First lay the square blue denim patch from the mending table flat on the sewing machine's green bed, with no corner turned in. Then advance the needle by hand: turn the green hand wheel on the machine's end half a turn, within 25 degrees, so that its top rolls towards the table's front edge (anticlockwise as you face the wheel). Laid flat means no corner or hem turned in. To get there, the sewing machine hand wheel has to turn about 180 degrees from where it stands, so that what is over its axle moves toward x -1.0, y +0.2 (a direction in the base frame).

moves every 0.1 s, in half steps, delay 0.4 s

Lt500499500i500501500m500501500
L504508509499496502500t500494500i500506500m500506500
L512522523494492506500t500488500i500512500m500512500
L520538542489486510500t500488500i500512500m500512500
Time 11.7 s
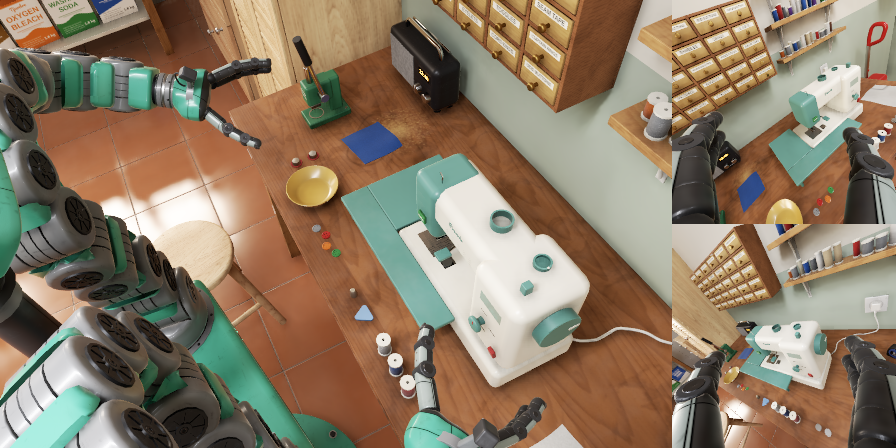C553 R519666311544531585576538447126t500425646i512574647m488574647e440610273 L442668442596527496485539409126t500575645i512426647m488426647e368610395

L525552556486480512500t500490500i500511500m500511500
L531562565484474516500t500493500i500511500m500511500
L535566571483472518500t500495500i500511500m500511500e529510545
L534568573482472519500t500495500i500511500m500511500
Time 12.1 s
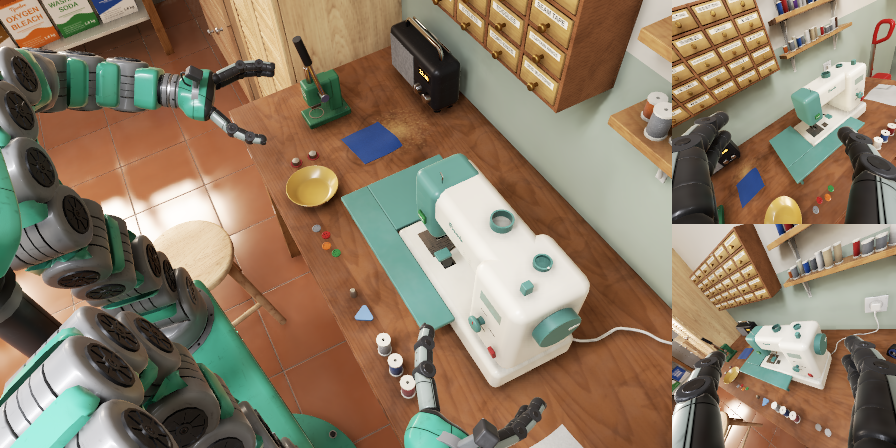C553 R519666311543531585576538447126t500425646i512574647m488574647e440610273 L443671446595530499488536408115t500567646i512435647m488435647e369611397

L534568573482470519500t500494500i500511500m500511500
L535568574482470519500t500493500i500510500m500510500
L535570571483470520500t500492500i500504500m500504500
L534570569483468520500t500491500i500504500m500504500e559514546
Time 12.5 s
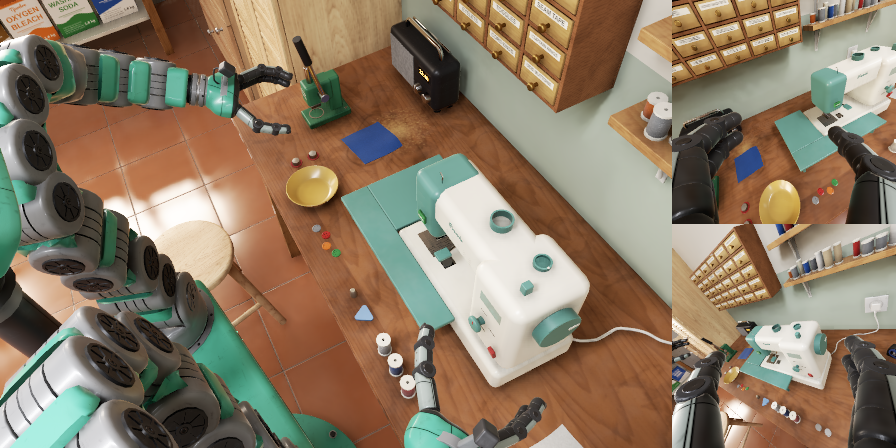C553 R519666311543531585576538447126t500425646i512574647m488574647e440610273 L450685461591540510500522403093t500558646i512448647m488448647e372614408

L532570563482468519500t500491500
L532572560483470520500t500494499i500508499m500508499
L532572560484474523500t500502500i500501500m500501500
L532576560486478527500t500499500
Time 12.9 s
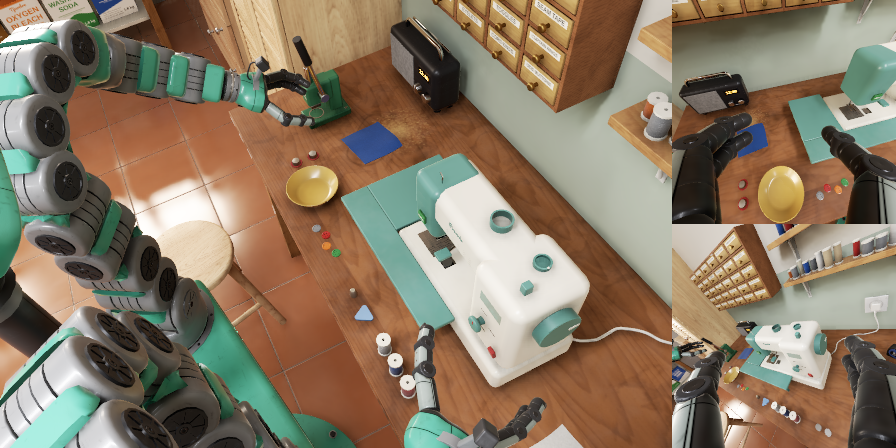C553 R519666311543531585576538447126t500425646i512574647m488574647e440610273 L457701477582554520518509402076t500550646i512457647m488457647e380617422

L533580559489484531500
L534584557489486531500
L533588554490488533500e637564523
L532588552490488533500e629578521
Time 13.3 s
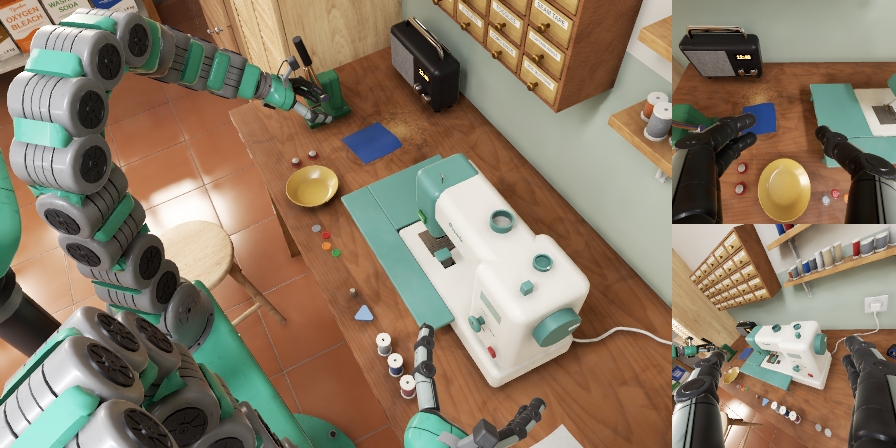C553 R519666311544531585576538447126t500425646i512574647m488574647e440610273 L463717491568569525535499406066t500545646i512461647m488461647e397621433

L532588544490488533500
L529590541488490532500
L529588538488490532500e555580553
L523574532490490529500e532562560
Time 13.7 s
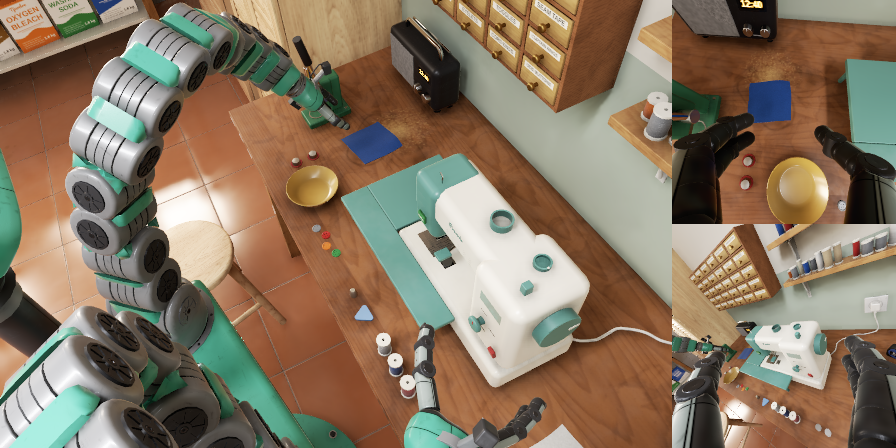C553 R519666311544531585576538447126t500425646i512574647m488574647e440610273 L470736503546586522543500410066t500543646i512459647m488459647e426631441

L516548524492492521500e517546550
L509538519496496511500
L509550519500498504500
L510552518
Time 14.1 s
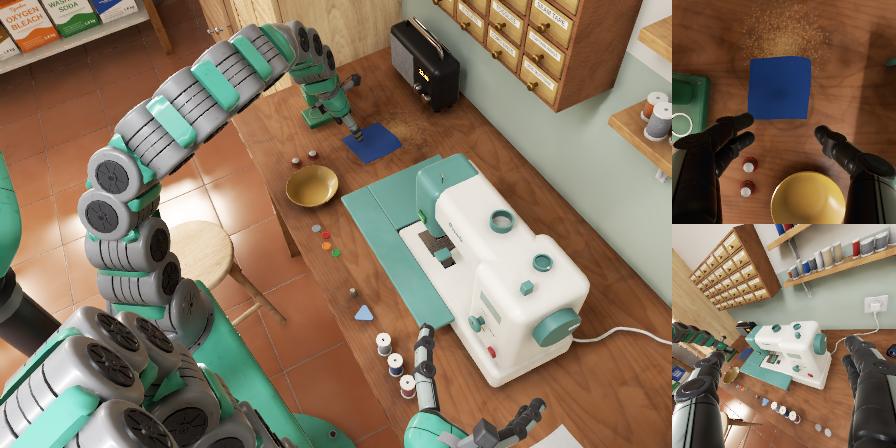C553 R519666311544531585576538447126t500425646i512574647m488574647e440610273 L476755511521597514549502413066t500543646i512459647m488459647e444650449

L505544515
L501530510
L501512503
hold
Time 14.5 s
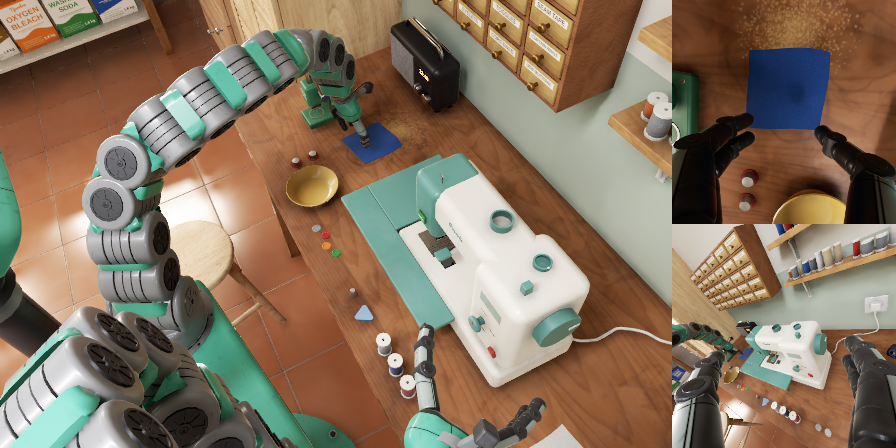C553 R519666311543531585576538447126t500425646i512574647m488574647e440610273 L478765515512599512551504414066t500543646i512459647m488459647e447660459

hold
hold
L500504500
L501508498498498499500
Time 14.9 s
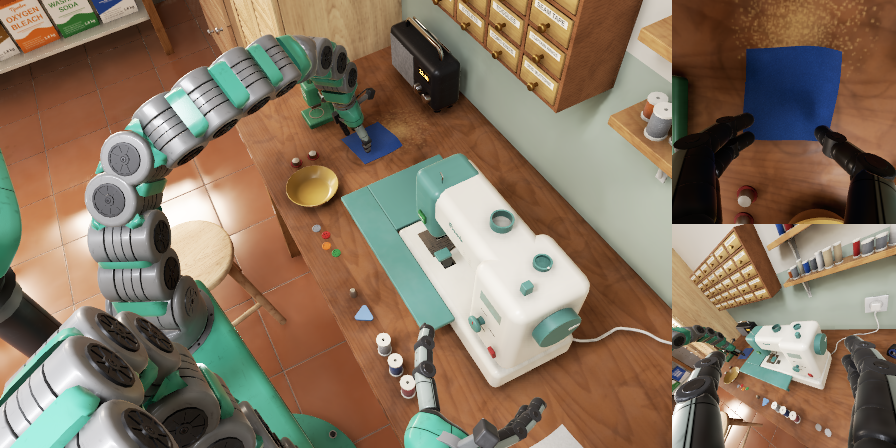C553 R519666311543531585576538447126t500425646i512574647m488574647e440610273 L479770517513598512551504414066t500543646i512459647m488459647e447665462

L502510497
L502510497500498500500
L500510496
L501510494500498500500
L502510497
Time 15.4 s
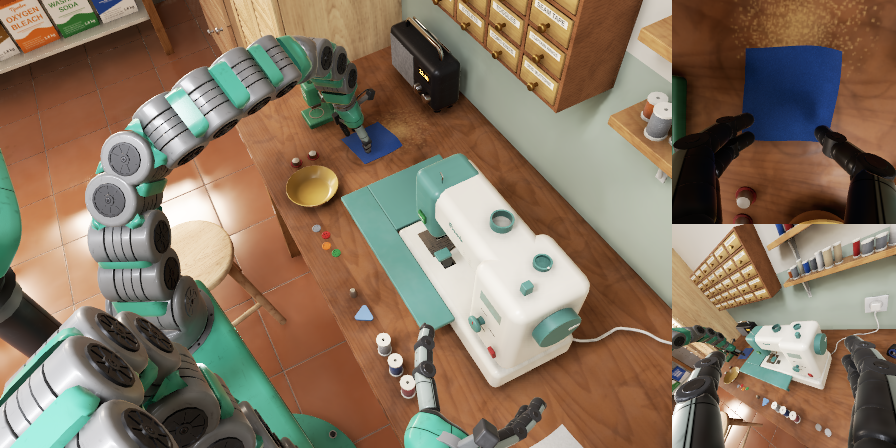C553 R519666311543531585576538447126t500425646i512574647m488574647e440610273 L479771517513598512552503415066t500543646i512459647m488459647e447665462

L503510499
L500510500
L500512500
L500512500
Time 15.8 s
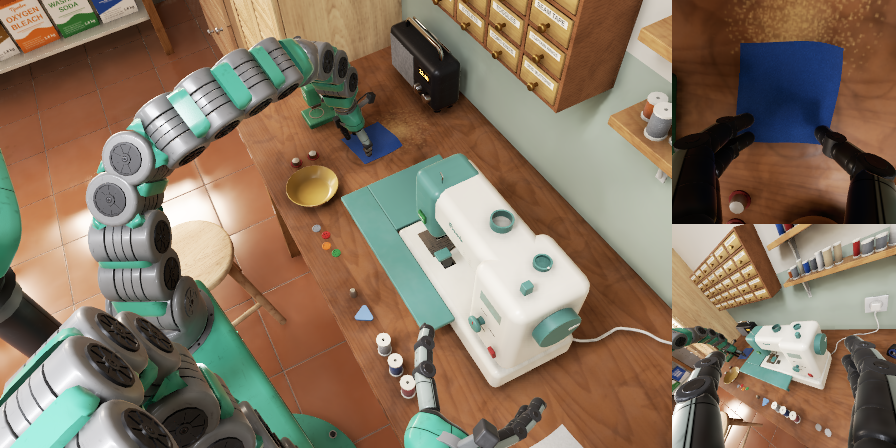C553 R519666311543531585576538447126t500425646i512574647m488574647e440610273 L479773516513598512553503415066t500543646i512459647m488459647e448666462

L500500500
hold
hold
hold
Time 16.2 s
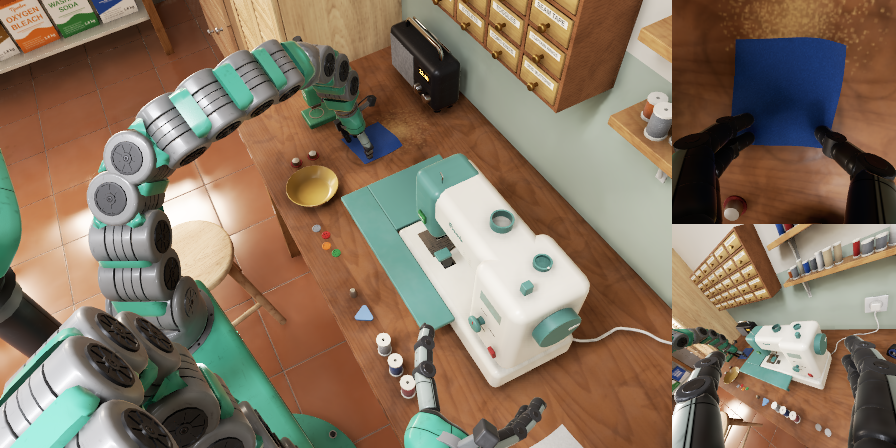C553 R519666311543531585576538447126t500425646i512574647m488574647e440610273 L480775515513598512553503415066t500543646i512459647m488459647e448668462

hold
hold
hold
L500502500
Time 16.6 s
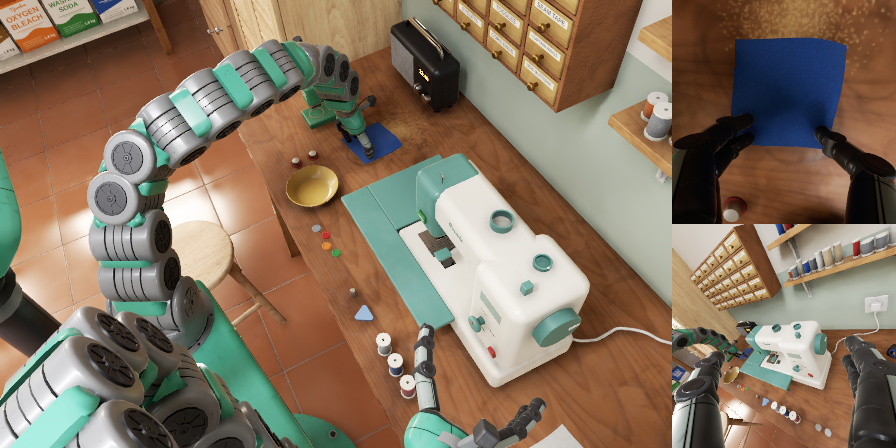C553 R519666311543531585576538447126t500425646i512574647m488574647e440610273 L480775515513598512553503415066t500542646i512459647m488459647e448668462

L500504500t500499500
hold
L500504500i500501500
L500506500t500495500i500505500m500505500
hold
Li500505500
Lt500495500i500505500m500505500
Lt500495500i500505500m500505500
Lt500495500i500505500m500505500
Lt500495500i500505500m500505500
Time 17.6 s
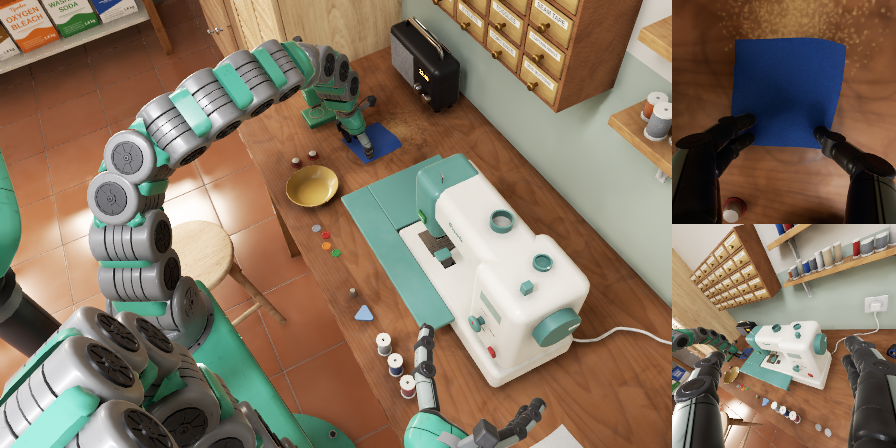C553 R519666311543531585576538447126t500425646i512574647m488574647e440610273 L480775515513598512553503415062t500541646i512462647m488460647e448668462

Lt500495500i500506500m500505500
Lt500495500i500506500m500505500
Lt500495500i500506500m500505500
Lt500495500i500506500m500505500
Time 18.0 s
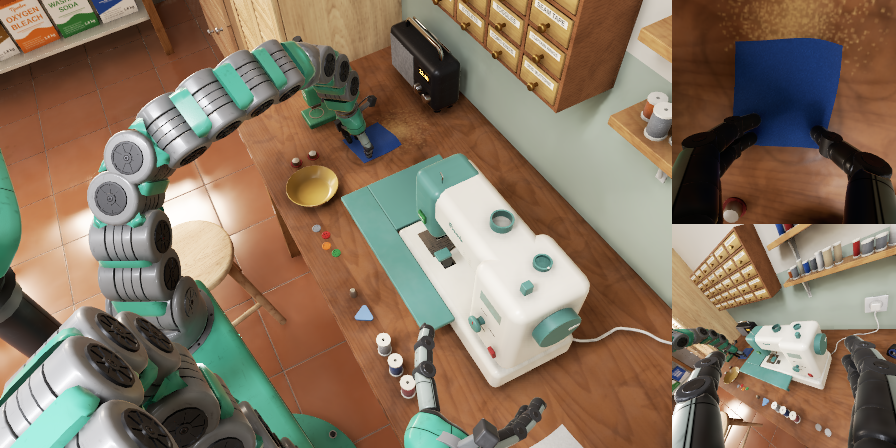C553 R519666311543531585576538447126t500425646i512574647m488574647e440610273 L480775515513598512553503415055t500538646i512468647m488463647e448668462

Lt500494500i500506500m500505500
Li500506500m500505500
Lt500494500i500506500m500505500
Lt500494500i500506500m500505500
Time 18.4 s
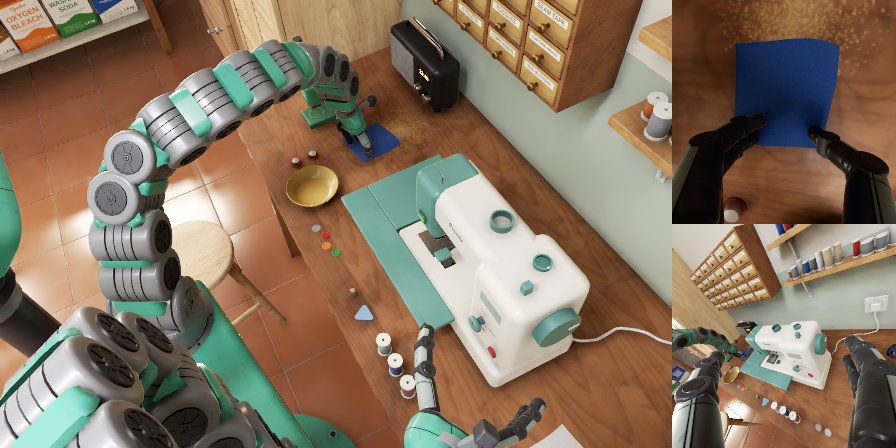C553 R519666311543531585576538447126t500425646i512574647m488574647e440610273 L480775515513598512553503415048t500535646i512474647m488465647e448668462

Lt500494500i500506500m500505500
Lt500494500i500506500m500505500
Lt500494500i500506500m500506500
Lt500494500i500506500
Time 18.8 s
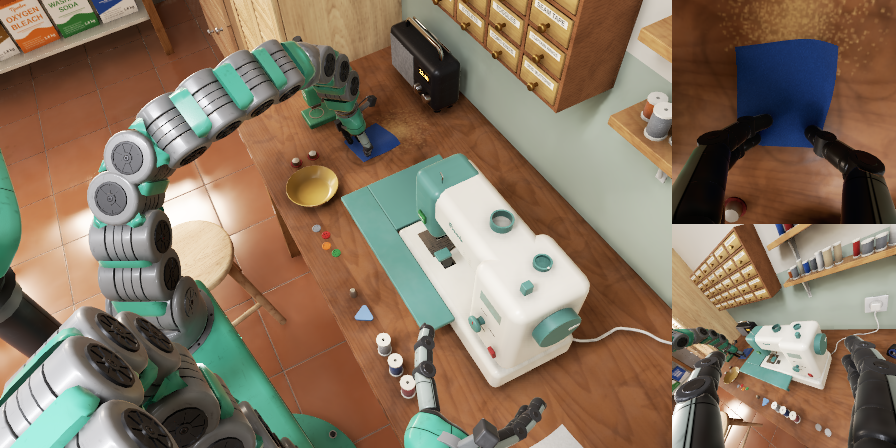C553 R519666311543531585576538447126t500425646i512574647m488574647e440610273 L480775516513598512553503415040t500531646i512481647m488467647e448668462

Lt500493500i500506500m500506500
L498506499t500493500i500506500m500506500
Lt500493499i500506499
Lt500493499i500507499m500506499
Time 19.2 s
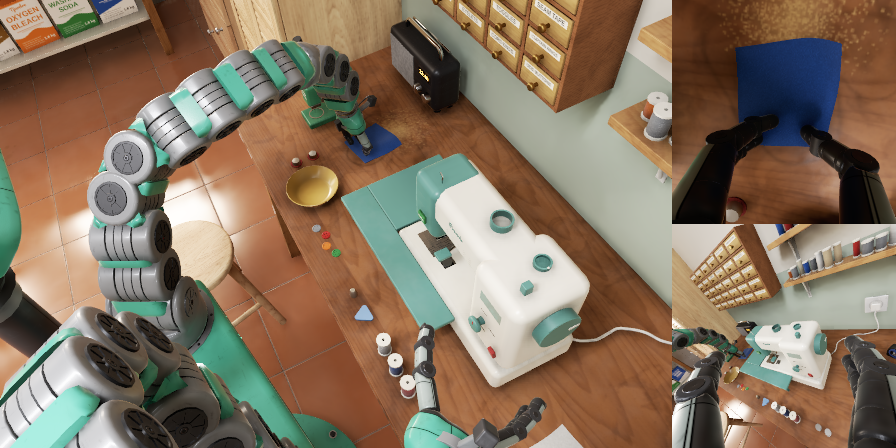C553 R519666311543531585576538447126t500425646i512574647m488574647e440610273 L480775515513598512553503415031t500526646i512487647m488469647e448668462

Lt500492499i500507499m500506499
L500506500t500497499
Lm500506500
hold
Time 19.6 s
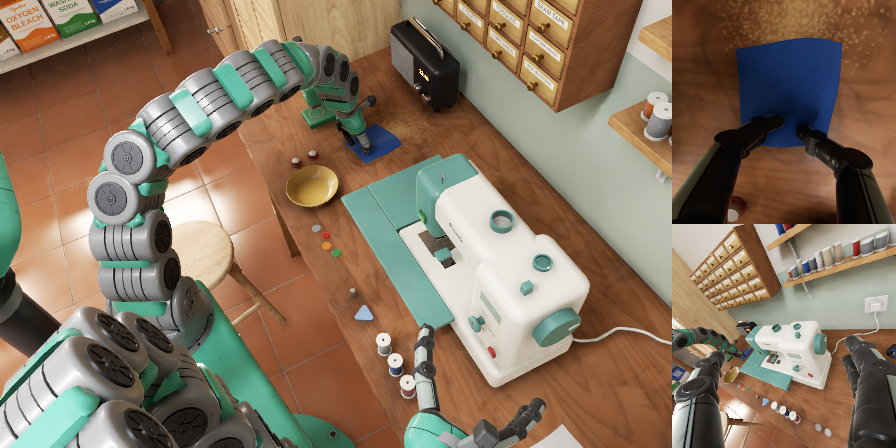C553 R519666311544531585576538447126t500425646i512574647m488574647e440610273 L480775515513598512553503415022t500522647i512493647m488473647e448668462

hold
Lt500492497i500506497m500505498
L500506500t500483493i500511494m500511496
Lt500476490i500517491m500517494
Lt500476490i500517491
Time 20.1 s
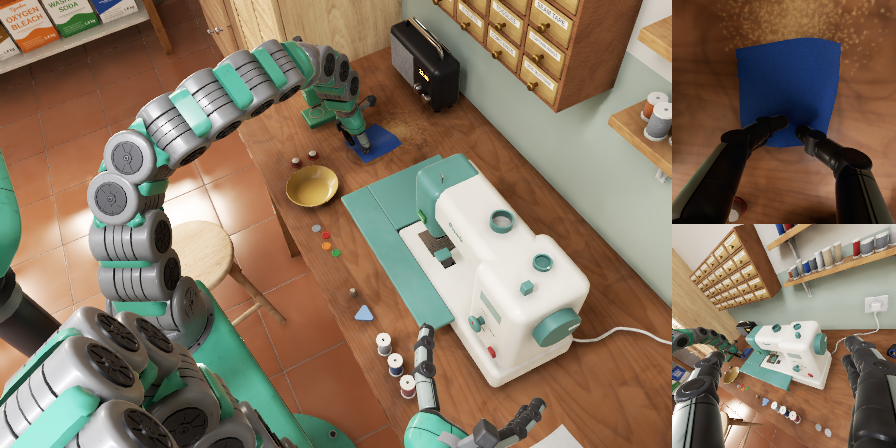C553 R519666311543531585576538447126t500425646i512574647m488574647e440610273 L480775515513598512553503415018t500521646i512498647m488475647e448668462

Lt500485494m500513496
Lt500488495m500508498
Lt500490496i500510495m500505499
Lt500488495i500512494m500506499
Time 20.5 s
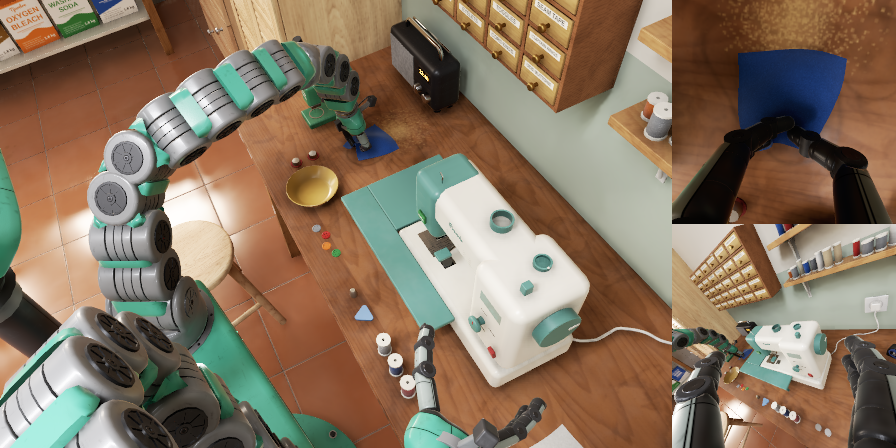C553 R519666311544531585576538447126t500425646i512574647m488574647e440610273 L480775516513598512553503415000t500509642i512504644m488483644e448668462

Lt500488494m500506498
Lm500507498
Lt500488494m500507498
hold
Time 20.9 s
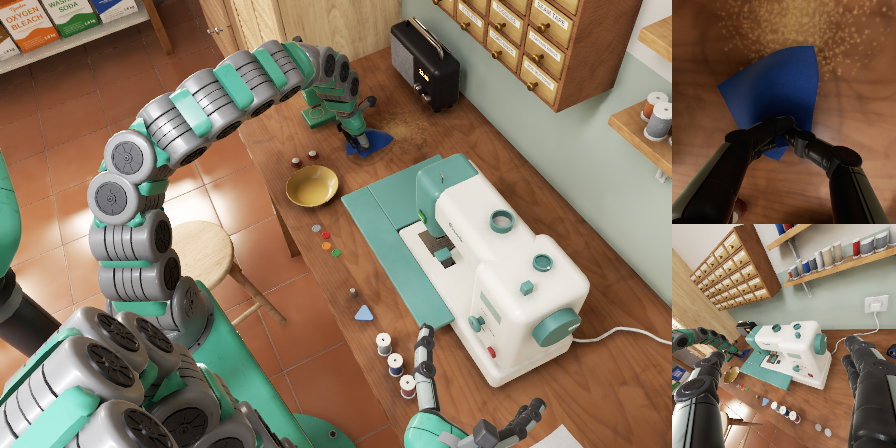C553 R519666311544531585576538447126t500425646i512574647m488574647e440610273 L480776516513598512553503415000t500506642i512504645m488488643e448668462

hold
L499482497i500512493m500506498
L497464494t500489495i500511494m500505499
L498450492t500492497i500508496m500501500
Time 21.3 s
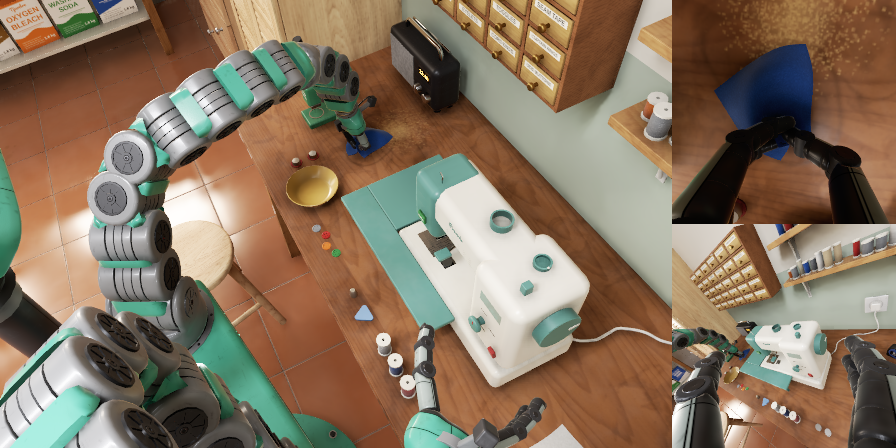C553 R519666311544531585576538447126t500425646i512574647m488574647e440610273 L480776516513598512553503415000t500506642i512504645m488489643e448668462

L499444486t500498499i500504498m500497501
L502442478499500502500t500496499m500498501
L502438473498502503500t500494497i500507496m500499500
L502426464498504503500t500493497i500508496m500502500
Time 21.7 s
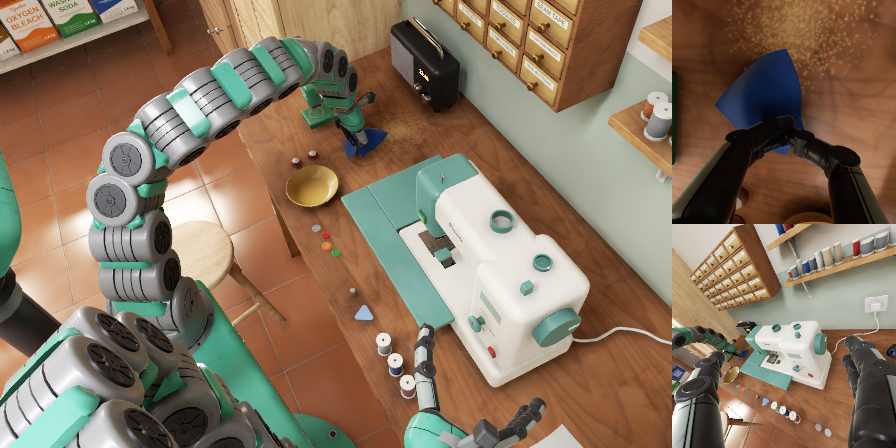C553 R519666311543531585576538447126t500425646i512574647m488574647e440610273 L479771515513598512553503415000t500506642i512503645m488491643e448665461

L503418455496504502500t500491496i500509495m500503499
L506420446495502504500m500503499
L511426434497504505500m500503499
L517446424496504507500t500492496e515472428
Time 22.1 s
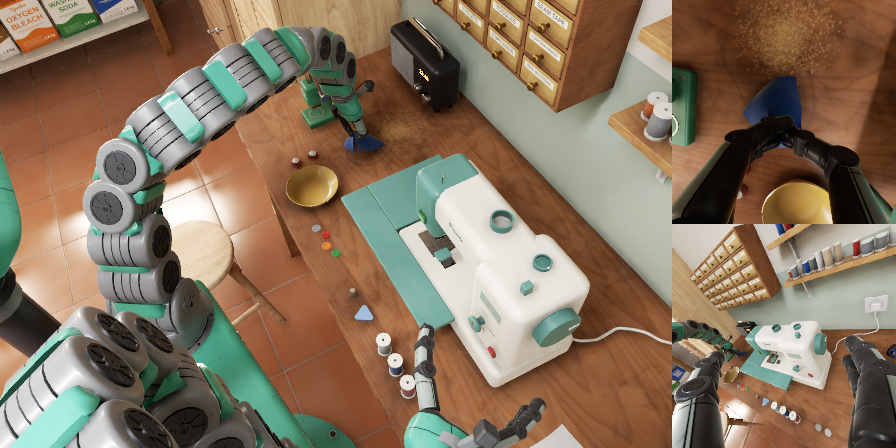C553 R519666311543531585576538447126t500425646i512574647m488574647e440610273 L479757510513598512552504415000t500506643i512502646m488489644e449656454

L523460414494506506500
L528478410494506506500
L530492406493506508500
L533500405493508508500
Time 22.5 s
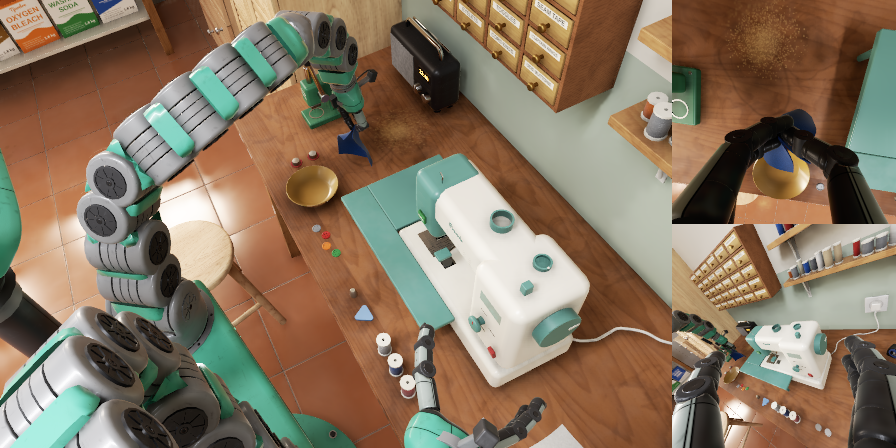C553 R519666311543531585576538447126t500425646i512574647m488574647e440610273 L482740497512599511550504413000t500505643i512502646m488490644e450644440

L533504405494508506500
L530506413495506504500
L525506426497504505500
L518504446497502505500e511496469
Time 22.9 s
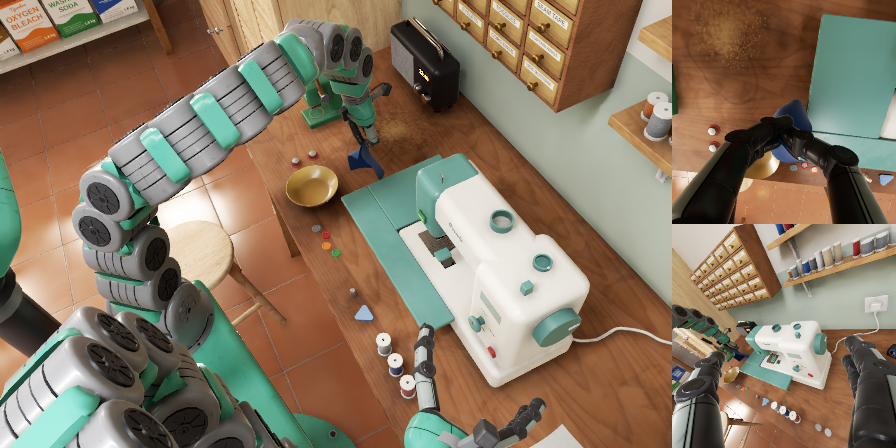C553 R519666311543531585576538447126t500425646i512574647m488574647e440610273 L488736478508599507546503411000t500505643i512502646m488491644e455641423

L512502463496502502500t500496498i500506497m500499500e506494482
L506500482t500499500i500503498m500496501
hold
Li500504498
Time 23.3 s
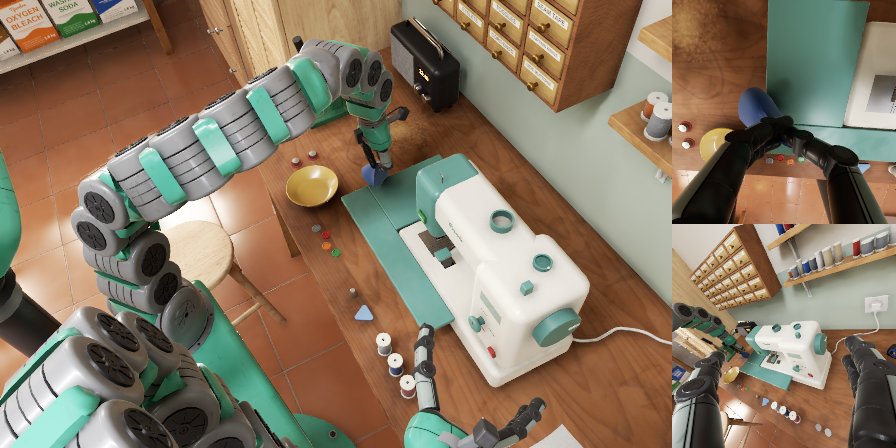C553 R519666311543531585576538447126t500425646i512574647m488574647e440610273 L494737460505600505542503409000t500505643i512502646m488491644e459641409

Lt500499499
hold
hold
hold
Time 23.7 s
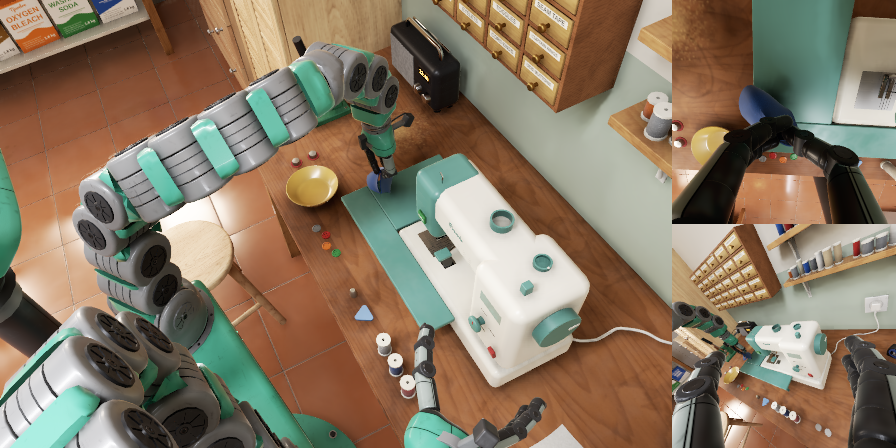C553 R519666311543531585576538447126t500425646i512574647m488574647e440610273 L495737457504600503542501409000t500506644i512501646m488488645e460641407

hold
hold
hold
hold
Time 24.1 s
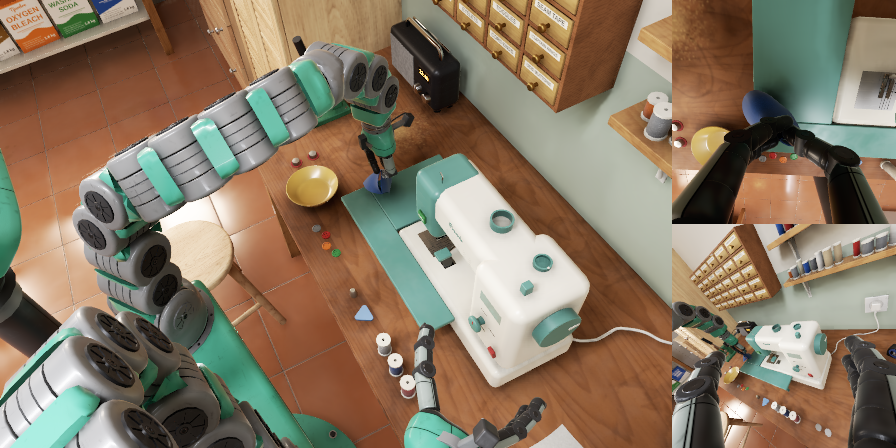C553 R519666311543531585576538447126t500425646i512574647m488574647e440610273 L495737457504600503542501409000t500507643i512502646m488487645e460641407

hold
hold
hold
hold
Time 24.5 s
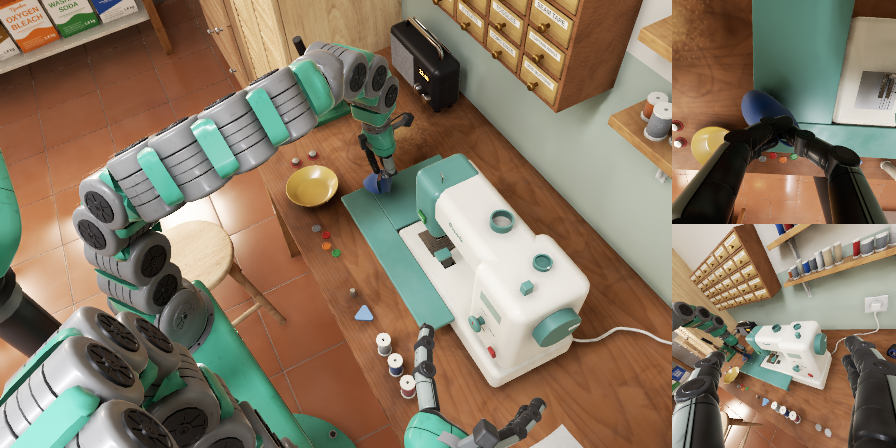C553 R519666311543531585576538447126t500425646i512574647m488574647e440610273 L495737457504600503542501409000t500507643i512502646m488487645e460641407

hold
hold
hold
hold
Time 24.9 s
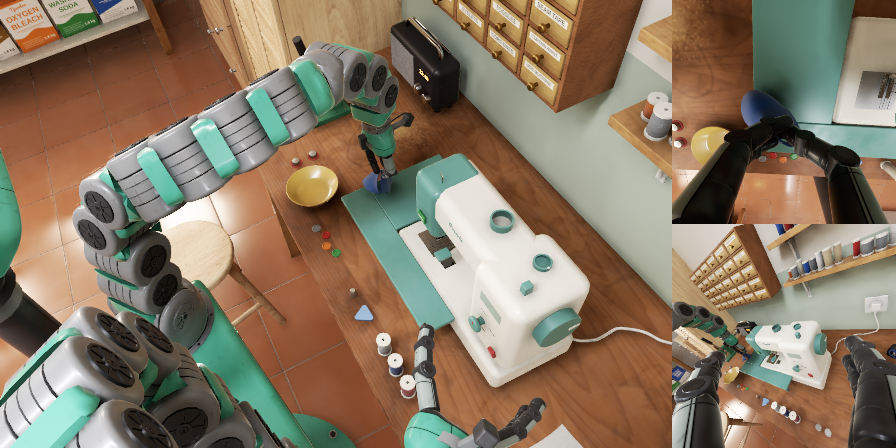C553 R519666311543531585576538447126t500425646i512574647m488574647e440610273 L495737457504600503542501409000t500507643i512502646m488487645e460641407

hold
L495518497
L491536492
L489542491502502501500
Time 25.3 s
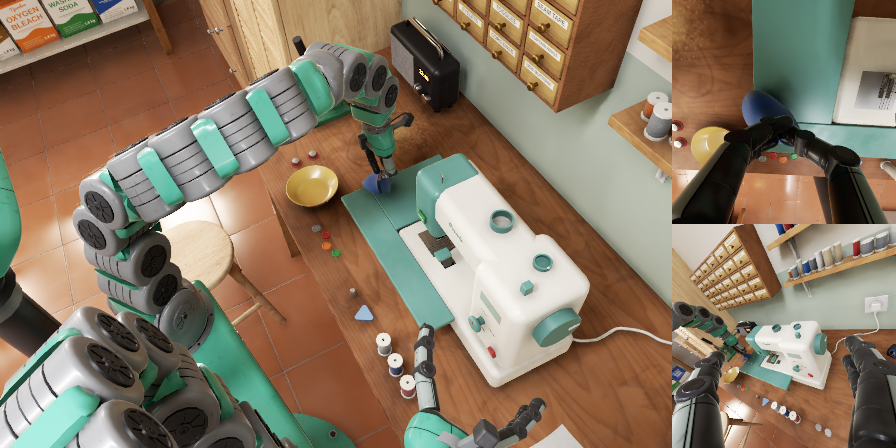C553 R519666311543531585576538447126t500425646i512574647m488574647e440610273 L495737457504600503542501409000t500507643i512502646m488487645e460641407

L489542491t500496499i500505498m500501500
L489540491t500498499i500504498m500500501
L492534490
L493526489
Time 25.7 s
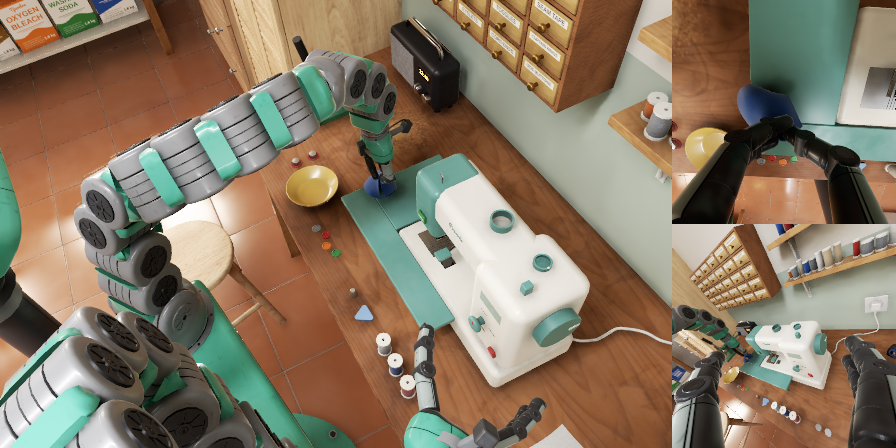C553 R519666311543531585576538447126t500425646i512574647m488574647e440610273 L494742456504600504541501409000t500507643i512502646m488487645e461642406

L494522487t500498499m500501499
L495520485t500496499i500505498m500502499
L495514488t500500502i500498501m500503501
Lt500500502m500501502
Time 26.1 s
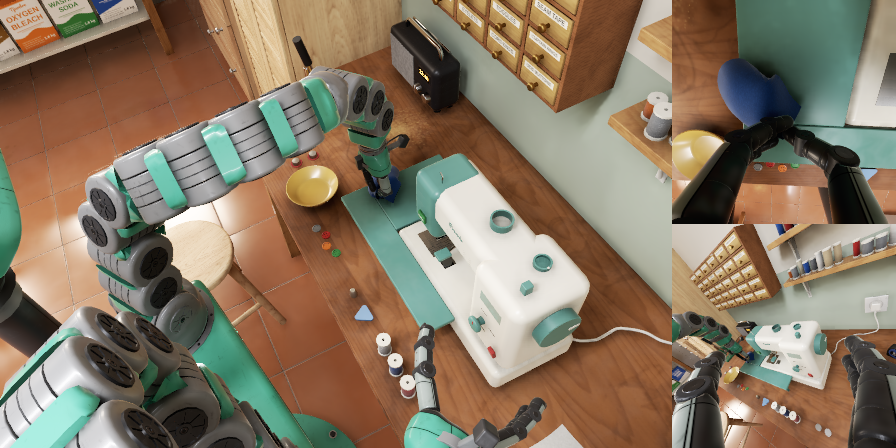C553 R519666311543531585576538447126t500425646i512574647m488574647e440610273 L492750454504600504541502409000t500507643i512502646m488487646e462646405

Lt500499502m500502502
L500500500t500497501m500504501
Lt500496501m500505500
Lt500496500m500506499
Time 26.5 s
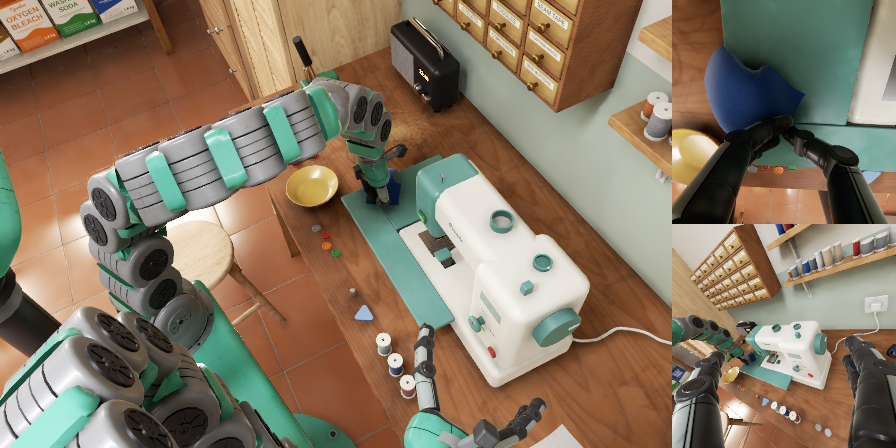C553 R519666311543531585576538447126t500425646i512574647m488574647e440610273 L490754451504600504541502409000t500507644i512501646m488489646e463648403

Lm500506499
Lm500506500
hold
Lt500497499i500504499m500502499
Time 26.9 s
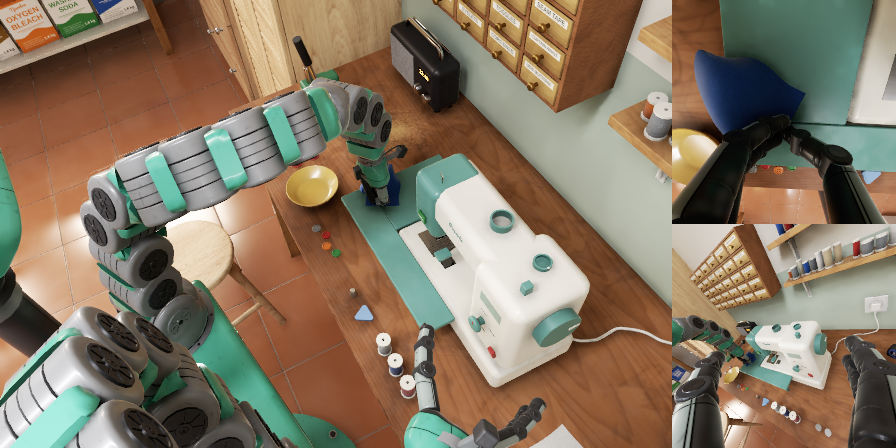C553 R519666311543531585576538447126t500425646i512574647m488574647e440610273 L490754451504600504541502409000t500504646i512498647m488492647e463648403

Lt500491495i500508496m500506496
Lt500485492i500512494m500511494
Lt500477486i500519489m500518490
L500502500t500471479i500525484m500523486
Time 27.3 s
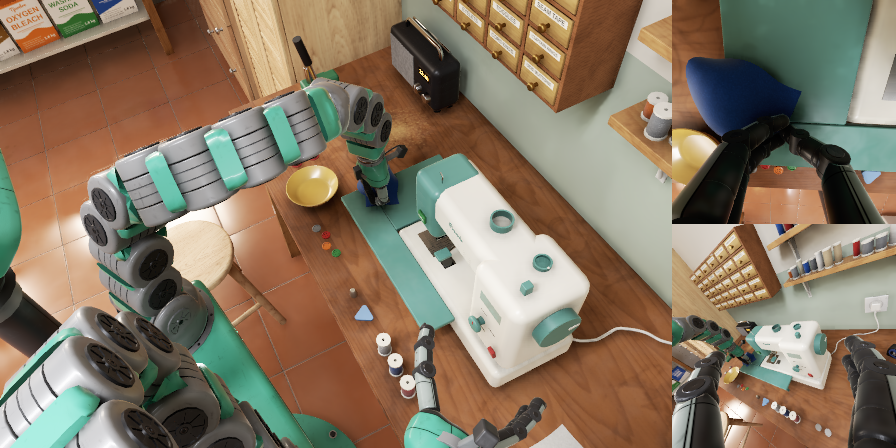C553 R519666311543531585576538447126t500425646i512574647m488574647e440610273 L490754451504600504541502409000t500504646i512498648m488495648e463648403

Lt500478485i500519488m500518490
Lt500497495i500502496m500502497
Lt500517502i500484501m500487501
L500502500t500521503i500482502m500484502
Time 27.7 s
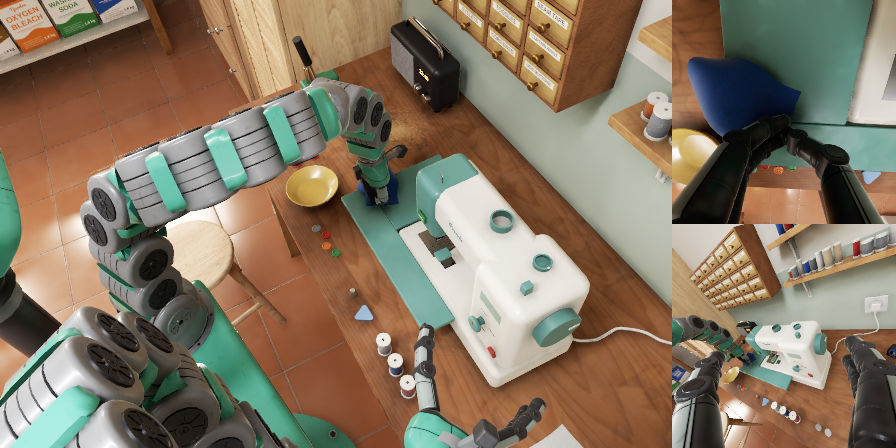C553 R519666311543531585576538447126t500425646i512574647m488574647e440610273 L490754451504600504541502409000t500500644i512499647m488497646e463648403

Li500482503
Li500487502
L500500500
L500502500t500501500i500499500m500499500
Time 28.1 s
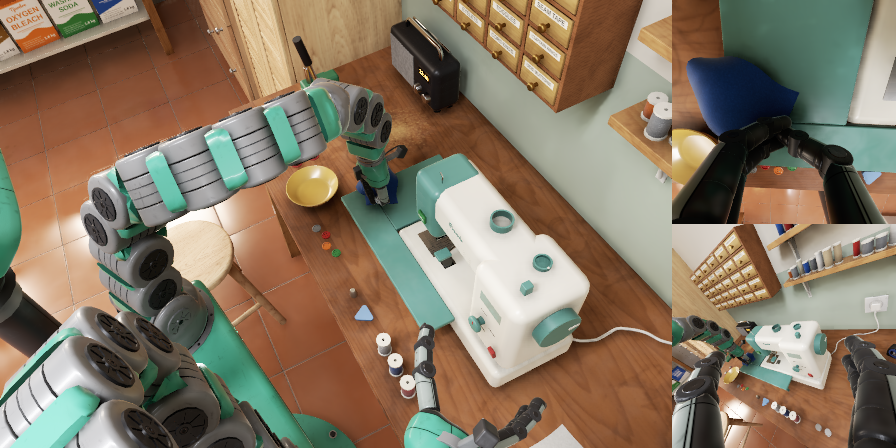C553 R519666311543531585576538447126t500425646i512574647m488574647e440610273 L490754451504600504541502409000t500501641i512499644m488494644e463648403

L498502499t500505500i500494500m500494500
Lt500505500
Lt500505500
hold
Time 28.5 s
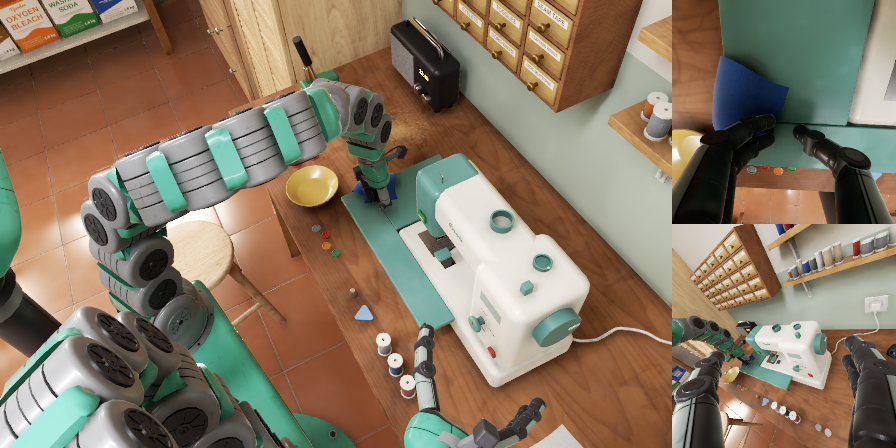C553 R519666311543531585576538447126t500425646i512574647m488574647e440610273 L490755451504600504541502409019t500519646i512482646m488483647e463648403

L500502500
hold
Lt500505500i500495500m500495500
hold
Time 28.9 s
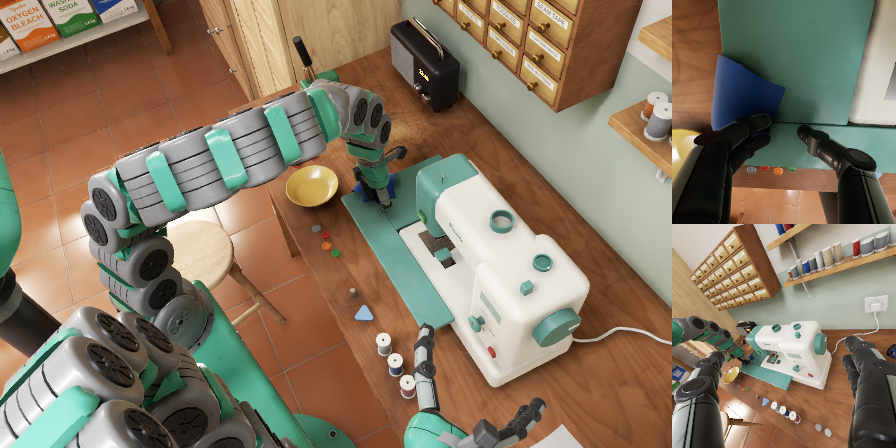C553 R519666311543531585576538447126t500425646i512574647m488574647e440610273 L490755451504600504541502409029t500524646i512477647m488478647e463648403

L500502500m500495500
hold
hold
hold
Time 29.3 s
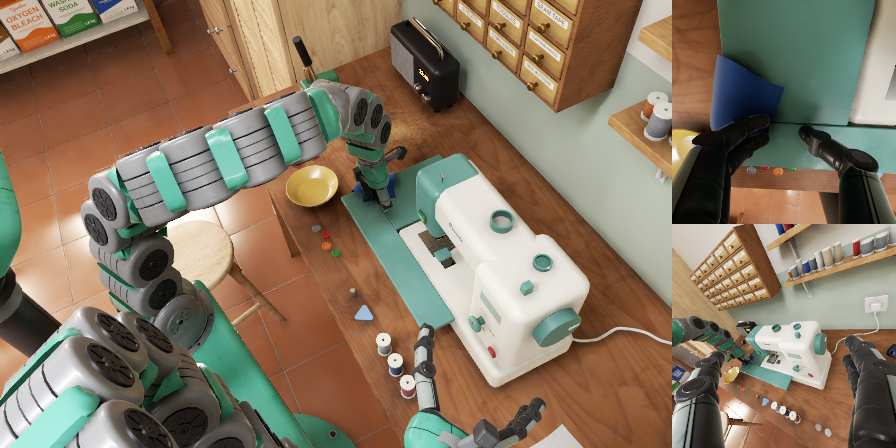C553 R519666311543531585576538447126t500425646i512574647m488574647e440610273 L490755451504600504541502409034t500526646i512475647m488475647e463648403

L498500499t500506500i500494500m500495500
hold
L500502500i500495500
Lt500502500
hold
Lm500499500
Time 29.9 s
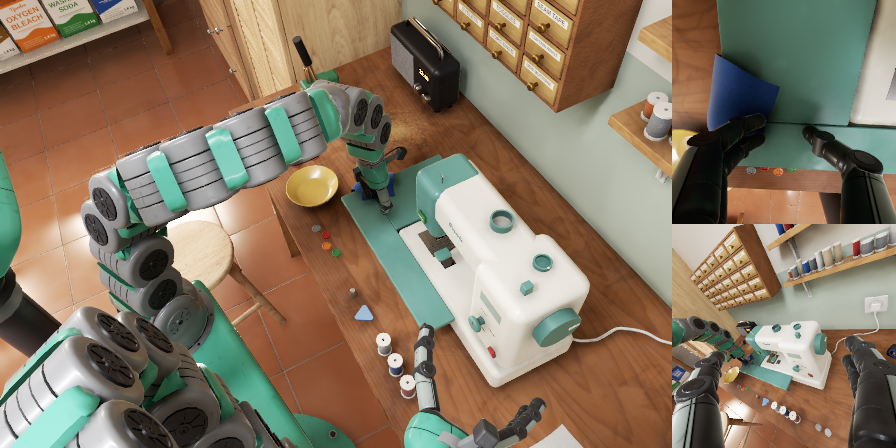C553 R519666311543531585576538447126t500425646i512574647m488574647e440610273 L490755451504600504541502409042t500530646i512471647m488471647e463649403

Lt500505500i500495500m500494500
L498502499
hold
hold
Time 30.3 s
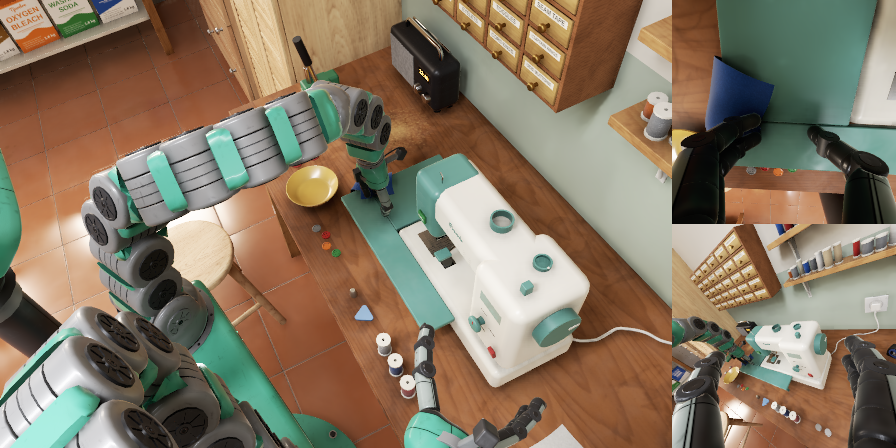C553 R519666311543531585576538447126t500425646i512574647m488574647e440610273 L490756451504600504541502409050t500535646i512467647m488467647e463649403

Lt500501500
L500502500t500501500i500499500
Lt500506500i500494500m500495500
hold
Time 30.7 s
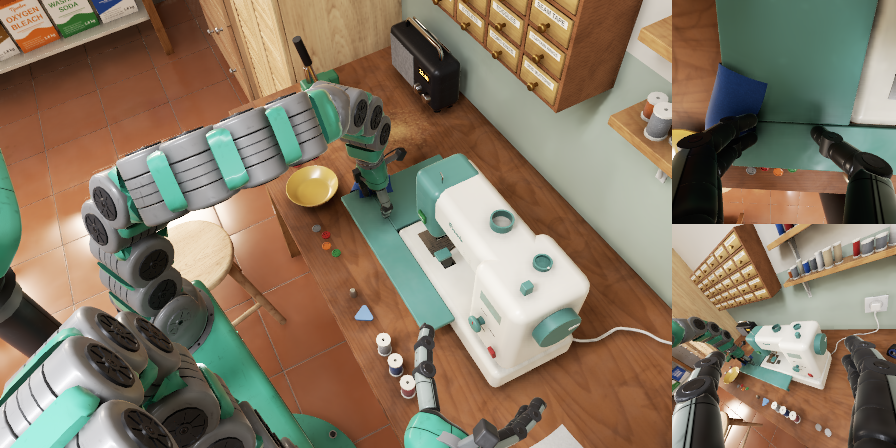C553 R519666311543531585576538447126t500425646i512574647m488574647e440610273 L490756451504600504541502409059t500539646i512463647m488462647e463649403

hold
L500502500
hold
Lt500501500i500499500m500498500
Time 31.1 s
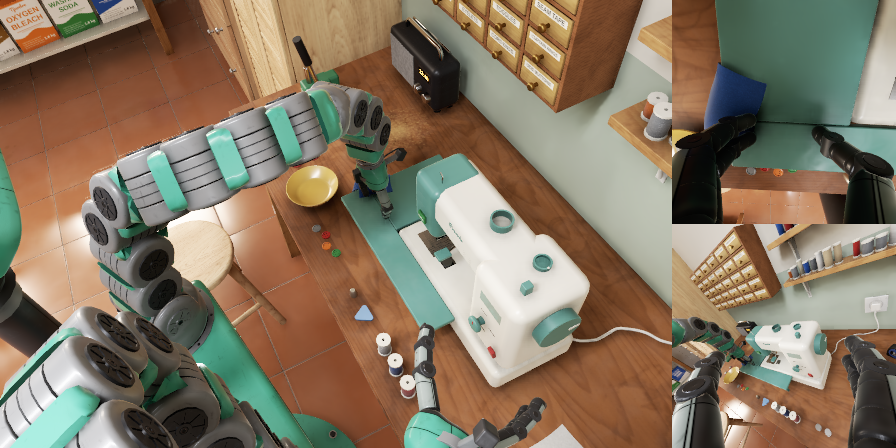C553 R519666311543531585576538447126t500425646i512574647m488574647e440610273 L490756451504600504541502409062t500540646i512461647m488461647e463649403

L498500499t500505500i500494500m500494500
hold
L500502500
L500502500i500498500
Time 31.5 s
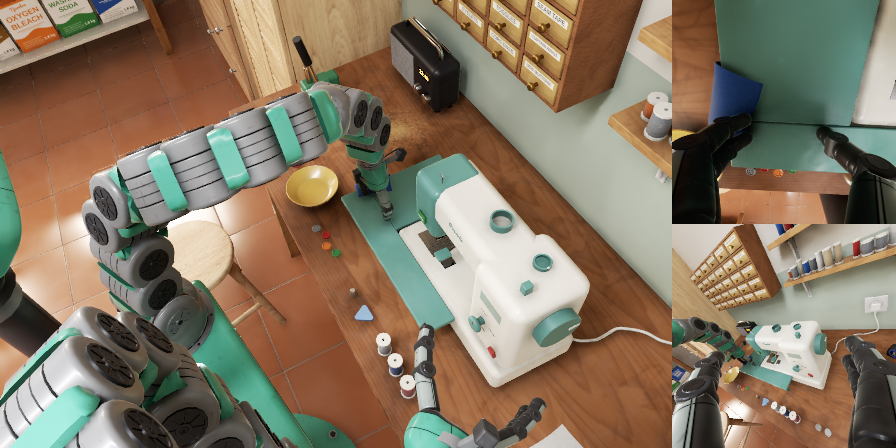C553 R519666311543531585576538447126t500425646i512574647m488574647e440610273 L490756451504600504541502409071t500545646i512457647m488457647e463649403

hold
L500502500
hold
hold
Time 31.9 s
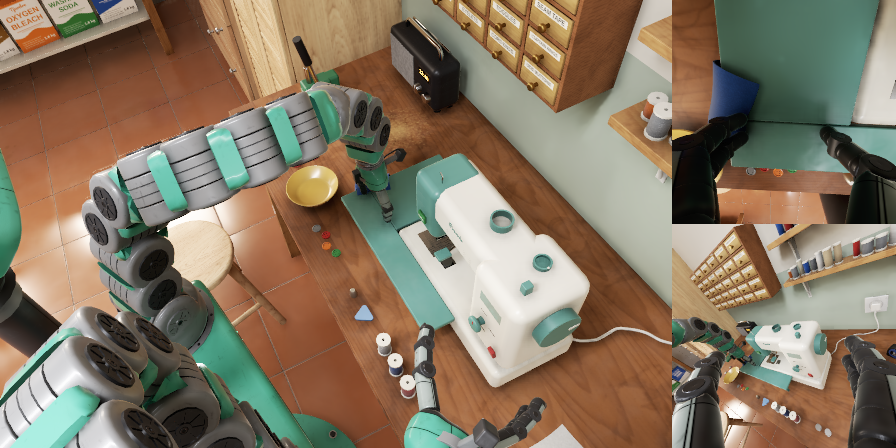C553 R519666311543531585576538447126t500425646i512574647m488574647e440610273 L490757451504600504541502409080t500549646i512452647m488452647e463649403

hold
hold
hold
hold
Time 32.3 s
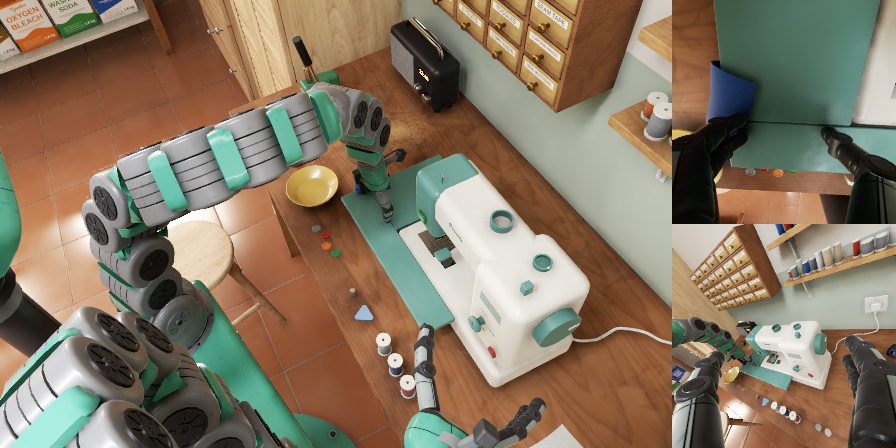C553 R519666311543531585576538447126t500425646i512574647m488574647e440610273 L490757451504600504541502409081t500550646i512451647m488451647e463649403

hold
Lm500499499
hold
hold
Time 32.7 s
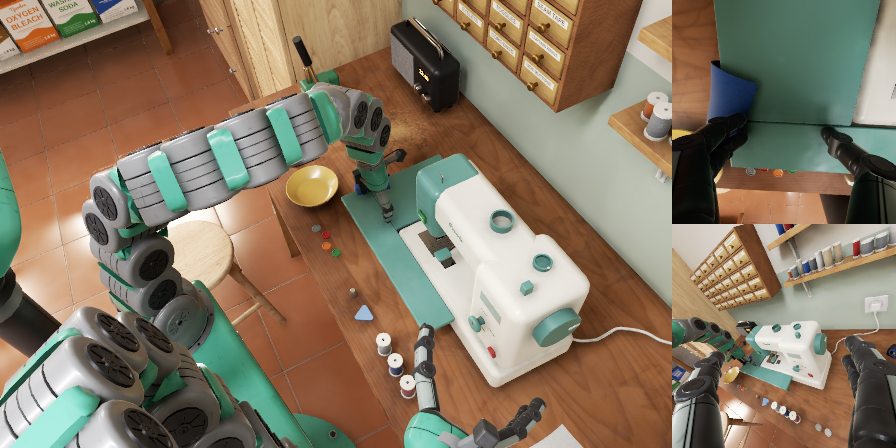C553 R519666311543531585576538447126t500425646i512574647m488574647e440610273 L490757451504600504541502409081t500550646i512451647m488451647e463649403

Lm500499500
hold
hold
hold
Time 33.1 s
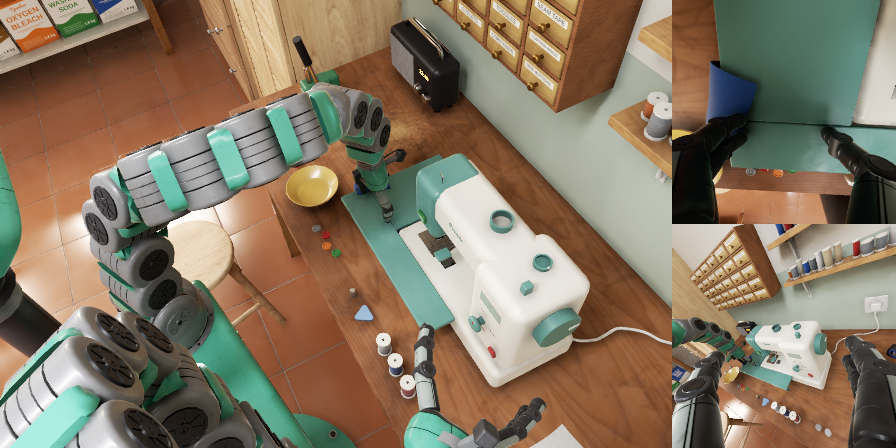C553 R519666311543531585576538447126t500425646i512574647m488574647e440610273 L490757451504600504541502409081t500550646i512451647m488451646e463649403

hold
Lm500500501
hold
hold
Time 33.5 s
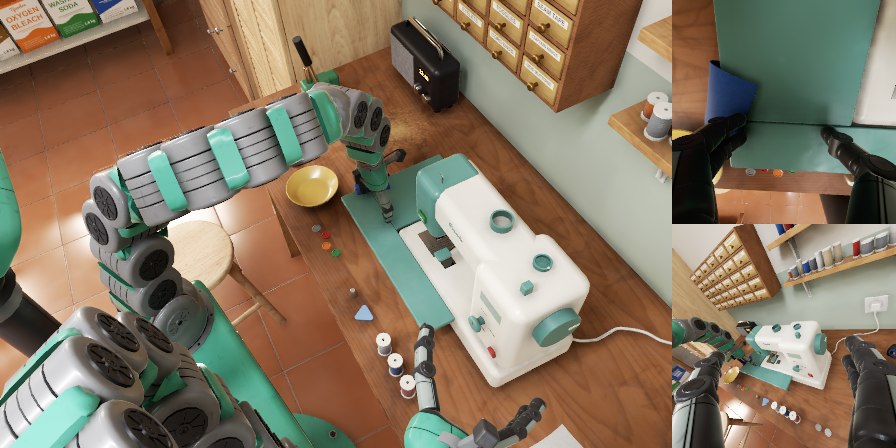C553 R519666311543531585576538447126t500425646i512574647m488574647e440610273 L490757451504600504541502409082t500550646i512451647m488450646e463649403

hold
hold
hold
hold
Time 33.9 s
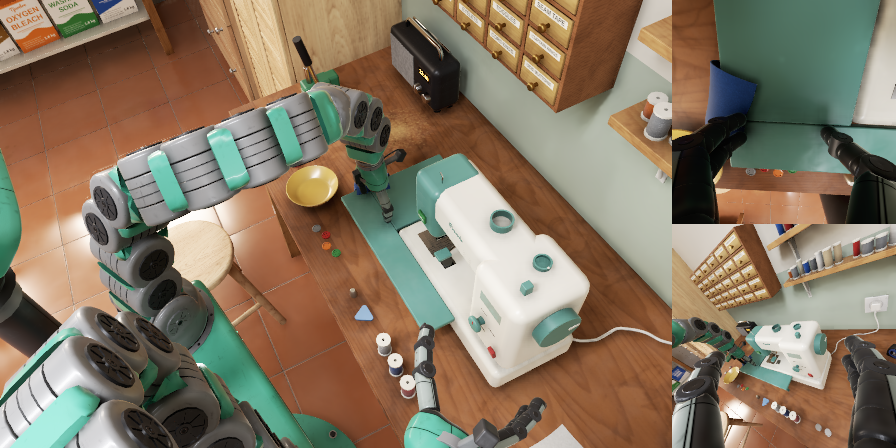C553 R519666311543531585576538447126t500425646i512574647m488574647e440610273 L490757451504600504541502409082t500550646i512451647m488451647e463649403

hold
hold
hold
hold
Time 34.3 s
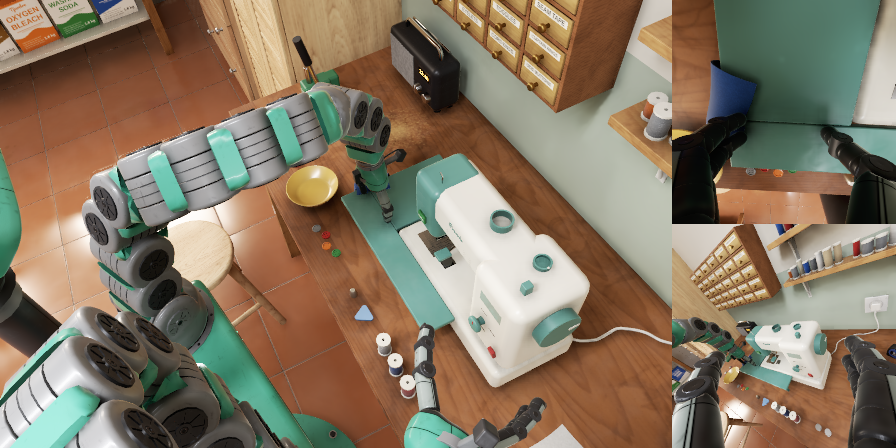C553 R519666311543531585576538447126t500425646i512574647m488574647e440610273 L490757451504600504541502409082t500550646i512451647m488451647e463649403

L500502500495500501500
L501502503486500504500i500501500m500501500
L502500501486500504500t500499500m500501500
L503502499490500501500t500492500i500506500m500507500
L504502493489500498500t500497500i500503500m500504500
L507502488490500497500t500497500i500505500m500505500
L510502487489500496500i500505500m500506500
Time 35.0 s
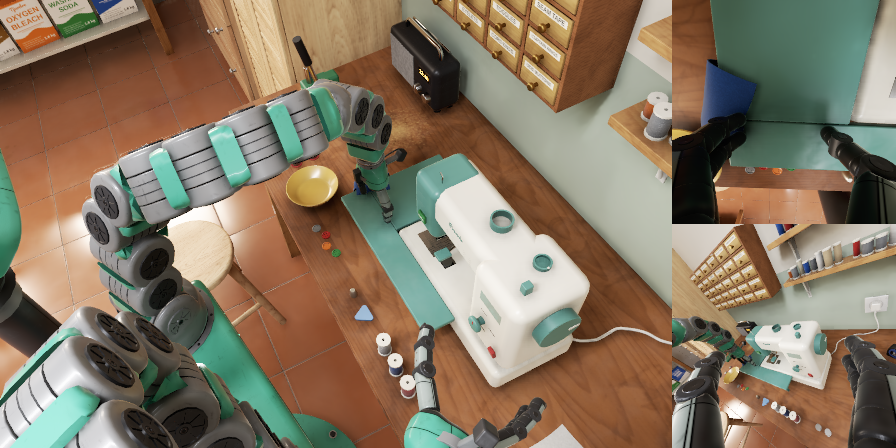C553 R519666311544531585576538447126t500425646i512574647m488574647e440610273 L490757451502600500541499409082t500550646i512451647m488450647e464649406

L511502486488500497500t500498500i500505500
L512502484486500496500t500493500i500505501m500506501
L513502482487500495500t500497500i500507501m500505501
L512502484489500496500t500496500i500511501m500505501
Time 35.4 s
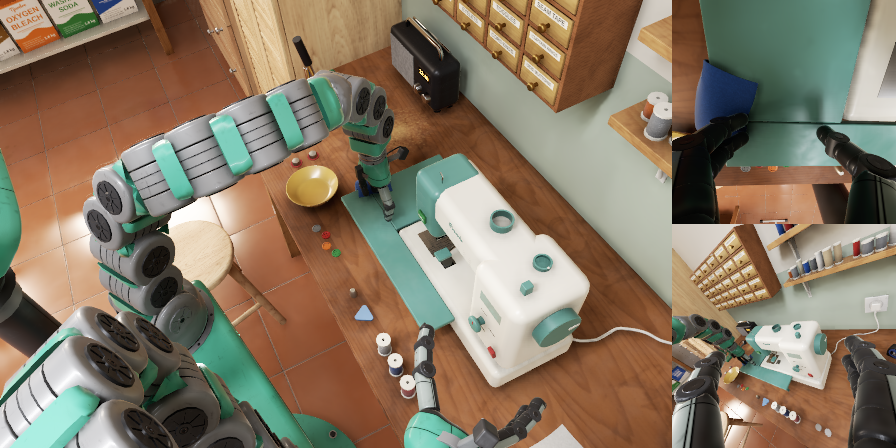C553 R519666311543531585576538447126t500425646i512574647m488574647e440610273 L491756449502600494541494409075t500545646i512453646m488453646e464648410

L511504486489500496500t500496500i500511500m500505500
L509504489490500497500i500510500m500505500
L507504492492500498500t500495500i500505500m500505500
L505502496494502499500t500495500i500504500m500505500
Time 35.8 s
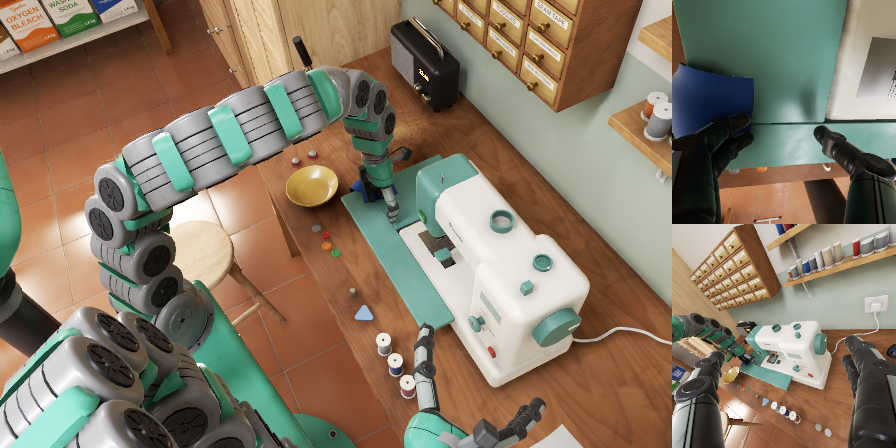C553 R519666311543531585576538447126t500425646i512574647m488574647e440610273 L493755446505599486540485410066t500541646i512456646m488459647e463647413

L501502498t500495500
Lt500493498i500505499m500505499
L500502500498500499500t500499500i500500501m500501500
Lt500499500i500500501
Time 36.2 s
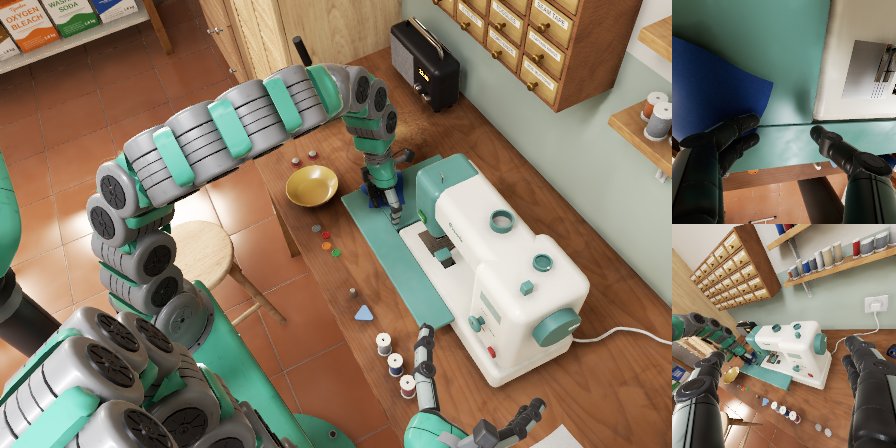C553 R519666311543531585576538447126t500425646i512574647m488574647e440610273 L495755443507598481540480411054t500537646i512467646m488466647e463647416

Lt500501501
hold
Lt500499500i500501500m500500501
L503504499497498498500t500498500m500501500
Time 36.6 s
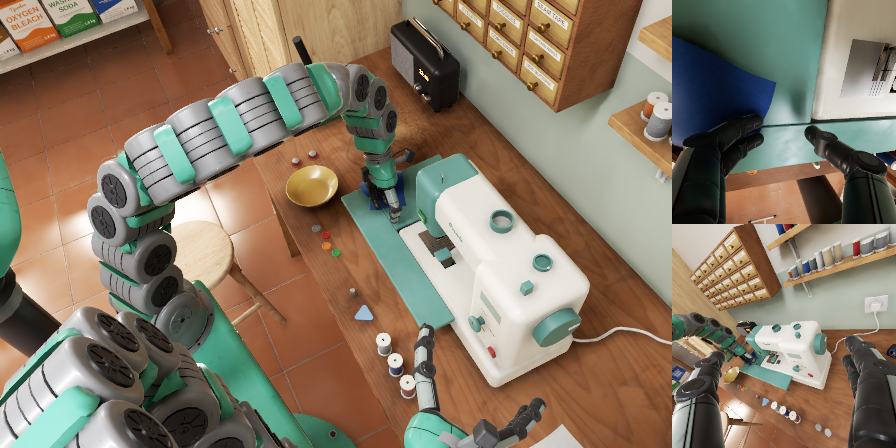C553 R519666311543531585576538447126t500425646i512574647m488574647e440610273 L495755443507598479539478411044t500531645i512470646m488470646e463647417

L504504498495496497500t500493498i500505499m500505499
L506504494490492497500t500497500i500503500m500503500
L507504492487490495500t500495499i500503500m500503500
L509502489483488493500t500488497i500509499m500509498
L509502484482488492500t500498501i500501501m500501501
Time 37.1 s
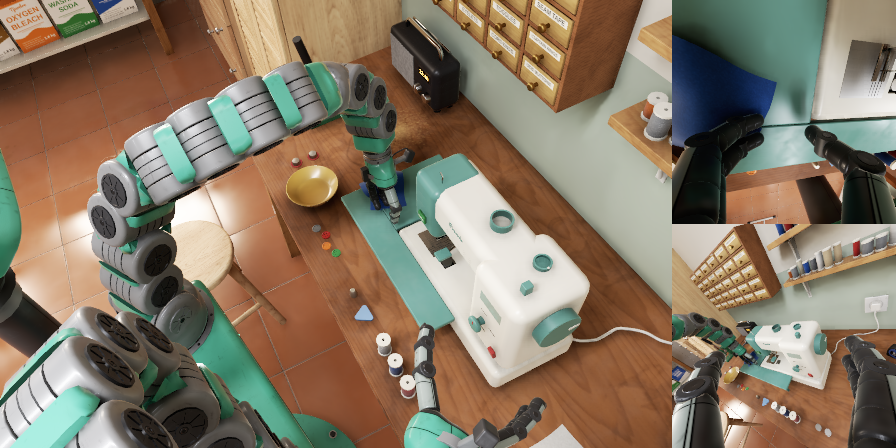C553 R519666311543531585576538447126t500425646i512574647m488574647e440610273 L495755443508597478540477411044t500531646i512471646m488470647e463647418

L509502484483486490500t500498501i500503501m500503501
L509500484481486489500t500500502i500502501m500502501
L507502483483486490500t500496501i500503501m500503501
L508504486484488491500i500503501m500504501
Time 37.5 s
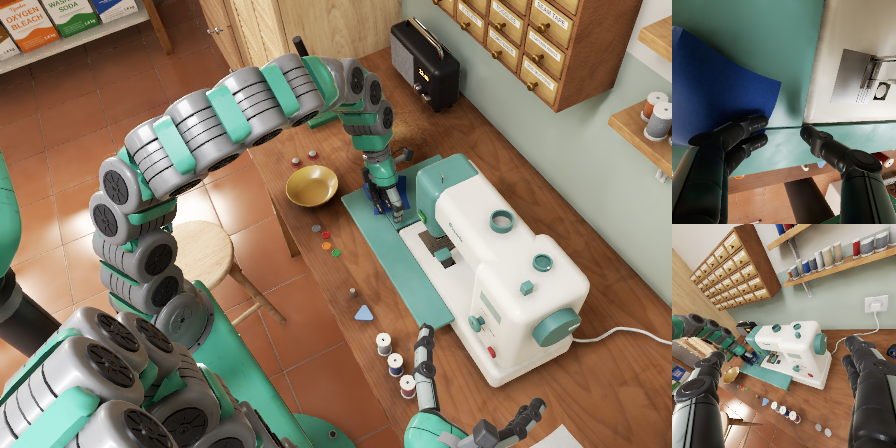C553 R519666311543531585576538447126t500425646i512574647m488574647e440610273 L497755441513595471545468416032t500525644i512476645m488476646e461646423

L507504488488490493500t500495500i500503501m500503501
L506502490493492496500t500495500i500504501m500504501
L504502493498494499500t500493498i500503499m500504499
Lt500499500i500501500m500501500
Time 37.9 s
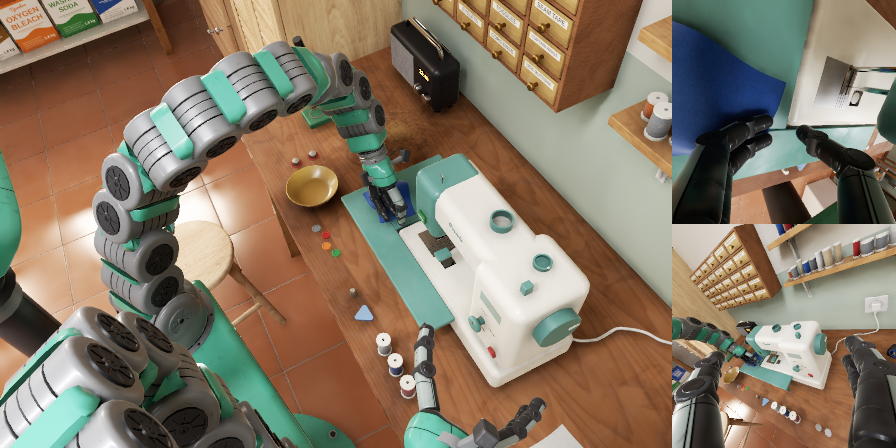C553 R519666311543531585576538447126t500425646i512574647m488574647e440610273 L499755438524589461550454426023t500521645i512481646m488480646e458646430

Lt500499500i500501500m500501500
Lt500501501
hold
L500500500t500502500i500499500m500499500
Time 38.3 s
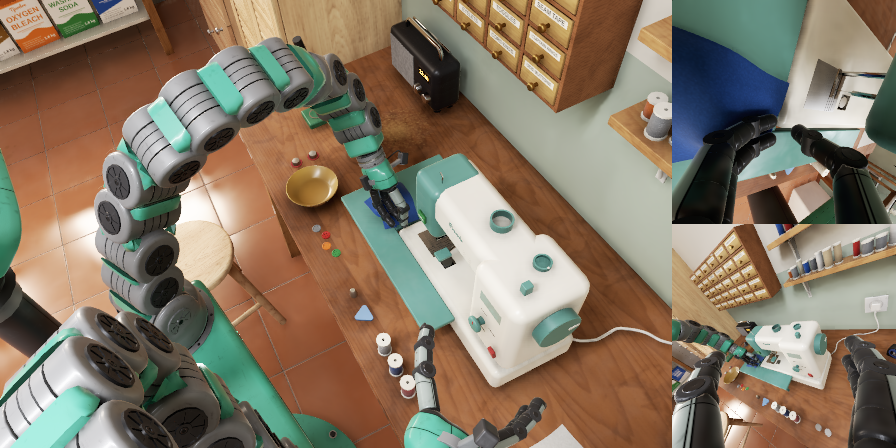C553 R519666311543531585576538447126t500425646i512574647m488574647e440610273 L501755435530586458553449432013t500515645i512485647m488485647e457646432

L497488505t500504500i500495500m500496500
L494472510t500501500i500498500m500499500
L489468514503500499500t500505500i500494500m500495500
L486474515506502501500t500510500i500490500m500490500
L484480511512504503500t500515500i500485500m500485500
L485484510521508503500t500514500i500487500m500486500
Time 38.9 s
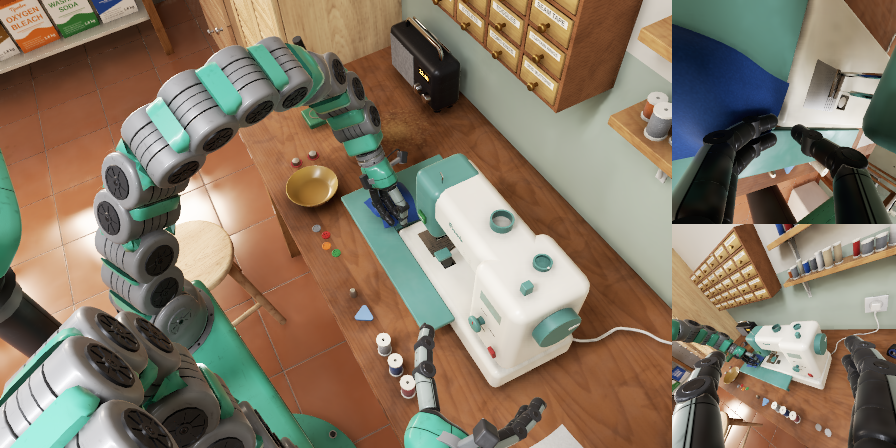C553 R519666311543531585576538447126t500425646i512574647m488574647e440610273 L500753436530586458553449432016t500517646i512484646m488484647e456645432

L482484510526508504500i500491500
L478484513526508506500
L476482514526508506500
L476482514526510506500
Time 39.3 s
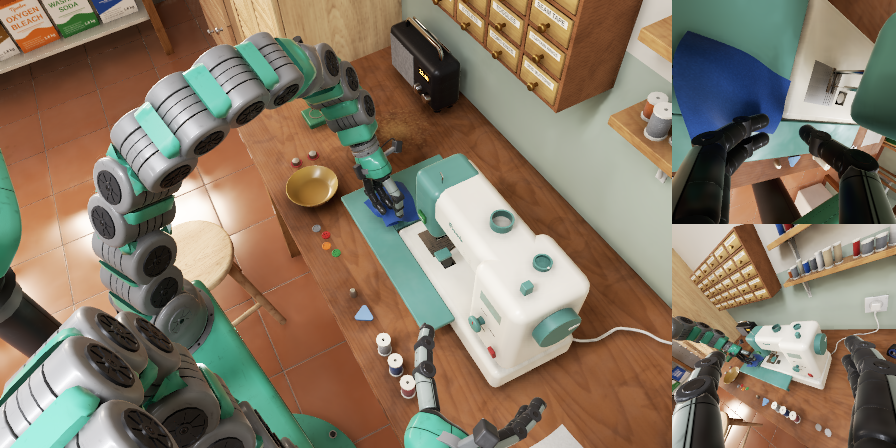C553 R519666311543531585576538447126t500425646i512574647m488574647e440610273 L497748439528589464552454428037t500528646i512473647m488474647e454641429

L476482514526510506500
L476484514527510505500
L476484514527508505500
L476484514525508505500
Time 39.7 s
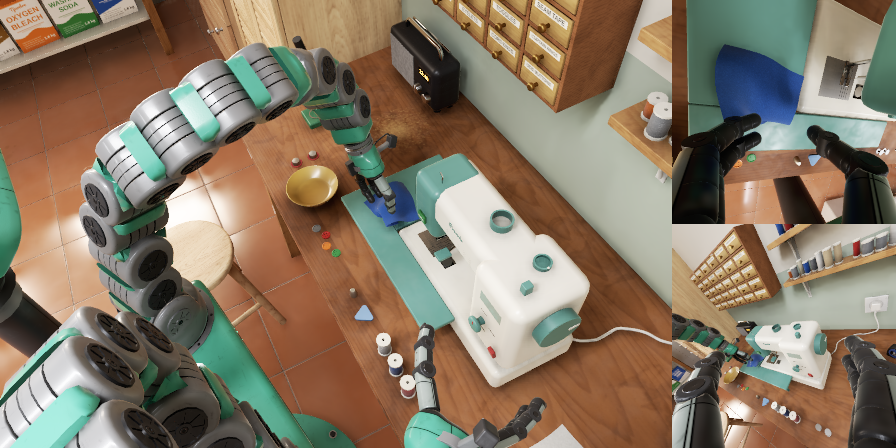C553 R519666311543531585576538447126t500425646i512574647m488574647e440610273 L492744442523595481549472417050t500534646i512467647m488467647e453636416

L481488509520506505500
L489492507516504505500
L494494506
hold
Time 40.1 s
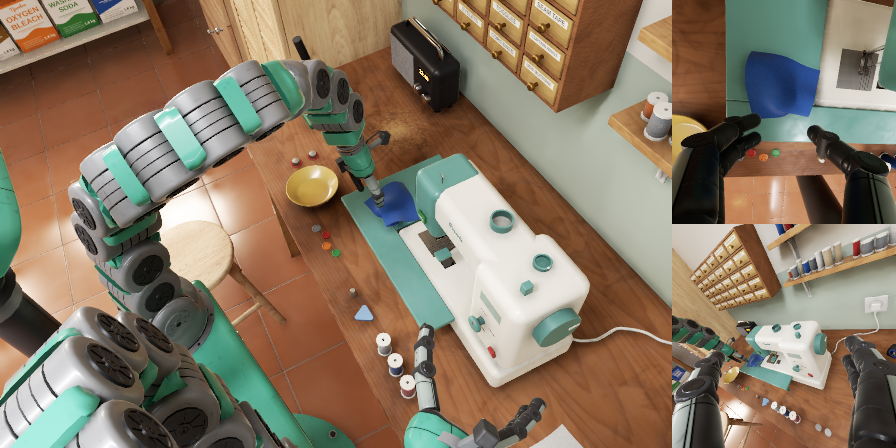C553 R519666311543531585576538447126t500425646i512574647m488574647e440610273 L487741446519598499543490410050t500534646i512467647m488467647e451634403

hold
L517508503500502504500t500501500i500499500m500499500
L538516506498504508500t500506500i500493500m500493500
L554524511498506511500t500509500i500491500m500491500
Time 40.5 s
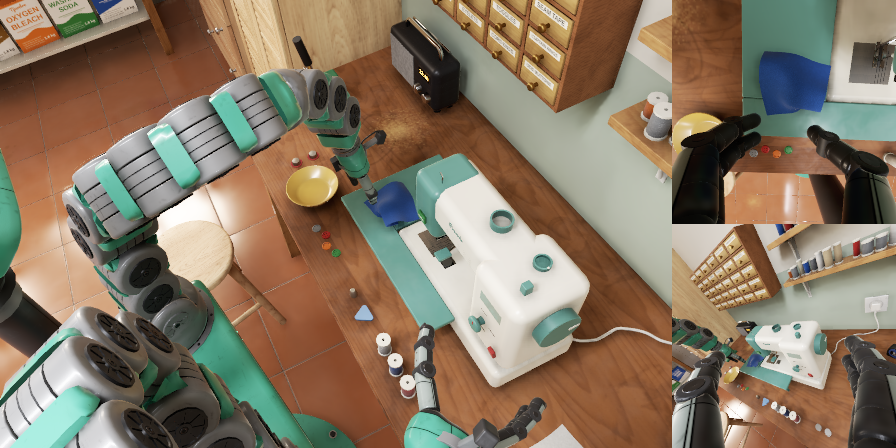C553 R519666311543531585576538447126t500425646i512574647m488574647e440610273 L484739447516598507541499409050t500534646i512467647m488467647e450634396

L560530512496506511500
L552530510495506513500
L538524506496506511500
L525524505
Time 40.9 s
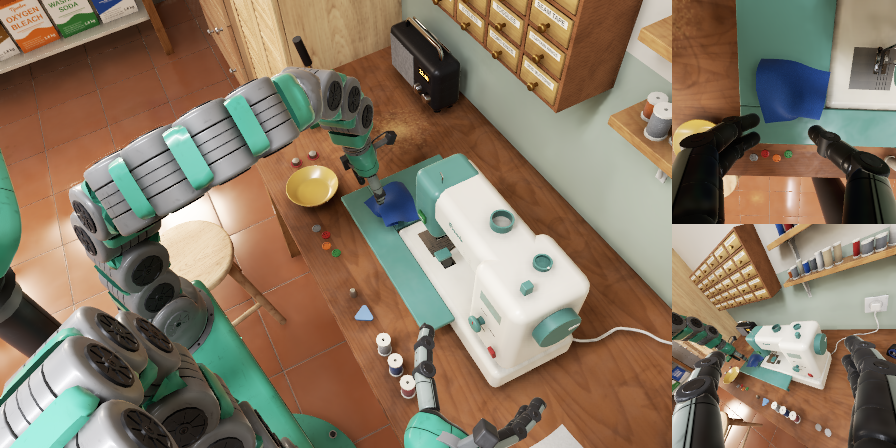C553 R519666311544531585576538447126t500425646i512574647m488574647e440610273 L489741448512599506539501408056t500537646i512464647m488464647e454636397

L518520506498502499500
L514518504
L512520503
L509524501
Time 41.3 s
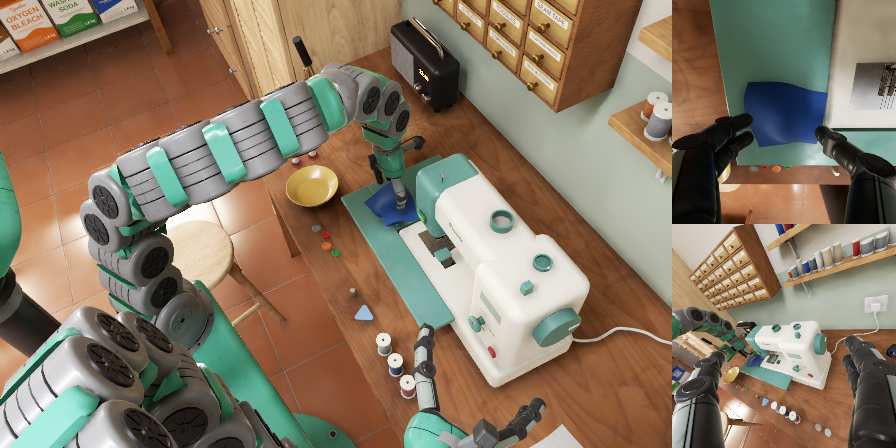C553 R519666311544531585576538447126t500425646i512574647m488574647e440610273 L499747450502600503535502406068t500543646i512458647m488458647e464645404

L506524501
L503524502e506520501
L502520501
L500512500
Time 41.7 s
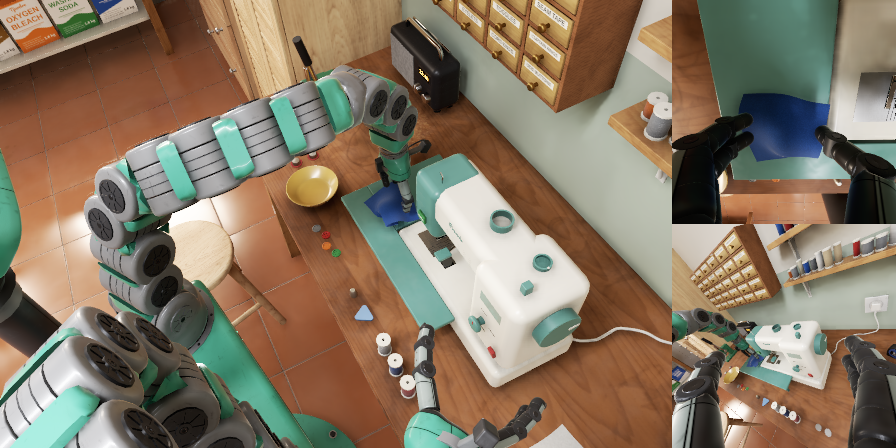C553 R519666311543531585576538447126t500425646i512574647m488574647e440610273 L502751451503600502534501406068t500543646i512458647m488458647e466648407

L500504500
hold
hold
hold
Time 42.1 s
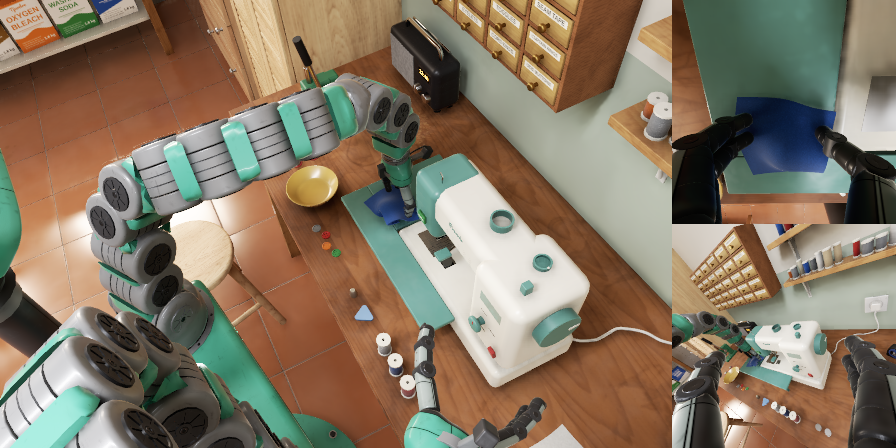C553 R519666311544531585576538447126t500425646i512574647m488574647e440610273 L503756451503600502534501406068t500543646i512458647m488458647e468652408

L500504500
L500506500498498499500
L506504501
L511502504500496500500
L515502506500494500500
L517504510498494499500t500503500i500497500m500497500
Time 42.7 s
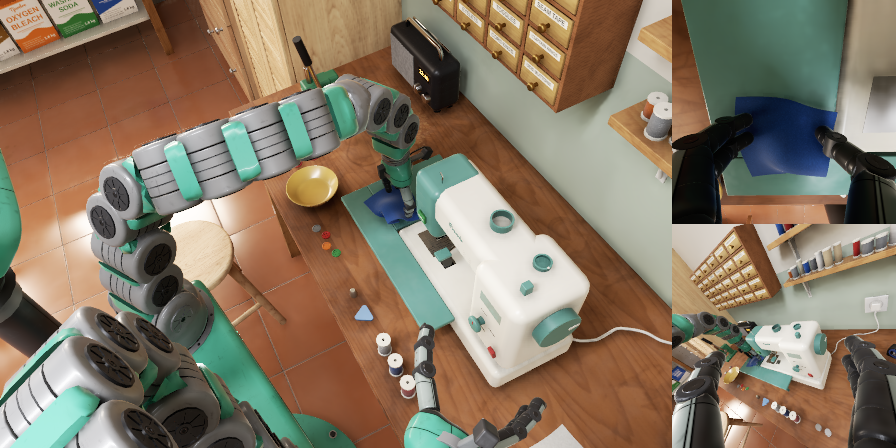C553 R519666311543531585576538447126t500425646i512574647m488574647e440610273 L503757451503600502534501406068t500543646i512458647m488458647e468652408

L523504511498494499500t500504500
L526504511500492500500m500496500
L528504512500492500500t500503500
L527504514499492497500
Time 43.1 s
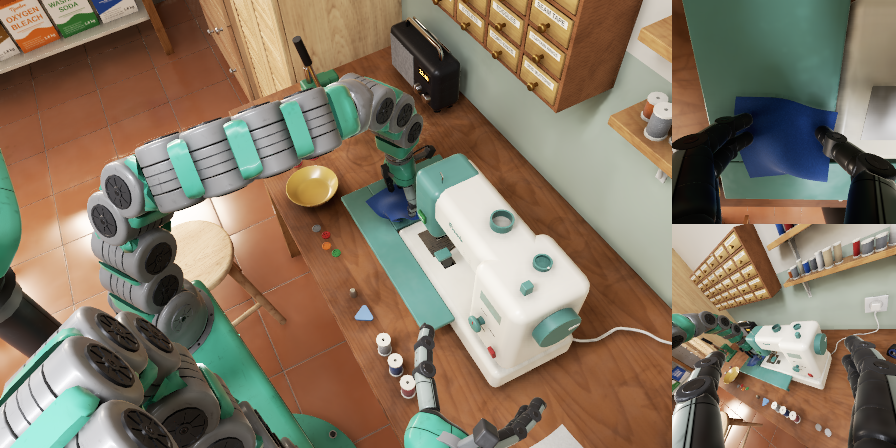C553 R519666311544531585576538447126t500425646i512574647m488574647e440610273 L505757452503600502537501407068t500543646i512458647m488458647e469653410

L525504512499492497500m500497501
L522506510501492498500
L518504508499494497500
L515506506498496499500
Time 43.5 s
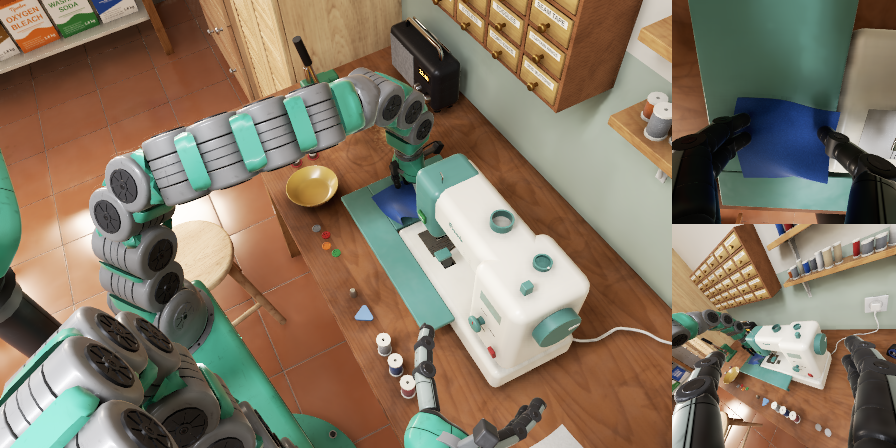C553 R519666311544531585576538447126t500425646i512574647m488574647e440610273 L510757455502600502542501409073t500546646i512456647m488456646e470655415

hold
L502506501m500499500
hold
hold
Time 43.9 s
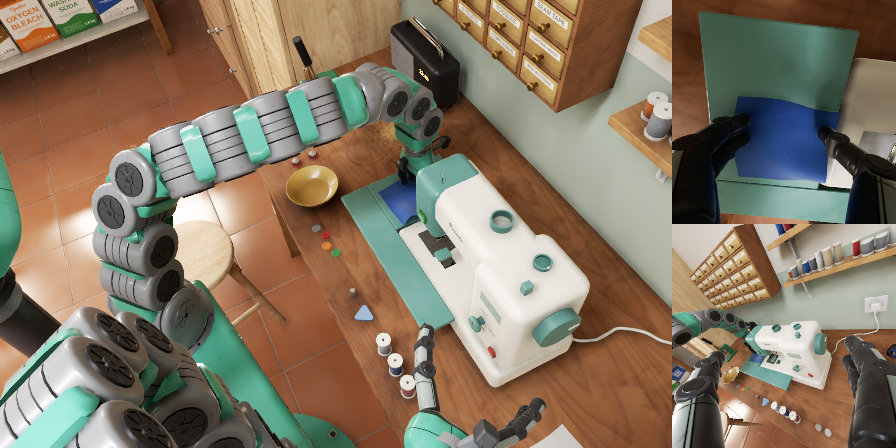C553 R519666311544531585576538447126t500425646i512574647m488574647e440610273 L515757457502600502546501411074t500546646i512456647m488454647e471656419

L502506501
L508508502
L512508503
L517506503
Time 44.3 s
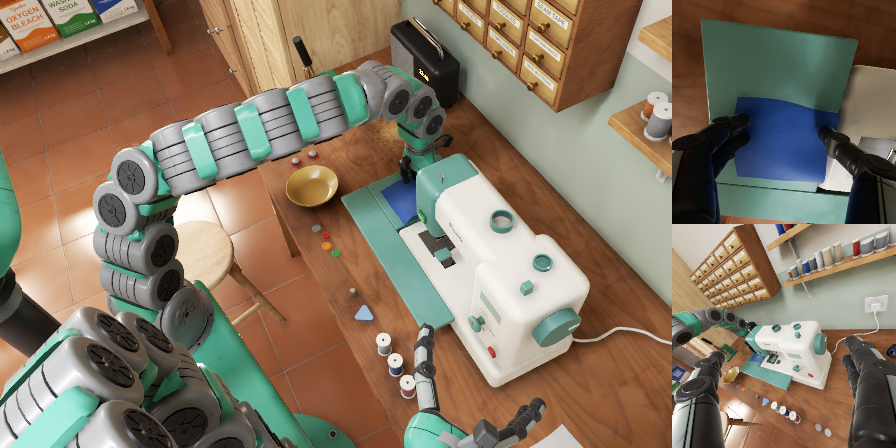C553 R519666311543531585576538447126t500425646i512574647m488574647e440610273 L516757457502600502547501412074t500546646i512456647m488454647e471656420

L519506504m500500501
L519506504
L512506503
L506506501
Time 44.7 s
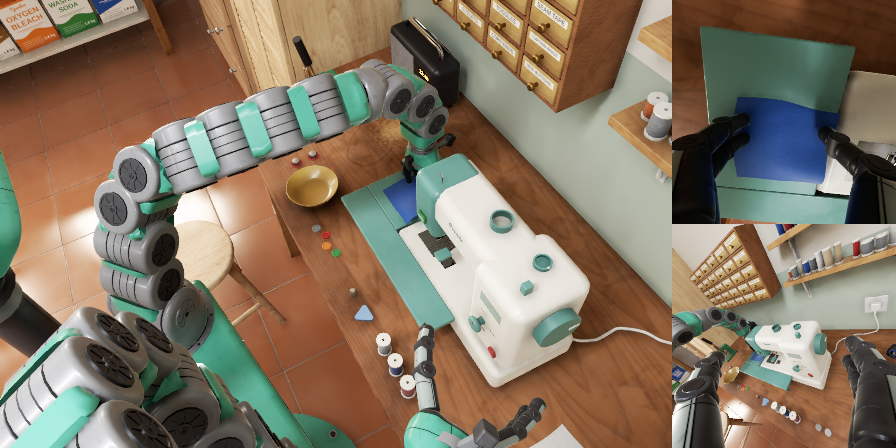C553 R519666311543531585576538447126t500425646i512574647m488574647e440610273 L518757458502600502547501412074t500546646i512456647m488454646e472657422

hold
Lm500501500
hold
L498492499
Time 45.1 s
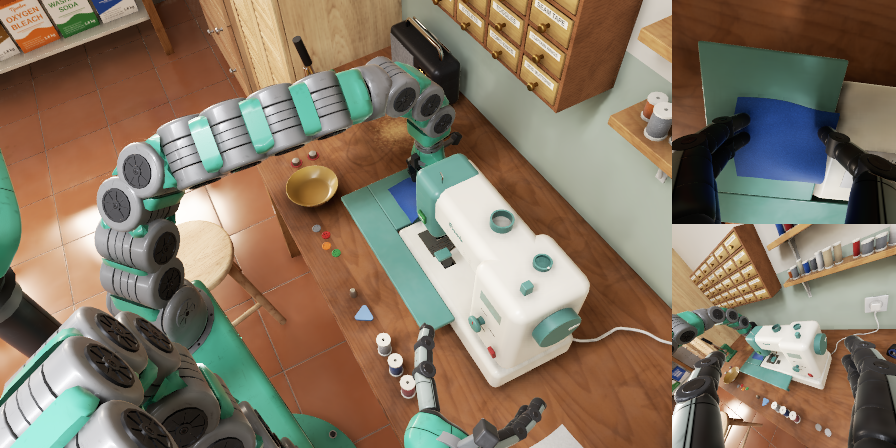C553 R519666311544531585576538447126t500425646i512574647m488574647e440610273 L520757458502600502547501412074t500546646i512456647m488454647e472658425

L494476499
L482470494501502498500t500500499
L468476488502506497500t500499500
L467486485502508497500
L469502489500506500500
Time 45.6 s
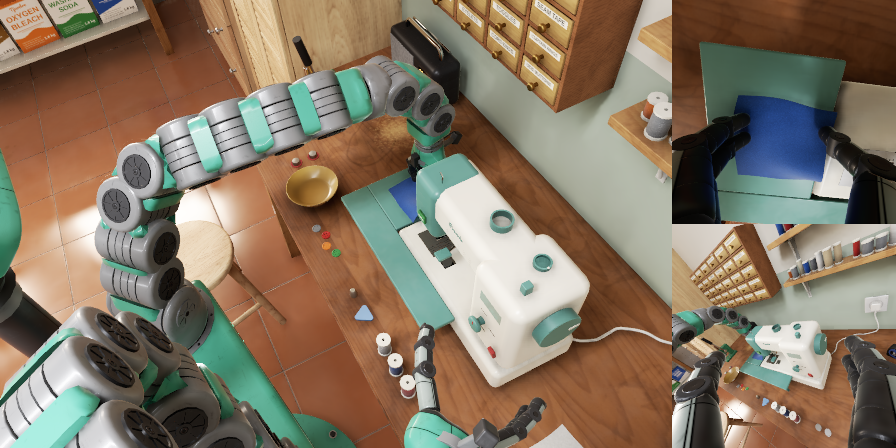C553 R519666311544531585576538447126t500425646i512574647m488574647e440610273 L520755458502600502547501412075t500547646i512456647m488455647e472658425

L480514491500504500500
L487522495
L495522497
L497522498
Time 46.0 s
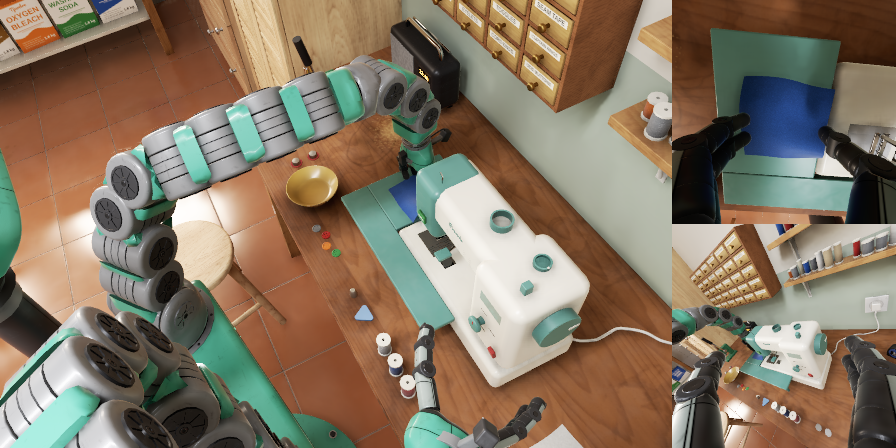C553 R519666311543531585576538447126t500425646i512574647m488574647e440610273 L514751456505600503544500410074t500547645i512456647m488455647e470652417

L497518498
hold
hold
hold
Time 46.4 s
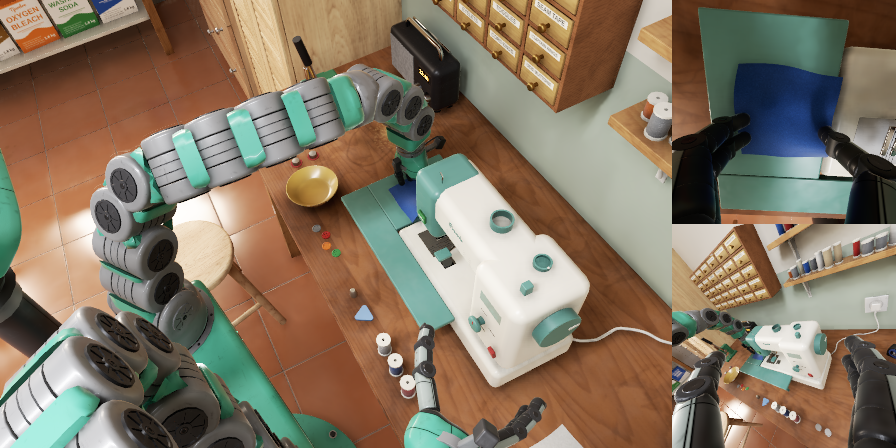C553 R519666311543531585576538447126t500425646i512574647m488574647e440610273 L512756455506600503543500410074t500546646i512456647m488455647e470653415

L494506499
L489506496
L482506494t500502500i500497500m500498501
L478504494m500497501
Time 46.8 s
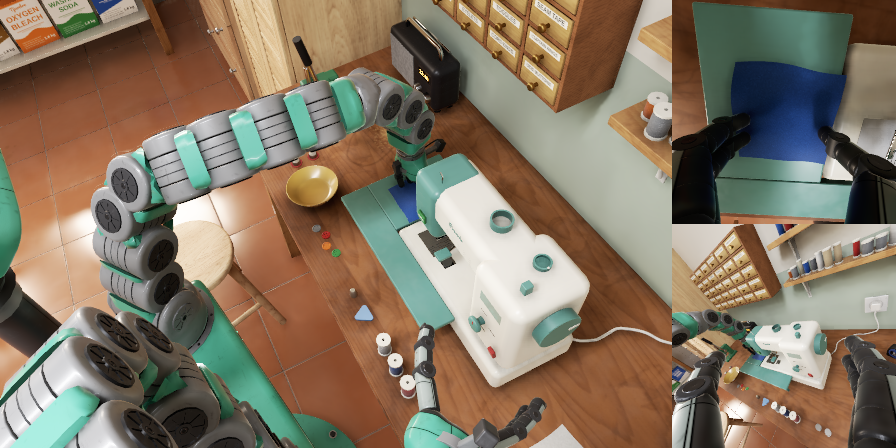C553 R519666311543531585576538447126t500425646i512574647m488574647e440610273 L512757455505600503543501410074t500546646i512456647m488455646e470654414

L477504491t500503500i500498500
L480504491t500501500
L484504495
hold
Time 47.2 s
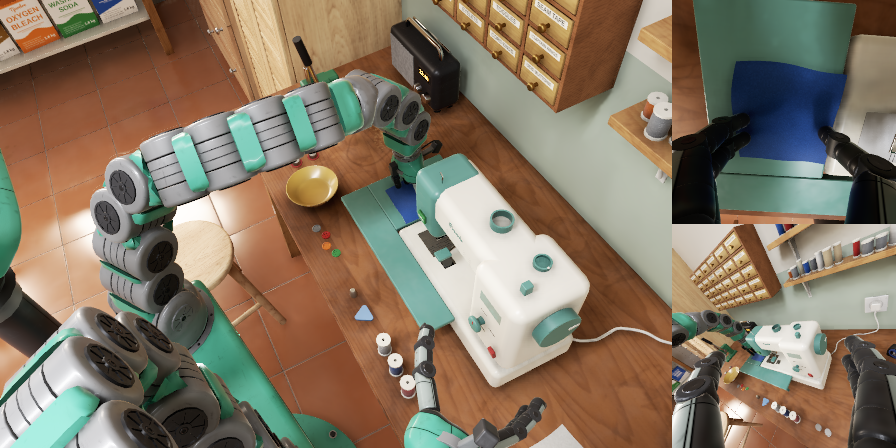C553 R519666311543531585576538447126t500425646i512574647m488574647e440610273 L509757454505600503543501410075t500547646i512455647m488455646e470653413

hold
hold
R513514501503498506500t500505500i500495500m500495500 L502504497
R530532501507494511500t500511500i500489500m500489500 L502504492
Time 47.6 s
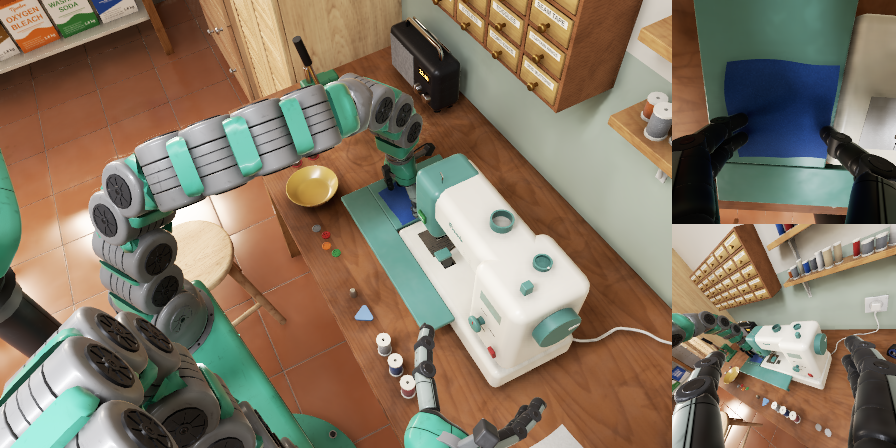C553 R519666311543531585576538447126t500425646i512574647m488574647e440610273 L506757452505600503543501410079t500549646i512453647m488452647e469652410

R546550504512490519500t500512500i500489500m500489500 L502504492m500501500
R557562506514490524500t500506501i500499500m500499500e617524439 L503502495m500504500
R562568504514490527500t500513503i500491502m500491502e635530452 L501484498
R563570503514490527500t500499500i500497500m500497500e638540456 L499466502t500497500i500502500m500502500
R564570505514490527500t500499498i500497499m500497499 L494452503t500500499i500499500m500501500
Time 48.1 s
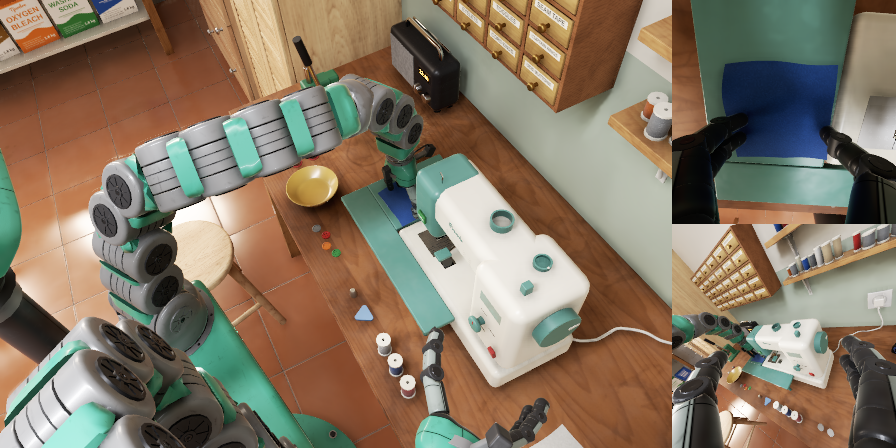C553 R522669311540530586575542450121t500430646i512569647m488569647e446611268 L506757452505600503543501409080t500548646i512453647m488450647e469652409

R564568505515490525500t500497498i500503499m500503499 L486446504t500501500
R560564505516490528500t500512501i500492501m500492501 L485450503500500496500t500501500i500499500
R555558505516490528500t500501500i500500499m500500499 L483462502505500487500
R548554505516488528500t500507501i500493501m500493501 L477460500509502477500
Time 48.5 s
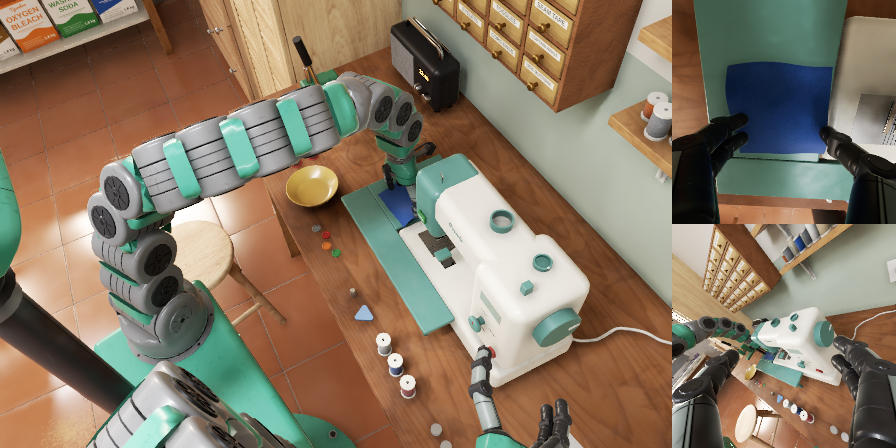C553 R535683312526527593569562463101t500442648i512560648m488560648e474618256 L506753451505600503543501410078t500548646i512453647m488452647e468650408

R542550508518488529500t500494499i500504499m500504499 L466450499512504472500t500501500i500499500
R541546513514490527500 L457442498514504469500t500507500i500494500m500494500
R543550518512488523500t500495499 L451434497516502465500t500511500i500489500m500490500
R544556528509486519500e586578495 L449436496517502468500m500490500
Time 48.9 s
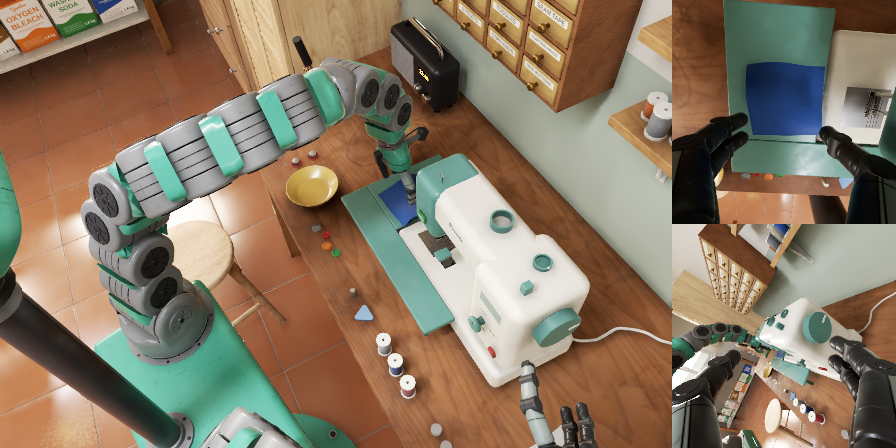C553 R547697314512520597557579477095t500444647i512557648m488557648e502632248 L503743452511599505543500410078t500548645i512453647m488452646e463642404

R542560539509484517500 L449434496517502468500e374442500
R538560550508484514500 L453438498514502469500e369454513
R529552557508484514500 L457442498512502472500e368466527
R520540553506486513500 L463454499510502478500e386482528
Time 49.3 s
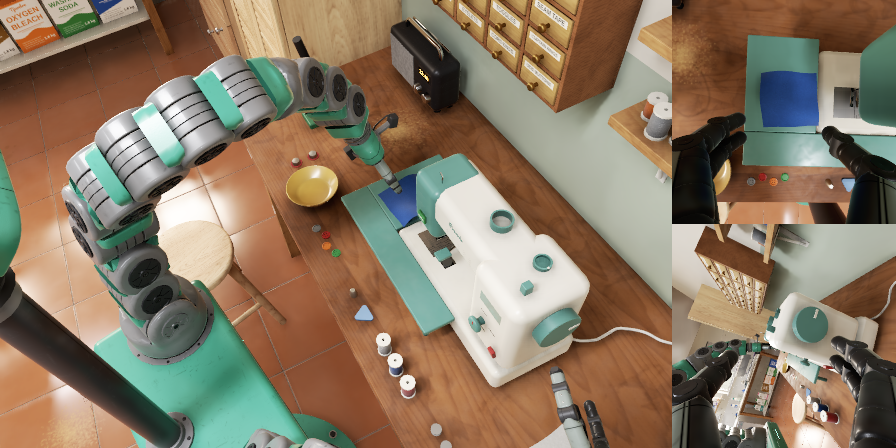C553 R556708317499510599541591491103t500439646i512560647m488560647e524647246 L495731452535593513540498408088t500553646i512448647m488448647e444627400

R512526539504490509500 L477470500508502486500e419494524
R505512524501496505500 L487484499505500491500e452498514
R501504510501500503500 L496492500e483500502
Le499498497
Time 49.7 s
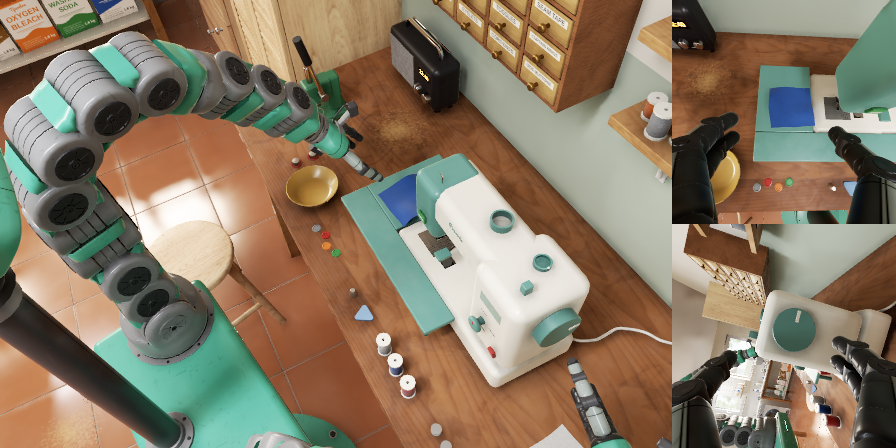C553 R563720327484503599530595502104t500439646i512560647m488560647e543664252 L485717451556580522538498408099t500558645i512442647m488442647e414616404

hold
Rt500501500
R497500512500496500500t500505500i500496500m500496500
R495502532500488500500
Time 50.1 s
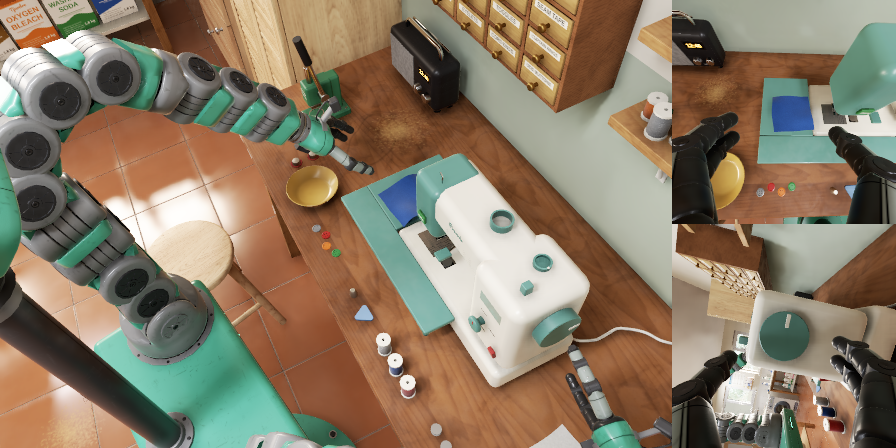C553 R565723333479500598525597505104t500439646i512560647m488560647e549669257 L481713450563574524537499407099t500559645i512442647m488442647e401616408

R495502544502484501500i500496500m500496500
R496500546502482501500t500501500i500499500m500499500
R494500541500484500500t500506501i500495501m500495501
R494500538498486499500t500499500i500499500m500499500
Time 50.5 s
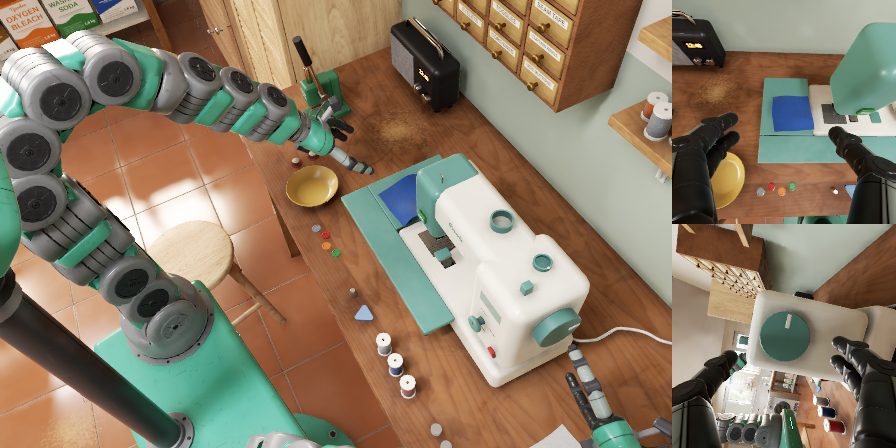C553 R565723334478500598525597506103t500440646i512560647m488560647e549669258 L481712450562574524537499407099t500559645i512442647m488442647e402616408

R494500534500488500500t500504500i500495500m500495500
R493500531500490500500t500498499i500501499m500501499
R495500520500494500500t500504500i500497500m500497500
Rt500498500i500502500m500502500
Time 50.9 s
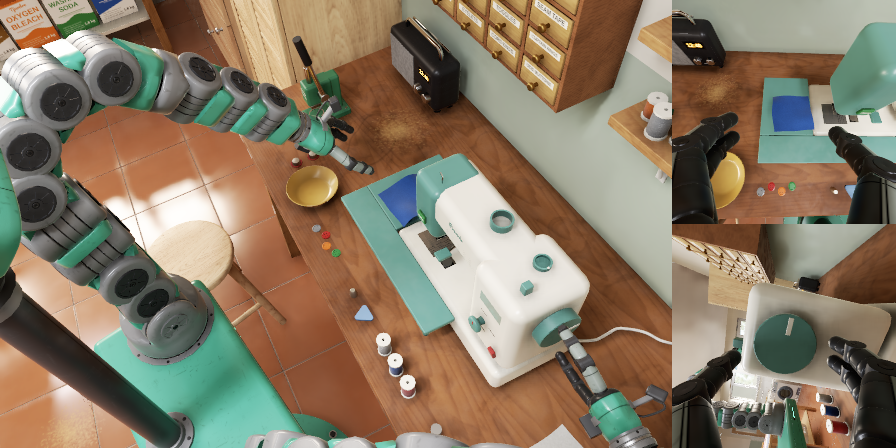C553 R563723343466500594524597509095t500444646i512556647m488556647e554671267 L481713450562574525537499407099t500559645i512442647m488442647e402616408

Rt500498500
Rt500501500i500497500m500497500
Rt500508500i500491500m500491500
Rt500512500i500489500m500489500
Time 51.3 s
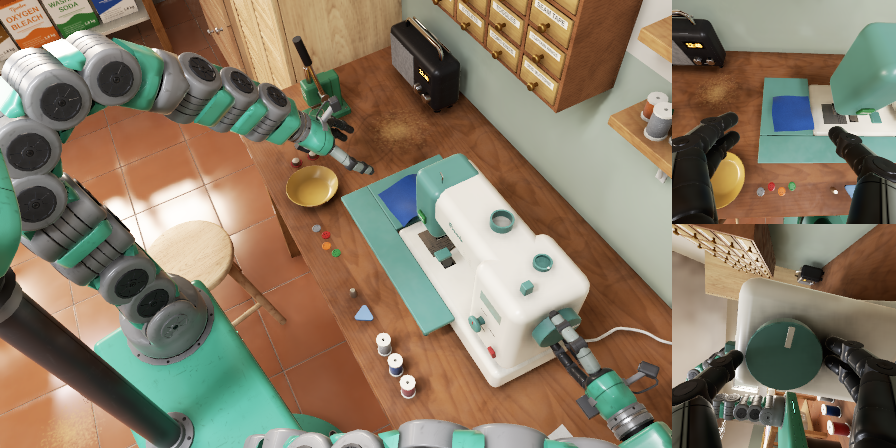C553 R561724350459500591523597511091t500446646i512554647m488554647e557672274 L481713450562574524537499407099t500559645i512442647m488442647e402616408

Rt500510500i500489500m500489500
Rt500507500i500488500m500488500
Rt500494500i500499500m500499500
Rt500502500i500496500m500495500
Rt500510499i500491499m500491499
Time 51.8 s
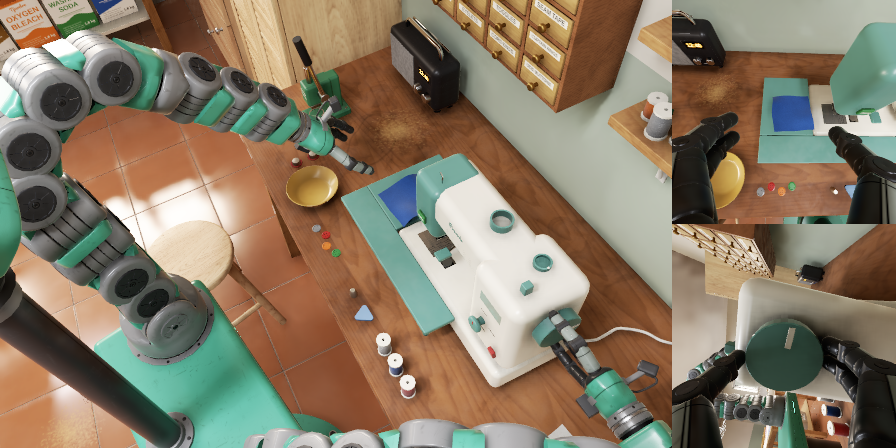C553 R561724350459500591523597511078t500451646i512547647m488547647e557672274 L481713450562574524537499407099t500559645i512442647m488442647e402616408

Rt500515499i500487499m500487499
hold
Rt500516498i500483498m500483498
hold
hold
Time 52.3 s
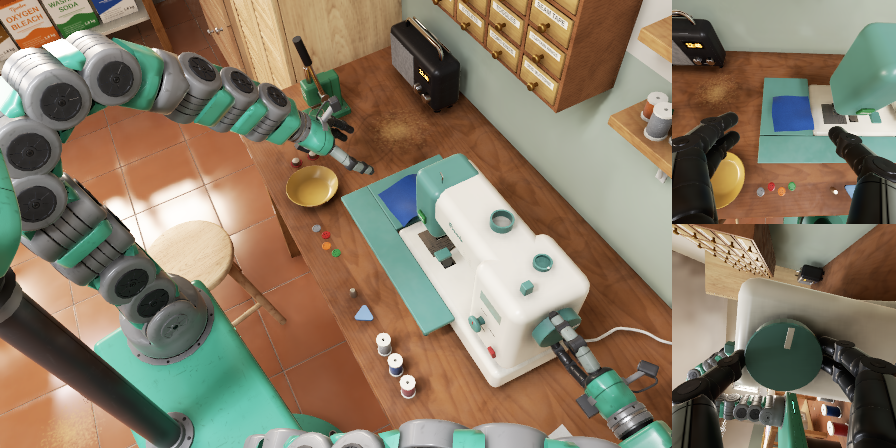C553 R561724350459500591523597511074t500453646i512544647m488545647e557672274 L481712450562574524537499407099t500559645i512442647m488442647e402616408

R500498500508500482500
R500498500518500462500
R500498500527500439500
R498498499534500423500
R498498499538500416500
R498498499538500416500e500500500
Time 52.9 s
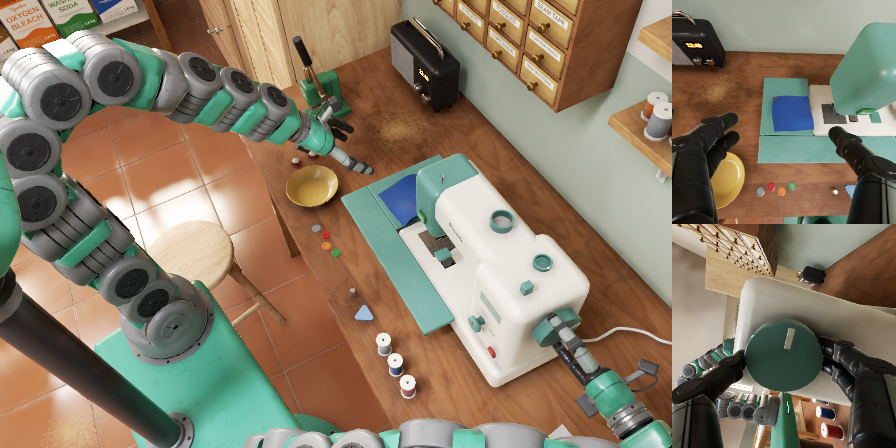C553 R561724350459500591532593515072t500454646i512543647m488544647e557672274 L481712450562574524537499407099t500559645i512442647m488442647e402616408

R498498499536500415500e501498503
R499498497536500415500
R498498499537500413500
R498498499537500413500 L500500500
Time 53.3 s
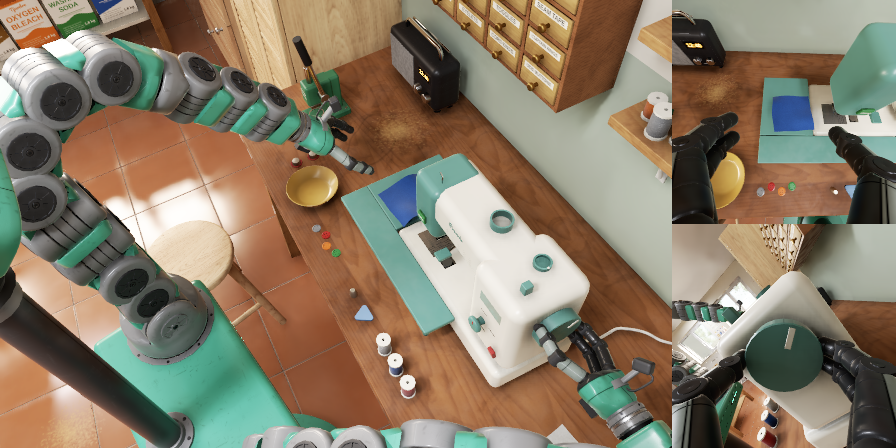C553 R561724350459499591576555535072t500455646i512543647m488544647e557673273 L482713450562574524537499407099t500559645i512442647m488442647e402616408

R498498499536498415500
R498498499536498415500
R497500498539500414500
R497500498539500414500
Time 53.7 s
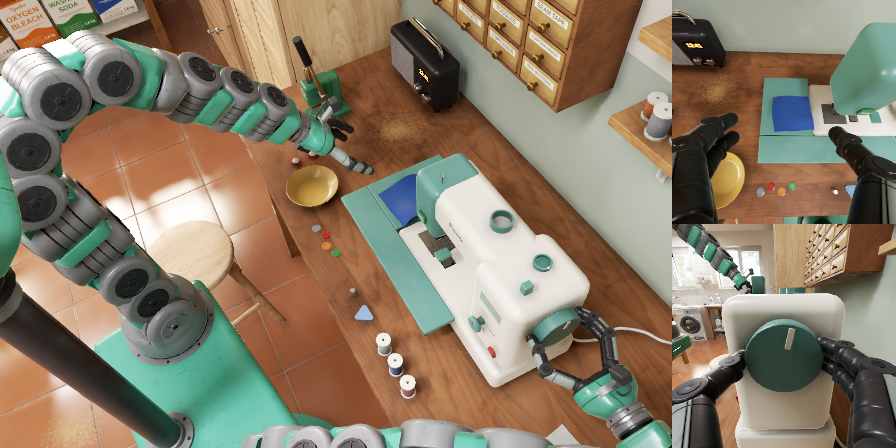C553 R561723350459500591591488541072t500455645i512543647m488544647e556672272 L482713450562574524537499407099t500559645i512442647m488442647e402616408

R497500498536500415500e499500497
R497500498536500415500
R498500496536500415500
R497502498535500416500
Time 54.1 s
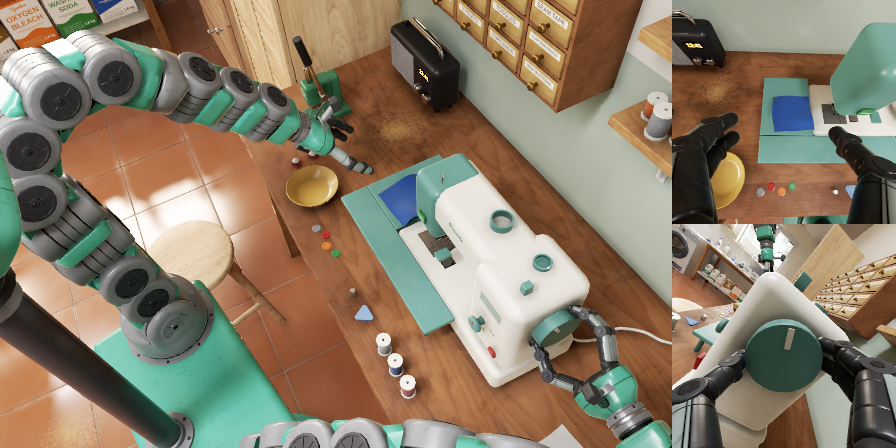C553 R561723350459499591562426527072t500454645i512543647m488544647e556673271 L481713451562574524537499407099t500559645i512442647m488442647e402616408

R498502499529500431500
R498502499522498450500
R498502499511498474500
hold
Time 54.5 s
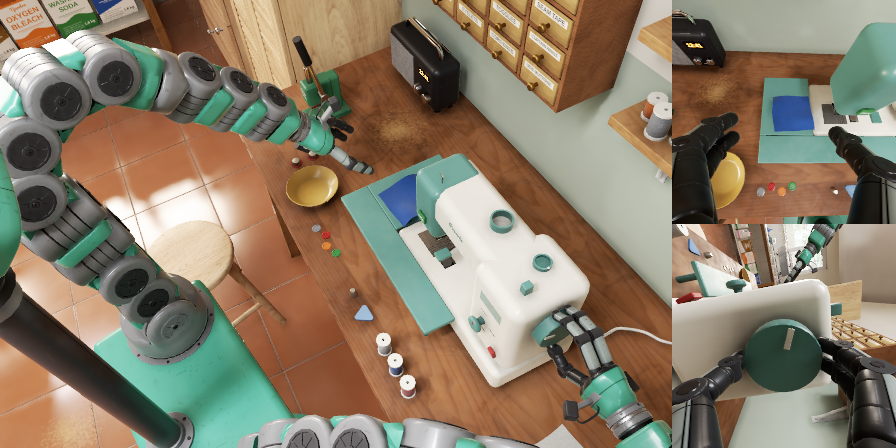C553 R561723350459500591504400501072t500454645i512542647m488543647e556674270 L481713451562574524537499407099t500559645i512442647m488442647e402616408

R498502496500500500500
hold
R498502499
Rt500512499i500489499m500488499
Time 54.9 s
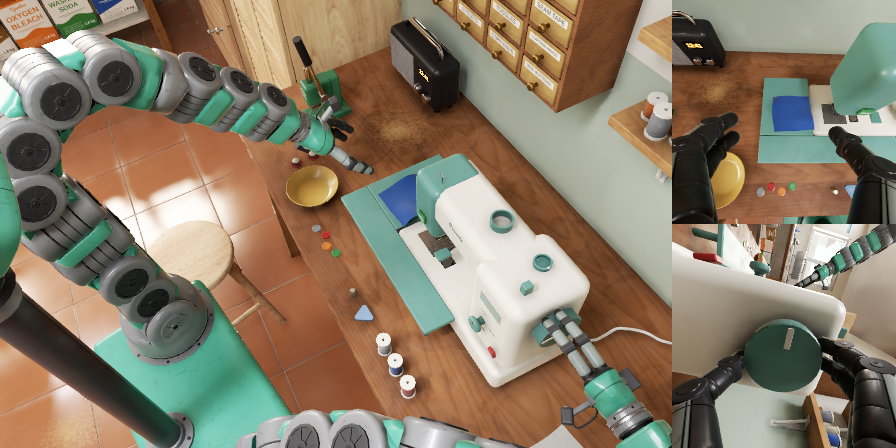C553 R561723350458500591473404488072t500454645i512542647m488543647e555675269 L481712451562574524537499407099t500559645i512442647m488442647e402616408

R499502497t500504500i500496500m500496500
R499502495t500499500i500501500m500501500
R500502493t500499500i500501500m500501500
R502500489t500498500i500502500m500502500
R507500476500508500500t500498500i500502500m500502500
R509500461500514500500t500495500i500507500m500506500
R508500451500520500500t500493500i500509500m500507500e470492445
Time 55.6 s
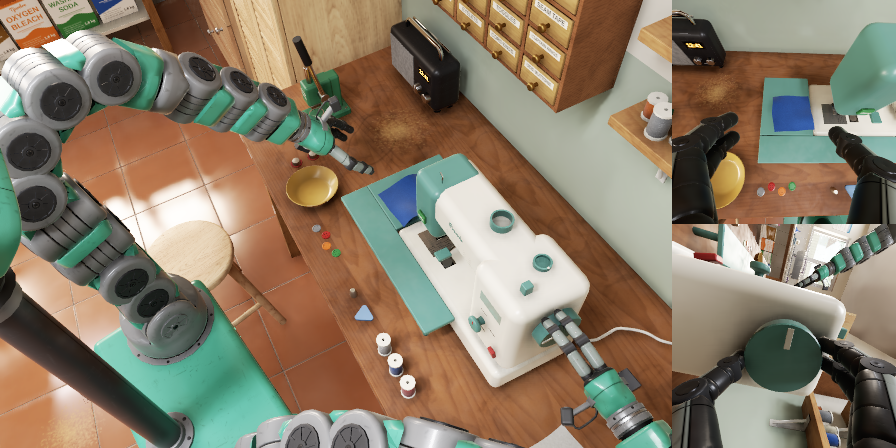C553 R561723350458500591473404487074t500453645i512543647m488544647e555675269 L481712451562574524537499407099t500559645i512442647m488442647e402616408

R506500446500524500500t500496500i500507500
R503502439499526502500
R501500436499526502500
R501500443498522499500
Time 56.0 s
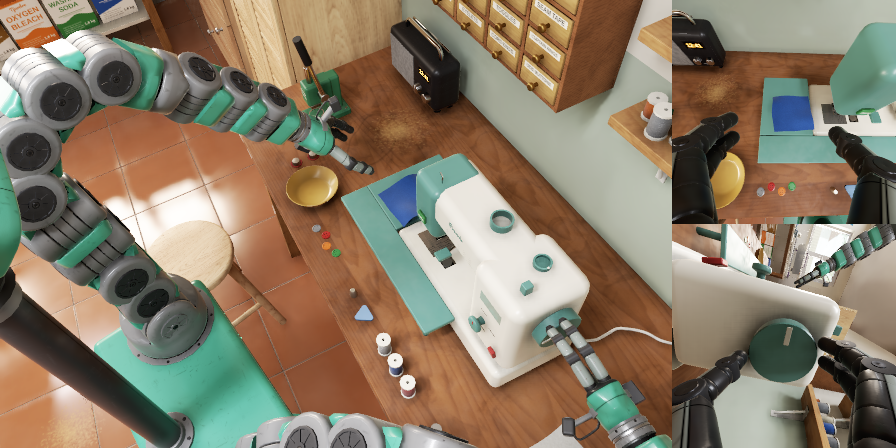C553 R562723345463499593473404489079t500450645i512546647m488547647e552675263 L481713451562574524537499407099t500559645i512442647m488442647e402616408

R501500459500514500500
R501500479500506500500
hold
hold
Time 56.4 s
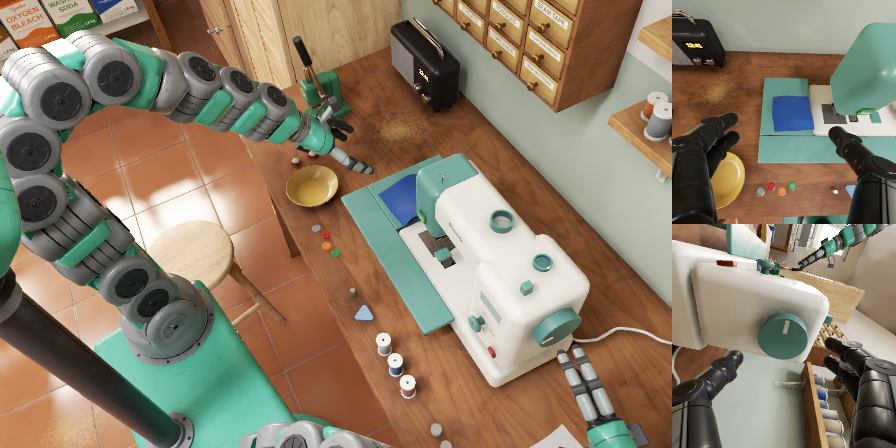C553 R564723332482499598472404494089t500446645i512552647m488552647e542674247 L481712451562574524537499407099t500559645i512442647m488442647e402616408

hold
hold
hold
hold
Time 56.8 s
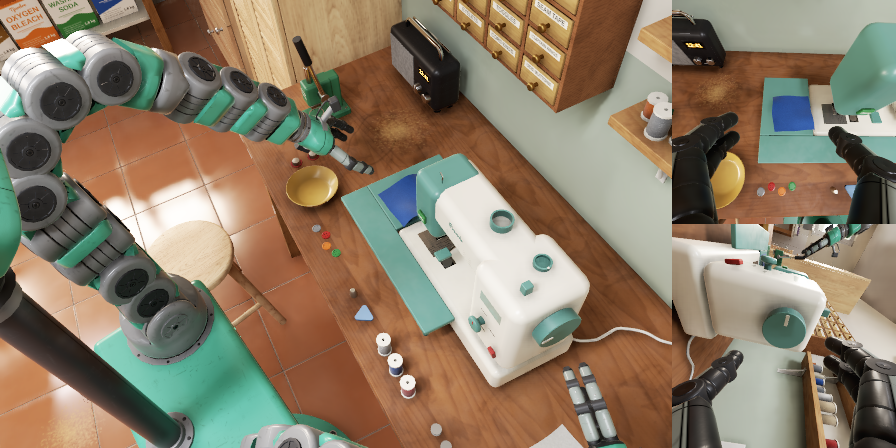C553 R564724326489500599471404496089t500446645i512552647m488552647e537674241 L481713451562574524537499407099t500559645i512442647m488442647e402616408

hold
hold
hold
hold
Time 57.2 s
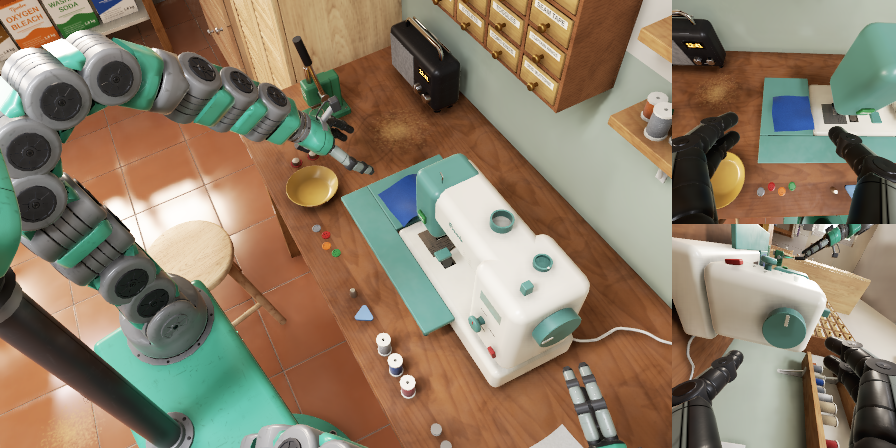C553 R564724326489500599471404496089t500446645i512552647m488552647e538674241 L481712451562574524537499407099t500559645i512442647m488442647e402616408

hold
hold
hold
hold
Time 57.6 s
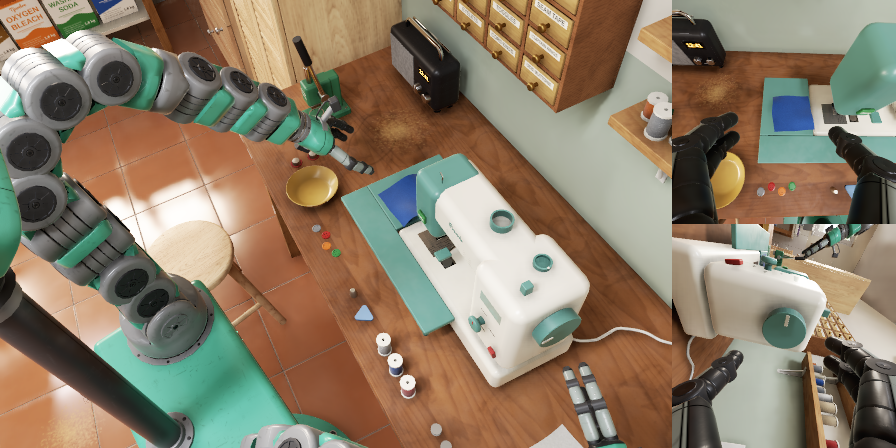C553 R564724326489500599471404496089t500446645i512552647m488552647e538674241 L481712451562574524537499407099t500559645i512442647m488442647e402616408

done
